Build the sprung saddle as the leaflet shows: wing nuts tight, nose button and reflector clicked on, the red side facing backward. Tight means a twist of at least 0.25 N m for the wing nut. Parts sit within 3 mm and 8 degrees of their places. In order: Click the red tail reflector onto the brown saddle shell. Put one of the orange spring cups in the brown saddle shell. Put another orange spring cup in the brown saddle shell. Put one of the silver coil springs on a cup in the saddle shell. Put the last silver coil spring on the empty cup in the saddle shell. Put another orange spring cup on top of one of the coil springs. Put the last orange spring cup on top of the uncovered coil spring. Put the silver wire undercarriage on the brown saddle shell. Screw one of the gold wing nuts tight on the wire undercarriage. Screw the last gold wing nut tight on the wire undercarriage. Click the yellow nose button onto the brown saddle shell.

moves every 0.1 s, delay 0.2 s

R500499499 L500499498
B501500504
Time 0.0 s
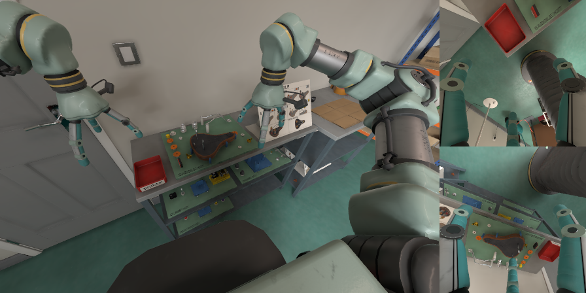C543 R535572350500600500406500466142t500418647i571541647m429541647e598534328 L421568330500600500594500534142t500582647i571459647m429459647e384523271

B505500513
B511500527
B517500541
R497499501 B521500554
R497499500 B525500564
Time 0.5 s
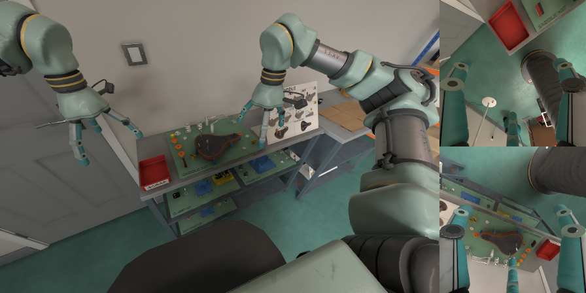C543 R535572351500600500406500466142t500418647i571541647m429541647e599535327 L421568330500600500594500534142t500582647i571459647m429459647e384523274

B529500572
B532501578
B533501583
B532501584
B532501582
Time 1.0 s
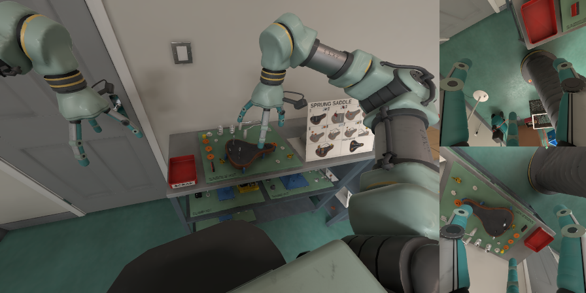C544 R535572350500600500406500466142t500418647i571541647m429541647e601534324 L421568330500600500594500534142t500582647i571459647m429459647e385523273

B530501577
B528501570
B524500560
B520500549
B514500537
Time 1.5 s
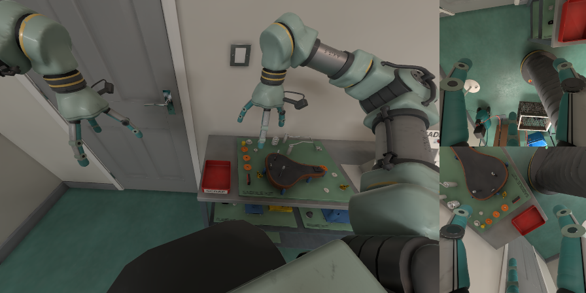C544 R535572350500600500406500466142t500418647i571541647m429541647e599534327 L421568330500600500594500534142t500582647i571459647m429459647e384523271

L501498498 B509500523
hold
hold
hold
hold
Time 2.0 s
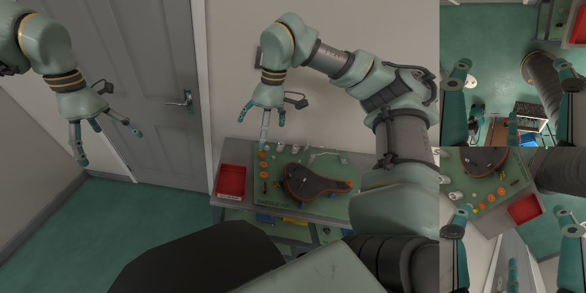C544 R536572349500600500406500466142t500418647i571541647m429541647e599534327 L421568330500600500594500534142t500582647i571459647m429459647e384523271

hold
hold
hold
hold
hold
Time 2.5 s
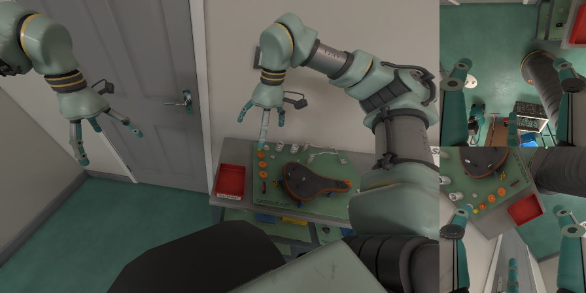C544 R535572350500600500406500466142t500418647i571541647m429541647e598534328 L421568330500600500594500534142t500582647i571459647m429459647e384523271

R501502497500501500500t500506500i495497500m505497500
R501507497500502500500t500512500i490494500m510494500
R502510496500503500500t500511500i490494500m510494500
R503512495500503500500t500509499i491495499m509495499
R504516494500504500500t500506500i491495500m509495500
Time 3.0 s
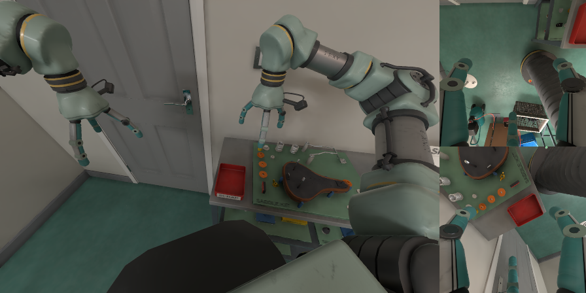C543 R535573350500600500406500467130t500427647i563536647m437536647e599535328 L421568330500600500594500534142t500582647i571459647m429459647e384523272

R505520493500505500500t500505500i490495500m510495500
R505524492500507500500t500506500i490494500m510494500
R505525491500507500500t500507500i490494500m510494500
R506527491500508500500t500508500i490494500m510494500
R506528491500508500500t500508500i490494500m510494500
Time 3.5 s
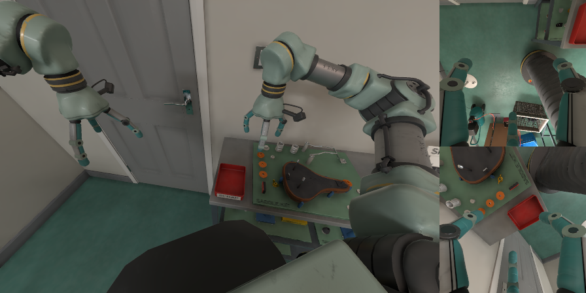C543 R537580348500600500404500473101t500437647i549528647m451528647e601540327 L421568330500600500594500534142t500582647i571459647m429459647e384523272

R506529491500508500500t500508500i490494500m510494500
R506529490500508500500t500508500i490494500m510494500
R506529490501508500500t500509500i490494500m510494500
R507530490500508500500t500511500i495497500m505497500
R507530490500508500500t500512500i496498500m504498500
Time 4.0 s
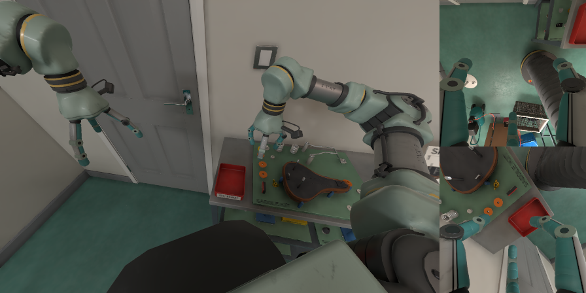C543 R539590345500600499402500482074t500449647i536521647m464521647e605547326 L421568330500600500594500534142t500582647i571459647m429459647e384523272

R507530490500508500500t500512500
R506529490500508500500t500505498i490494497m510494497
R506529490500508500500t500503500i499500500m501500500
R506529490500508500500t500502500
R507530490501508500500t500502501
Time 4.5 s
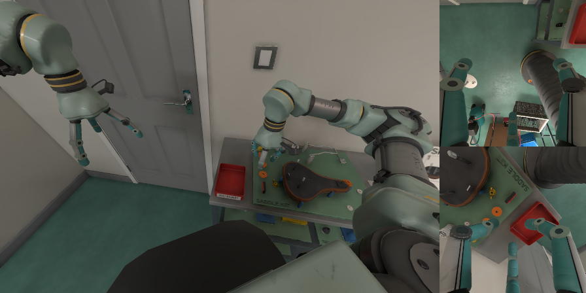C543 R542603342500600500400500494047t500465646i526515646m474515646e608554323 L421568330500600500594500534142t500582647i571459647m429459647e384523272

R507530491501508500500
R506529491500508500500i501500500m499500500
R506528491500507500500
R505526491500507500500
R506525491500507500500
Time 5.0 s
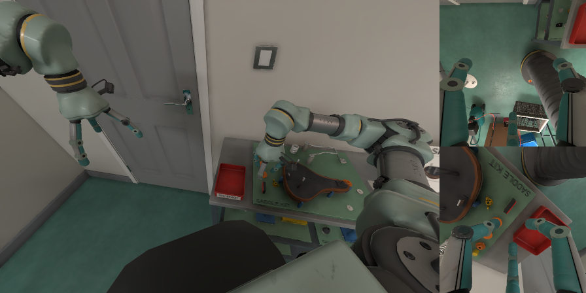C543 R544615339500600500400500504051t500467647i529517647m471517647e612560320 L421568330500600500594500534142t500582647i571459647m429459647e384523272

R505523492500507500500
R504520493
R503516494500504500500
R503512495501503500500
R502510495500503500500
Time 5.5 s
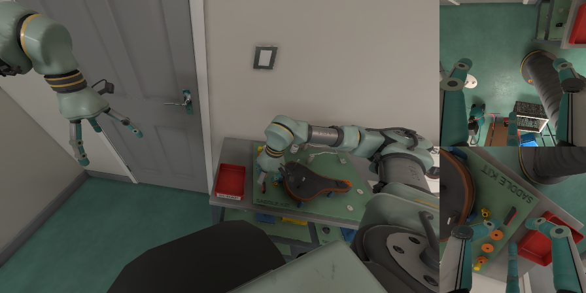C543 R546624336500600500401500513051t500467647i529517647m471517647e614565317 L421568330500600500594500534142t500582647i571459647m429459647e384523272

R502506497
hold
hold
hold
R499499498
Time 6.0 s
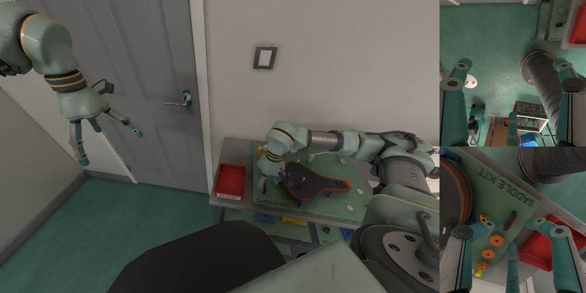C543 R547628335500600500401500516051t500467647i529517647m471517647e615567316 L421568330500600500594500534142t500582647i571459647m429459647e384523272

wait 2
R499505499501501500500t500504500i496498500m504498500
R500511499501502500500t500505500i495497500m505497500
R500517499t500505500
R500520499t500505500i495497500m505497500
R500518499t500505500i495497500m505497500
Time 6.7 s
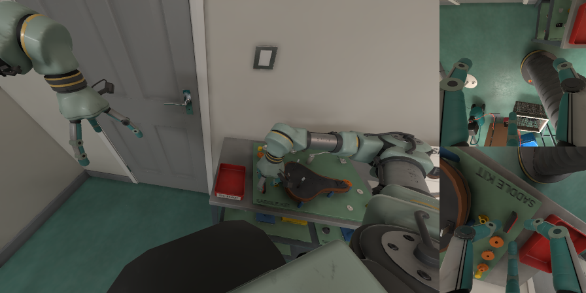C543 R547630335500600500401500517043t500470647i526515647m474515647e615568316 L421568330500600500594500534142t500582647i571459647m429459647e384523272

R500515499t500505500i495497500m505497500
R500510499t500505500i495497500m505497500
Rt500505500i495497500m505497500
R499502499t500505500i495497500m505497500
Rt500505500i495497500m505497500
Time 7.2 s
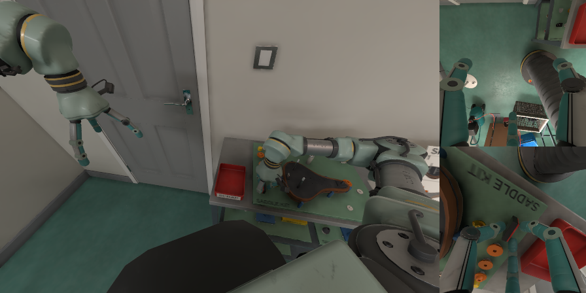C543 R547636335500600500402500518028t500478647i519511647m481511647e615571315 L421568330500600500594500534142t500582647i571459647m429459647e384523272

Rt500505500i495497500m505497500
Rt500501500i495497500m505497500
Rt500500499i500500499m506497499
Rm506496499
Rt500503499i497498499m502498499
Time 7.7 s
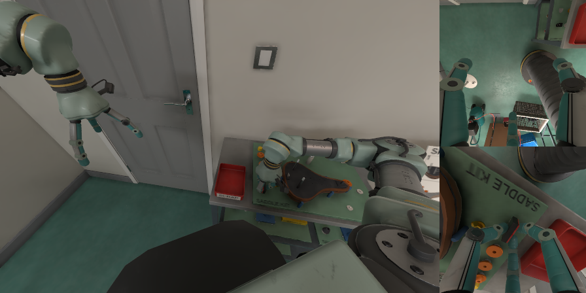C543 R547637335500600500402500518017t500482647i513508648m487508648e615571315 L421568330500600500594500534142t500582647i571459647m429459647e384523272

Rt500511496i488493494m509494494
Rt500517492i480488488m517489487
Rt500521489i477486484m523485483
Rm519486485
hold
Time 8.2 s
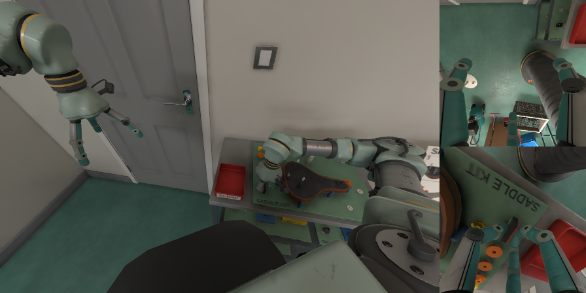C543 R547637335500600500402500518008t500483647i507507644m494507645e615571315 L421568330500600500594500534142t500582647i571459647m429459647e384523272

hold
hold
R500498498
R500497498
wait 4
R499496498
R499493498
R499489498
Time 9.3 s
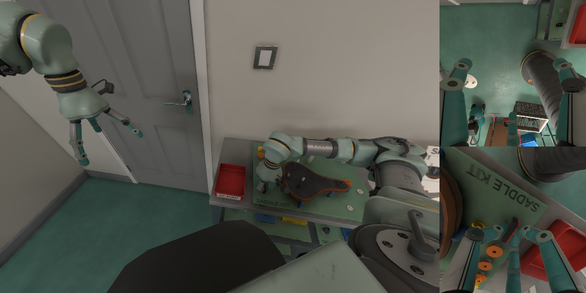C543 R547637335500600500402500518007t500483646i506506644m494506644e615571315 L421568330500600500594500534142t500582647i571459647m429459647e384523272

R501485499
R508479501500500499500
R517475505
R533472511499500498500
R547472516498499497500
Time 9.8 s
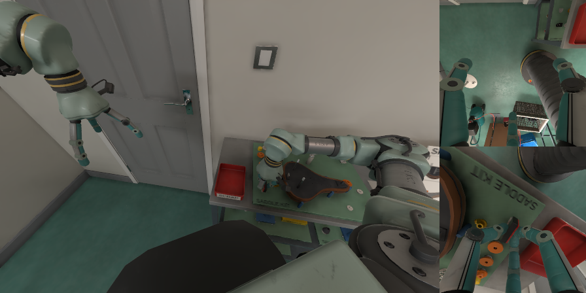C543 R547634335500600500402500517007t500483646i506506644m494506644e615569315 L421568330500600500594500534142t500582647i571459647m429459647e384523272

R556472519498499496500
R557474519498499496500
R547481515
R535489511499500497500
R520495506
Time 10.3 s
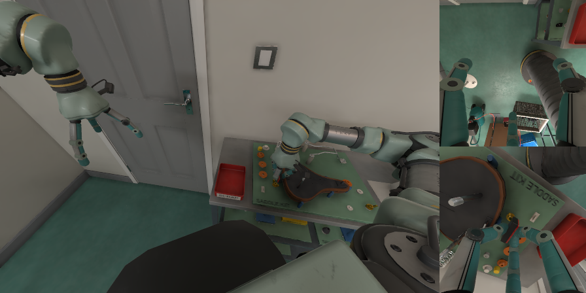C543 R562624340503600499401503517007t500483646i506506644m494506644e623561307 L421568330500600500594500534142t500582647i571459647m429459647e384523272

hold
hold
hold
hold
hold
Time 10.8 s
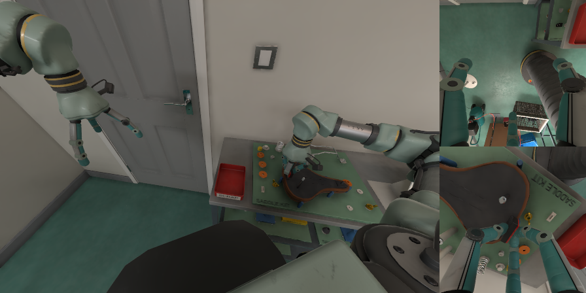C543 R573621344506600497402506517007t500483646i506506644m494506644e626559304 L421568330500600500594500534142t500582647i571459647m429459647e384523272

R500500498501500499500
R500502499
R500503499500500498500
R500503499500500499500
R499503499
R500504498
R500504498
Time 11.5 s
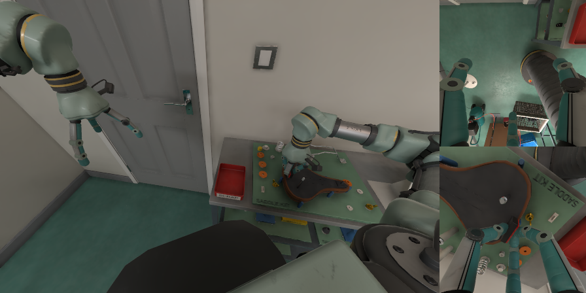C543 R573622344507600498402508517007t500483646i506506644m494506644e626559304 L421568330500600500594500534142t500582647i571459647m429459647e384523272

R500504498
R500504499
R500504499
R500505499
R500504499
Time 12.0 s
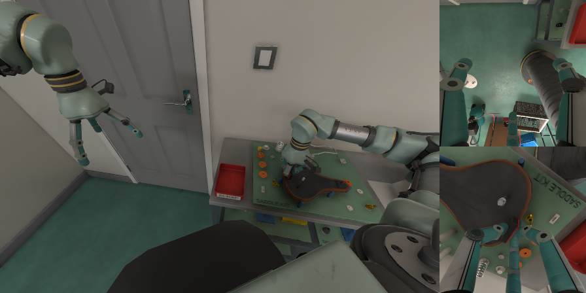C543 R573624344507600498402508517007t500483646i506507644m494506644e626560304 L421568330500600500594500534142t500582647i571459647m429459647e384523272

R499504499
R499503498
R499503498
R500502498
R500502499
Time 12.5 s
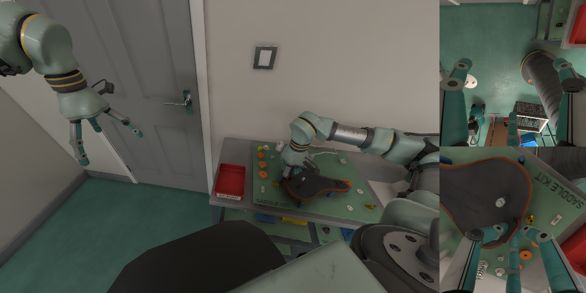C543 R573626344507600498402508517007t500483646i506506644m494506644e626561304 L421568330500600500594500534142t500582647i571459647m429459647e384523272

R500503499
R500504499
R500505499
hold
hold
hold
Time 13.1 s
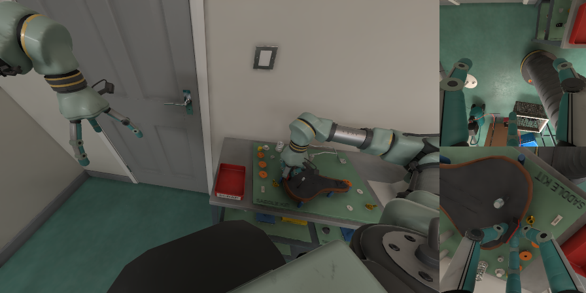C543 R573627344507600498402508517006t500483646i505506644m495506644e626561304 L421568330500600500594500534142t500582647i571459647m429459647e384523272

R500500499
R500497499
R500496499
L500499499
R500496498
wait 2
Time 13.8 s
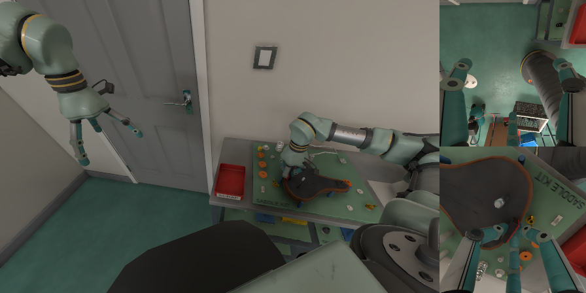C543 R573626344507600498402508517007t500483646i505507644m495507644e626561304 L421568330500600500594500534142t500582647i571459647m429459647e384523272

Rt500516492i485488489m515488488
Rt500507498i493492496m508492495
Rt500483506i519507508m482507507
Rt500454506i545522509m455523508
R500498499t500445502i554528505m445528505
Rt500457496i544525498m455525498
Rt500476494i529516493m471517493
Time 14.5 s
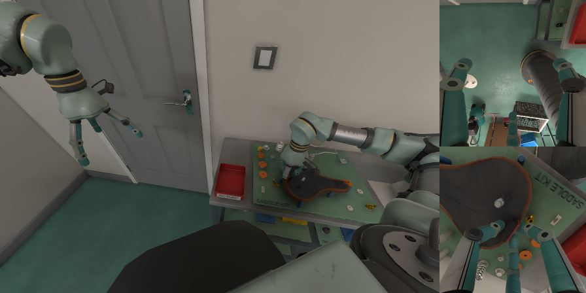C543 R573626344507600498402508517039t500466653i521513651m479513651e626561304 L421568330500600500594500534142t500582647i571459647m429459647e384523272

Rt500487495i516510494m484509494
Rt500492497i509505496
hold
Rt500501500i500500499m500500499
R499494498t500514500i492495500m508495500
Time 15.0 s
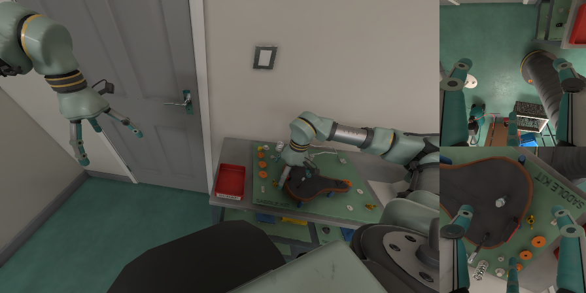C543 R573626344507600498402508517142t500419647i568539648m431540648e626561304 L421568330500600500594500534142t500582647i571459647m429459647e384523272

R499487499i490494500m511494500
R498478499t500511500i490494500m510494500e499492503
R497470499t500507500i491495500m509495500
R496463501t500505500i490495500m510495500
R495460503t500505500i490495500m510494500
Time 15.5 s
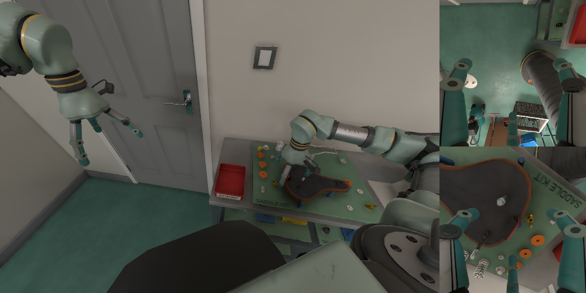C543 R573623344507600498402508517123t500431647i560535647m440535647e626560304 L421568330500600500594500534142t500582647i571459647m429459647e384523272

R492461508t500505500i491494500m510494500
R490466515500500501500t500507500i491494500m510494500
R487480523t500508500i490494500m510494500
R485497530500499502500t500509500i490494498m510494497
R484512534t500509499i490495494m509495494
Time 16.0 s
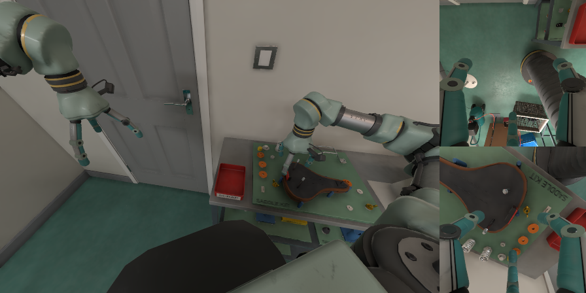C543 R572611346507600498402508517099t500438647i548528647m452527647e624556307 L421568330500600500594500534142t500582647i571459647m429459647e384523272

R484522536501499502500t500508500i496498498m504498497
R484527537t500509499i497498496m503499497
R484528537501499502500t500505498i499499499m501499499
R484529538501499502500t500505500i491495496m509495497
R484529538501500502500t500504497i500500499m500500499
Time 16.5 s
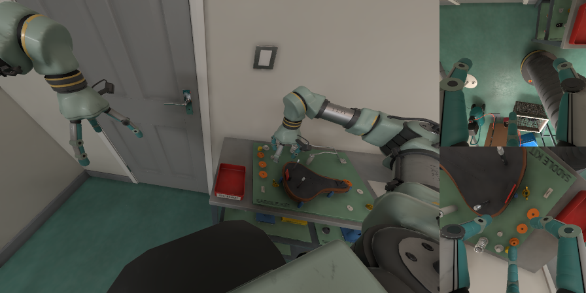C544 R566613359505600498401505516070t500453647i535520643m465520642e617558315 L421568330500600500594500534142t500582647i571459647m429459647e384523272

R484529537502500502500t500506499i497498499m503498499
R485528536502500502500t500500499i504502501m496502501
R486525533t500501500i499500500m501500500
R487522530501499502500t500506499i493496498m507496498
R489519524t500512497i487493495m513493495
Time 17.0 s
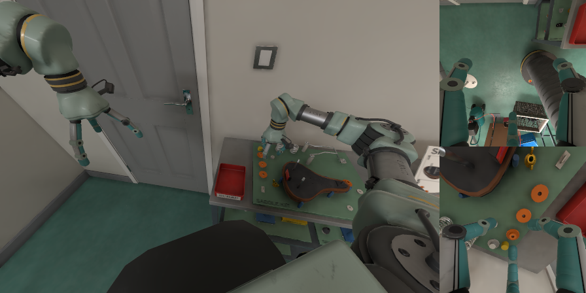C544 R560625374502600499401502515059t500460644i532518641m469518641e607565323 L421568330500600500594500534142t500582647i571459647m429459647e384523271

R491515519t500509497i490494496m510494496
R494510512t500495498i508505502m492505502
R496505506i512507504m488507504
R498501502501500500500t500493500
hold
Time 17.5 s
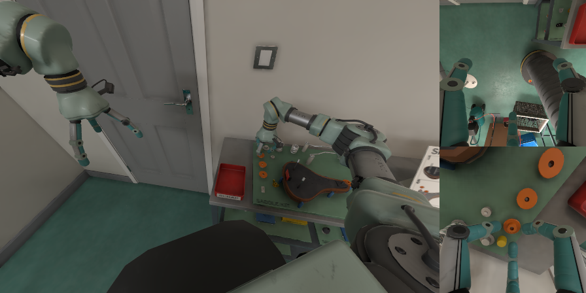C544 R556632383500600499401500514038t500469641i522513637m479513637e599569328 L421568330500600500594500534142t500582647i571459647m429459647e384523271

Rt500500499
hold
Rt500501499i499499498m501499498
R500502499t500505495i496498494m504498494
R501507499501501500500t500505494i496498494m504498494
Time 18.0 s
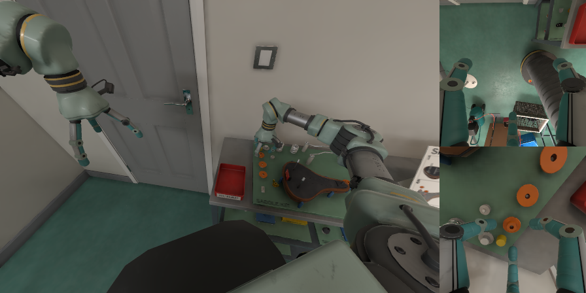C544 R555633384500600500401500514062t500461641i534520641m466520641e598569328 L421568330500600500594500534142t500582647i571459647m429459647e384523271

R501514499i496498494m504498494
R501518499i496497496m504497496
R500518499i496497498m504497498
R499516499t500501498i496497499m504497499
R499510499500500501500t500502498i495498500m505497500
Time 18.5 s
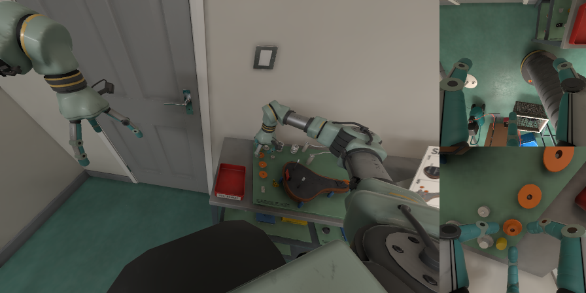C544 R556637384500600500401500515049t500467634i528516633m472516633e598571328 L421568330500600500594500534142t500582647i571459647m429459647e384523271

R499506499t500504499i495498500m504498500
Rt500504500i496498500m504498500
Ri496497500m505498500
Rt500503500i496497500m504497500
Rt500506500i496497500m504497500
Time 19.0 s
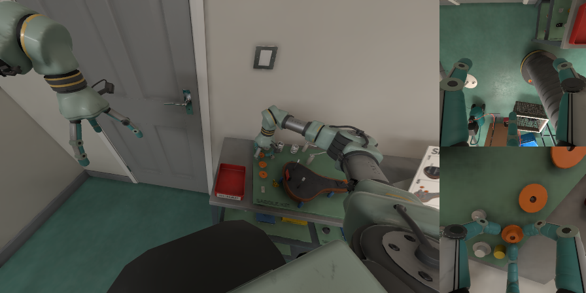C544 R556642385499600500401499515037t500470633i522513633m478513633e598574328 L421568330500600500594500534142t500582647i571459647m429459647e384523271

R500499498i499500500m500500499
Rt500501499i498499499m502499499
Rt500502498i495497497m505497497
Ri494496496m506496497
hold
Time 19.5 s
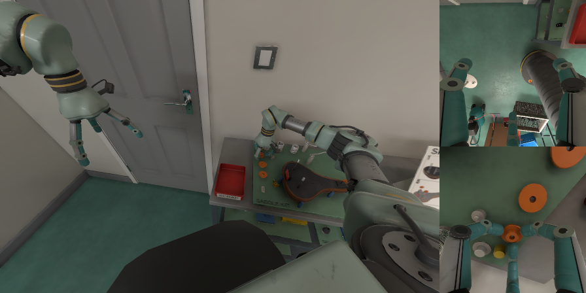C543 R556641385499600500401499515031t500475633i519512633m481511633e598574328 L421568330500600500594500534142t500582647i571459647m429459647e384523272

Rt500503498i493496496m507497496
Rt500504498i492496496m508497496
R500497499t500505498i492496495m509496496
R500492499i491495495
R502483496500498500500
R505471493500496500500
R515463482500488499500
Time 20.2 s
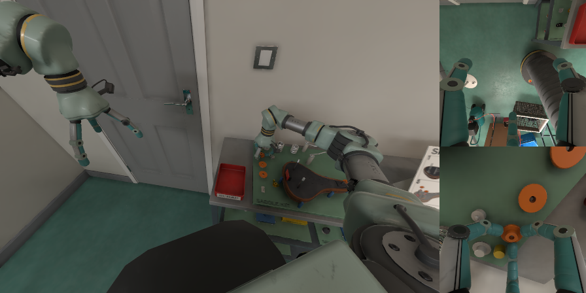C544 R556641384499600500401499515031t500474632i519511633m481511633e598574328 L421568330500600500594500534142t500582647i571459647m429459647e384523271

R526459470500479500500
R536458460500471500500
R542459453500467500500
R544460451500465500500
R544461450499464500500i491496495m509496495
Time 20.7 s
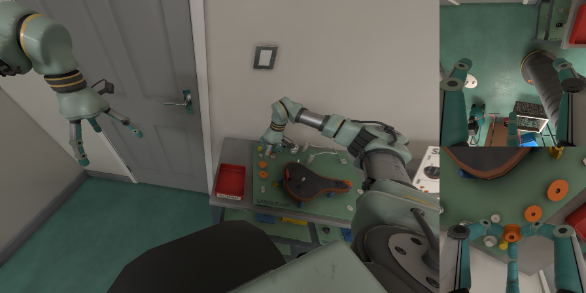C544 R563628376500600500400500494031t500474633i519511633m481511633e607566323 L421568330500600500594500534142t500582647i571459647m429459647e384523271

R543462451499464499500
R541464452499465499500
R533477461499469499500
R523493472499474500500
R512504485499482500500
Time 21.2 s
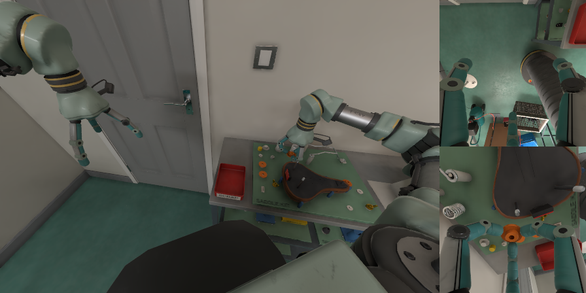C543 R578615360500600500411500454031t500474633i519511633m481511633e624557306 L421568330500600500594500534142t500582647i571459647m429459647e384523272

R505506493
Rm510497494
hold
hold
hold
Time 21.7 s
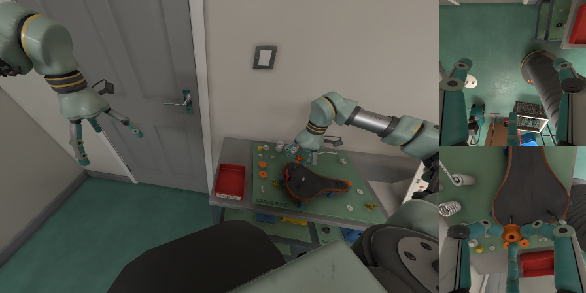C543 R584614354500600499425500434031t500474633i519511633m481511633e629555299 L421568330500600500594500534142t500582647i571459647m429459647e384523272

R500499498501500501500
R500500499
R500501499502500502500
R499503499
R499504498501500501500
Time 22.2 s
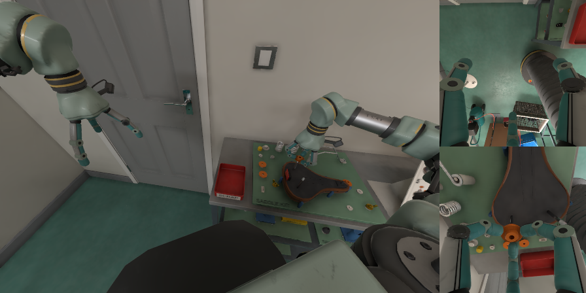C543 R584615354499600500425499434031t500474633i519511633m482512633e629555299 L421568330500600500594500534142t500582647i571459647m429459647e384523272

R499505498
R500504498
hold
hold
hold
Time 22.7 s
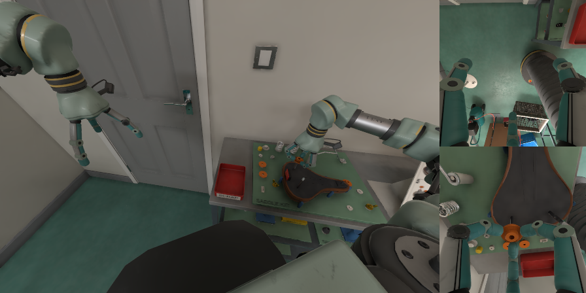C543 R584617354498600501425499434031t500474633i519511633m482512633e630555298 L421568330500600500594500534142t500582647i571459647m429459647e384523272

R499504499
R499509499
R499517499
R499522499
R499526499
R499527499
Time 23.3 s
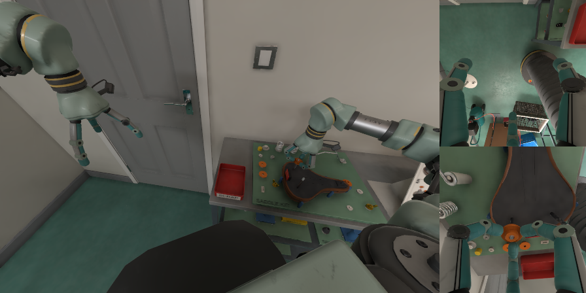C543 R584619354498600501425499434031t500474633i519511633m482512633e630556298 L421568330500600500594500534142t500582647i571459647m429459647e384523272

R500526498
R500522498500500500500
R499517498i490497495m509495494
R499512499
hold
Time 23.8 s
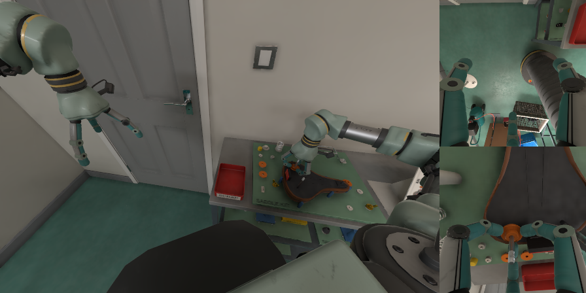C543 R584630354498600501425499434031t500474633i519511633m482512633e629558299 L421568330500600500594500534142t500582647i571459647m429459647e384523272

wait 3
Rt500502499i495498498m505498497
R500499498t500499500i499500500m501500500
R500498498t500498500i501501500m499501500
R500496498t500497500i503502500m497502500
R500488499t500496500i504502500m496502500
R500478499t500494501i509504500m491505500
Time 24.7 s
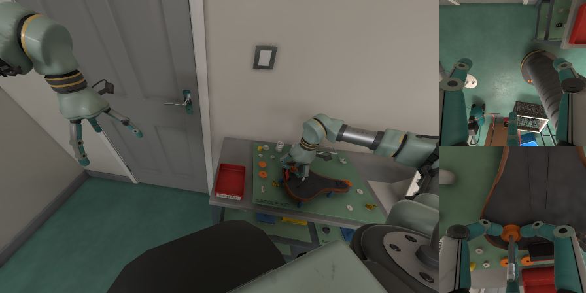C543 R584633354498600501425499434031t500473633i519512633m481511633e629559299 L421568330500600500594500534142t500582647i571459647m429459647e384523272

R500462499t500492506i513507508m487507508
R501449498t500492507
R506440498t500495506
R514440496500501500500
R530459493t500498502i501500501
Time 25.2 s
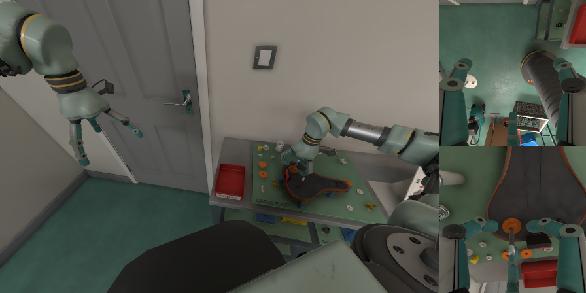C543 R585626354498600501425499434053t500465636i530517637m470518637e630557298 L421568330500600500594500534142t500582647i571459647m429459647e383523272

R546482490499503499500t500499500
R558505488499503499500t500500499
R564517487499503499500t500502499
R565522487500503499500t500500501
R565523487500503499500e511498471 Le501502502
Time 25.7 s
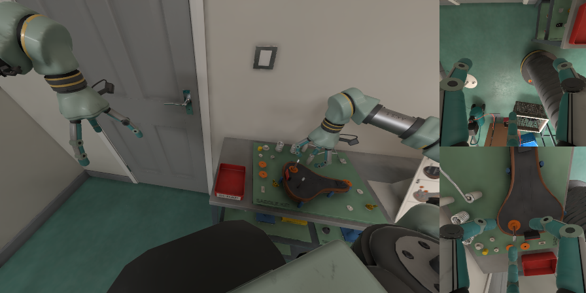C543 R596611352499600500424499435062t500461641i534520641m466520641e634553291 L421568330500600500594500534142t500582647i571459647m429459647e384523272

R565523487500503499500
R565524487500503499500
R565524487500504499500
R565525487
R561526488500504499500
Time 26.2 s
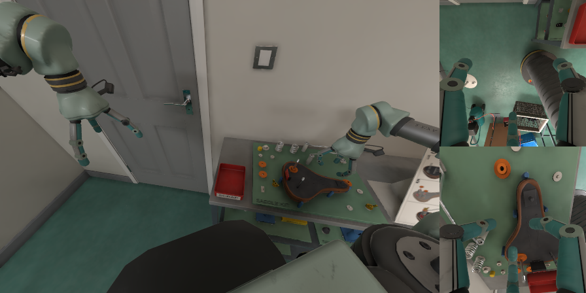C543 R621620348499600500421499438062t500461642i534520641m466520641e638552280 L421568330500600500594500534142t500582647i571459647m429459647e383523272

R553528489
R537528492501503499500
R521526494
R509517497
R503509498
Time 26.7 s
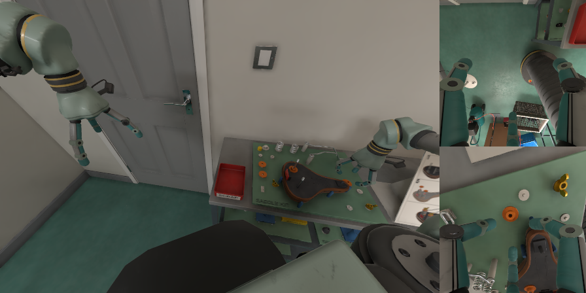C543 R643631344499600499419499442062t500461642i534520641m466520641e639551276 L421568330500600500594500534142t500582647i571459647m429459647e383523272

hold
hold
hold
R499503499t500502498i496498495m504498495
R499509499t500505493i495497494m504497494
R499515499t500505494i496498494m504497494
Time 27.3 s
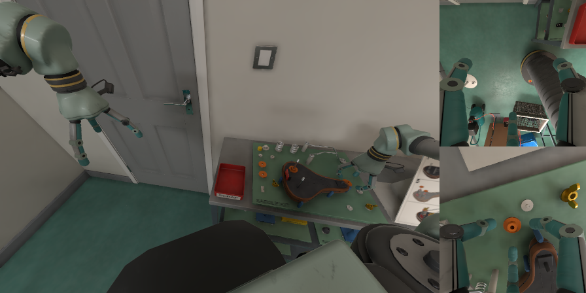C543 R645636343500600500418500443062t500461642i534520641m466520641e639552277 L421568330500600500594500534142t500582647i571459647m429459647e383523272

R499518499i496498495m504498496
R500517499i496498497m504498498
R500514499t500501498i496498498m504498498
R499509499t500502497i497498499m503498499
R499505499t500503498i495497500m505497500
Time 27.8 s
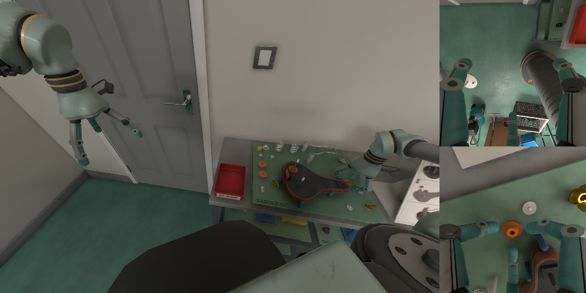C543 R645641343500600500418500442049t500466635i527516633m473516634e638553279 L421568330500600500594500534142t500582647i571459647m429459647e383523272

Rt500504499m504497500
Rt500504500i496497500m504497500
Ri496497500m505497500
Rt500504500i496497500m505498500
Rt500505500i500501500m501500500
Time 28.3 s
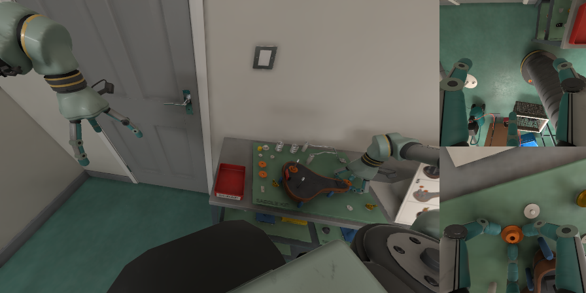C543 R645644343500600500418500442037t500471633i522513633m478512633e638553280 L421568330500600500594500534142t500582647i571459647m429459647e383523272

Rt500505500i501501500
Rt500501499i497499498m503499498
Rt500501498i494496497m506496497
Rt500502498i493496496m507496496
Ri494496497m506497497
R500498499
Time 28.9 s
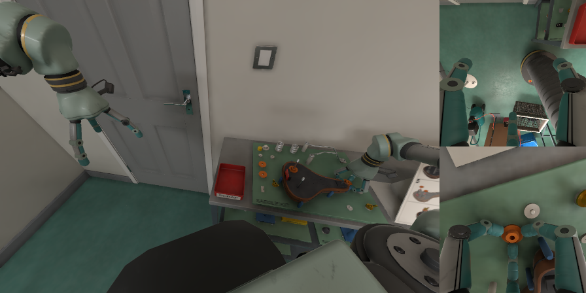C543 R645644343500600500418500443031t500474632i520512632m481511633e638553280 L421568330500600500594500534142t500582647i571459647m429459647e383523272

R500490499t500504498i493496497m507497497
R499479499i492496497
R495462498500500500500i493497497m506497497
R487450496
R471450493500499500500e506495482
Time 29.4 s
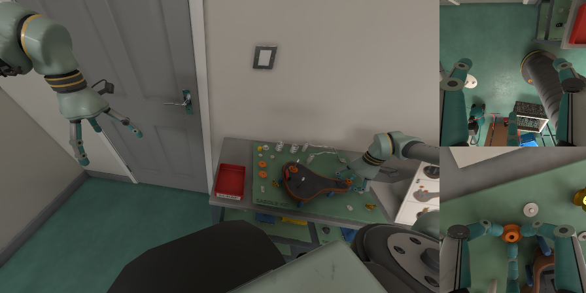C543 R645641343500600500418500443031t500474632i520511633m481511633e638553279 L421568330500600500594500534142t500582647i571459647m429459647e383523272

R455456490500498500500
R441466488500497500500i492496496
R435473487499496500500t500505498i491496495m508496496
R431477486499496500500
R431478486499496500500
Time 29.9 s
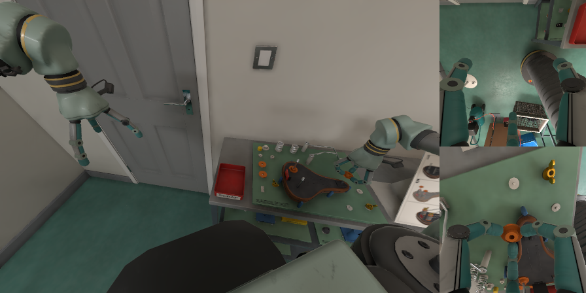C543 R632625341500600500419500441031t500474632i520511633m481511633e640551273 L421568330500600500594500534142t500582647i571459647m429459647e383523272

R430478486500496500500i492496495m507496496
R430478486500496500500t500505497i491495494m508496495
R430479485500496501500i492496495m507497496
R430479485t500504498i493497496m506497497
R432481486500497501500
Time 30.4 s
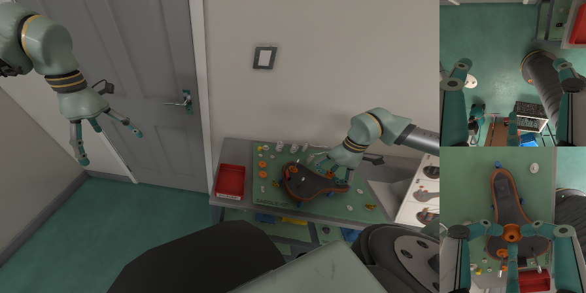C543 R606617336501600500423501437031t500474633i520511633m481511633e640550274 L421568330500600500594500534142t500582647i571459647m429459647e383523272

R437484487500497501500
R453495490500497500500i493496496
R470505492
R485509495500498500500i494496496
hold
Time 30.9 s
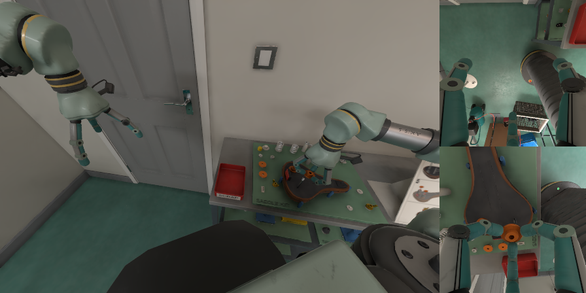C543 R583612332501600500425500434031t500474633i520511633m481511633e636552285 L421568330500600500594500534142t500582647i571459647m429459647e384523272

hold
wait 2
R499499499
R499500499499500501500
R499501499499500502500
R499502499
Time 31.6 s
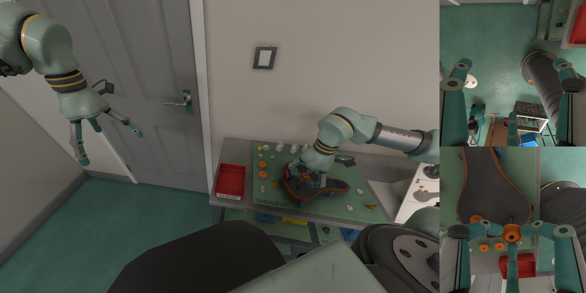C543 R580615331500600500426500433031t500474633i520511633m481511633e635553287 L421568330500600500594500534142t500582647i571459647m429459647e384523272

R499503499
R499504498
R499504498
R499503499
hold
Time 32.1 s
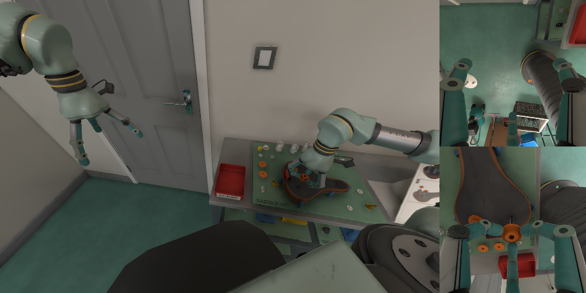C543 R580616331499600499426498433031t500474633i520511633m481511633e635553287 L421568330500600500594500534142t500582647i571459647m429459647e384523272

hold
hold
hold
R500504498
R500510498501500500500
R500518498
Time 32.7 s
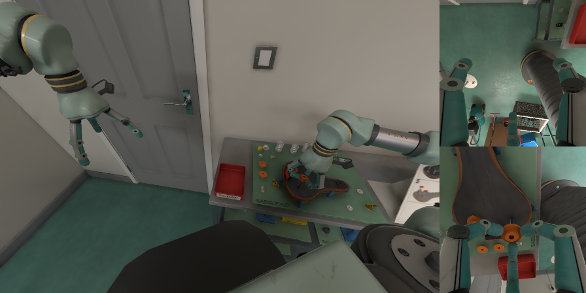C543 R580617331499600499426498433031t500474633i520511633m481511633e635553287 L421568330500600500594500534142t500582647i571459647m429459647e384523272

R500523498
R500526498
R500527499
R499525499
R499522499
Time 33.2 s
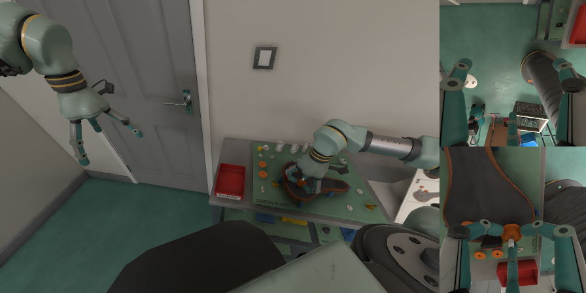C543 R580625331499600500426499433031t500474633i520511633m481511633e635553287 L421568330500600500594500534142t500582647i571459647m429459647e384523272

R499516499
R500512498
hold
hold
hold
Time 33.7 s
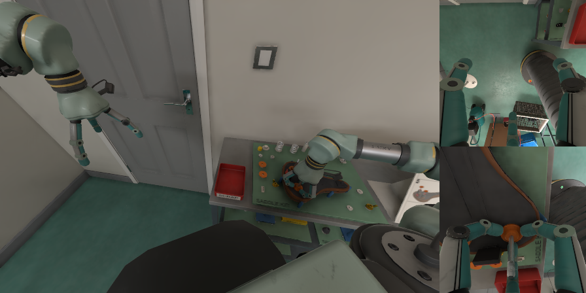C543 R580632331499600499426499433031t500474633i520511633m481511633e635555289 L421568330500600500594500534142t500582647i571459647m429459647e384523272

Ri493496496m507498496
Rt500505498i492495496m508497496
Rt500505497m508497495
Rt500504498i494496497m506497497
Rt500501499i498499499m502499499
R500499499t500499500i501500500m499500500
R500498499t500498500i502501500m498501500
R500496499t500496500i503502500m497502500
R499487499t500495500i504503500m496503500
R499476499t500493504i511507506m488507506
R500458500t500493506i510506507
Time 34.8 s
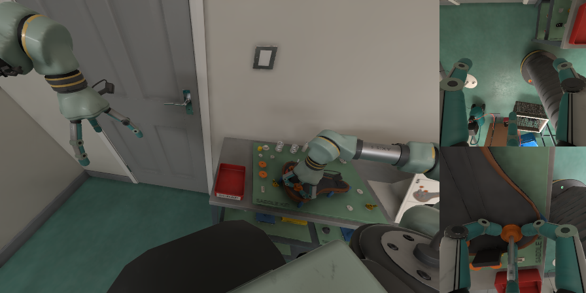C543 R580633331499600500426499433036t500471632i522512633m479512633e635555289 L421568330500600500594500534142t500582647i571459647m429459647e384523272

R500446504m491505505
R501445520t500498502i503502502
R502454538t500499501
R502469556e482504537 Le501502502
R503482567t500501500e476505545
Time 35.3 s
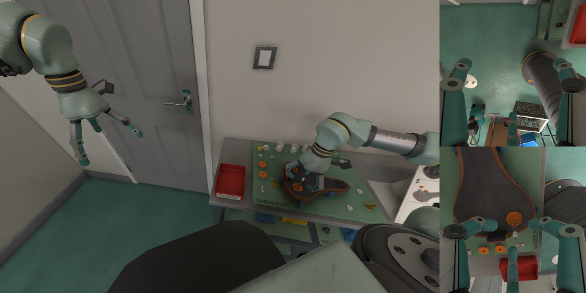C543 R581617334499600500426499433058t500463638i532518639m468518639e635553288 L421568330500600500594500534142t500582647i571459647m429459647e384523272

R503490573500500499500t500501500e472504549
R503493574t500499501
R503495574
R503495574
R503496575
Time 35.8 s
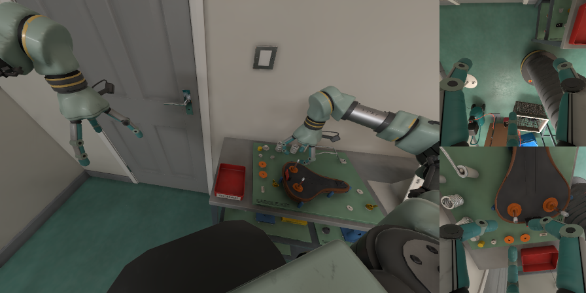C544 R582611356499600499426498433058t500464639i533519639m468519639e627555302 L421568330500600500594500534142t500582647i571459647m429459647e383524272

R503497575501500499500
R503504571
R503514564
R502529547
R502543528
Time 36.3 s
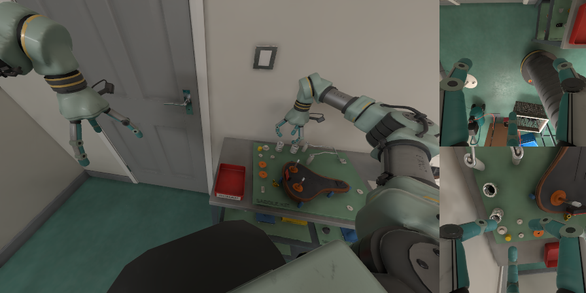C544 R583611385499600499426498433059t500462640i533519639m468519639e611555320 L421568330500600500594500534142t500582647i571459647m429459647e383524272

R501545512
R501539503
R500525500
R499513499501500499500
hold
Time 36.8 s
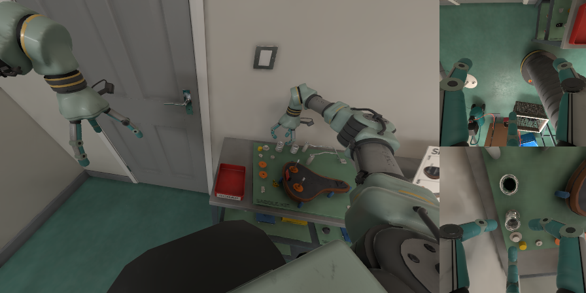C544 R584625398499600499426499433059t500462640i533519639m468519639e600561329 L421568330500600500594500534142t500582647i571459647m429459647e383524271

R499500498
hold
hold
R500503497t500502498i496498495m504498495
R500508497501499500500t500505493i496498494m504498494
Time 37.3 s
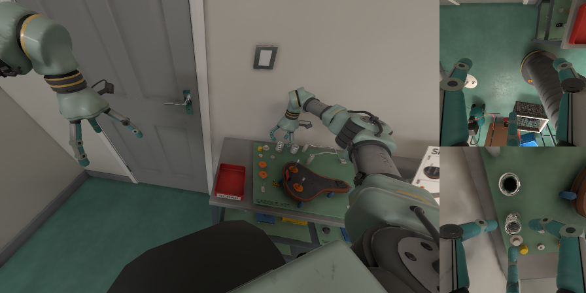C544 R584628398500600500426500433059t500462640i533519639m468519639e599563329 L421568330500600500594500534142t500582647i571459647m429459647e384524271

R499515497t500505494i496498494m504498494
R499518497i496498497m504498497
R499517498i496498499m504498499
R499514498t500501499i496498500m504497500
R499509498t500502499i496497500m504497500
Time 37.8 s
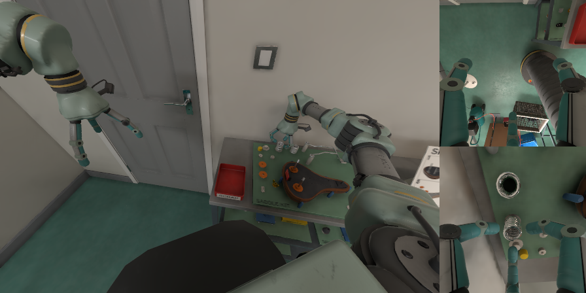C544 R584633397500600500427500432047t500468633i527516633m473516633e600565328 L421568330500600500594500534142t500582647i571459647m429459647e384524272

R500505498t500503500i495497500m504497500
Rt500503500i495497500m504498500
Rt500503500i495497500m504498500
Rt500506500i495497500m505498500
Ri499500500m500501500
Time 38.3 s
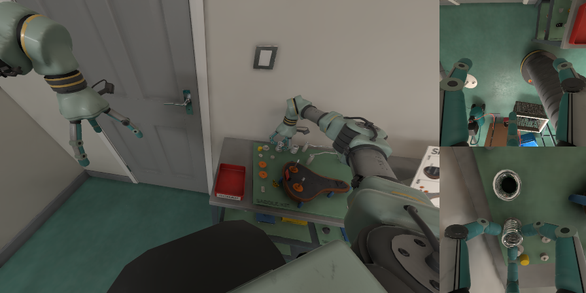C544 R584636397500600500427500432035t500471633i521512633m479512633e599567328 L421568330500600500594500534142t500582647i571459647m429459647e384524272

Rt500505500m499501500
Rt500504500i500501499
Rt500501498i495497497m505497497
Rt500502497i491495495m510495495
Rt500504496i489493493m512493493
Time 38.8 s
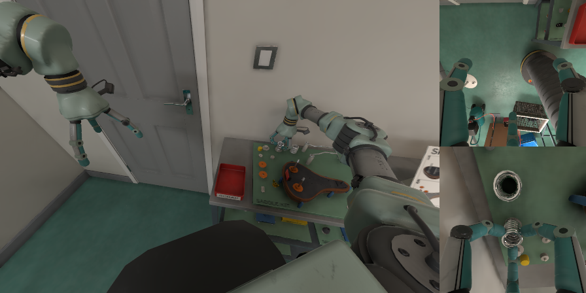C544 R584636397500600500427500432031t500477633i520512633m478512633e599567328 L421568330500600500594500534142t500582647i571459647m429459647e383524272

Ri490495494m511495494
R499498498t500505498i490496495m510495495
Rm510496495
R499495498
R499488498
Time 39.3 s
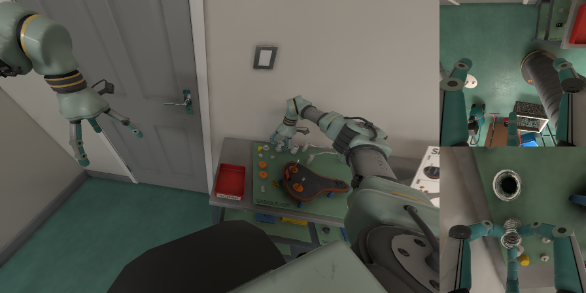C544 R584636397500600500427500432028t500477632i519509632m481510632e599567328 L421568330500600500594500534142t500582647i571459647m429459647e384524272

R499480495
R500472488
R500465475500499500500
R501459460
R500455449
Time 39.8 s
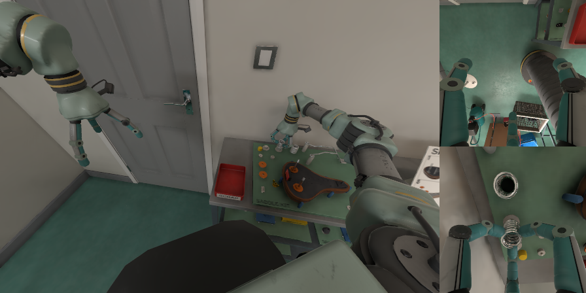C544 R584631396500600501427501432028t500477632i519509632m481510632e601565327 L421568330500600500594500534142t500582647i571459647m429459647e384524271

R500453441499498500500
R500453439
R500453438499498500500
R499453438499498501500
R499454437500497501500
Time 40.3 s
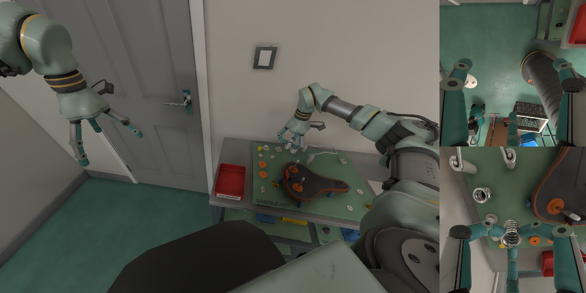C544 R584617380501600501428501431028t500477632i519509632m481510632e616558316 L421568330500600500594500534142t500582647i571459647m429459647e383524272

R500469442
R500496452499497500500
R500523467
R499544481499498500500
R499549491499498500500
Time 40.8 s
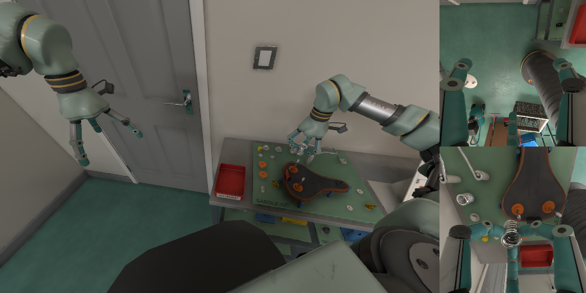C543 R584603358500600501430501429028t500477632i519509632m481510632e628553302 L421568330500600500594500534142t500582647i571459647m429459647e383524272

R499544496
R499531497i489497495
hold
R499506498
hold
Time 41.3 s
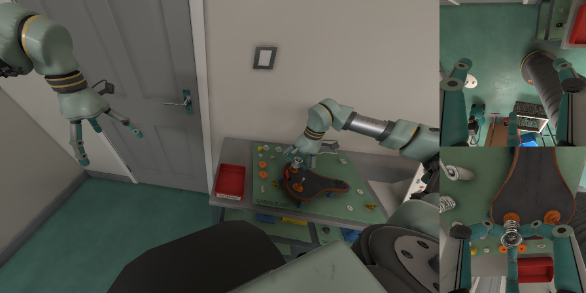C544 R584620353500600500432500427028t500477632i518510632m480510632e629556299 L421568330500600500594500534142t500582647i571459647m429459647e383524272

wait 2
R500499499
R500500500501500500500
R501502500
R501503500
R500504499
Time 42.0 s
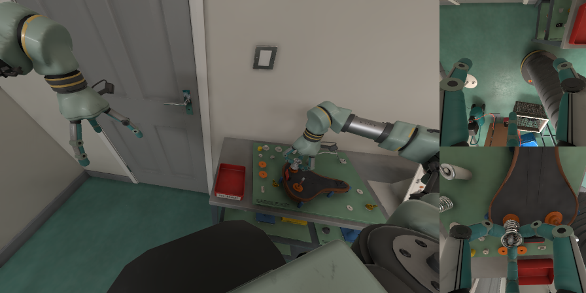C543 R584622353500600500432500427028t500477632i518510633m480511632e629556299 L421568330500600500594500534142t500582647i571459647m429459647e383524272

R500503499
R499503499
R499503499
R499503499
R500502498
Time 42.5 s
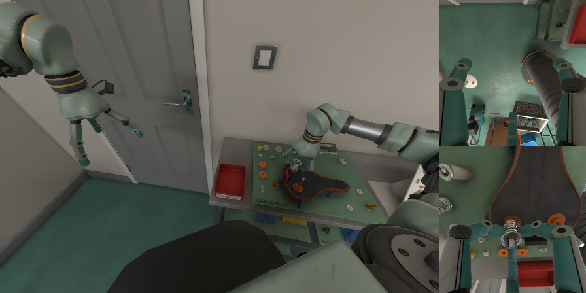C543 R585624354500600501432501427028t500477632i518510633m480511632e629557299 L421568330500600500594500534142t500582647i571459647m429459647e383524272

R500502498m511497495
R500501498
R499501499
R499501499
R499502499
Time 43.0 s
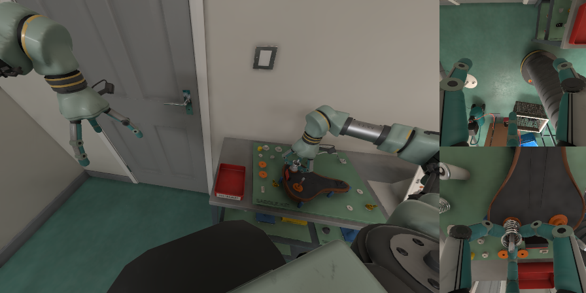C543 R585625354500600501432501427028t500477632i518510632m481511632e629557299 L421568330500600500594500534142t500582647i571459647m429459647e383524272

hold
hold
R500498499
hold
hold
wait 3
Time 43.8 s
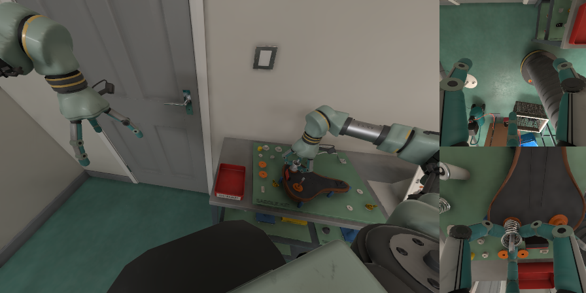C543 R585625354500600501432500427028t500477632i518510632m481511632e629557299 L421568330500600500594500534142t500582647i571459647m429459647e384524272

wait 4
Rt500502499i494498497m506498497
R499498498t500501500i499500500m501500500
Rt500499500i501501500m499501500
R499496498t500497500i502501500m498501500
R499489498t500496500i503502500m497502500
R500480500t500493500i507505500m494504500
R502467505t500491505i512508506m489507506
R505461512t500491506
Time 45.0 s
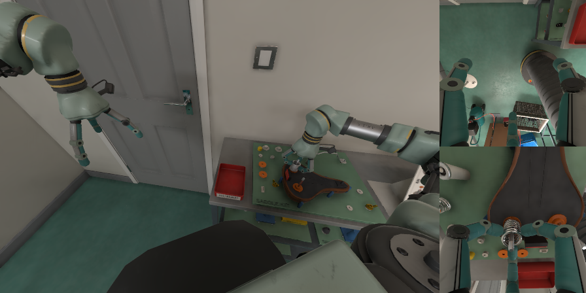C543 R585624353500600501432500427035t500473632i521512633m477513633e629557299 L421568330500600500594500534142t500582647i571459647m429459647e383524272

R512472527500499500500i507504505
R517490540500498500500m498501502
R522508551t500498502
R524518555500498500500t500499501
R525523556500498500500t500501500
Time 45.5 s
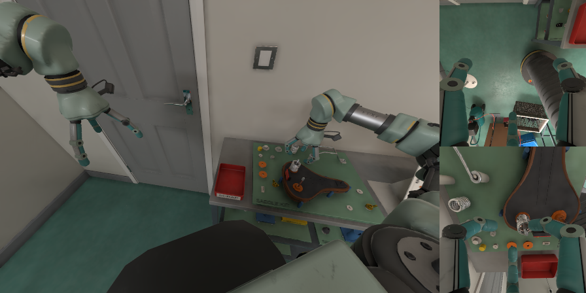C543 R587615360500600501432500426058t500464638i532519639m467519639e628556302 L421568330500600500594500534142t500582647i571459647m429459647e383524272

R525524555t500501499
R524523553501498499500t500499500
R522522549
R518518540t500499501
R514513530501499499500
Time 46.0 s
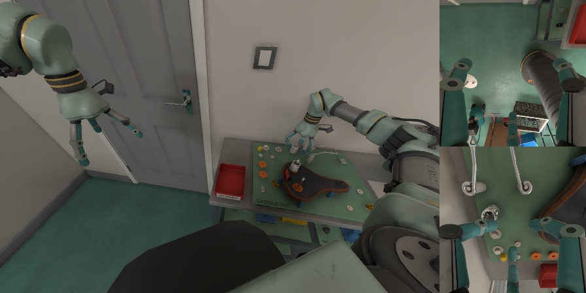C544 R597624383499600500434499424059t500463639i533519639m467519639e618560314 L421568330500600500594500534142t500582647i571459647m429459647e383524272

R508507517
hold
hold
R500499499
hold
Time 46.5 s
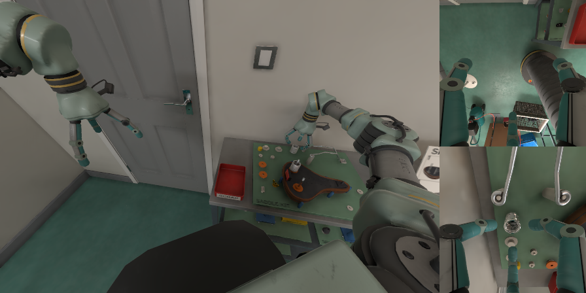C544 R602628393500600500435500424059t500462639i533519639m467519639e608562322 L421568330500600500594500534142t500582647i571459647m429459647e383524271

hold
R500504499t500502498i496498495m504498495
R501510499t500505493i496497494m504497494
R501516498t500505494i496498494m504498494
R500518498i496498497m504498497
R500517498i496498499m504498499
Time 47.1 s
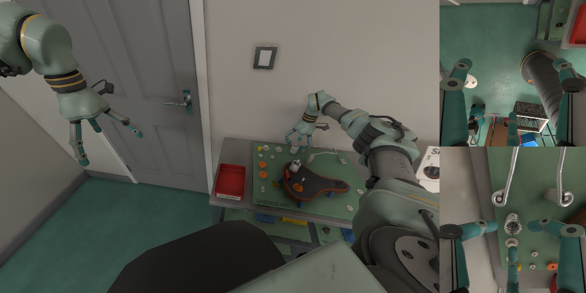C544 R602630393500600500435500424053t500465637i529517635m471517635e608563322 L421568330500600500594500534142t500582647i571459647m429459647e383524272

R499514498i496497500m504498500
R499509499500500500500t500502499i496498500m504497500
R499505498t500503500i496498500m504497500
Rt500504500i496498500m504497500
Ri496498500m504498500
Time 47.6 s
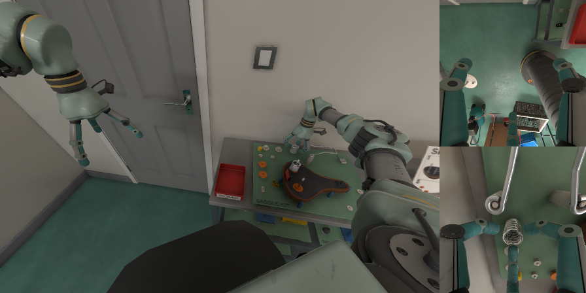C544 R602636393500600500435500424042t500468633i524514633m476514633e607566323 L421568330500600500594500534142t500582647i571459647m429459647e383524272

Rt500506500i496497500m505498500
Ri496497500m502499500
Rt500505500i501500500m500500499
R500499499t500500499i499500499m502499499
Rt500502498i495497497m506497497
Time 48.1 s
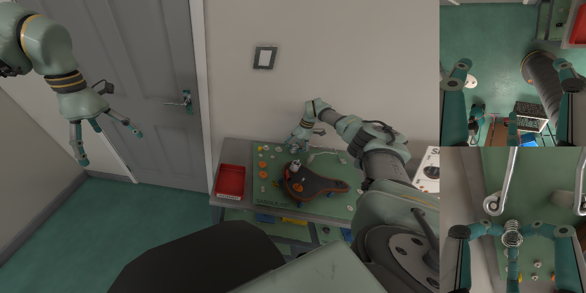C544 R602637393500600500435500424030t500475633i519511633m481511633e607566323 L421568330500600500594500534142t500582647i571459647m429459647e383524272

Rt500504497i491495495m509494495
Rt500504498i492496496m507496496
R499498498
R499496498i494497497
R499488498
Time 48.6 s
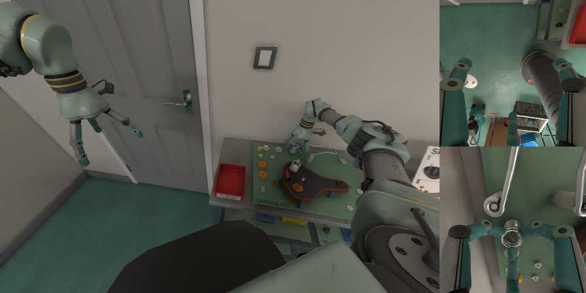C544 R602637393500600500435500424028t500476632i519510632m482510632e606567323 L421568330500600500594500534142t500582647i571459647m429459647e383524272

R499477497
R497461494
R495450487
R490448473i493496496m508496496
R485453458500501500500t500505497i492496495
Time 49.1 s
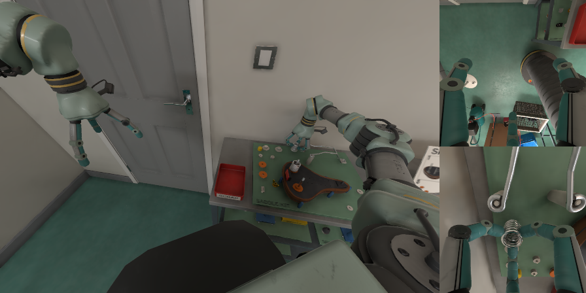C544 R602633393500600500435500424028t500476632i519510632m482510632e608564322 L421568330500600500594500534142t500582647i571459647m429459647e383524271

R481461445i491495495m509495495
R478467437i491496495
R477470434499501500500
R476472433499502500500
R476473433
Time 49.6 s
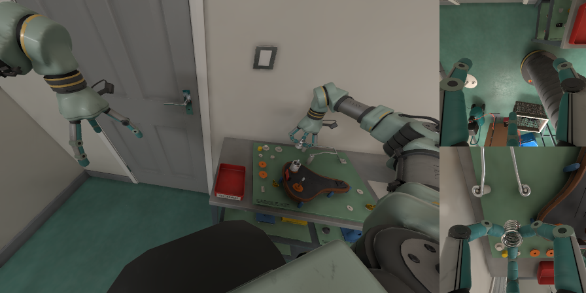C544 R598617381500600501435501424028t500476632i518510632m482510632e620557311 L421568330500600500594500534142t500582647i571459647m429459647e383524272

R476473433
R476473433499501501500
R476474432
R476477432499502501500
R477484435
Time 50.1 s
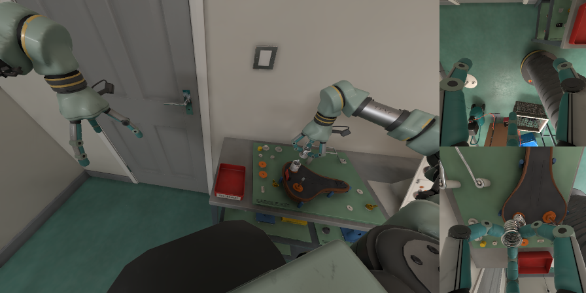C543 R589607357501600501434501425028t500476632i518510632m482510632e630553297 L421568330500600500594500534142t500582647i571459647m429459647e383524272

R482504448499502500500
R487526463
R493545479
R496552489499501500500
R498547495
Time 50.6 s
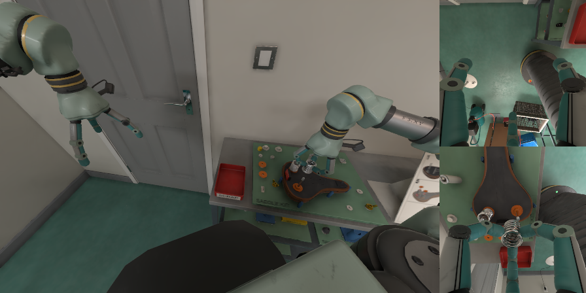C543 R581603333501600501432501427028t500476632i518510632m482510632e635552288 L421568330500600500594500534142t500582647i571459647m429459647e384524272

R499537497
R499522498
R499511498
hold
Rm510496495
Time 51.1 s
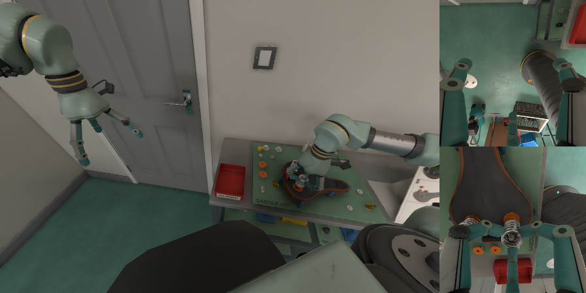C543 R580620331501600500431500427028t500476632i518510632m482510632e635553287 L421568330500600500594500534142t500582647i571459647m429459647e383524272

hold
hold
R500499499
R500501500501500501500
R500503500
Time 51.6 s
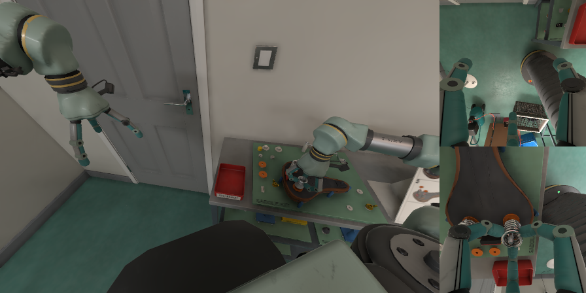C543 R580622331500600500431500427028t500476632i518510632m482510632e635554288 L421568330500600500594500534142t500582647i571459647m429459647e383524272

R500503500
R500503499
R500503499
R499503499
R499503499
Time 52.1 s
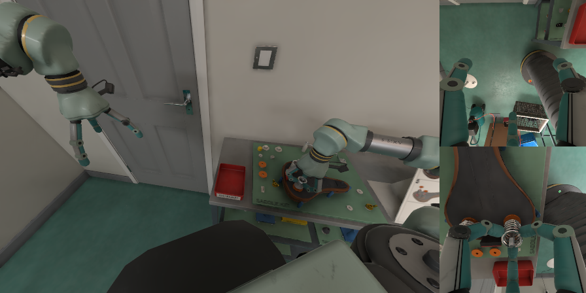C543 R580623331500600500431500427028t500476632i518510632m482510632e635554287 L421568330500600500594500534142t500582647i571459647m429459647e383524272

R499503499
hold
R500502498
R500501498
R500501498
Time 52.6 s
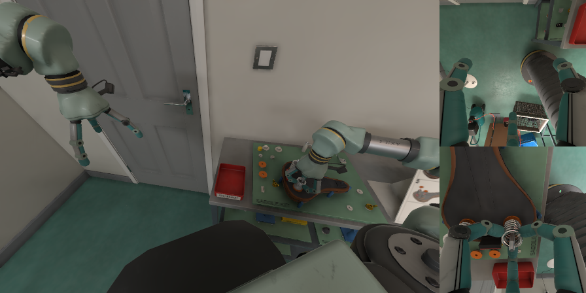C543 R580625331500600500431500427028t500476632i518510632m482510632e635554288 L421568330500600500594500534142t500582647i571459647m429459647e383524272

R499501499
R499501499
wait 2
Rt500504499i493497496m507497496
Rt500501500i497499499m503499499
R500499499t500499500i501500500m499500500
R500497499t500498500i502501500m498501500
R500488499t500497500i503502500m497502500
R498478500t500496500i503502500m496502500
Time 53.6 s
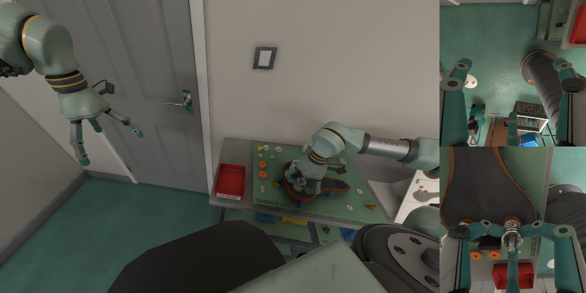C543 R580626331500600501431500427030t500475632i520511632m481511632e635554288 L421568330500600500594500534142t500582647i571459647m429459647e384524272

R490468506t500492504i511507505m488507505
R479466514t500490509i513508509m487508509
R465481525t500491508e478507545
R455502533499499500500i505503505e469510557
R448520539t500498502e460515563
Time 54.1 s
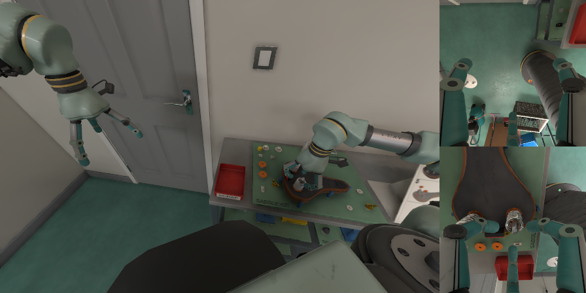C543 R577617333499600501431500427056t500465638i531518639m469518639e634554289 L421568330500600500594500534142t500582647i571459647m429459647e383524272

R446529541t500498502
R448533539500499499500
R452535535t500499500
R465534524t500501499
R479531514501499500500t500500499
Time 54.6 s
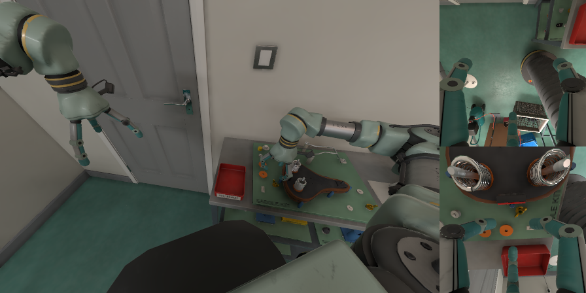C544 R559625348500600499432499427063t500460642i534520642m466520641e621559310 L421568330500600500594500534142t500582647i571459647m429459647e384524272

R490521505
hold
hold
R500500499
hold
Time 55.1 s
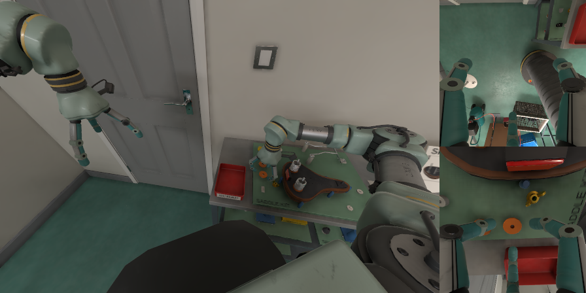C544 R552635353500600499433500426063t500460641i534520642m466520641e612565319 L421568330500600500594500534142t500582647i571459647m429459647e384524272

hold
R500503499t500504496i496498494m504497494
R500507499t500506494
R500513499i496498494m504497494
R500517499i496498495m504498496
R500517498i496498497m504498497
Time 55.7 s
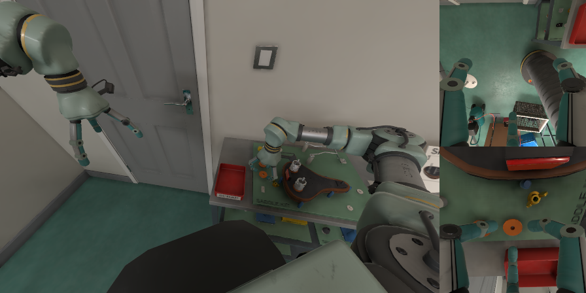C543 R552636353500600500433500426054t500465637i530517636m470517636e612565319 L421568330500600500594500534142t500582647i571459647m429459647e384524272

R499515498t500501499i496498498m504498498
R499510498t500502497i496498499m503498499
R499506499t500503498i495497500m504497500
Rt500503498m504497500
Rt500504500i496497500m504498500
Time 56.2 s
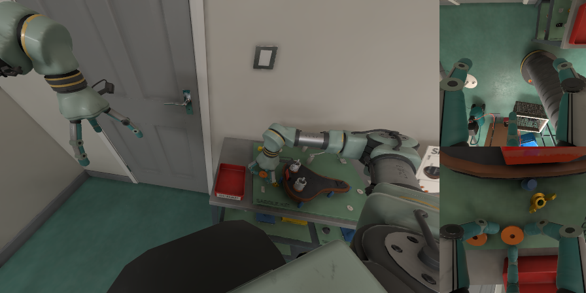C543 R552642353500600500433500426044t500468633i525515633m475515633e612568319 L421568330500600500594500534142t500582647i571459647m429459647e384524272

Rt500503500i496497500m505498500
Ri495497500m505498500
Rt500506500i500500499m500500499
Rm499500499
Rt500501499i497498498m503498498
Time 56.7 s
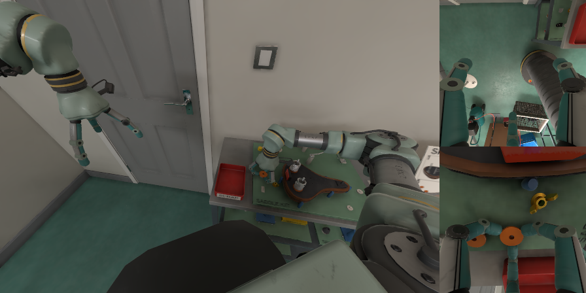C543 R552643353500600500433500426034t500472633i521512634m479512633e612569319 L421568330500600500594500534142t500582647i571459647m429459647e384524272

Rt500501498i492496497m508495497
Rt500503497i490495496m510494495
Ri492496496m509496496
R500498499
R500494499i493497497
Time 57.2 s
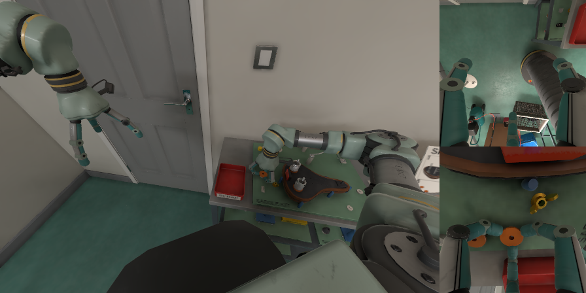C543 R552643353500600500433500426032t500474632i520511632m480511632e611569319 L421568330500600500594500534142t500582647i571459647m429459647e384524272

R500489499
R502480499
R507471499
R519463499
R532458499501501500500
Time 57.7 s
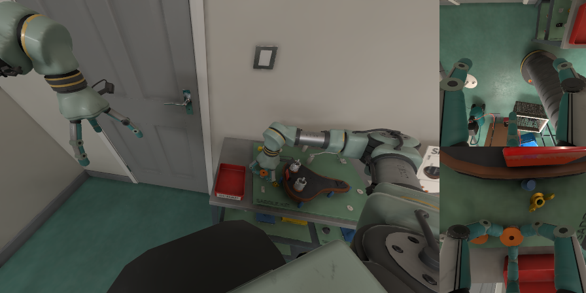C544 R552641353500600500433500426032t500474632i520511633m480512632e612568318 L421568330500600500594500534142t500582647i571459647m429459647e384524272

R543457499
R550456499
R552457499501501499500
R553457499501501499500
R551460499501502499500
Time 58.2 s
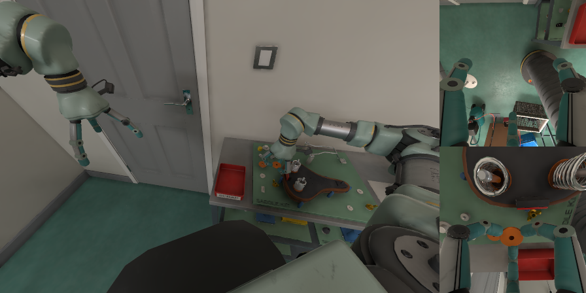C543 R565625353500600501432501426032t500474632i520511633m480512632e620560311 L421568330500600500594500534142t500582647i571459647m429459647e384524272

R547465499
R535480499
R522496499
R510504499i492498496
R504505499
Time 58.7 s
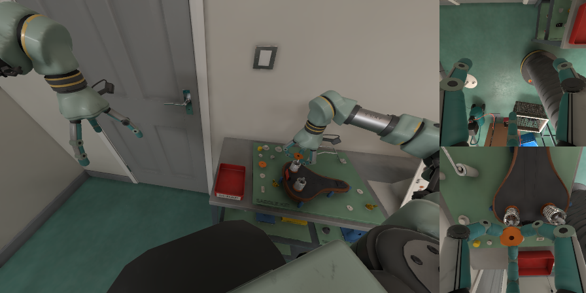C543 R582613354500600502431502428032t500474632i520511633m480512632e629554300 L421568330500600500594500534142t500582647i571459647m429459647e383524272

R501501499501501499500
hold
hold
hold
R499499499500500500500
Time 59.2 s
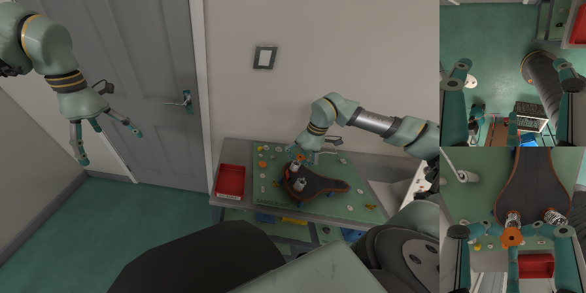C543 R585614354501600502431502428032t500474632i519512632m480512632e630554298 L421568330500600500594500534142t500582647i571459647m429459647e384524272

R499500498498500501500
R498502498497500501500
R498503498
R498503498
R499503498
R499503498
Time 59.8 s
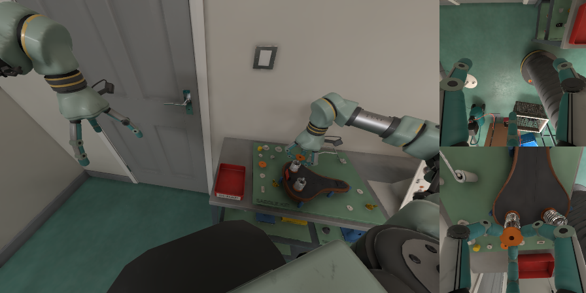C543 R585615354500600500430500428032t500474632i519512632m480512632e629555299 L421568330500600500594500534142t500582647i571459647m429459647e383524272

R500504499
R500505499
R500506499
R499507499
R499507499
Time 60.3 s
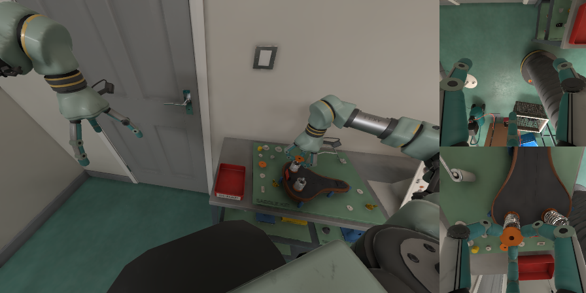C543 R585617353500600500430500428032t500474632i519512632m480512632e629555299 L421568330500600500594500534142t500582647i571459647m429459647e383524272

R499506498500498501500
R499505498500493501500
R500504498500486500500
R500503499500480500500
R500503499500478500500
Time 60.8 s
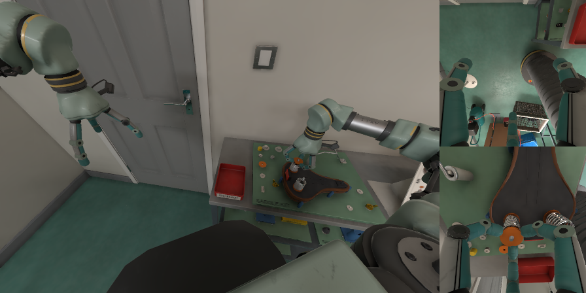C543 R584620353500600500432500427032t500474632i519512632m480512632e629556299 L421568330500600500594500534142t500582647i571459647m429459647e383524272

R499503499500482500500
R499503499
R499503499
R500502499
hold
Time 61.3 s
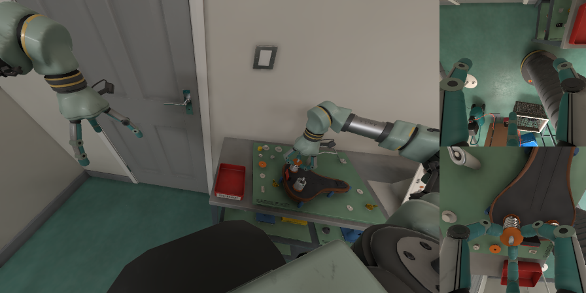C543 R584622353500600499450499413032t500474632i519512632m480512632e629556299 L421568330500600500594500534142t500582647i571459647m429459647e383524272

hold
Rt500505498i491497497m510495495
Ri491496496m511495494
Rt500506497i490496496m511494494
hold
Rt500504498i493497497m508495496
Rt500501500i497499499m503498499
Rt500499500i501500500m499500500
R499498499t500498500i502501500m499501500
Rt500497500i503502500m498502500
R499497498t500496500i503502500m497502500
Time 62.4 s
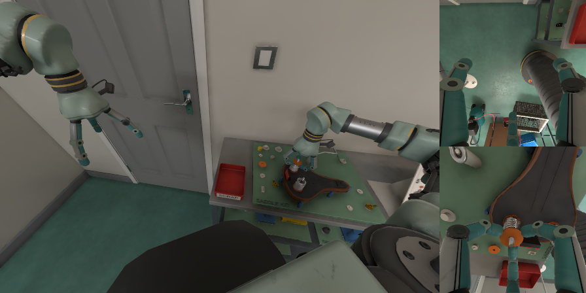C543 R585622354500600499452499412034t500473632i520512633m479513633e629556299 L421568330500600500594500534142t500582647i571459647m429459647e384524272

R499495498t500493505i512507507m488506507
R499487498t500490509i513507509m488506509
R497478500i510505507
R485473506t500493506
R470475514501501500500t500498502e483496527
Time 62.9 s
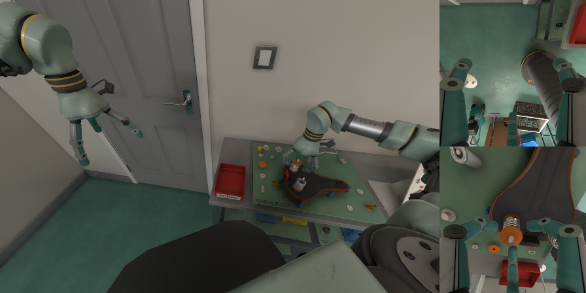C543 R584621353500600499452499413058t500463638i532519640m468519640e629556299 L421568330500600500594500534142t500582647i571459647m429459647e383524272

R454488521t500499501e471499541
R444503527t500501499
R439516529500501500500
R439525528
R448534523500501500500
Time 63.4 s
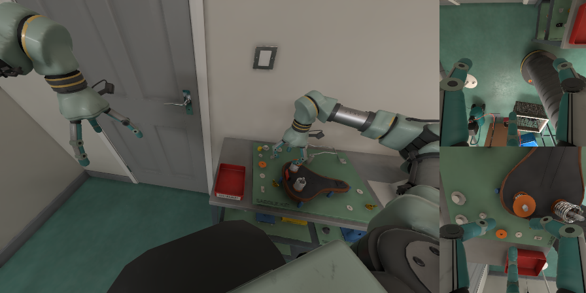C543 R571616360500600500451500413063t500460642i534520641m466520642e623555308 L421568330500600500594500534142t500582647i571459647m429459647e383524272

R461542517501501500500
R476542510501501500500
R488536504
R495523501
hold
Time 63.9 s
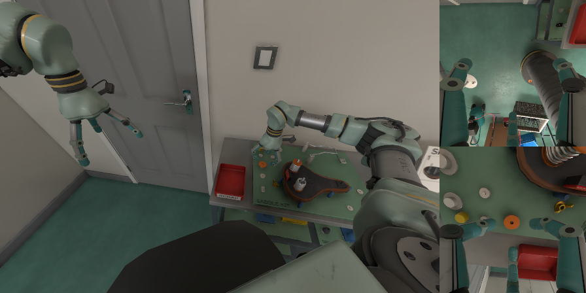C544 R555630368500600500450500414063t500461641i534520641m466520642e609562322 L421568330500600500594500534142t500582647i571459647m429459647e384524272

hold
hold
hold
R500504498t500502498i496498495m504498495
R500509498t500505494i496498494m504497494
R500515498i496498494m504497494
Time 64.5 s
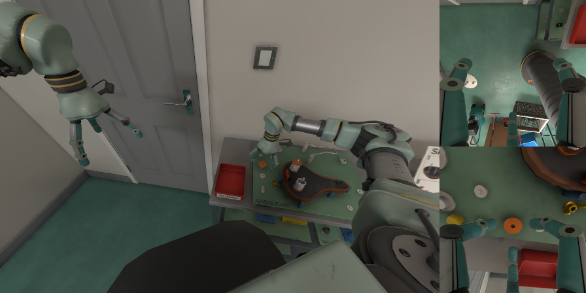C544 R554635368500600500450500414062t500461641i534519641m466520641e608565323 L421568330500600500594500534142t500582647i571459647m429459647e384524272

R500518498i496498495m504498495
R500517498t500501498i496498497m504498496
R500515498t500501499i496498499m504498498
R499510499t500502498i496498500m504498500
Rt500503498i495497500m504497500
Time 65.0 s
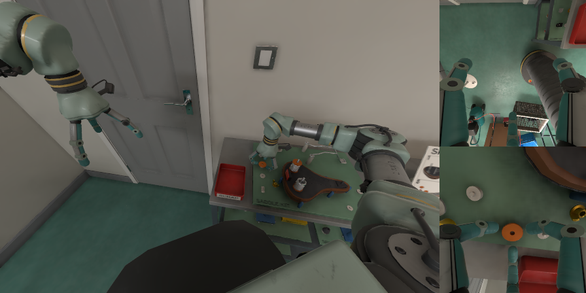C544 R555641368500600500449500414048t500466635i527516633m473516633e607568322 L421568330500600500594500534142t500582647i571459647m429459647e384524272

Rt500504499i495497500m504497500
Rt500504499i495497499m505497499
R500499499i495497500m505498500
Rt500504500i495497500m505498500
Rt500506500i500500499m500501500
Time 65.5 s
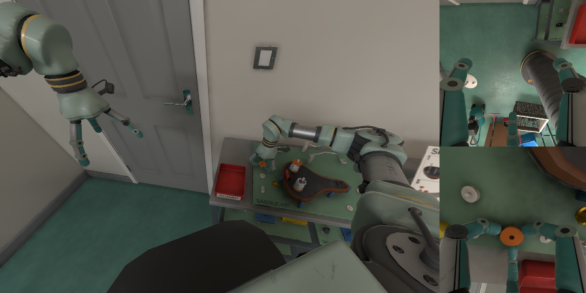C544 R554643368500600500449500414036t500471633i521512633m479512633e607569322 L421568330500600500594500534142t500582647i571459647m429459647e384524272

Rt500501499i498499498m502499498
Rt500503498i494496496m506496496
Rt500505496i490494494m510493494
Ri489494494m510494494
Rt500506497m510494495
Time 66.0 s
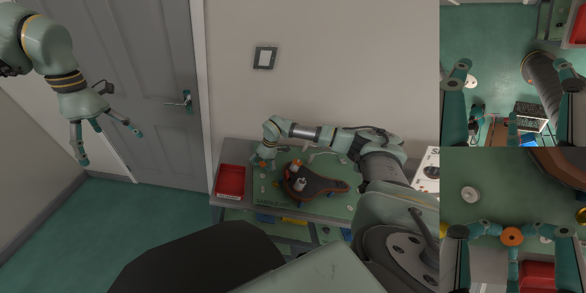C544 R555643368500600500449500414032t500473632i520512633m480512632e607569322 L421568330500600500594500534142t500582647i571459647m429459647e384524272

hold
R500494499i491495495
R500489499
R500478498
R501468496500501500500
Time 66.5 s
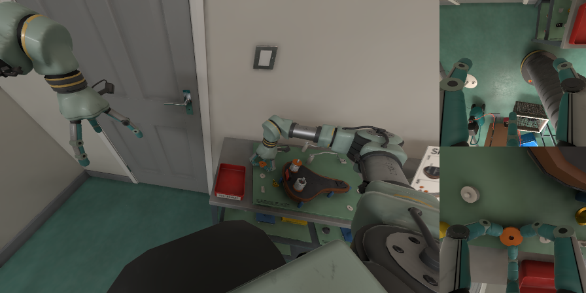C543 R555643368500600500450500414031t500473632i519511632m481512632e607569323 L421568330500600500594500534142t500582647i571459647m429459647e384524272

R507458487
R514453476500502500500
R524455464500503499500
R530460454501504499500
R534466448500505499500
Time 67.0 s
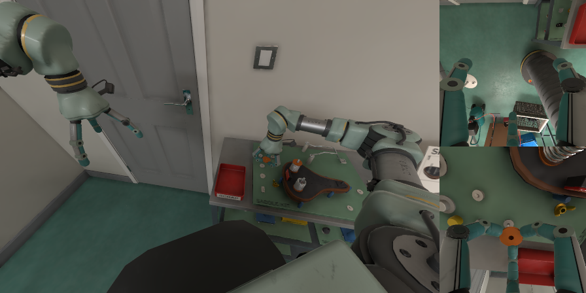C544 R557630364500600501448500414031t500473632i519511632m481511632e610564320 L421568330500600500594500534142t500582647i571459647m429459647e384524272

R536469445500505500500
R536471445500505500500
R536471445500505499500
R535473447500504499500
R532477450500504499500
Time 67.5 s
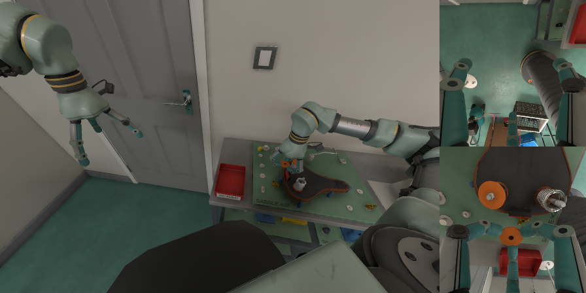C543 R570618346500600502443502418031t500473632i519511632m481511632e625557305 L421568330500600500594500534142t500582647i571459647m429459647e383524272

R524490462500503500500
R515502475500503500500i491496496
R507508488
hold
hold
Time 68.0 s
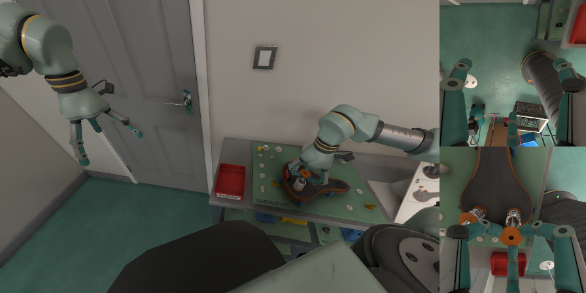C543 R580613331501600502439502421031t500473632i519511632m481511632e635553288 L421568330500600500594500534142t500582647i571459647m429459647e383524272

hold
hold
hold
R499500498
R499501499
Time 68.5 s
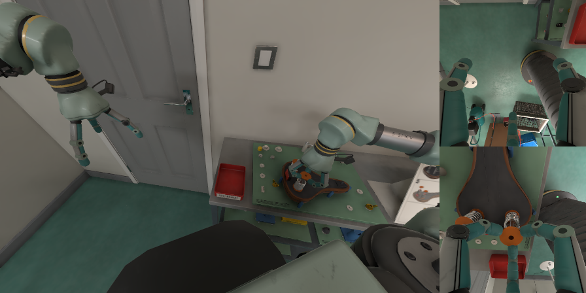C543 R581614330501600502439502421031t500473632i519511632m481511632e636553286 L421568330500600500594500534142t500582647i571459647m429459647e384524272

R499503499499500500500
R499503499
R500503499
R500503498
R500504498
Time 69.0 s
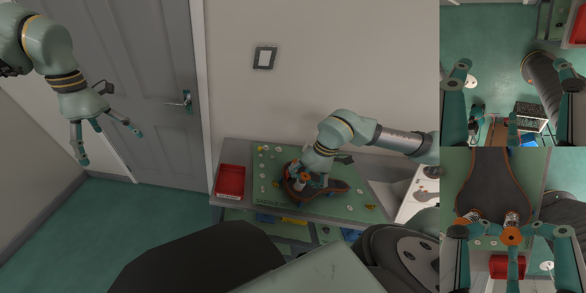C543 R580615331501600501439502421031t500473632i519511632m481511632e636553287 L421568330500600500594500534142t500582647i571459647m429459647e383524272

R500505498
R499506499
R499507499t500507497i490497496
R499507499
R500506499501499500500
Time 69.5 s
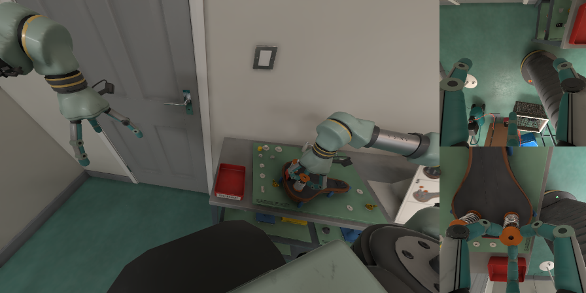C543 R581618330501600501439501421031t500473632i519511632m481511632e636553287 L421568330500600500594500534142t500582647i571459647m429459647e383524272

R500505499501493500500t500505497i492497496m508495495
R500504499501486500500t500504498i494498497m507496496
R500504498500480500500
R500503498500478500500i494497497
R500503499500483500500
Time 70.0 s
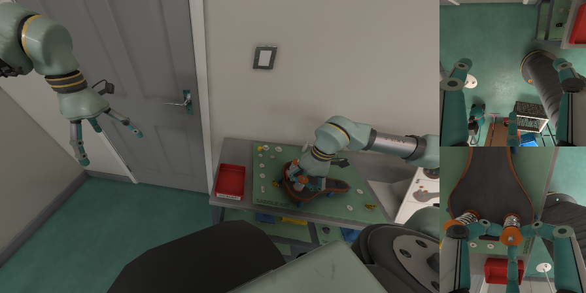C543 R581621331501600501445502416032t500473632i518512633m480511633e636553287 L421568330500600500594500534142t500582647i571459647m429459647e383524272

R500502499
R499503499
hold
R499502498
hold
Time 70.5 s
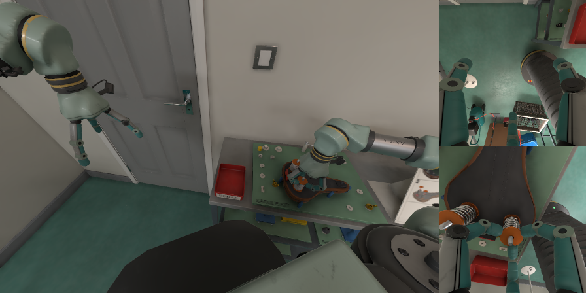C543 R581622330501600501461502408032t500473632i519512633m480511633e636553287 L421568330500600500594500534142t500582647i571459647m429459647e383524272

hold
Rt500506498i492497496m508495496
Rt500506497i491496495m509495495
Rt500507497
Rt500505498i493497497m507496497
R500499499t500502499i498499499m503499499
Rt500499500i501500500m499500500
R500498499t500498500i502501500m498501500
Rt500497500i503502500m497501500
R499497499t500495500i503502500m497502500
R499495499t500493505i512507507m489507507
R499487499t500486513i518510514m483510514
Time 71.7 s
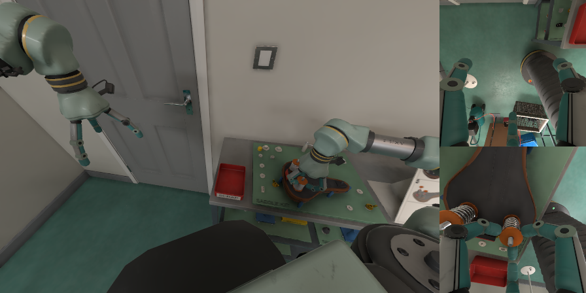C543 R581622330501600501461502408036t500471632i521512632m478512632e636553287 L421568330500600500594500534142t500582647i571459647m429459647e384524272

R501479500t500480513i520511512m481511512
R509469508500501500500t500486509i514508507m486508507
R519465518500503500500t500493503m493504502
R532472531500505500500t500497501
R541484541499506500500t500499499
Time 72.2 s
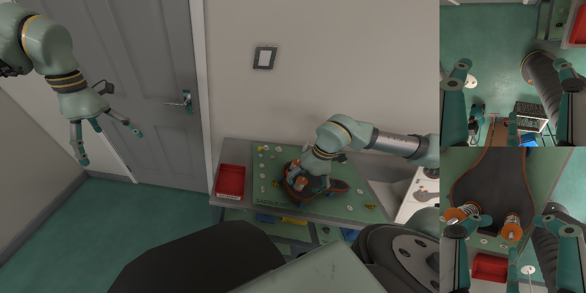C543 R581619331501600501461502408078t500452645i540523646m460523645e636553286 L421568330500600500594500534142t500582647i571459647m429459647e383524272

R547494547499507500500
R549500550500508500500
R550502551500508500500
R550503551500508500500
R551503550500508500500
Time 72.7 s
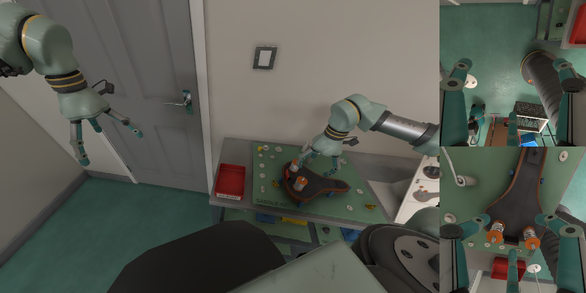C543 R596612346500600500454500411087t500448646i544526647m455526646e635552287 L421568330500600500594500534142t500582647i571459647m429459647e383524272

R551503550500508499500e483504532 Le501500501
R551503550501508499500
R550503551501508499500
R548505549501508499500
R543509543500508499500
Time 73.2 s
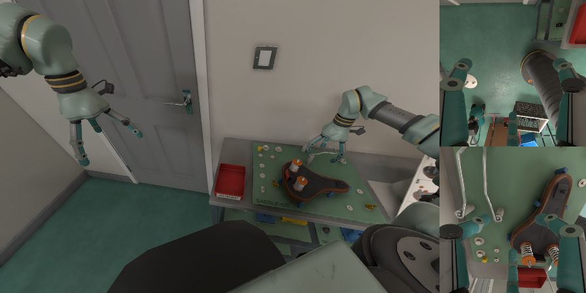C543 R615614365499600499445499417087t500448646i544526647m455526646e631554297 L421568330500600500594500534142t500582647i571459647m429459647e383524272

R531515530500507499500
R518519517
R507516506501503499500
hold
R500502499501501499500
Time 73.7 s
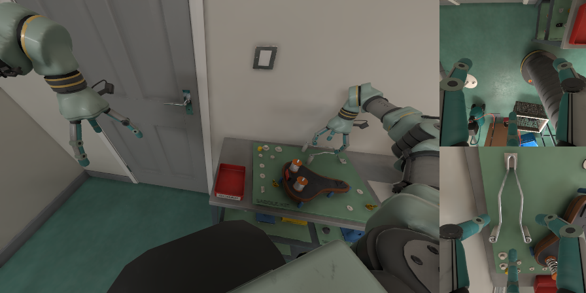C544 R630618381499600499437498422087t500448646i544526647m455526646e620556311 L421569330500600500594500534142t500582647i571459647m429459647e383524271

hold
hold
hold
hold
R499503498t500505500i497498500m504498500
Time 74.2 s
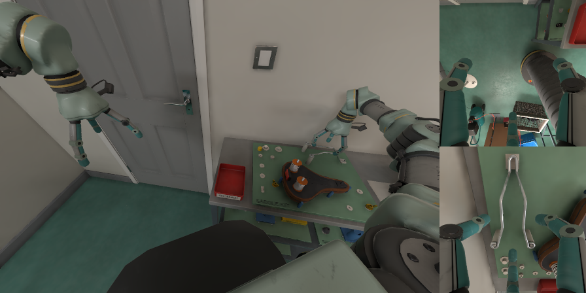C543 R630621382500600500436500423087t500448646i544526647m455526646e620557312 L421568330500600500594500534142t500582647i571459647m429459647e383524272

R498510497t500512495i490494494m511494494
R499518497t500512494i490494494
R499524498t500511492i490494491m511494490
R499525498t500514490i489493490m511493490
R499523498i490494493m510494493
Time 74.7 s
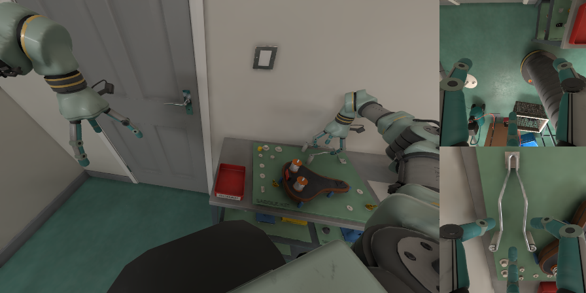C543 R630623381500600500436500423066t500459642i536521642m464521642e620558311 L421568330500600500594500534142t500582647i571459647m429459647e383524272

R499518498t500506497i501500500m509494496
R498515498t500498505m506497499
R499508499t500492507m505497499
Rt500494503i498499498m501499499
Rt500503497i493496495m504498498
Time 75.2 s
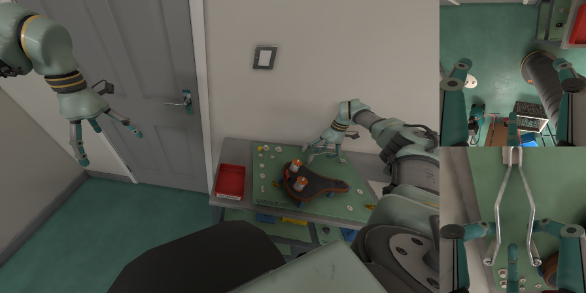C544 R630633381500600499436499423045t500467638i530518637m479512633e619562312 L421568330500600500594500534142t500582647i571459647m429459647e383524272

Rt500511492i494497496m502499500
Rt500515494i491495498
Ri495497499
Ri496497500
Rt500500499i499500499
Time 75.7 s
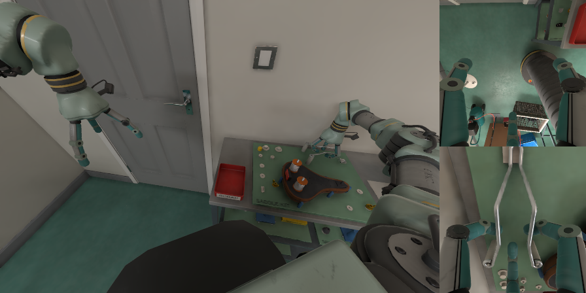C543 R630633381500600500436500423032t500475633i523513633m482510632e619563312 L421568330500600500594500534142t500582647i571459647m429459647e383524272

Rt500501498i497498498m503498498
Rt500501500i497499500m500500501
Rt500501500i498499500m502499500
Rt500503499i496498498m504498498
Rt500500501i500500501m499501501
Rt500500501i500500501m498501501
hold
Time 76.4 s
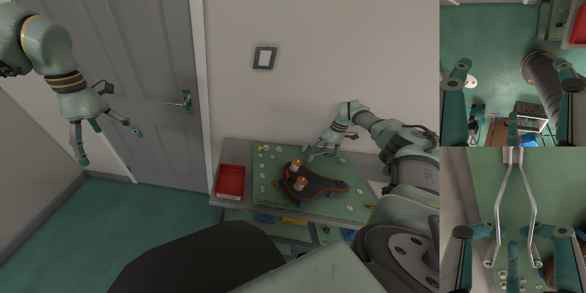C544 R630633381500600500436500423022t500480631i517510631m485509631e619563312 L421568330500600500594500534142t500582647i571459647m429459647e383524272

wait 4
R499498498
hold
hold
R499495498
R499491498
R499484498
R498479497
R493474490
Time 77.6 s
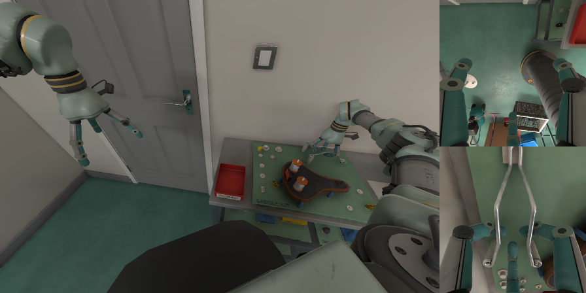C544 R630633381500600500436500423025t500480633i518511632m482510633e619562312 L421568330500600500594500534142t500582647i571459647m429459647e383524272

R485473481
R474474466
R464476453501500500500
R457477444
R454478439
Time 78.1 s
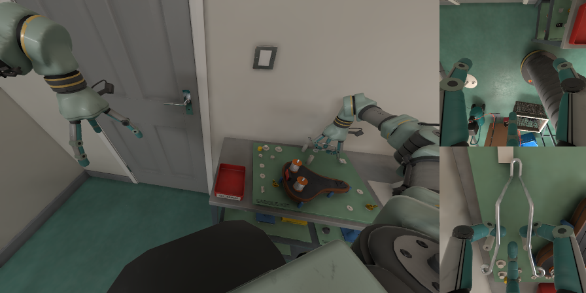C544 R627625377500600500436500423025t500479633i518511633m482510633e624558306 L421568330500600500594500534142t500582647i571459647m429459647e383524271

R452478437
R452479437i500499500
R453479439
R456481443t500500499
R465491455
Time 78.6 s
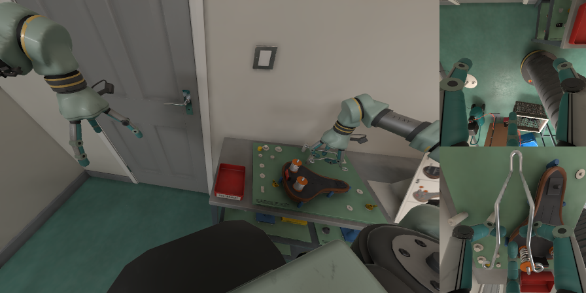C543 R611617356501600501436501423025t500479633i518511633m482510633e634553289 L421568330500600500594500534142t500582647i571459647m429459647e383524272

R475501468
R486506482
hold
hold
Ri499500500
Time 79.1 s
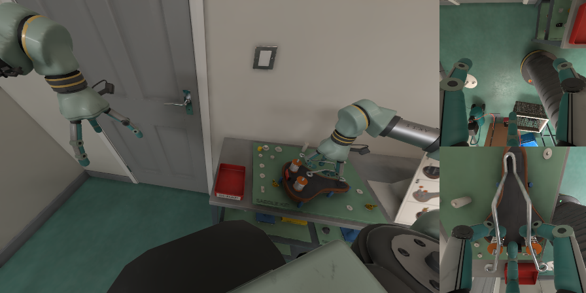C543 R599614341501600501436501423025t500479632i518510633m482510633e638551281 L421568330500600500594500534142t500582647i571459647m429459647e383524272

hold
Rt500500501
hold
Ri500500499
R499499500500501500500
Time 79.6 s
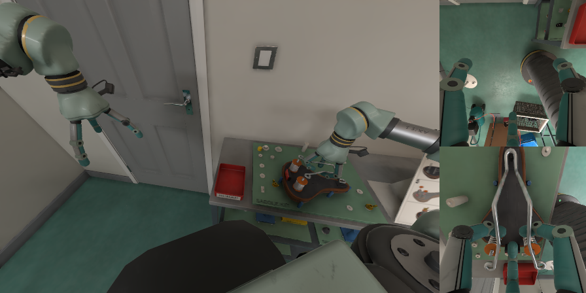C543 R598615340500600500436500423025t500479632i518510633m482510633e638551281 L421568330500600500594500534142t500582647i571459647m429459647e383524272

R499500500
R499500500500502500500t500501499
R499500500500503500500
R498500500501503500500
R498501500
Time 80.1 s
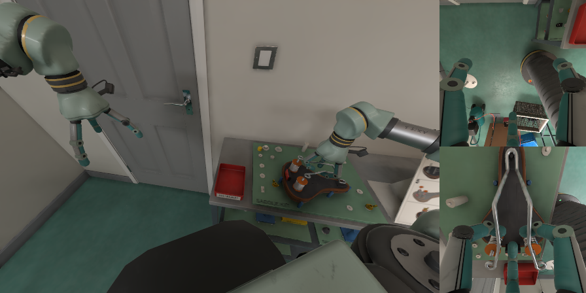C543 R598615340500600500435500424025t500479633i518510632m482510633e637551281 L421568330500600500594500534142t500582647i571459647m429459647e383524272

R498502500
R499503500
R499504499
R500505499
R500506499
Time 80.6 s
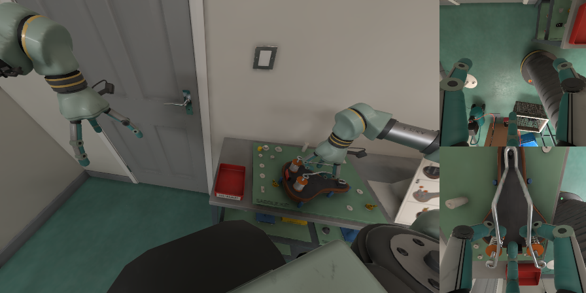C543 R597617340500600501433501426025t500479633i518510632m482510633e637551282 L421568330500600500594500534142t500582647i571459647m429459647e383524272

R500506499i499500500
R499507499
R499507498
R499507498
R499505498
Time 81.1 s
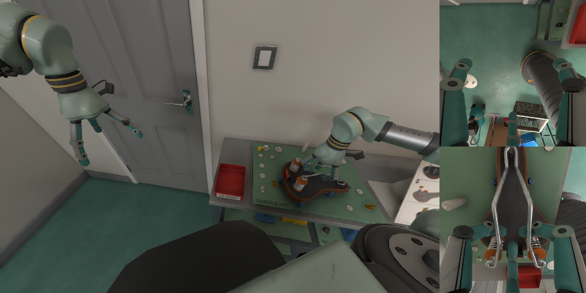C543 R597619341500600501433501426025t500479633i518511633m482510633e637551282 L421568330500600500594500534142t500582647i571459647m429459647e383524272

R499504499
hold
Ri500499500
hold
Ri501500500
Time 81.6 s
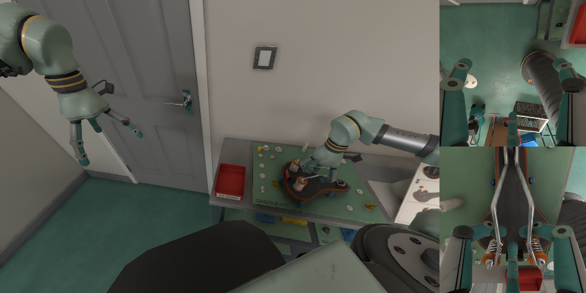C543 R597622341500600501433501426025t500480632i517511633m482510633e637552283 L421568330500600500594500534142t500582647i571459647m429459647e383524272

hold
hold
Rt500491500i507504500m493504500
Rt500486503i514508506m485509506
Rt500484509i516509510m484510510
Rt500488509m488507509
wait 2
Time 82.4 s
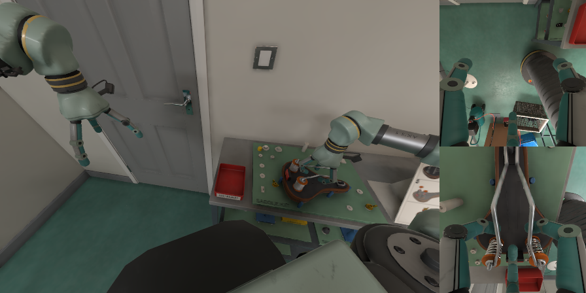C543 R597622341500600501433501426051t500467636i530517638m470517638e637552283 L421568330500600500594500534142t500582647i571459647m429459647e383524272

Rt500497502
Rt500499500
hold
hold
R500494498
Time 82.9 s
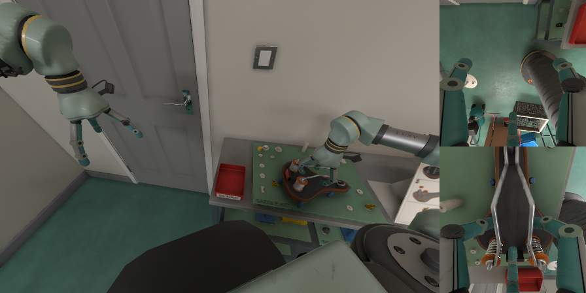C543 R597622341500600501433501426065t500459643i535520642m465521643e637552283 L421568330500600500594500534142t500582647i571459647m429459647e383524272

R500487498
R500480498
R499476499
R499479499
R499485499
hold
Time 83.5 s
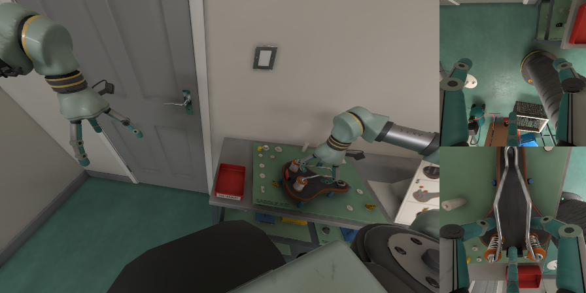C543 R597618340500600501433501426065t500460642i535520642m465521643e637551282 L421568330500600500594500534142t500582647i571459647m429459647e383524272

hold
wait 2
Rt500497501i502501501m498501501
Rt500488505i510506505m490506504
Rt500473506i523513506m479512505
Rt500466503i527516504m470517503
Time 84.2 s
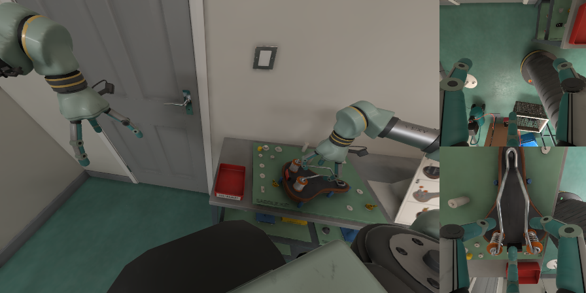C543 R597615340500600501433501426065t500460642i535520643m465521643e637551282 L421568330500600500594500534142t500582647i571459647m429459647e383524272

Rt500472499i523514500
Rt500485498i516509498m484509498
Rt500494499
Rt500497500
hold
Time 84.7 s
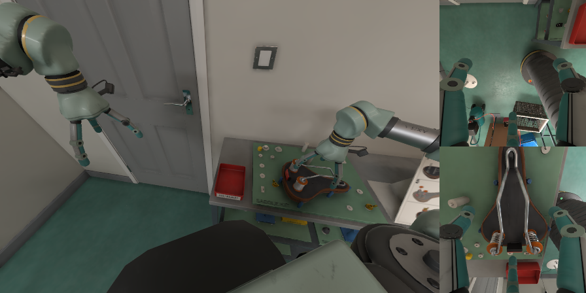C543 R597615340500600501433501426137t500422647i565538648m434538648e637551282 L421568330500600500594500534142t500582647i571459647m429459647e383524272

Rt500501500i499500500m501500500
R500495498500501500500t500513500i492496500m508495500
R501490498t500512500i490494500m510494500
R504486496t500510499i491495499m509495499
R508485495500502500500t500506499i492495499m509495499
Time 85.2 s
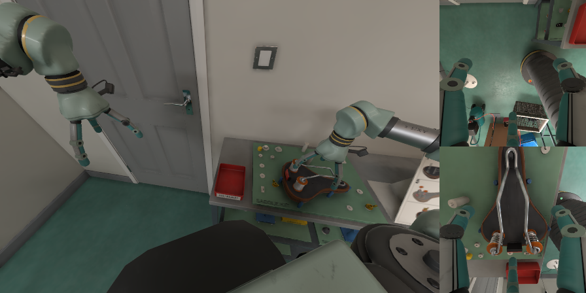C543 R597615340500600501433501426141t500422647i569540647m432539647e637551282 L421568330500600500594500534142t500582647i571459647m429459647e383524272

R515486491500503500500t500506500i491495500m510494500e504500490
R522488488500505500500t500505500i490494500m511494500
R528491484500505500500t500506500i490494500m511494500
R532494482500506500500t500507500i490494500m510494500
R535496481500507500500t500508500i490494500m510494500
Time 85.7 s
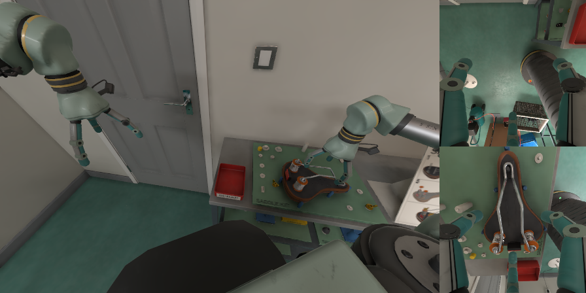C543 R601610339500600501431501428108t500436647i553531647m448530647e639550278 L421568330500600500594500534142t500582647i571459647m429459647e383524272

R536497480500508500500t500508500i490494500m510494500
R537498480499508500500t500508500i490494500m510494500
R538499480500507499500t500508500i489494500m510494500
R538499480500507499500t500508500i489494500m509495500
R538499480500507499500t500512500i495498500m504497500e502497475
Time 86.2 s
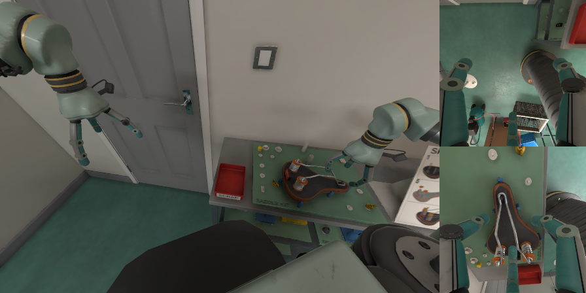C543 R615609332500600501424500435074t500448647i537521647m464521647e641548266 L421568330500600500594500534142t500582647i571459647m429459647e383524272

R538498480500508500500t500512500i496498500m504498500e502499474
R538498480500508500500t500512500i498499500m502499500
R538499479500508500500t500501499i494497499m505497499
R537500480500508500500t500504498i491495497m508495497
R537501480500508500500t500502500i499499500m501499500
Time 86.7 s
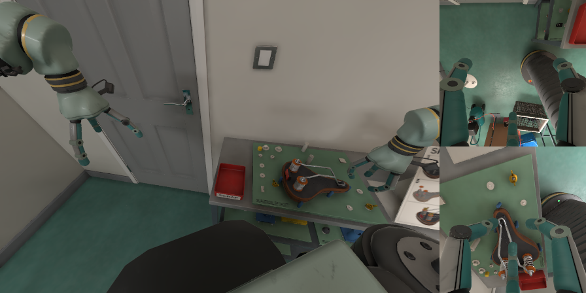C543 R630609325500600500418500443051t500465647i529517647m472516647e642546256 L421568331500600500594500534142t500582647i571459647m429459647e383524272

R537501480500508500500t500506499i497498499m503498499
R533506482500508499500t500501501i505502501m495503501
R527514485500508499500t500501501m496502501
R519522488500508499500i504502501e500509494
R514527491500508500500e501514499
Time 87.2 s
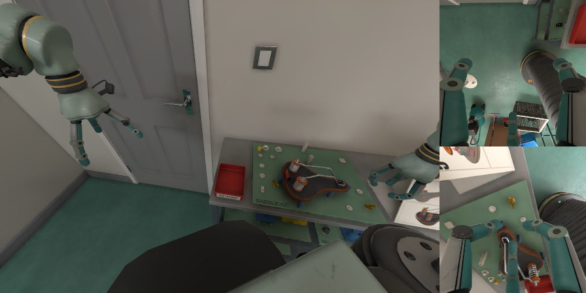C543 R644610318500600500412500452044t500468646i525514646m475514645e642545248 L421569331500600500594500534142t500582647i571459647m429459647e383524272

R509530494500507500500
R505531496500507500500
R502530498500506500500
R500527498500505500500
R500521499500504500500
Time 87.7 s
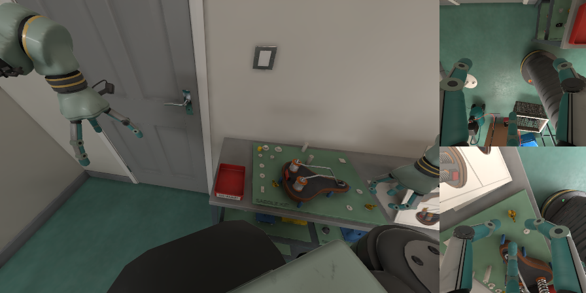C543 R649622315500600500408500461048t500468647i528516646m472516646e642549246 L421569331500600500594500534142t500582647i571459647m429459647e383524272

R500518498500503500500
R500512499500503499500
R499507499
hold
R499500499500500500500
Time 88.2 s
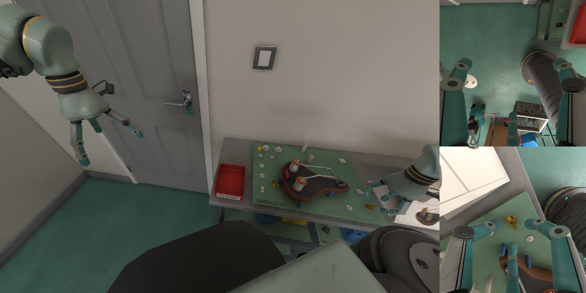C543 R649629315500600500406500465048t500468647i528516646m472516646e642552247 L421569331500600500594500534142t500582647i571459647m429459647e383524272

hold
hold
Rt500501500i499500500m501500500
R500504499501500500500t500506500i496498500m504498500
R500509500
R500516500t500506500i496498500m504498500
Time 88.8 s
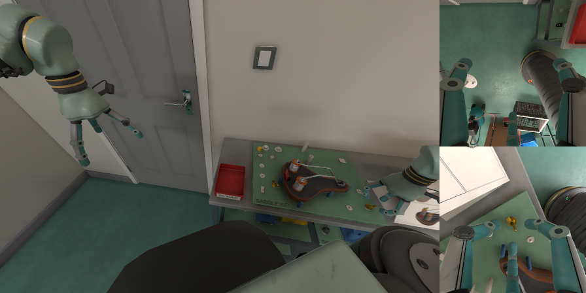C543 R649630315500600499406500466048t500468647i528516646m472516646e642552248 L421569331500600500594500534142t500582647i571459647m429459647e383524272

R500518499t500506500i496498500m504498500e500509506
R499518499t500505500i496498500m504498500e500510506
R499514499t500506500i496498500m504498500
R499510499t500506500i496498500m504498500
Rt500505500i496498500m504498500
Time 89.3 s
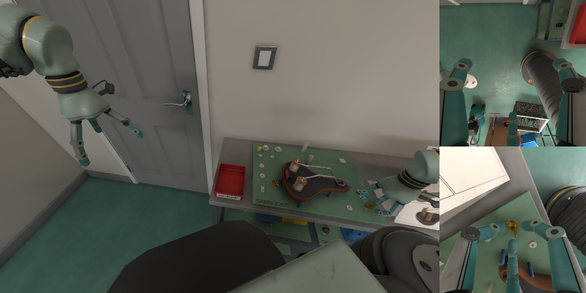C543 R649636316500600500406500466033t500478647i522513646m478513646e642554249 L421569331500600500594500534142t500582647i571459647m429459647e383524272

Rt500506500i496497500m504498500
Rt500506500i496497500m504498500
R500499498t500506500i496497500m504498500
Rt500500499i496498500m504497500
Rt500499499i496498500m504497500
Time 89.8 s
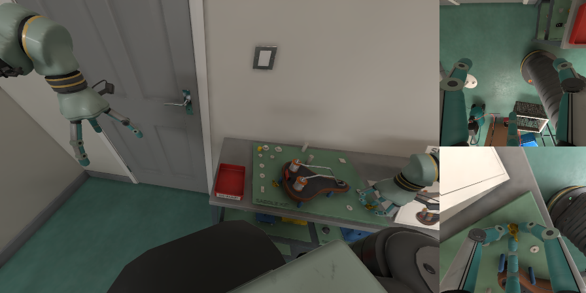C543 R649639316500600500406500466019t500486647i517509647m483510647e642556249 L421568331500600500594500534142t500582647i571459647m429459647e383524272

R499499498i495498500m505497500
Ri499500500m506498500
Rm506498499
Rm507497499
Ri500500499m508497499
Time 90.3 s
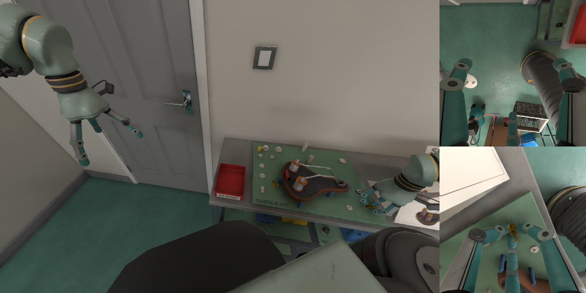C543 R649639316500600500406500466013t500485647i513507647m486506648e642556249 L421569331500600500594500534142t500582647i571459647m429459647e383524272

R500498498500499500500
R500499498t500504498i494497497m507498496
Rt500508497i489494495m511495493
R501499498500500500500t500512494i485491492m516492489
R500498498
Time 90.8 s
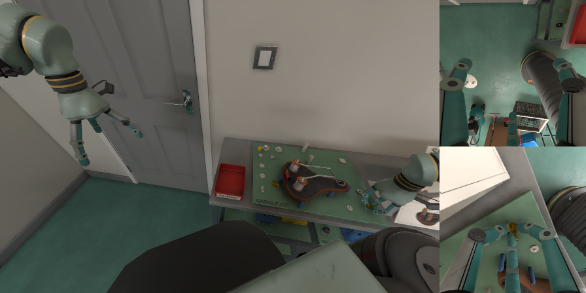C543 R649639316500600500406500465012t500485647i514508647m489505649e642556249 L421569331500600500594500534142t500582647i571459647m429459647e383524272

R500495498
R500489498t500510495i486491492
R500478498
R500465498
R499450499t500508496i488492493m513494492e499485493
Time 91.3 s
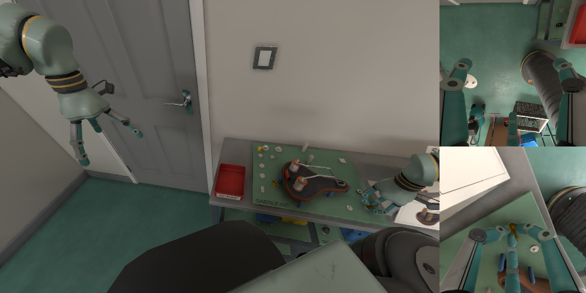C543 R649638316500600500406500465009t500487646i512507646m490504647e642555249 L421568330500600500594500534142t500582647i571459647m429459647e383524272

R496440501t500506497i490494495m510495494e499481494
R484439508500499500500e500484503
R471446517t500508496i488493493m511494493
R455461526500497500500t500510496i487492493m512493493
R445476532499497500500t500511495i485491492m514493492
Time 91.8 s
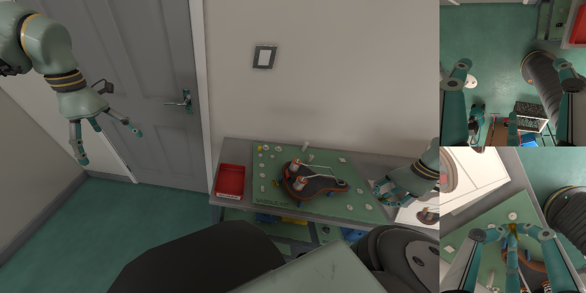C543 R648621316500600500406500465009t500486646i513507647m491504647e642549246 L420568331500600500594500534142t500582647i571459647m429459647e383523272

R439486535499496500500t500507497i489493495m509495495
R437489537
R436491537500497500500i489493494e494508555
R436491537500497500500e492510557
R436491537500496500500e488511560
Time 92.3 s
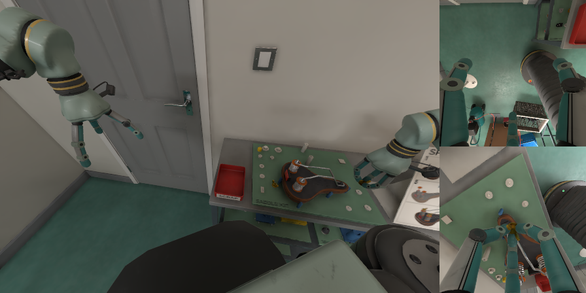C543 R629612328500600500408500461009t500487646i513507647m491504647e642549258 L421570331500600500594500534142t500582647i571459647m429459647e383525272

R436491537500496500500
R436491537500496500500
R436492537500496500500
R438492536500496500500
R442495533
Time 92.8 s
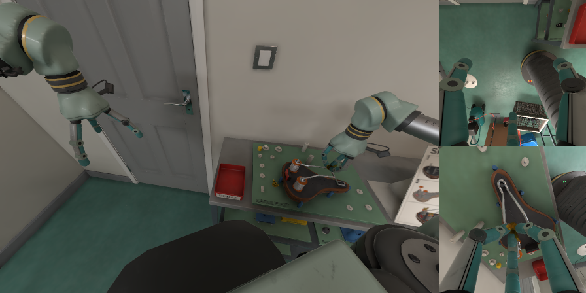C543 R605608342501600499410500457009t500487646i513507647m491504647e638551280 L421568330500600500594500534142t500582647i571459647m429459647e383524272

R456503524500497500500
R472510515
R487511506
hold
R498502499
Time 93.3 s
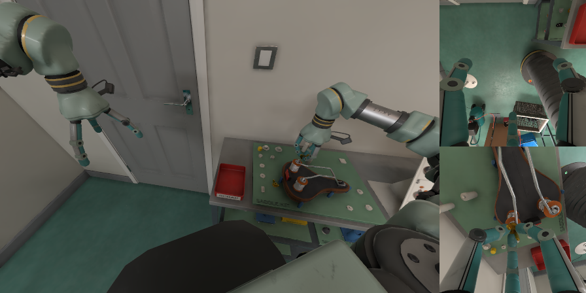C544 R586608354501600499412500453009t500487646i513507647m491504647e629554299 L421569330500600500594500534142t500582647i571459647m429459647e384524272

R499500499
hold
Rt501508496i490492493m508495495
hold
hold
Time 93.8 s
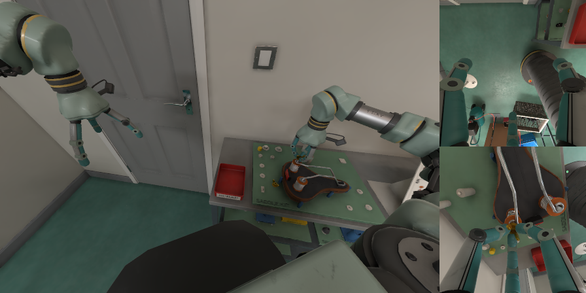C543 R585610355501600499412500453009t500487646i513507647m491504647e629555300 L421568330500600500594500534142t500582647i571459647m429459647e383524272

R499498498498500501500
R499498499496500502500
R498499499495500502500
R499501500
R499502499t501508496i489492494m507495496
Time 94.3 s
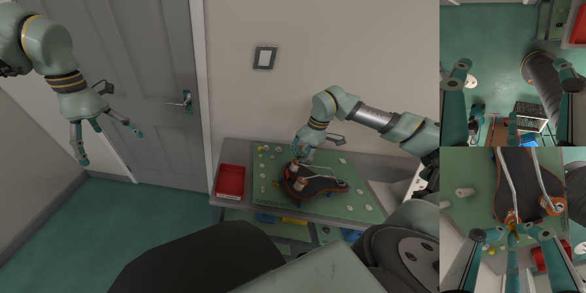C543 R585610354500600497412499453009t500487646i513507647m491504647e628555301 L421568330500600500594500534142t500582647i571459647m429459647e383524272

R500503499
R500503498
R499503498
R499503499500500500500
R499503499
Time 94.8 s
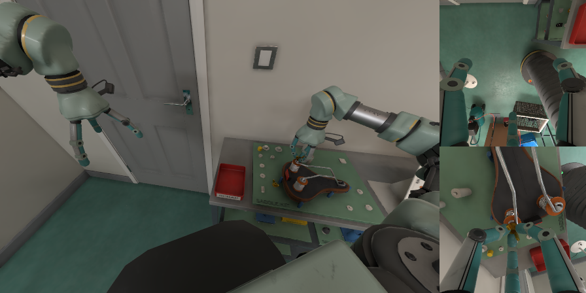C543 R584612354499600494412496453009t500487646i513507647m491504647e628555301 L421568330500600500594500534142t500582647i571459647m429459647e383524272

hold
hold
R500501499t501510495i487491492m509494495
Rt501511494i486490491m511493494
R500499499t501512494i486489491
Rt501511495
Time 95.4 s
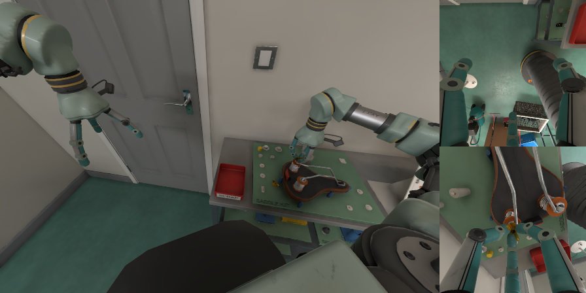C543 R584613355499600494412496453009t500487646i513507647m490504647e628556302 L421568330500600500594500534142t500582647i571459647m429459647e384524272

Rt501511495
Rt501511495
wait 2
R500499499500522500500
R501499499500544500500
R502499498500564500500
R502499498500569500500t501508496i489493494m505495497
R502499497500554500500t501509496i487492493m506494496
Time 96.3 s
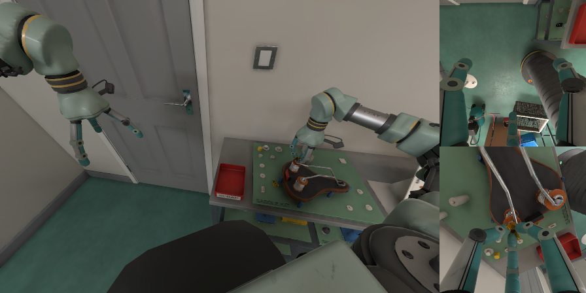C543 R584613355498600494406496467009t500487646i513506647m491505647e628556301 L421568330500600500594500534142t500582647i571459647m429459647e384524272

Rt501510495i486491491m508493495
Rt501511494i484490490m509492494
R500499498t501511494
Rt501511495i485490491
Rt501511495
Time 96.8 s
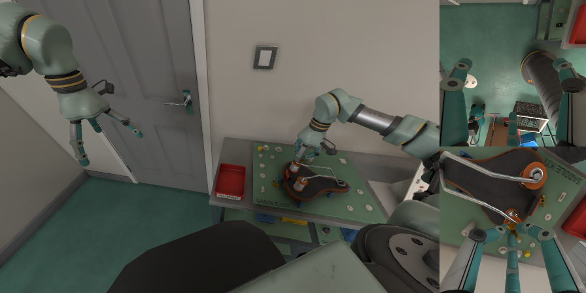C543 R585613355495600497404496529009t500487646i513507647m491505647e629556299 L421568330500600500594500534142t500582647i571459647m429459647e384524272

Rt501508496i489492493m507494496
Rt500503499i496497498m502498499
R499497497500500499500t500499500i501500500m499500500
R499495496501500497500t500498500i502501500m498501500
R497493495503500495500t500496500i503501500m497501500
R494493497503500495500t500495500i503502500m497502500
R490494498t500486500i509506500m486508499
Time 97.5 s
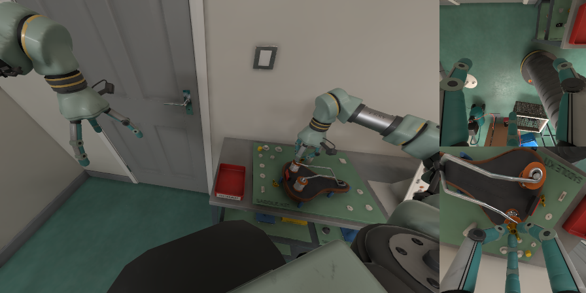C544 R585613354495600497405496531013t500486646i515508647m489506647e629556299 L421568330500600500594500534142t500582647i571459647m429459647e383524272

R485496492t500485499m487508499
R480498485t500486499m490506499
R474499486t500492499m496503500
R471499494
R473498510t500501500
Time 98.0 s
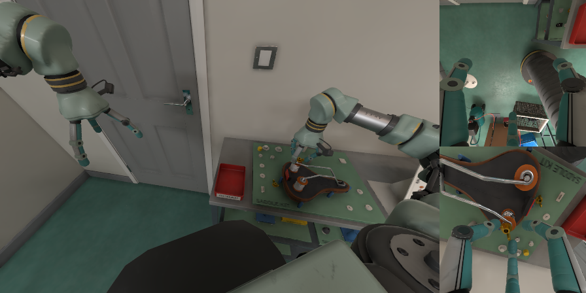C544 R581611352500600500405500531043t500465646i524514647m476513646e629556300 L421568330500600500594500534142t500582647i571459647m429459647e383524272

R480498522t500504500
R495499528t500507501
R509499526
R522499516t500505500
R529498505t500502500
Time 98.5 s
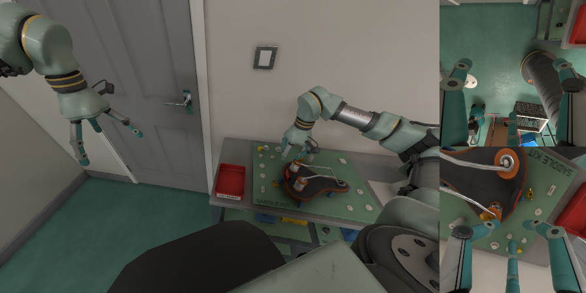C543 R573611356500600500405500531043t500467646i524514647m476514647e624558307 L421568330500600500594500534142t500582647i571459647m429459647e384524272

R528499490t500499501
R522500478
R508500471t500495502
R495500469t500493502
R480499476
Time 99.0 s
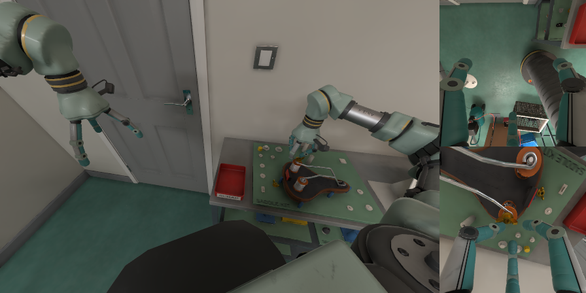C544 R582611357500600500405500531037t500476646i524514647m476514647e626557303 L421568330500600500594500534142t500582647i571459647m429459647e384524272

R471498487t500497501
R471498504
R476499518500499500500t500502499e481504527
R490499526500497500500t500504499
R504499527500493500500t500506498
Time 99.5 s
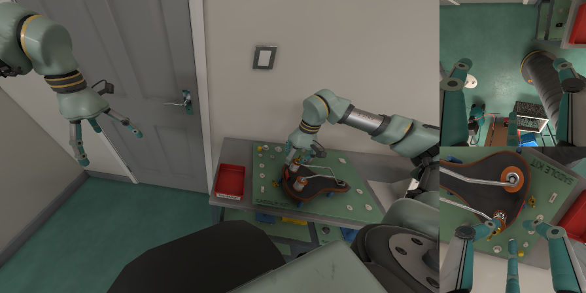C543 R576612352500600500405500531043t500467648i524514647m476514647e627557303 L421568330500600500594500534142t500582647i571459647m429459647e383524272

R518499518500487500500t500507498
R527499507501482500500t500505499
R529499490501478500500t500501500
R525499476501476500500t500498501
R513499466500476500500t500495501
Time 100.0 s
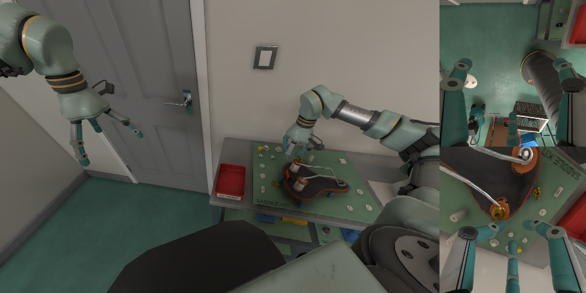C543 R578612359500600499402500518037t500477645i524514647m476514647e624557307 L421569330500600500594500534142t500582647i571459647m429459647e384524272

R500499462500476500500t500493502
R485499468500476500500t500492502
R475499477500475500500t500496501
R472499494500475500500
R475499508500476500500t500502500
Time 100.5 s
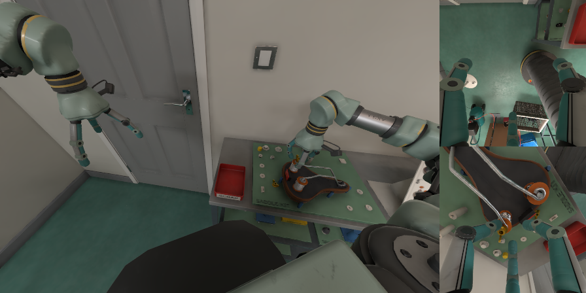C544 R581612350500600500400500490041t500470647i524514647m476514647e629555298 L421568330500600500594500534142t500582647i571459647m429459647e383524272

R488499519500476500500t500504500
R501499523500476500500t500506499
R517499520500475500500t500505499
R528499510500475500500
R533500495501476500500
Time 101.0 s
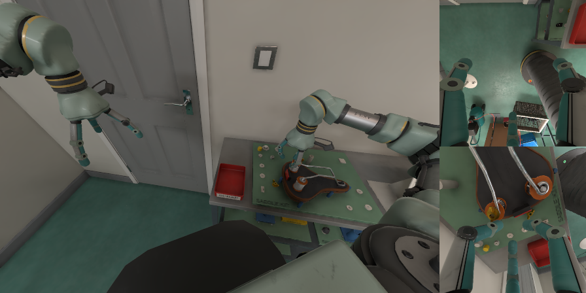C543 R574612353500600499410500457039t500474646i524514647m476514647e626557304 L421569330500600500594500534142t500582647i571459647m429459647e384524272

R531499481501476500500t500496501
R521499470501476500500t500495501
R508499464500476500500t500495501
R492499467500476500500t500497501
R481499476499476500500
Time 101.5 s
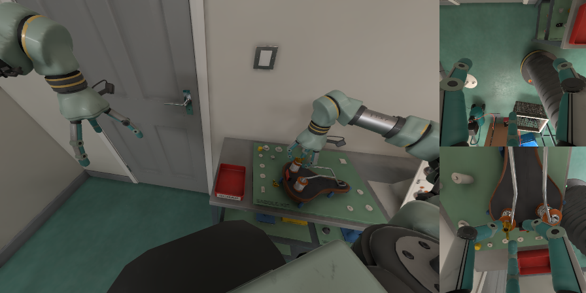C544 R584612350500600500428500430040t500471647i524514647m476514647e630555297 L421569330500600500594500534142t500582647i571459647m429459647e384524272

R475499492500476500500t500503500
R477499507500476500500t500505499
R487499520500476500500t500506498
R500498527500475500500t500504498
R515499525500475500500
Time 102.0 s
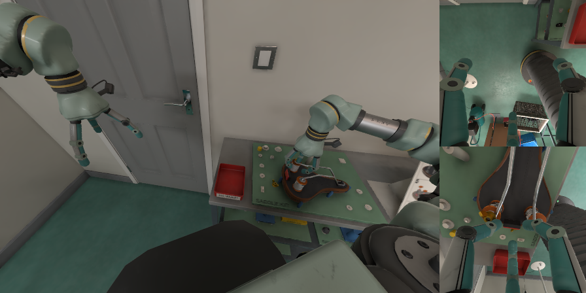C543 R579612344500600500450500413042t500470648i524514647m476514647e631555297 L421568330500600500594500534142t500582647i571459647m429459647e383524272

R528499517500475500500t500498501
R534500502500476500500t500496502
R535499488501476500500t500495502
R526499476501477500500t500495502
R514499469501477500500
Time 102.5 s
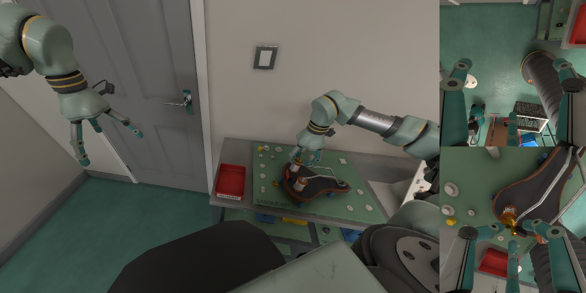C544 R585612351500600499484499401038t500475646i524514647m476514647e630555298 L421569330500600500594500534142t500582647i571459647m429459647e384524272

R497499470500476500500
R484499477500476500500t500503499
R477498492499476500500t500505498
R475498506500476500500t500506498
R483498520500475500500
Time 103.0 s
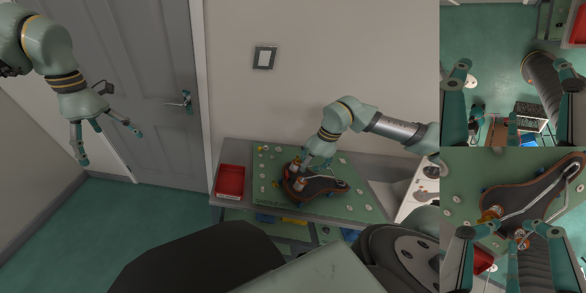C543 R588613343500600500512500401043t500468648i524514647m476514647e634553289 L421568330500600500594500534142t500582647i571459647m429459647e383524272

R494499529500476500500
R510499529500479500500
R522500524500483500500t500496501
R530499510t500495502
R528499498t500494502
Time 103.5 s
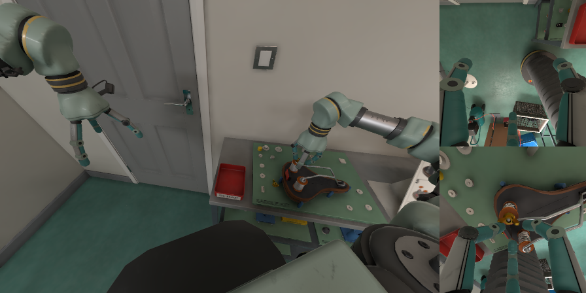C543 R584613350500600499544500410037t500477645i524514647m476514647e631555297 L421569330500600500594500534142t500582647i571459647m429459647e384524272

R507499498
R484499503
R475498507
Rt500502499
R490498503t500502499
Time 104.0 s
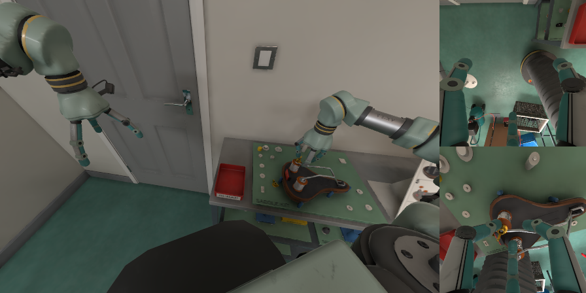C543 R588613352500600500550500413041t500470647i524514647m476514647e631554295 L421568330500600500594500534142t500582647i571459647m429459647e383524272

hold
Rt500501500
hold
Rt500504500i495497499m503498500
R499500499t500505500m504498500
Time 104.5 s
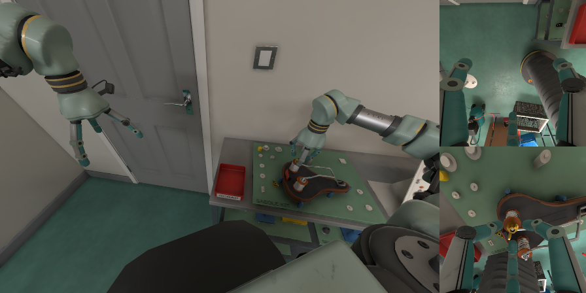C543 R585613354500600500550500413040t500472646i524514647m476514647e629555299 L421568330500600500594500534142t500582647i571459647m429459647e383524272

R499501499500501500500t500505500i495497500m504498500
R499502499t500505500i496498500m504498500
R500502498500502500500t500505500i496498500m504498500
R500502498500502500500t500505500i495497500m504498500
R500502498500503500500t500505500i495497500m504497500
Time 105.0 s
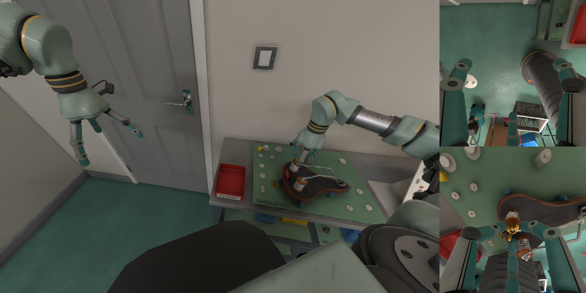C543 R585613354500600500549500413028t500479647i519511647m480512647e629555299 L421569330500600500594500534142t500582647i571459647m429459647e383524272

Rt500505500i495497500m504497500
R499500499500502500500t500505500i495497500m504497500
R499499499500502500500t500499500i495497500m500500499
R500499499500502500500t500499500i495497500
R500499499500503500500t500504498i495497497m505497498
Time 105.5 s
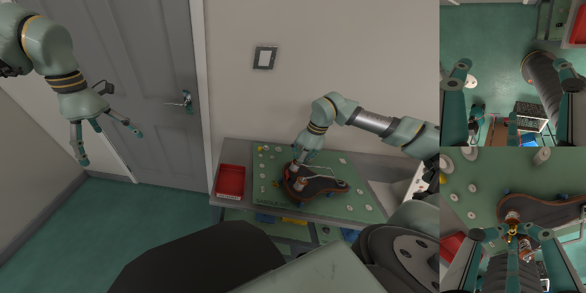C543 R585614354500600499546500411016t500485647i513507647m484509647e629556299 L421569330500600500594500534142t500582647i571459647m429459647e383524272

R499500499500505500500t500511496i488493493m512492495
R498500499500517500500t500516493i482490488m518489491e499498503
R498499498500530500500t500517492i482489487m516489490
R498499498500542500500
R498499498500549500500m513488491
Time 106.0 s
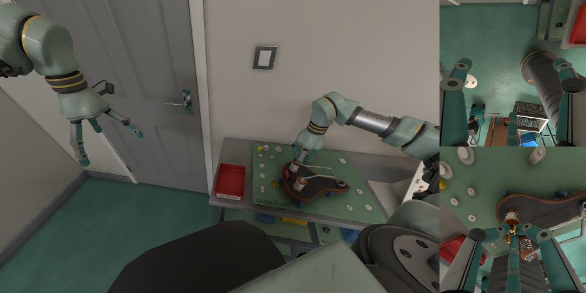C543 R585614354500600499541500409010t500486646i510506646m490508645e629556299 L421569330500600500594500534142t500582647i571459647m429459647e383524272

R498499498500551500500i483489488
R498499499500552500500
R498499499500552500500
R499499499500552500500
R499499499501552499500
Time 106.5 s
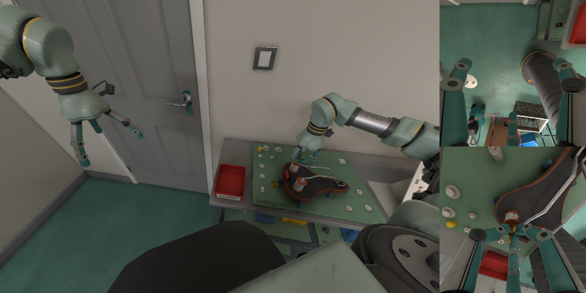C543 R585615354500600499477499403009t500486647i510506646m490508645e629556299 L421569330500600500594500534142t500582647i571459647m429459647e383524272

R499499499500552499500
R499499499500552499500
R500499499500552500500i483488488m512487491
R500499499500552500500
R500499499500552500500
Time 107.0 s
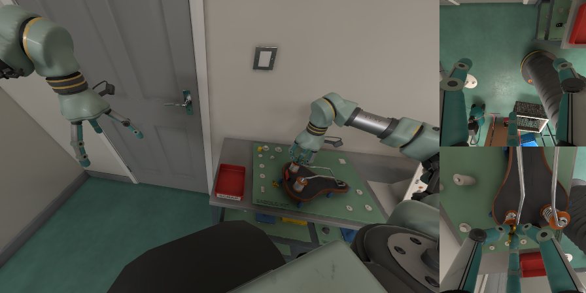C543 R585615354500600499421500439009t500486646i510506646m490509645e629556299 L421569330500600500594500534142t500582647i571459647m429459647e383524272

R500499499500553500500
R500499499500552499500
R500499498500549499500
R501499498500544499500t501516491i484488488m512486491
R501499498500531500500
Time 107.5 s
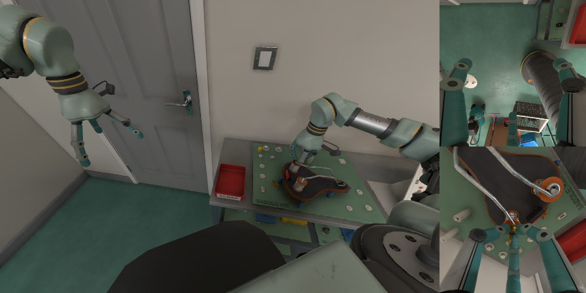C543 R585615354500600499400500502009t500487646i510506646m490509645e629557299 L421569330500600500594500534142t500582647i571459647m429459647e384524272

R501499498500519500500
hold
hold
hold
Rt501516491i484488489m511485491
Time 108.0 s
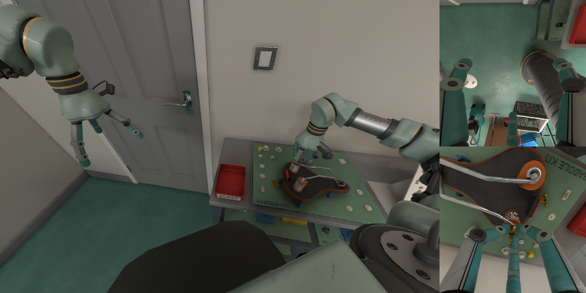C543 R585615354499600500406499535009t500487646i510506646m490509645e630557299 L421569330500600500594500534142t500582647i571459647m429459647e384524272

R501499498500502499500t501516491
R501499498500512499500t501516491
R501499498500524499500t501516491m510484491
R501499498500534500500t502516491
R501499498499540500500t502516491
R501499497499542500500t502516491
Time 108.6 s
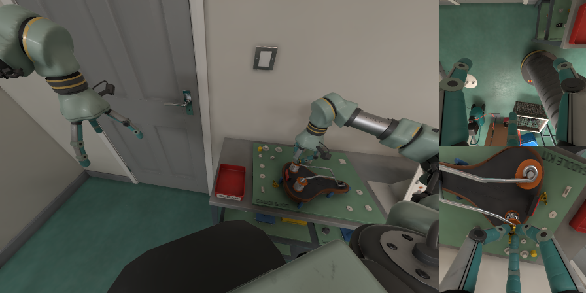C543 R585615354500600500408500540009t500487646i510506646m490509645e630558299 L421569330500600500594500534142t500582647i571459647m429459647e384524272

R501499497499543499500t502516491
R501499497500543499500t502516491
R501499497500541499500t502516491m509483491
R501499497500530500500t502516491i483489489
R501499497499518500500t502516491i483490489m508482491
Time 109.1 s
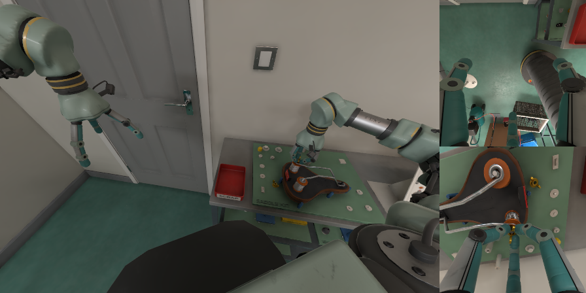C544 R585615354500600500444500583009t500487646i510505646m491510645e629558299 L421569330500600500594500534142t500582647i571459647m429459647e384524272

Rt502516491
Rt502516491m508481491
Rt502516491m507481491
Rt502516491
R500498498500500500500t502516491i483491489
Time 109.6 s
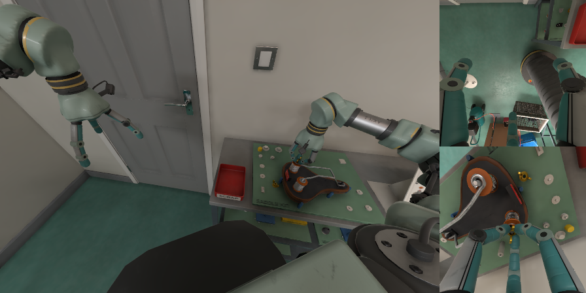C544 R585615354500600500468500595009t500487646i510505646m491510645e629558299 L421569330500600500594500534142t500582647i571459647m429459647e384524272

Rt502516491m507480491
Rt502516491
Rt502516491
R499498498t502516491i483491490
R500498498500500500500t502516491m507480491
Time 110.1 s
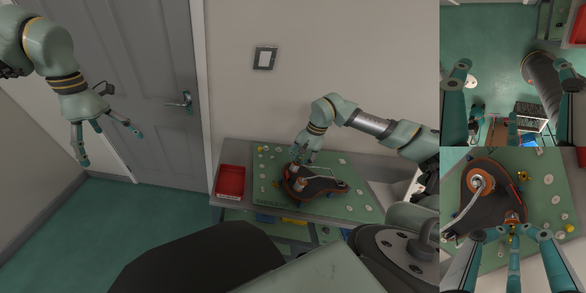C544 R585615354499600500468500595009t500487646i510505646m491510645e629558299 L421569330500600500594500534142t500582647i571459647m429459647e383524272

Rt502516491i484492490
R500498498t502516491m507480491
Rt502516491m508482491
R500499498499487499500t501508497i493496496m505493497
R501499496499465499500t500499500i501500500m500501500
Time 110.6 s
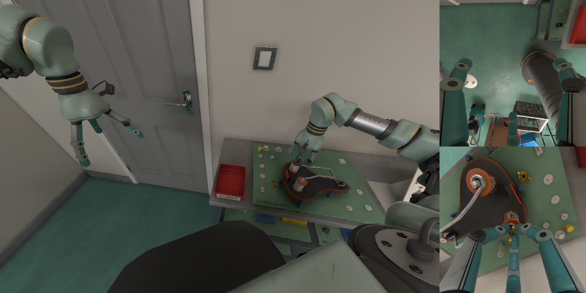C544 R584615354499600500468499595009t500486646i510505646m490509645e629559299 L421569330500600500594500534142t500582647i571459647m429459647e383524272

R501498496499451499500t500498500i502501500m498501500
R501496496500449500500t500497500i503500500m497502500
R501495497500448500500t500496500i503500500m497502500
R500493498500444500500t500492500i511503499m492504500
R500493497500438500500t500489500i517505499m489504501
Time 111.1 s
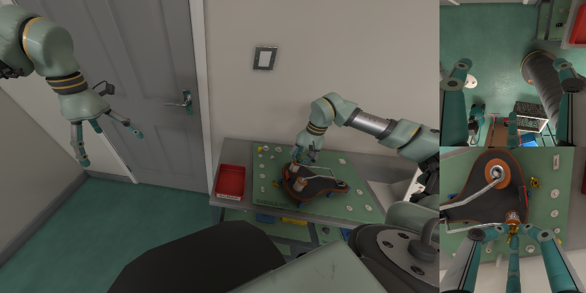C543 R585615354500600500440500580013t500485646i511508647m488510646e629558299 L421569330500600500594500534142t500582647i571459647m429459647e383524272

R499494497500433500500t500491500i518505499m490503501
R499496497499431500500t500494500i515502499
R499498498500431500500i504500500
R499499500500431500500i498498501
R499499500500431500500i496498501m499500500
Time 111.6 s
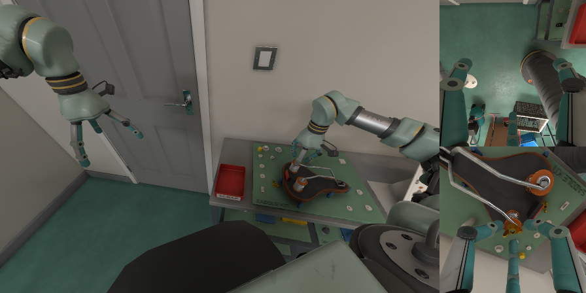C543 R585613353500600500400500507042t500472647i528516646m477514646e629557299 L421569330500600500594500534142t500582647i571459647m429459647e383524272

R499498499500430500500i496499500
R499498498500430500500
R499498498500430500500
R500498498500431500500
R500499499500431500500
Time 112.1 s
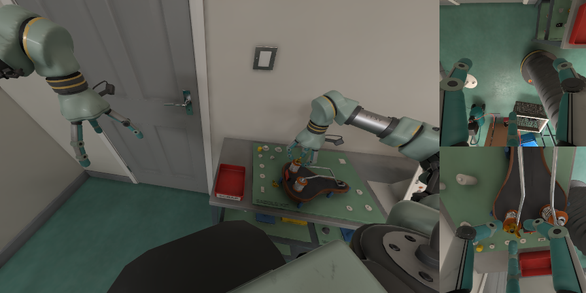C543 R585613354500600499433500426042t500471647i526515646m475515647e629557299 L421569330500600500594500534142t500582647i571459647m429459647e383524272

R500498499500431500500
R499498499500431500500
R499498499500431500500
R499499498500431500500
R500499498500431500500
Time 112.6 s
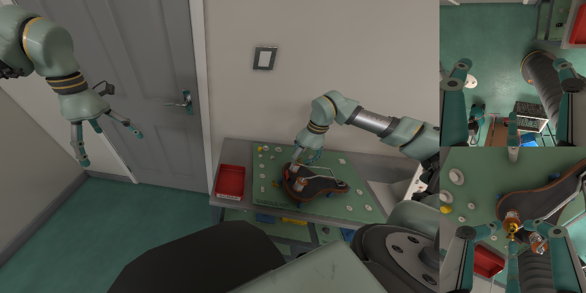C543 R585613354501600500516500401042t500471647i525515646m475515647e629557299 L421569330500600500594500534142t500582647i571459647m429459647e383524272

R500498498500443500500
R500498499500462500500
hold
hold
hold
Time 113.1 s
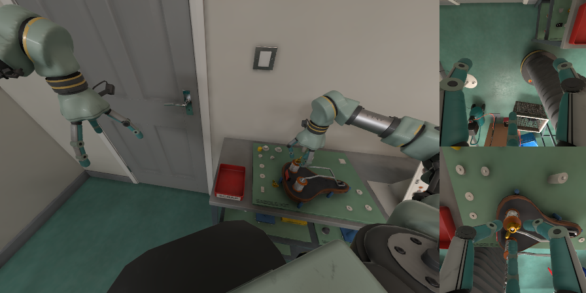C543 R585613354501600500583500444042t500471647i525515646m475515647e629556299 L421569330500600500594500534142t500582647i571459647m429459647e383524272

hold
R499499498500501500500t500501500m500499500
R499499498500507500500t500505500i497498500m504497500
R499500498500513500500
R499501499500519500500t500505500i497498500m504498500
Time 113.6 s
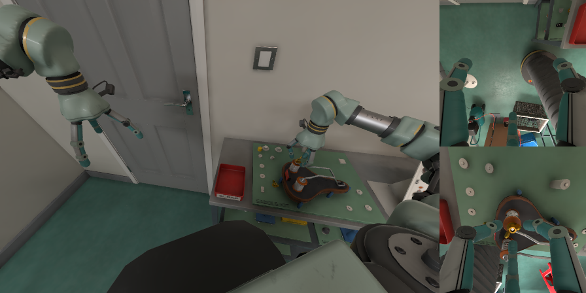C543 R585613354501600500586499449041t500472647i525515646m475514647e629556299 L421569330500600500594500534142t500582647i571459647m429459647e383524272

R499502499500521500500t500505500i497498500m504498500
R499502499500522500500t500505500i497498500m504498500
R499502499500521500500t500505500i497498500m504498500
R499501499501517500500t500505500i496498500m504497500
Rt500505500i496498500m504497500
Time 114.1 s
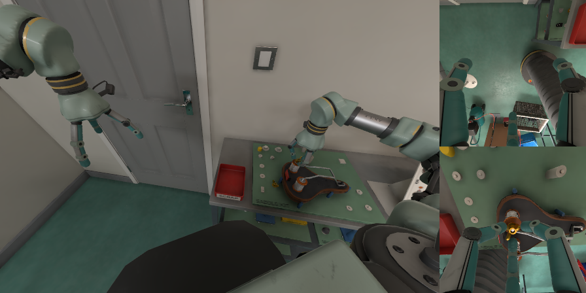C543 R585614354501600500571499430027t500480647i520512646m481511647e629557299 L421569330500600500594500534142t500582647i571459647m429459647e383524272

R500499498501506500500t500505500i496498500m505497500
R500498498500503500500t500505500i496498500m505497500
R500498498500503500500t500500499i496498501m500500499
R500499499500505500500t500500499i496498500m499500499e499497504
R500499499500517500500i496497500
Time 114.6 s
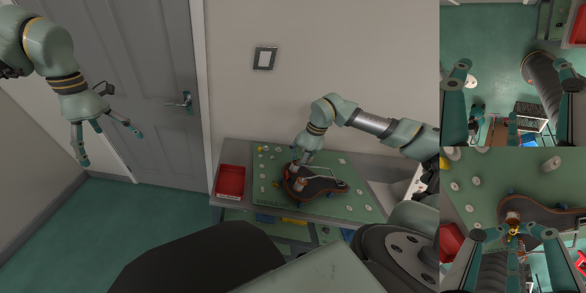C543 R585615354500600500562500421017t500485647i516509646m486508647e629557299 L421569330500600500594500534142t500582647i571459647m429459647e383524272

R500498499500531500500i495497500
R499498498500542500500i495497500
R499499498500548500500t500502499i496498498m503497499
R498499498500551500500t500508496i490495493m510491494
R498499499501552500500t500514493i484492489m516486490
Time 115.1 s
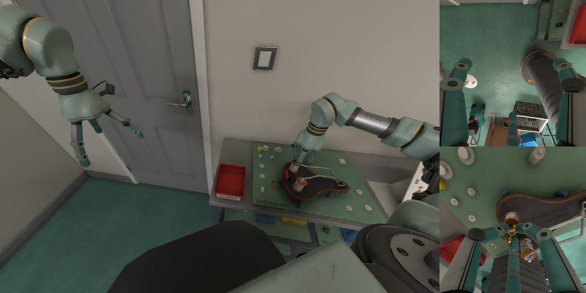C543 R585615354500600500535500406015t500484647i511506648m485511647e629556299 L421569330500600500594500534142t500582647i571459647m429459647e383524272

R499498500501552500500t500516492i483492489m515482488
R499498500501552500500t500516492m509483491
R499498500500552500500i483492489m502485496
R499498500500552500500i483491489
R499498500500552500500m501483495
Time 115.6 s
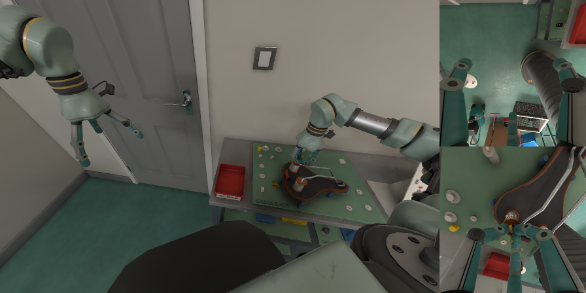C543 R585615353500600500470500405008t500485646i509505646m496510643e629557299 L421569330500600500594500534142t500582647i571459647m429459647e383524272

R499498500500553500500
R499498500500553500500i485492490m500481495
R499498501501553500500
R500498501501553500500t501516492i486494491m500480495
R500498501501551500500
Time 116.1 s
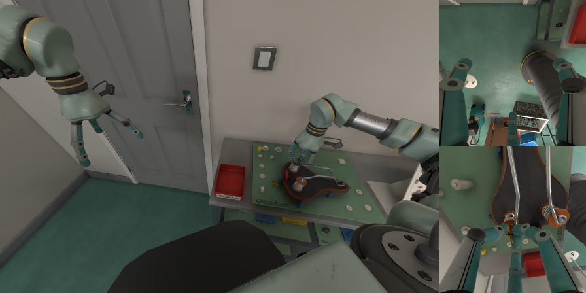C543 R584615353500600499417500444008t500485646i508503645m495511643e629557299 L421569330500600500594500534142t500582647i571459647m429459647e383524272

R501498501500543500500
R501498500500534500500
R502498500500526500500
R502498499500522500500t501517491m497479496
R502498499500520500500t501517490i483496490
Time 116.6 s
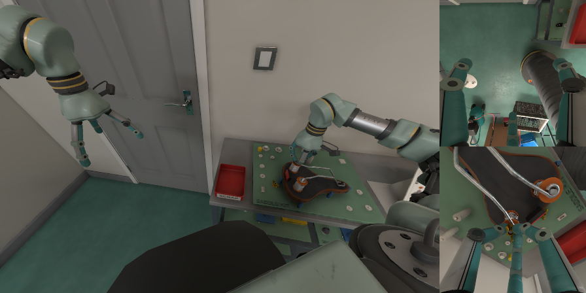C543 R584615354501600500400501497009t500484647i510502645m498512642e629558299 L421569330500600500594500534142t500582647i571459647m429459647e384524272

R500498498500496500500t501518491
Rt501518491
Rt502518491
Rt502518490
Rt502518490m498480495
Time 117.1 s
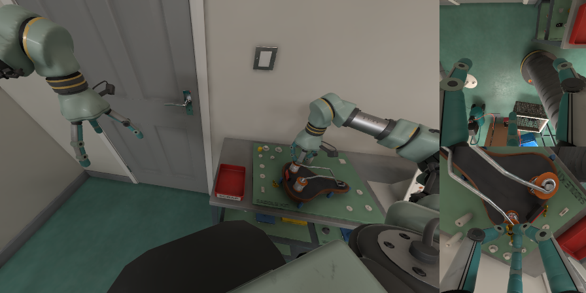C543 R584615353501600499400501503008t500484647i509503645m497511643e629558299 L421569330500600500594500534142t500582647i571459647m429459647e383524272

R500498499500493500500t501511495i491497495m501490498
R500498499500473500500t500502499i498499499m500498499
R500495499500459500500t500499500i501500500m499500500
R499486499501463500500t500497500i503501500m498501500
R496477498501471500500t500496500i504502500m497502500
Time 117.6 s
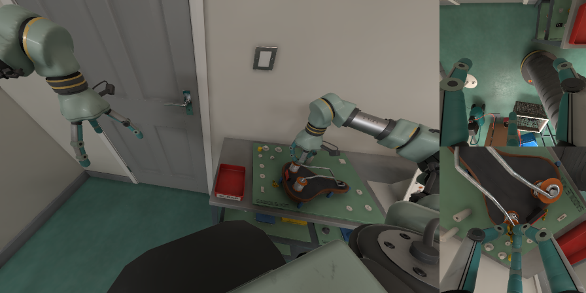C543 R584615353501600499400501494008t500484647i508504645m496511643e629558299 L421569330500600500594500534142t500582647i571459647m429459647e383524272

R490472494500471500500t500494500i508505500m493503501
R483475490500464500500t500490500i512508501m486504502
R478486487499455500500t500493500i511507501m485502503
R475497486499450500500i507505501m488501502
R474506486499447500500t500499500
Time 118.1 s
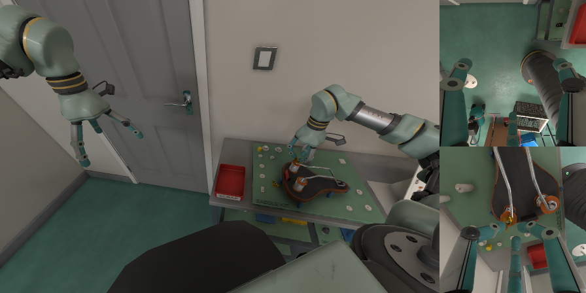C543 R582608353501600500414501450023t500477647i516508646m489514644e629557300 L421569330500600500594500534142t500582647i571459647m429459647e383524272

R474511486500446500500m496500501
R474512486500446500500i501501500
R474513485500446500500
R474513485499446500500
R475514486499446501500
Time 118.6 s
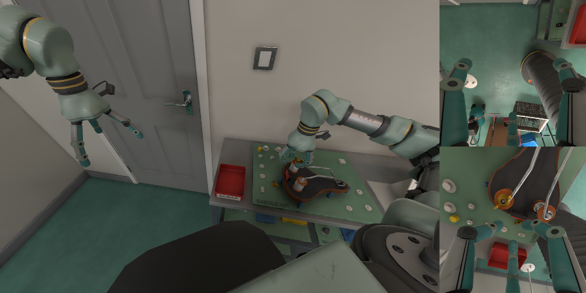C543 R572611347501600500471501404038t500473647i523513646m477514647e627558303 L421569330500600500594500534142t500582647i571459647m429459647e383524272

R477516487500446501500
R480517489500446501500
R484520490500445500500
R487522493500445500500
R491524494500446500500
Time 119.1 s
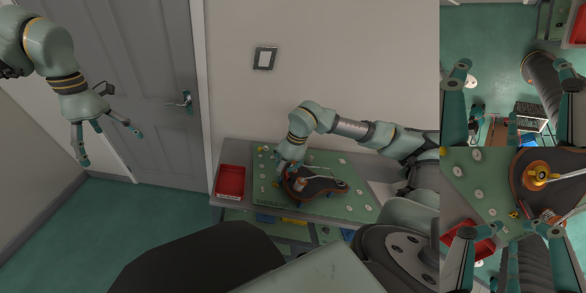C543 R563617343500600500540500408039t500473647i524514646m476514647e624560306 L421569330500600500594500534142t500582647i571459647m429459647e383524272

R493526496500446500500
R496527497500448500500e497503504
R498525498500452500500
R499521499501461501500
R500515499501472501500
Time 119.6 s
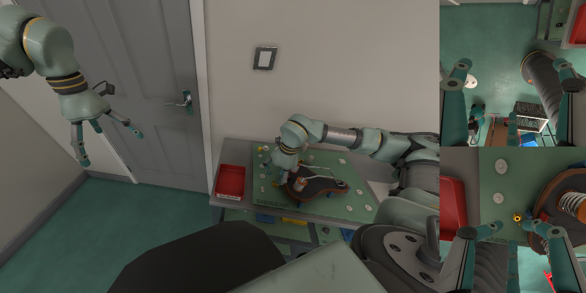C543 R560627341500600500590500456039t500473647i524514646m476514647e622563308 L421569330500600500594500534142t500582647i571459647m429459647e383524272

hold
R500503499500492500500
hold
hold
hold
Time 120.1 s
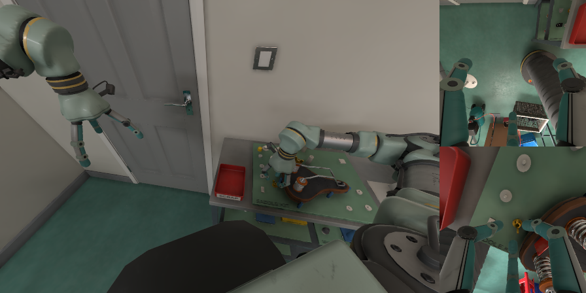C543 R560632341500600500599500486039t500473647i524514646m476514647e622563308 L421569330500600500594500534142t500582647i571459647m429459647e383524272

hold
R500503498t500501500i499500500m501499500
R500509498t500505498i494497498m506496498
R500515498t500504500i497499500m503498500
R499518498t500504499i495497498m505497498
R499517498t500509497i490494495m511494495
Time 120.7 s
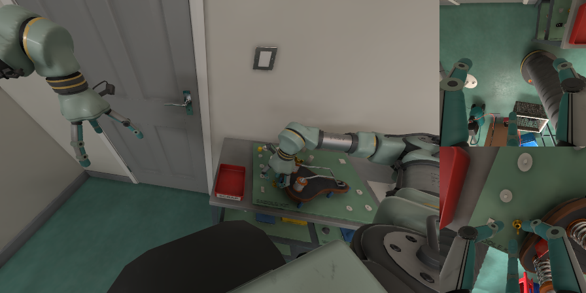C543 R560634341500600500599500487033t500475646i521512646m479512646e622563308 L421569330500600500594500534142t500582647i571459647m429459647e383524272

R499514499t500501500i498499500m502499500
R499510499t500504499i495497499m505497499
R499507499t500495502i506503504m493503503
hold
Ri505503502m494503502
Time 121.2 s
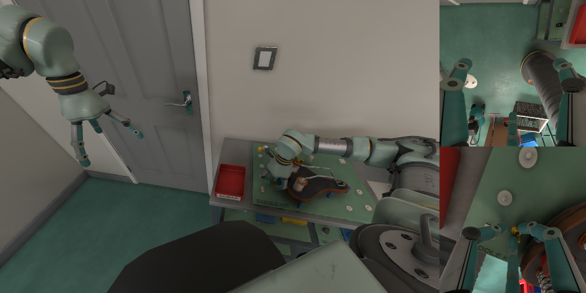C543 R560639341500600500599500487021t500480645i516509644m485509644e621566309 L421569330500600500594500534142t500582647i571459647m429459647e383524272

Rt500498501
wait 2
R501499499t500508500i493496500m507496500
R501499499501500499500t500502499i498499499m502499499
R502499498t500505498i493496497m507497497
R502499498t500505500i496497500m504498500
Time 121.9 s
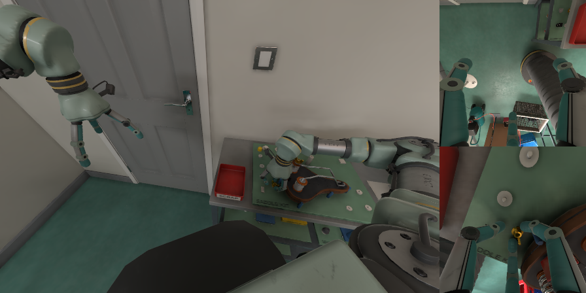C543 R560641341500600500599500487029t500478647i519511647m480511647e621566309 L421569330500600500594500534142t500582647i571459647m429459647e383524272

Rt500503501i498499501m502499501
R502499498t500503501i503502502m497502502
Rt500501500i499500500m500501500
Rt500504498i495497498m505497498
R500498499t500506497i490494495m510494496
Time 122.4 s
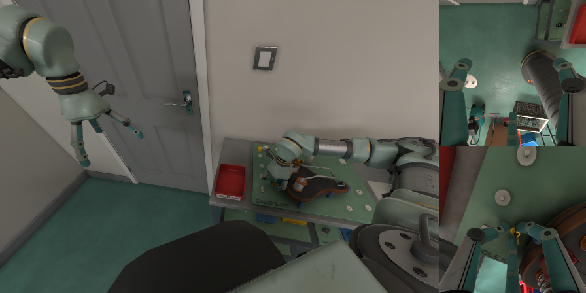C543 R561641341500600501599500487017t500484647i515508646m485508646e622566308 L421569330500600500594500534142t500582647i571459647m429459647e383524272

Rt500508496i489494494m511493494
Rt500505498m510495495
Ri489496495
R499497499t500504498i488495494m511497495
R499490499t500505497i487495493m512496494
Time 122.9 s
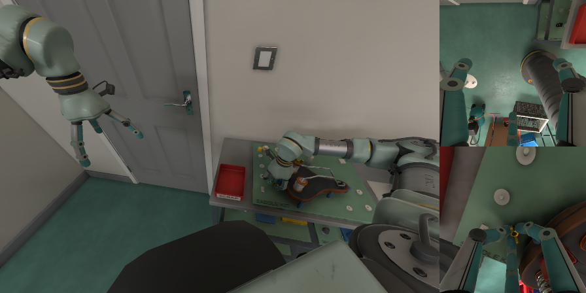C543 R561641341500600501599500487010t500490644i513506645m487505645e622566308 L421569330500600500594500534142t500582647i571459647m429459647e383524272

R500481499
R501467498m513496494
R504455496500499500500i486495493
R512447492500496499500
R521445487500493498500t500504498
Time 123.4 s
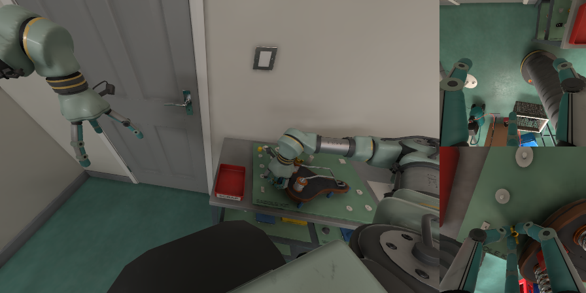C543 R561638341501600501599500487009t500490644i513506646m487505645e622565308 L421569330500600500594500534142t500582647i571459647m429459647e383524272

R531447481501490498500
R537451477501488498500m513497493
R540457476501487497500
R537465477501486497500
R527481483500488497500
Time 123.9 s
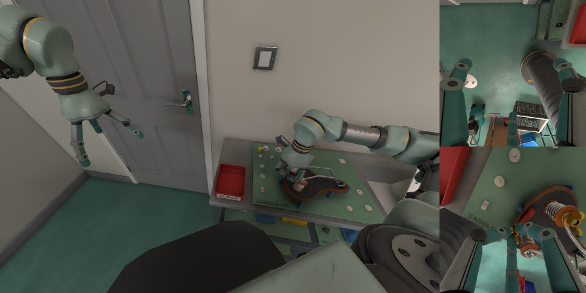C543 R570618337502600502600498495009t500490644i513506646m487505645e629556299 L421569330500600500594500534142t500582647i571459647m429459647e383524272

R516497489500491498500
R507504495m514497494
R502505497500497499500
hold
R500500498i485495492
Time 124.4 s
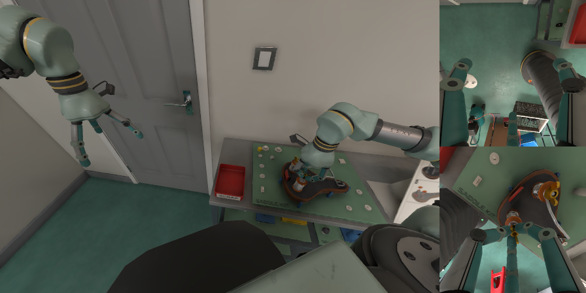C543 R580611331504600503599495510009t500490644i513506646m487505645e635553289 L421569330500600500594500534142t500582647i571459647m429459647e383524272

hold
hold
Rt500504499
Rm514498493
R499499500
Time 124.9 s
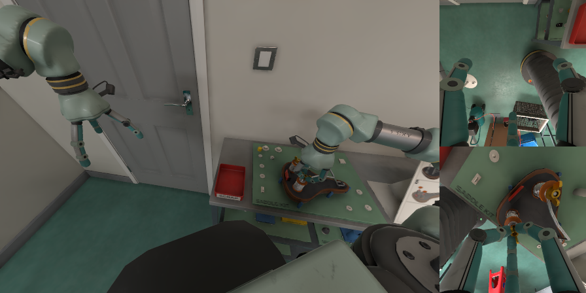C543 R580612331505600503599495511009t500490644i513506646m487505645e635553289 L421569330500600500594500534142t500582647i571459647m429459647e383524272

Rt500504498
hold
hold
hold
R500498498500500499500i484496492
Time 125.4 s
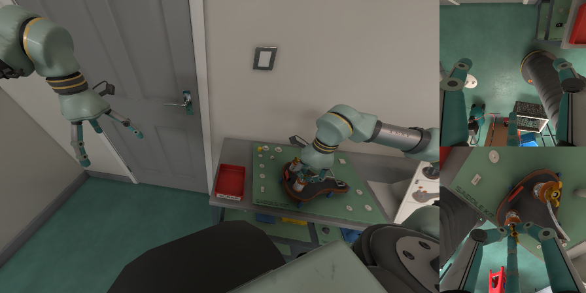C543 R580612331505600503599495511009t500490644i513506646m487506645e635553289 L421569330500600500594500534142t500582647i571459647m429459647e383524272

R499498498501500496500
R499498497501500495500
R498500497
R499501498501500497500
R499502498
R500503499
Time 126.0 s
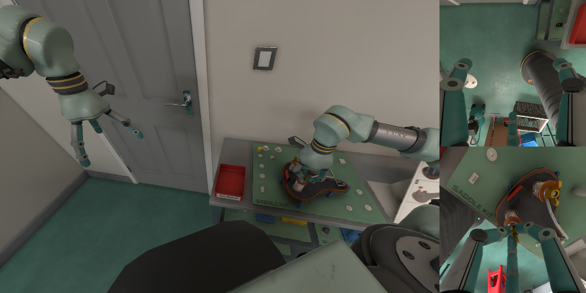C543 R580612331509600504599491511009t500490644i513506646m487506645e634553290 L421569330500600500594500534142t500582647i571459647m429459647e383524272

R500503498m515497493
R500504499t500503499
R499503499
R499502499i484496491
R500498499t500503498m514497493
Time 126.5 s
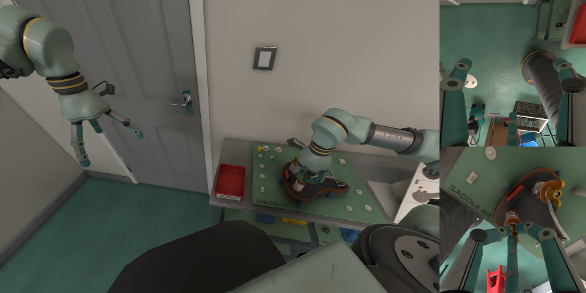C543 R580614331510599504599490511009t500490644i513506646m488506645e634553291 L421569330500600500594500534142t500582647i571459647m429459647e383524272

Ri484496492
R500498499
Ri483496491
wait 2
R499499499500504500500
R499499499500522500500
R500499500500544500500
R500499501500562500500
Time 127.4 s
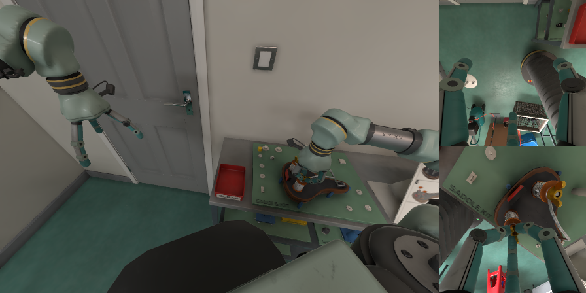C543 R580614331510599504599490510009t500490644i513506646m488506645e634554291 L421569330500600500594500534142t500582647i571459647m429459647e383524272

R501499501500568500500t500503499
R500499501500553500500
hold
R500499499500514500500
Rm513496493
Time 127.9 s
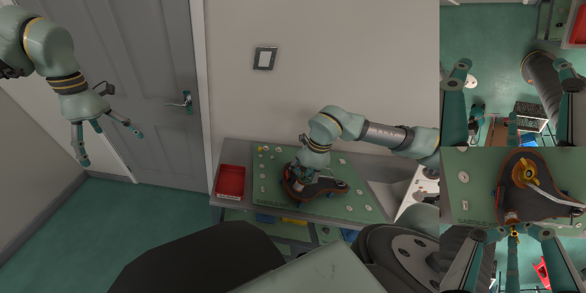C543 R580614331510599497584490447009t500490644i513505646m488506645e633554293 L421569330500600500594500534142t500582647i571459647m429459647e384524272

hold
Rm514496493
Rt500502499i488497494m510497495
R500498498t500501499i495499498m504499498
R501497497500500501500t500499500i501500500m499500500
R502494496502500505500t500498500i502501500m498501500
R504491495504500510500t500497500i503502500m497502500
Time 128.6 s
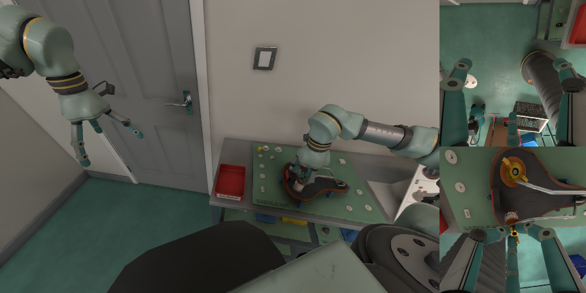C543 R580614332510599496577490437010t500490645i513505646m488506645e632554294 L421569330500600500594500534142t500582647i571459647m429459647e383524272

R505491492505500510500t500496500i504503500m496503500
R508493491503499507500t500486501i509507501m489508501
R515496498502493503500t500484501m489509501
R524498506501486501500t500488501m491508500
R530499505500481500500t500497500m498502500
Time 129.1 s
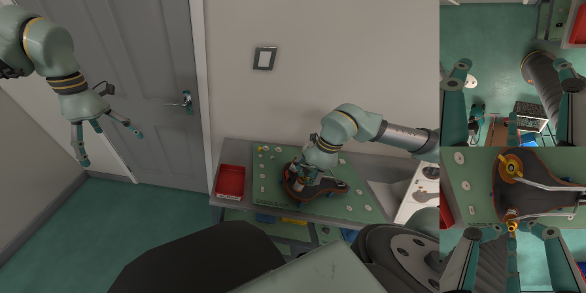C543 R582612330500600500578499437029t500479646i520510646m480511646e636552286 L421569330500600500594500534142t500582647i571459647m429459647e383524272

R531499497500478500500t500501500i501501500
R523498485500477500500t500503500i500501500
R512498477500476500500t500505500
R496499475500475500500t500506499m501499500
R482499480500475500500t500507499
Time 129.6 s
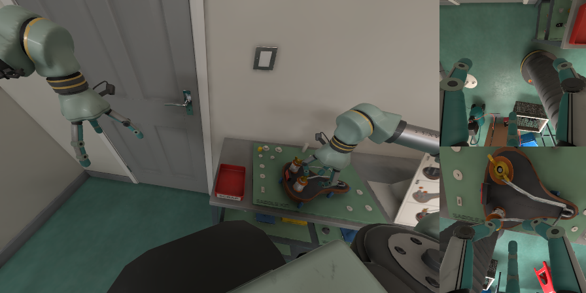C544 R591612330500600500589500455043t500468647i524513647m475515646e639549278 L421569330500600500594500534142t500582647i571459647m429459647e384524272

R473499494500475500500
R470499510500475500500
R478499525500475500500t500497501
R489500533500476500500t500495501
R505499533500476500500t500494502
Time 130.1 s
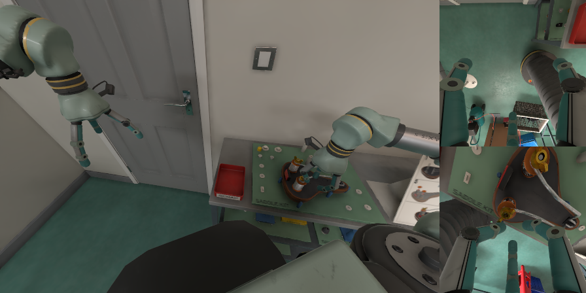C543 R586612326500600500599500485035t500478645i524514647m476514646e638549279 L421569331500600500594500534142t500582647i571459647m429459647e383524273

R517499528501476500500t500494501
R526498516501476500500t500496501
R528499502501476500500
R522499487501476499500t500503499
R511499477500476499500t500506498e508495480
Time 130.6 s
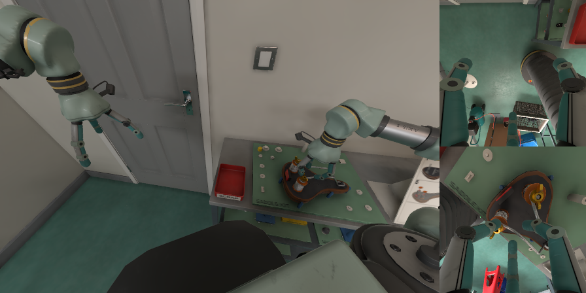C543 R588612336499600500598501521043t500467648i524514647m476514646e636551285 L421569330500600500594500534142t500582647i571459647m429459647e384524272

R495500472499476499500t500508498e504499489
R481499476499476500500
R470499490500475500500
R466500505500475500500
R471499521500475500500t500496501
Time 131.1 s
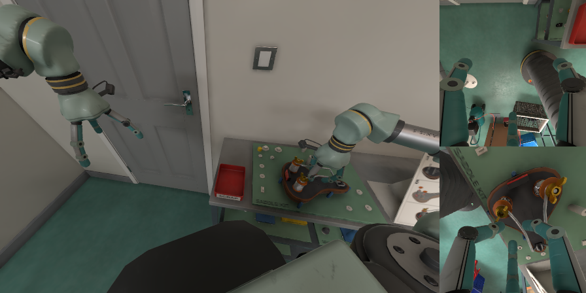C543 R589612330500600500587500549036t500476645i524514647m476514646e638549279 L421569330500600500594500534142t500582647i571459647m429459647e383524272

R481499531500476500500t500495501
R497499532500476500500t500495501
R511499528500476500500
R521499515501476500500
R525499502501476500500t500503500
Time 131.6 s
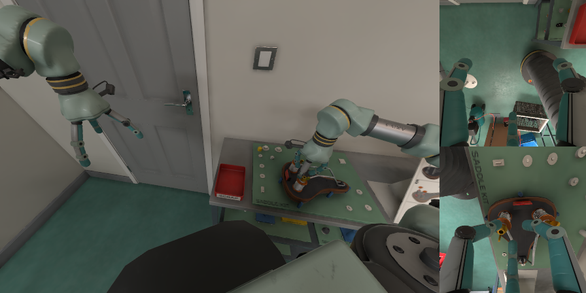C543 R582612338500600499567501575041t500469647i524514647m476514646e634553290 L421569330500600500594500534142t500582647i571459647m429459647e384524272

R520499487501477500500t500505499
R513500474500476499500t500506499
R497500470500476499500t500505499
R481500473500475500500
R468499485500476500500t500497501
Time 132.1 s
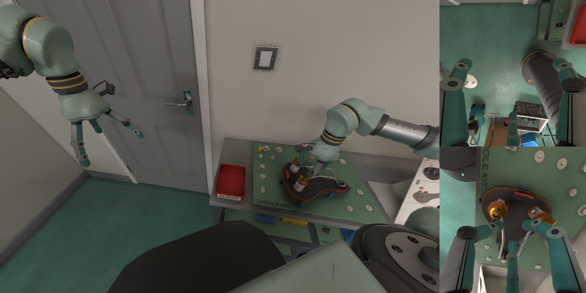C544 R588612338500600500541500591037t500475646i524514647m476514646e636552286 L421569330500600500594500534142t500582647i571459647m429459647e384524272

R463499499500477500500
R469499514499484500500t500495502
R480499524t500496501
R498499528500496500500t500498501
R512498525
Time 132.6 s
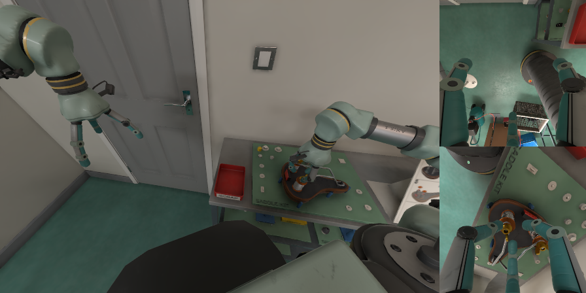C543 R578613335500600500513500599040t500472647i524514647m476514646e634553290 L421569330500600500594500534142t500582647i571459647m429459647e383524272

R524498514501500500500t500502499
R529499502t500504498
R528499487t500505498
R520499475t500504499
R505500469
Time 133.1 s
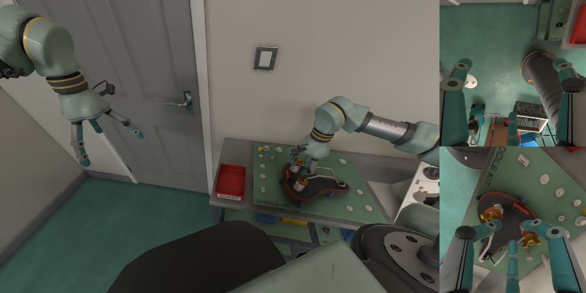C543 R583612342500600500511500599041t500470647i524514647m476514646e633554293 L421569330500600500594500534142t500582647i571459647m429459647e384524272

R489500470
R476500480t500496501
R469499493
R472499510t500495502
R480499522t500496501
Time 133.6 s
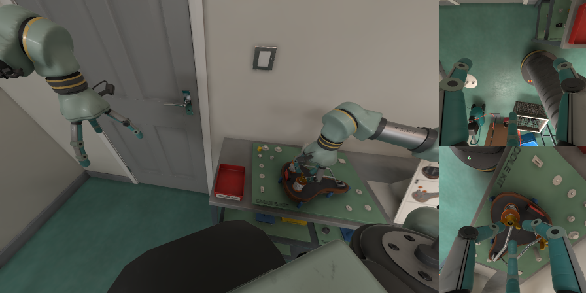C543 R582613333500600500511500599037t500476645i524514647m476514646e635552286 L421569330500600500594500534142t500582647i571459647m429459647e383524272

R495499528t500498501
R510499527
R522498517
R529499504t500504499
R528499489t500506498
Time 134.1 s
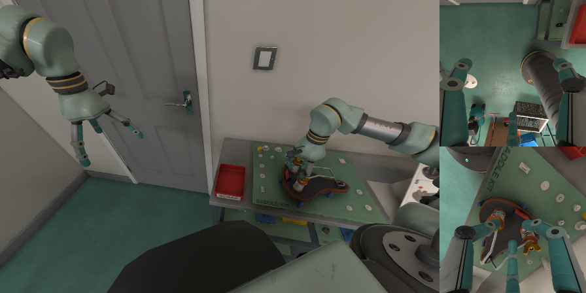C543 R578613340500600499511501599042t500468648i524514647m476514646e632555295 L421569330500600500594500534142t500582647i571459647m429459647e384524272

R522499476t500505498
R508499470t500504499
R492500469
R478500478t500497501
R470500490t500494502
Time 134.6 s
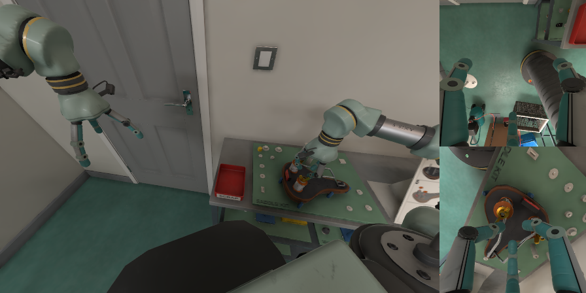C543 R586613337500600500512500599036t500477645i524514647m476514646e635552287 L421569330500600500594500534142t500582647i571459647m429459647e383524272

R471499506t500493502
R478499515t500494502
R494498503
R508498485
R513498478t500504499
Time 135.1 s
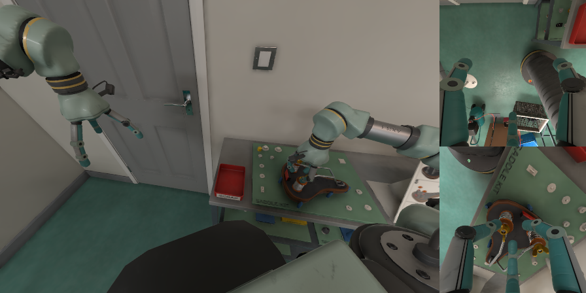C543 R578613336500600499511501599042t500468648i524514647m476514646e633554292 L421569330500600500594500534142t500582647i571459647m429459647e383524272

Rt500504499
hold
hold
hold
hold
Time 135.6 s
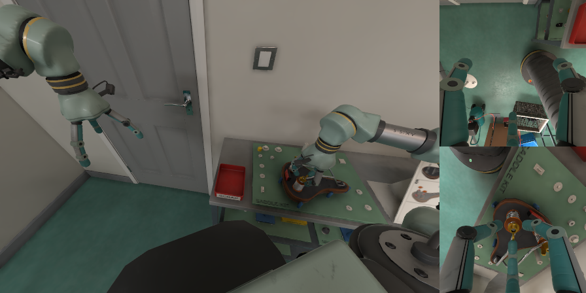C543 R581613331500600500511500599040t500472647i524514647m476514646e636552287 L421569330500600500594500534142t500582647i571459647m429459647e383524272

R500499499500487500500
R500499498500475500500
R500498498500473500500
R499498498500479500500
R499498499500488500500
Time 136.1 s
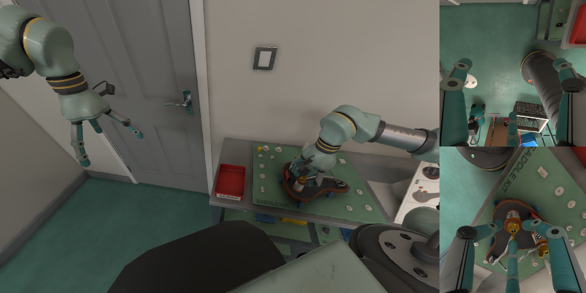C543 R581613331500600500498500600039t500472647i524514647m476514646e636552286 L421569330500600500594500534142t500582647i571459647m429459647e383524272

R499499499500492500500
R499499499500494500500
R500499499501494500500
R500498499501494500500
R500498498500494500500
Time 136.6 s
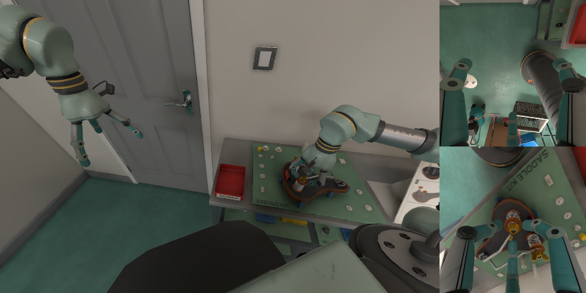C543 R581613331500600499481500598039t500472647i524514647m476514646e636552286 L421569330500600500594500534142t500582647i571459647m429459647e383524272

R500498498500495500500
R500499498500495500500e498499502
R500499499500495499500e499499502
R500499499500494499500e498491503 Le502500502
R500499498500495500500e498486502 Le502500502
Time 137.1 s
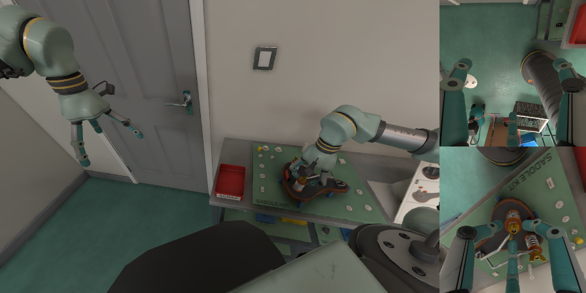C543 R581613331500600500475500597039t500472647i524514647m476514646e636551286 L421569330500600500594500534142t500582647i571459647m429459647e383524272

R501499498500494500500e498482502
R500498498500493500500e497477503
R498497499500493500500e496474505
R497498500500494500500
hold
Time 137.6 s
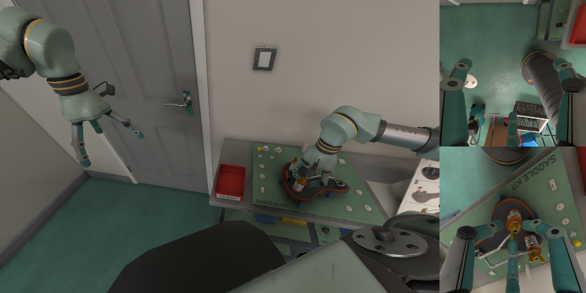C543 R582614330500600500469500595039t500472647i524514647m476514646e636548286 L421570330500600500594500534142t500582647i571459647m429459647e383524272

hold
hold
hold
R500499497
Rt500505500i495497500m504498501
R500500497
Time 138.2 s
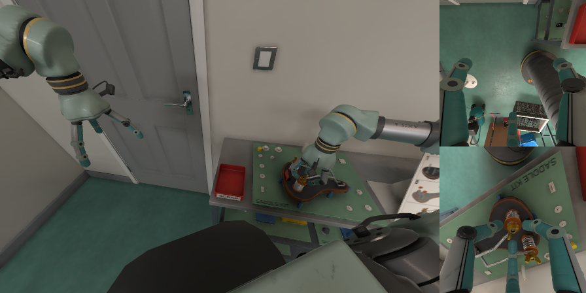C543 R581613331500600500465500594039t500472647i524514647m476514646e635542287 L421569330500600500594500534142t500582647i571459647m429459647e383524272

R500501498501501500500t500505500i495497500m504498500
R500503498500502500500t500506500i495497500m505497500
R501503498t500505500i495497500m505497500
R501503498500502500500t500505500i495497500m505497500
R501503498500502500500t500505500i499500500m505497500
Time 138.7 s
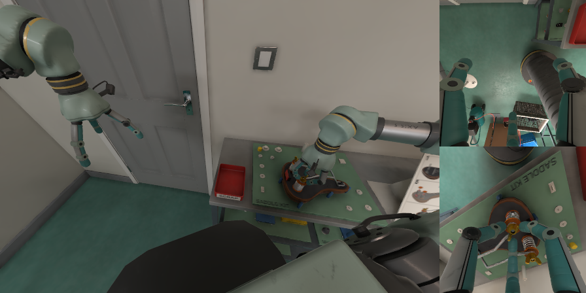C543 R581614331500600500466500594026t500480647i518510647m481511647e635542287 L421569330500600500594500534142t500582647i571459647m429459647e383524272

R500502497500503500500t500505500i500500499m505496499
R500501497t500505500i501500499m505496499
R500500497500503500500t500505500m506496500
R500499497t500500499m505496499
R500499497500502500500t500500499m506495499
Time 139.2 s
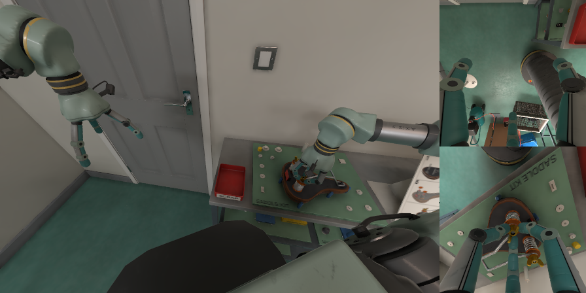C543 R581615331500600500469500595016t500486647i516510646m486509647e635543287 L421569330500600500594500534142t500582647i571459647m429459647e383524272

R500500497500506500500m507494498
R500500497500520500500
R500500497500534500500m507493498
R499500496500545500500m507493498
R499500496500549501500t500505498i495497498m508491495
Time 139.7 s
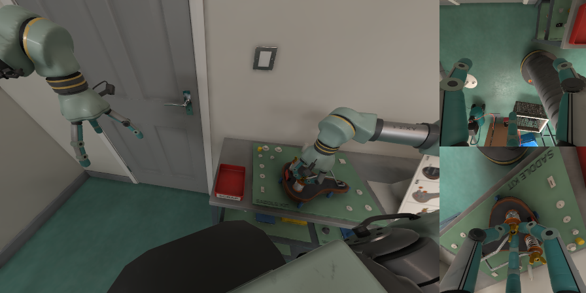C543 R581615331501600500479500598015t500485647i516509646m490510649e635543287 L421569330500600500594500534142t500582647i571459647m429459647e383524272

R499501496500551501500t500511495i488493494m514487490
R499500496499552501500t500516491i482489489m519482484
R499499496500553500500t500515492i486492491
R499499496500553500500t500515492
R499499497500553500500i487492492
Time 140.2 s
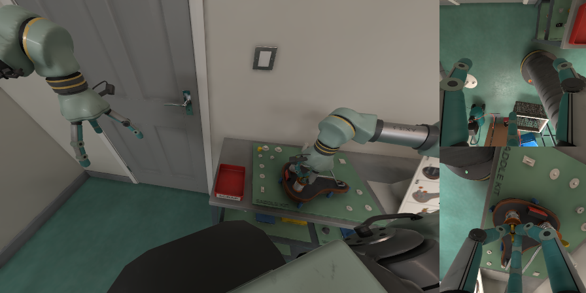C543 R581615331500600500540500592009t500487646i511506644m496512647e635544287 L421569330500600500594500534142t500582647i571459647m429459647e383524272

R499499497500552500500m514480487
R499498497500552501500
R499498497501553500500i486493492m512479488
R499498498501553500500
R498498498501553500500i485494492m509478489
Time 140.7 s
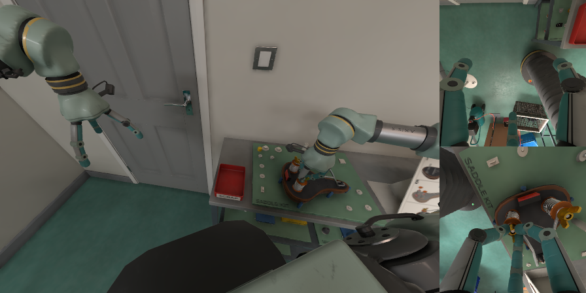C543 R581615331501600500585500552010t500487646i512506644m499513646e635546287 L421569330500600500594500534142t500582647i571459647m429459647e383524272

R498498498500553500500
R499498498500550500500i484495492m507476490
R499499498500541500500
R499499498501532500500m504475491
R499499498501524499500m502474492
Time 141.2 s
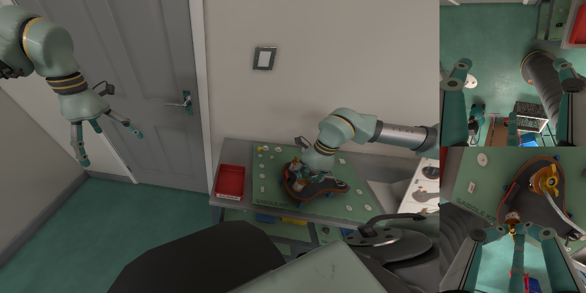C543 R581615331500600499598500482011t500486646i512504644m502514644e635546287 L421569330500600500594500534142t500582647i571459647m429459647e383524272

R499499498500521499500
R498499497500519499500t501517491i485498492m501473492
R498499497500519500500
R498499498500519500500
R498499498500519500500
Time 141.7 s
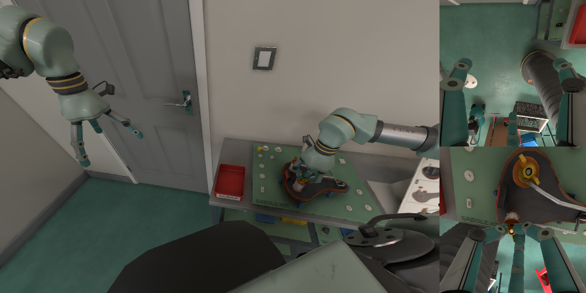C543 R581615331500600500589500454010t500486647i511503644m503514644e635546287 L421569330500600500594500534142t500582647i571459647m429459647e383524272

R499498499500496500500
Rt501518490i484500492m499472492
Rt501518490
Rt501518490
R499499498t501518490m499474493
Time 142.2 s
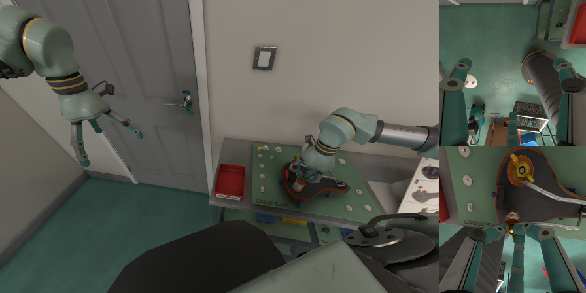C543 R581615331499600500585501448010t500486647i511503644m503513644e635546287 L421569330500600500594500534142t500582647i571459647m429459647e383524272

R500498498t502518490
Rt502518490
Rt502518490
Rt502519490
R500498498500500500500t502519490
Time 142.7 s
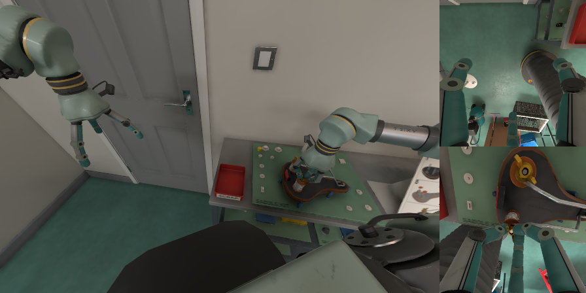C543 R581615331499600500588501452009t500486647i510503643m503512644e635545286 L421569330500600500594500534142t500582647i571459647m429459647e383524272

Rt502519489
Rt502519489
Rt502519489i486500493
R500499498500499499500t501516492i490498495m500480495
R499499498501482499500t501506497i496500498m502495498
R499498497501463499500t500499500i500501500m499500500
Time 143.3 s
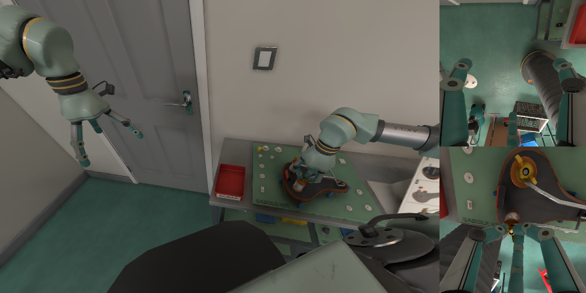C543 R581615331499600500588501453009t500486647i510503643m503512644e635545286 L421569330500600500594500534142t500582647i571459647m429459647e383524272

R499491497501461499500t500498500i501501500m498501500
R499480497500472499500t500497500i502502500m497501500
R499464501500488500500t500496500i503502500m497502500
R498453506500499500500t500490500i511508502m482504502
R497460512500506500500t500485500i516511503m475505503e493549520
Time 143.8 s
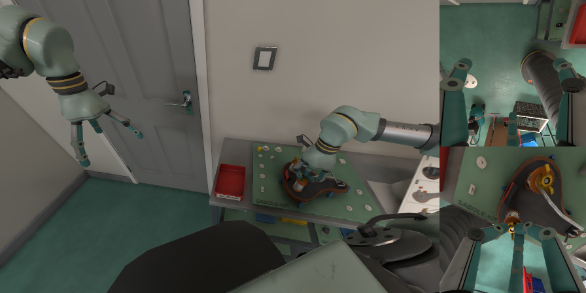C543 R581614331500600500599500484013t500483647i512504644m501513644e635544286 L421569330500600500594500534142t500582647i571459647m429459647e383524272

R494476517500511500500t500488500i512509502m477503502
R492492521500514500500m486501501
R490501524500516500500m493500500
R487505528500517500500i501501500
R484511537500522500500e473526537
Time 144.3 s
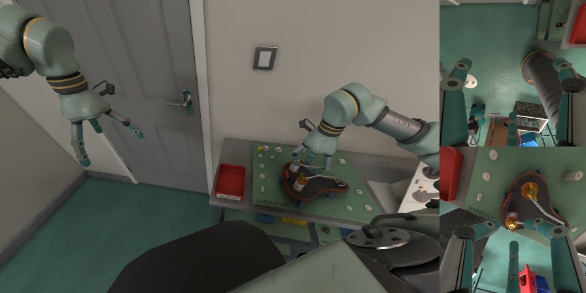C543 R580602337500600500597500477046t500468647i527515646m475517647e633558292 L421569330500600500594500534142t500582647i571459647m429459647e383524272

R480517548500528500500m499499500e469520541
R478523556500532499500e466515543
R477525561500534499500e463513543
R477526562501535499500e461509542
R477526562501536499500e459506541
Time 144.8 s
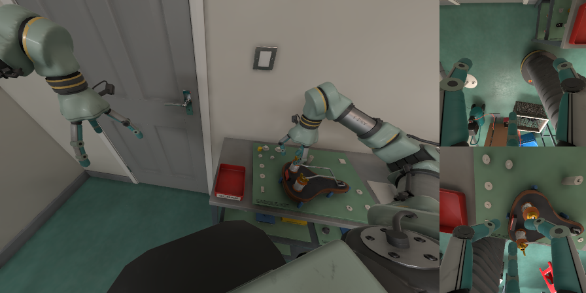C543 R574606351500600499587500451048t500467647i528515646m472516647e623569306 L421569330500600500594500534142t500582647i571459647m429459647e383524272

R477526561501536499500e457502540
R477525562501536500500e454501539
R477525562502535500500e451499538
R478526561502535500500e448497537
R480528557502535499500e446498534
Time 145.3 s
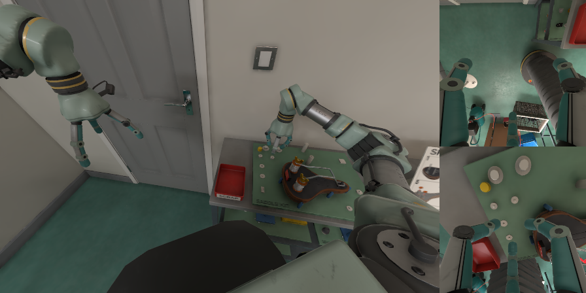C544 R565618377500600499553499415048t500467647i528515646m472516647e608571321 L421569330500600500594500534142t500582647i571459647m429459647e383524272

R483530548502533499500
R488529532502527500500
R493526517502520500500
R497518506501512500500
hold
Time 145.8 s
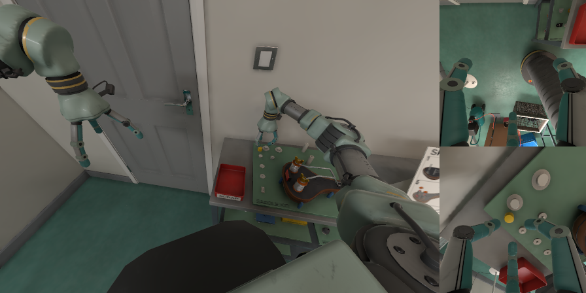C544 R558629396501600499513499401048t500467647i528515646m472516647e590571332 L421569330500600500594500534142t500582647i571459647m429459647e384524271

hold
hold
hold
R499504498t500503499i499500500m501499500
R499510498501500501500t500506499i496498500m504498500
R499516498t500506500
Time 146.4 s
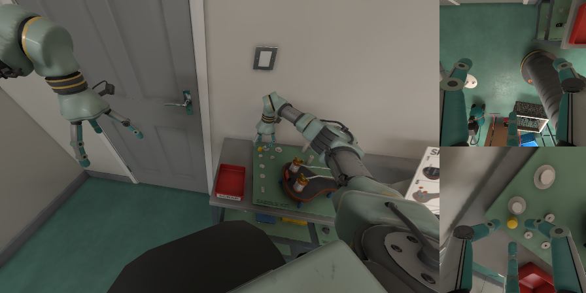C544 R558632397501600500506500400048t500467647i528515646m472516647e587574333 L421569330500600500594500534142t500582647i571459647m429459647e384524271

R499519499m504498500
R500517499t500504500i496498500m504498500
R500514499500500500500t500505500m504498500
R500509498t500505500i496498500m504498500
R500505498t500505500i496498500m504498500
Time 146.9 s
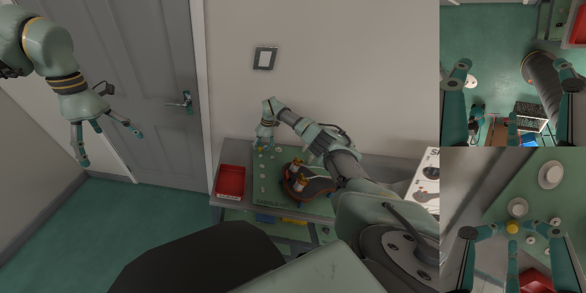C544 R557638397500600500506500400037t500474647i524513646m477513647e587577332 L421569330500600500594500534142t500582647i571459647m429459647e383524271

Rt500505500m504498500
Rt500505500i496498500m504498500
R499499499t500505500m504497500
Rt500505500i496498500m504497500
Rt500501500i499500500m501499500
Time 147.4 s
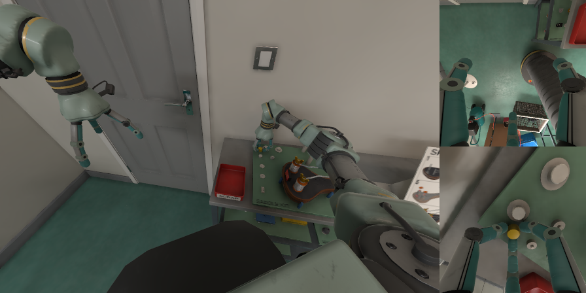C544 R557641397500600500506500400024t500482647i519511646m482510647e586578332 L421569330500600500594500534142t500582647i571459647m429459647e384524271

Rt500506497i492495497m508496496
Rt500511494i485491492m515492491
Rt500515492i481489489m519489488
hold
Rt500513493m517490490
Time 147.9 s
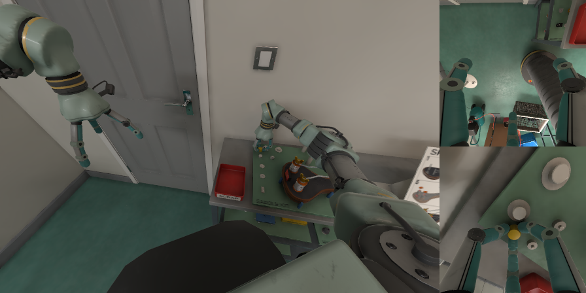C544 R557641397500600500506500400018t500485646i516509646m485509646e586578332 L421569330500600500594500534142t500582647i571459647m429459647e384524271

hold
hold
R500498498
R500497497
hold
hold
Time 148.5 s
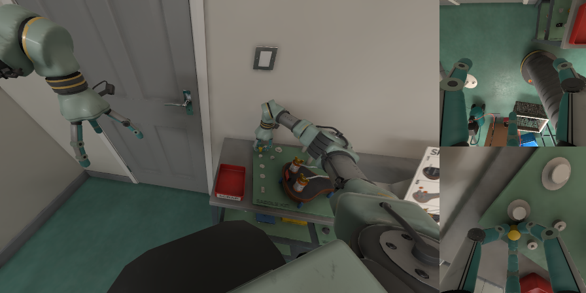C544 R557641397500600500506500400017t500486646i516509646m485509646e586578332 L421569330500600500594500534142t500582647i571459647m429459647e384524271

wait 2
R500488499
R501477497
R508462491500499500500i482492490m517489490
R518454482500498500500
R531457470500496500500
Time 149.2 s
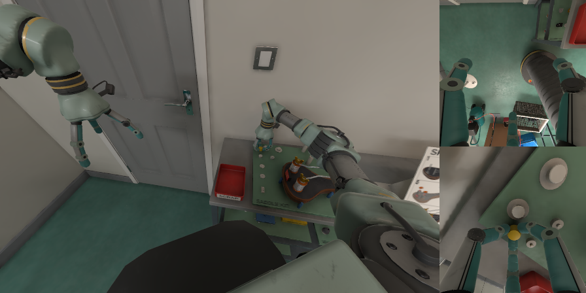C544 R557639397500600500506500400017t500486646i516509646m485509646e587577332 L421569330500600500594500534142t500582647i571459647m429459647e384524271

R542464461500495501500
R550473453500494501500
R554477450500493501500
R554479449500493500500
R554479449500493500500
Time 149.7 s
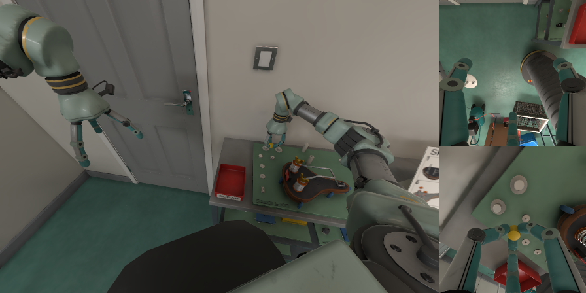C544 R569625387499600501510501401017t500486646i515509645m485509646e603569325 L421569330500600500594500534142t500582647i571459647m429459647e384524271

R554479449500493500500
R554479449500493500500
R554479449500493500500
R554479449501493500500
R554479449501493501500
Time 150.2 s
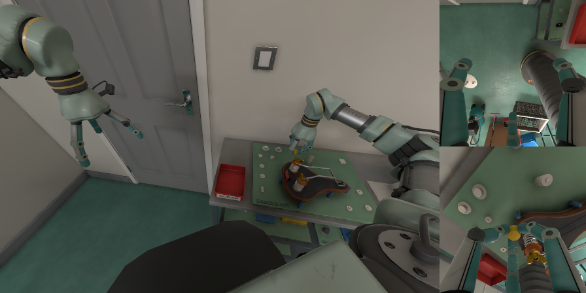C544 R589617369499600502519502402017t500486646i515509645m485509646e624562306 L421569330500600500594500534142t500582647i571459647m429459647e383524272

R554479449501493501500
R555479449500494501500
R554481449500493500500
R551491452500493500500
R545505457501492500500
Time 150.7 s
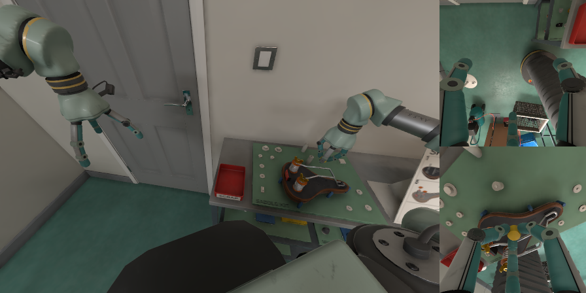C543 R608611352498600503528503404017t500486646i515509645m485509646e637549283 L421569330500600500594500534142t500582647i571459647m429459647e383524272

R532524468501493500500
R519539481501493500500m518491490
R508543491
R502538496500496500500
R500525498
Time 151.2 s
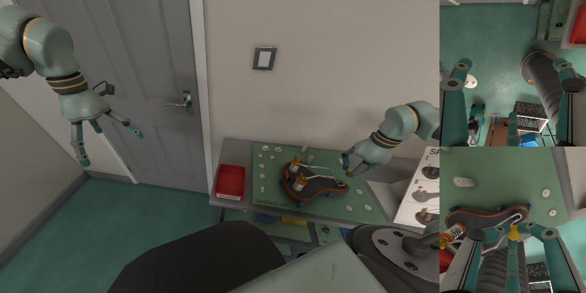C543 R626613336498600503537504407017t500486646i515509645m485509646e640540266 L421569331500600500594500534142t500582647i571459647m429459647e383524272

hold
hold
hold
hold
hold
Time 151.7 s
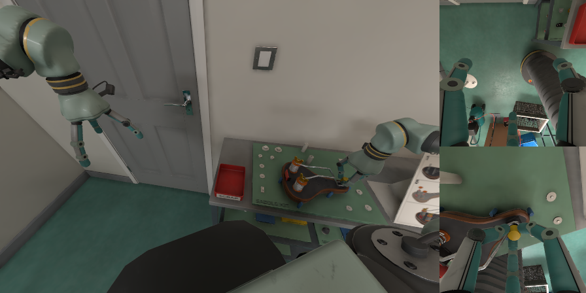C543 R627624335498600503540504409017t500486646i515509645m485509646e640542267 L421569330500600500594500534142t500582647i571459647m429459647e383524272

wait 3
R499498499
hold
hold
R500500500501500501500
R500501500501500502500
R500502500
R500503500
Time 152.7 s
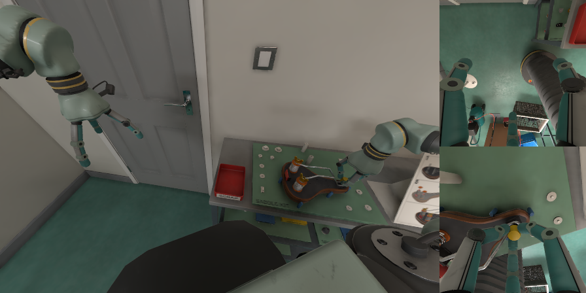C543 R627624336498600503540504409017t500486646i515509645m485509646e640542268 L421569330500600500594500534142t500582647i571459647m429459647e383524272

R500503499
R499503499
R499503499
R499504499
R499504499
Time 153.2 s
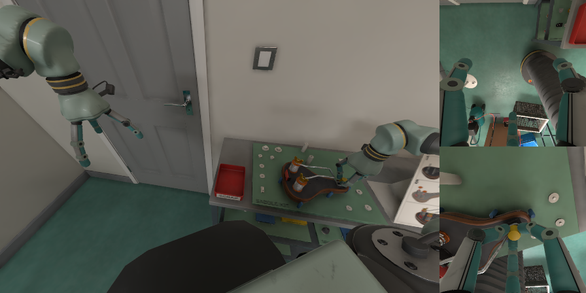C543 R627625336496600504540505409017t500486646i515509645m485509646e640542268 L421569330500600500594500534142t500582647i571459647m429459647e383524272

R499504499
R500503499
R500503499
R500503499
R500504499
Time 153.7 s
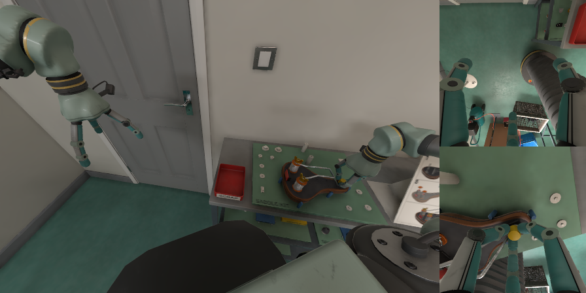C543 R627627336496600504540505409017t500486646i515509645m485509646e640543269 L421569330500600500594500534142t500582647i571459647m429459647e383524272

R500504499
R500505499
R499506499
hold
hold
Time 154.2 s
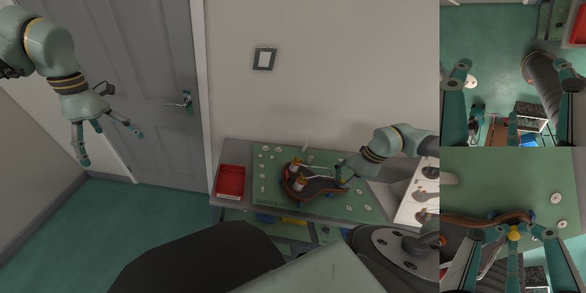C543 R627628336496600504540506409017t500486646i515509645m485509645e641543269 L421569331500600500594500534142t500582647i571459647m429459647e384524273

hold
R500501499
R500498499
R500496499
hold
R499496499
R499496499501500500500
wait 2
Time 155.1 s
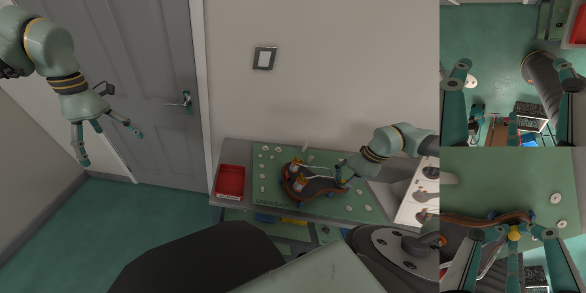C543 R627628336496600504540505409017t500486645i515509645m485509646e640542268 L421569331500600500594500534142t500582647i571459647m429459647e383524272

hold
R499497499t500509496i487494494m515492493
R499498499t500503499i495498498m505497498
Rt500499500i501500500m499500500
R499496499t500498500i502501500m498501500
R500488498t500497499i502501499m497501499e501503497
R499477494t500496499i503501499m497502499e501498492
R494464482499500499500t500486501i511506500m489506500
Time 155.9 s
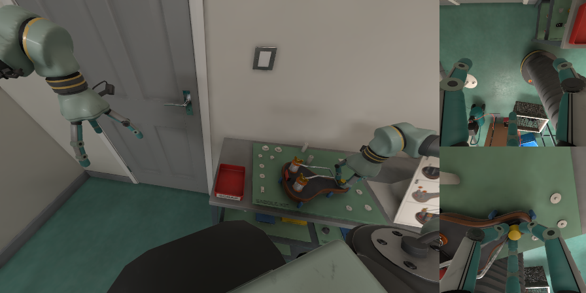C543 R627627336496600505540506409022t500484646i518511646m482511647e640542268 L421569330500600500594500534142t500582647i571459647m429459647e383524272

R489454468t500478501i518510501m483510501
R484448456498500498500t500480501
R481445450498500498500i509505500
R480445449497500497500i503502500e496474459
R481448451
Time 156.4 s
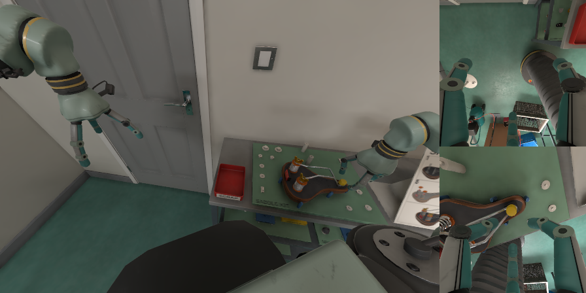C543 R624613327497600504540505409061t500462647i534520646m467519647e641538260 L421569330500600500594500534142t500582647i571459647m429459647e383524272

R484457459497500498500
R488467467
R492479479
hold
hold
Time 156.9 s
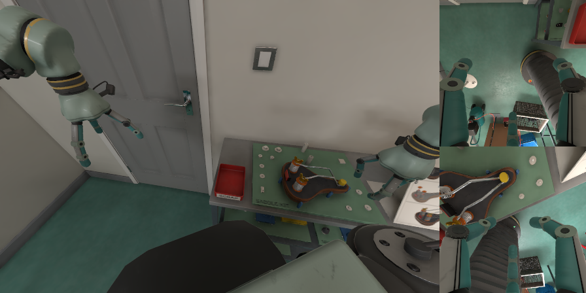C543 R618596312500600501541501409066t500459647i535521646m465521647e639529245 L421569331500600500594500534142t500582647i571459647m429459647e383524273

hold
hold
hold
hold
hold
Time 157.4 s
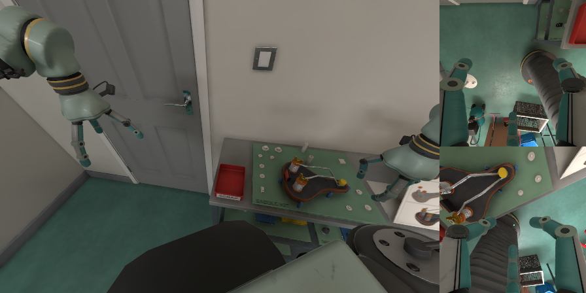C543 R617595310500600500541500409066t500459647i535521646m465521647e638527242 L421569331500600500594500534142t500582647i571459647m429459647e383524272

hold
hold
hold
hold
hold
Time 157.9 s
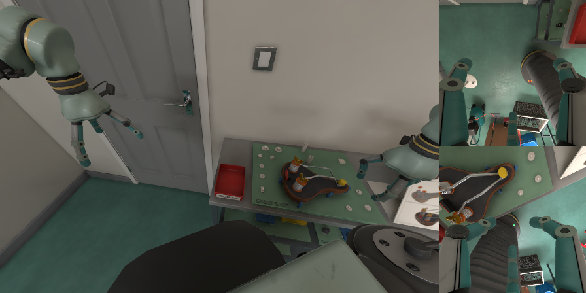C543 R617595310500600500541500409066t500459647i535521646m465521647e638527243 L421569331500600500594500534142t500582647i571459647m429459647e383524272

done
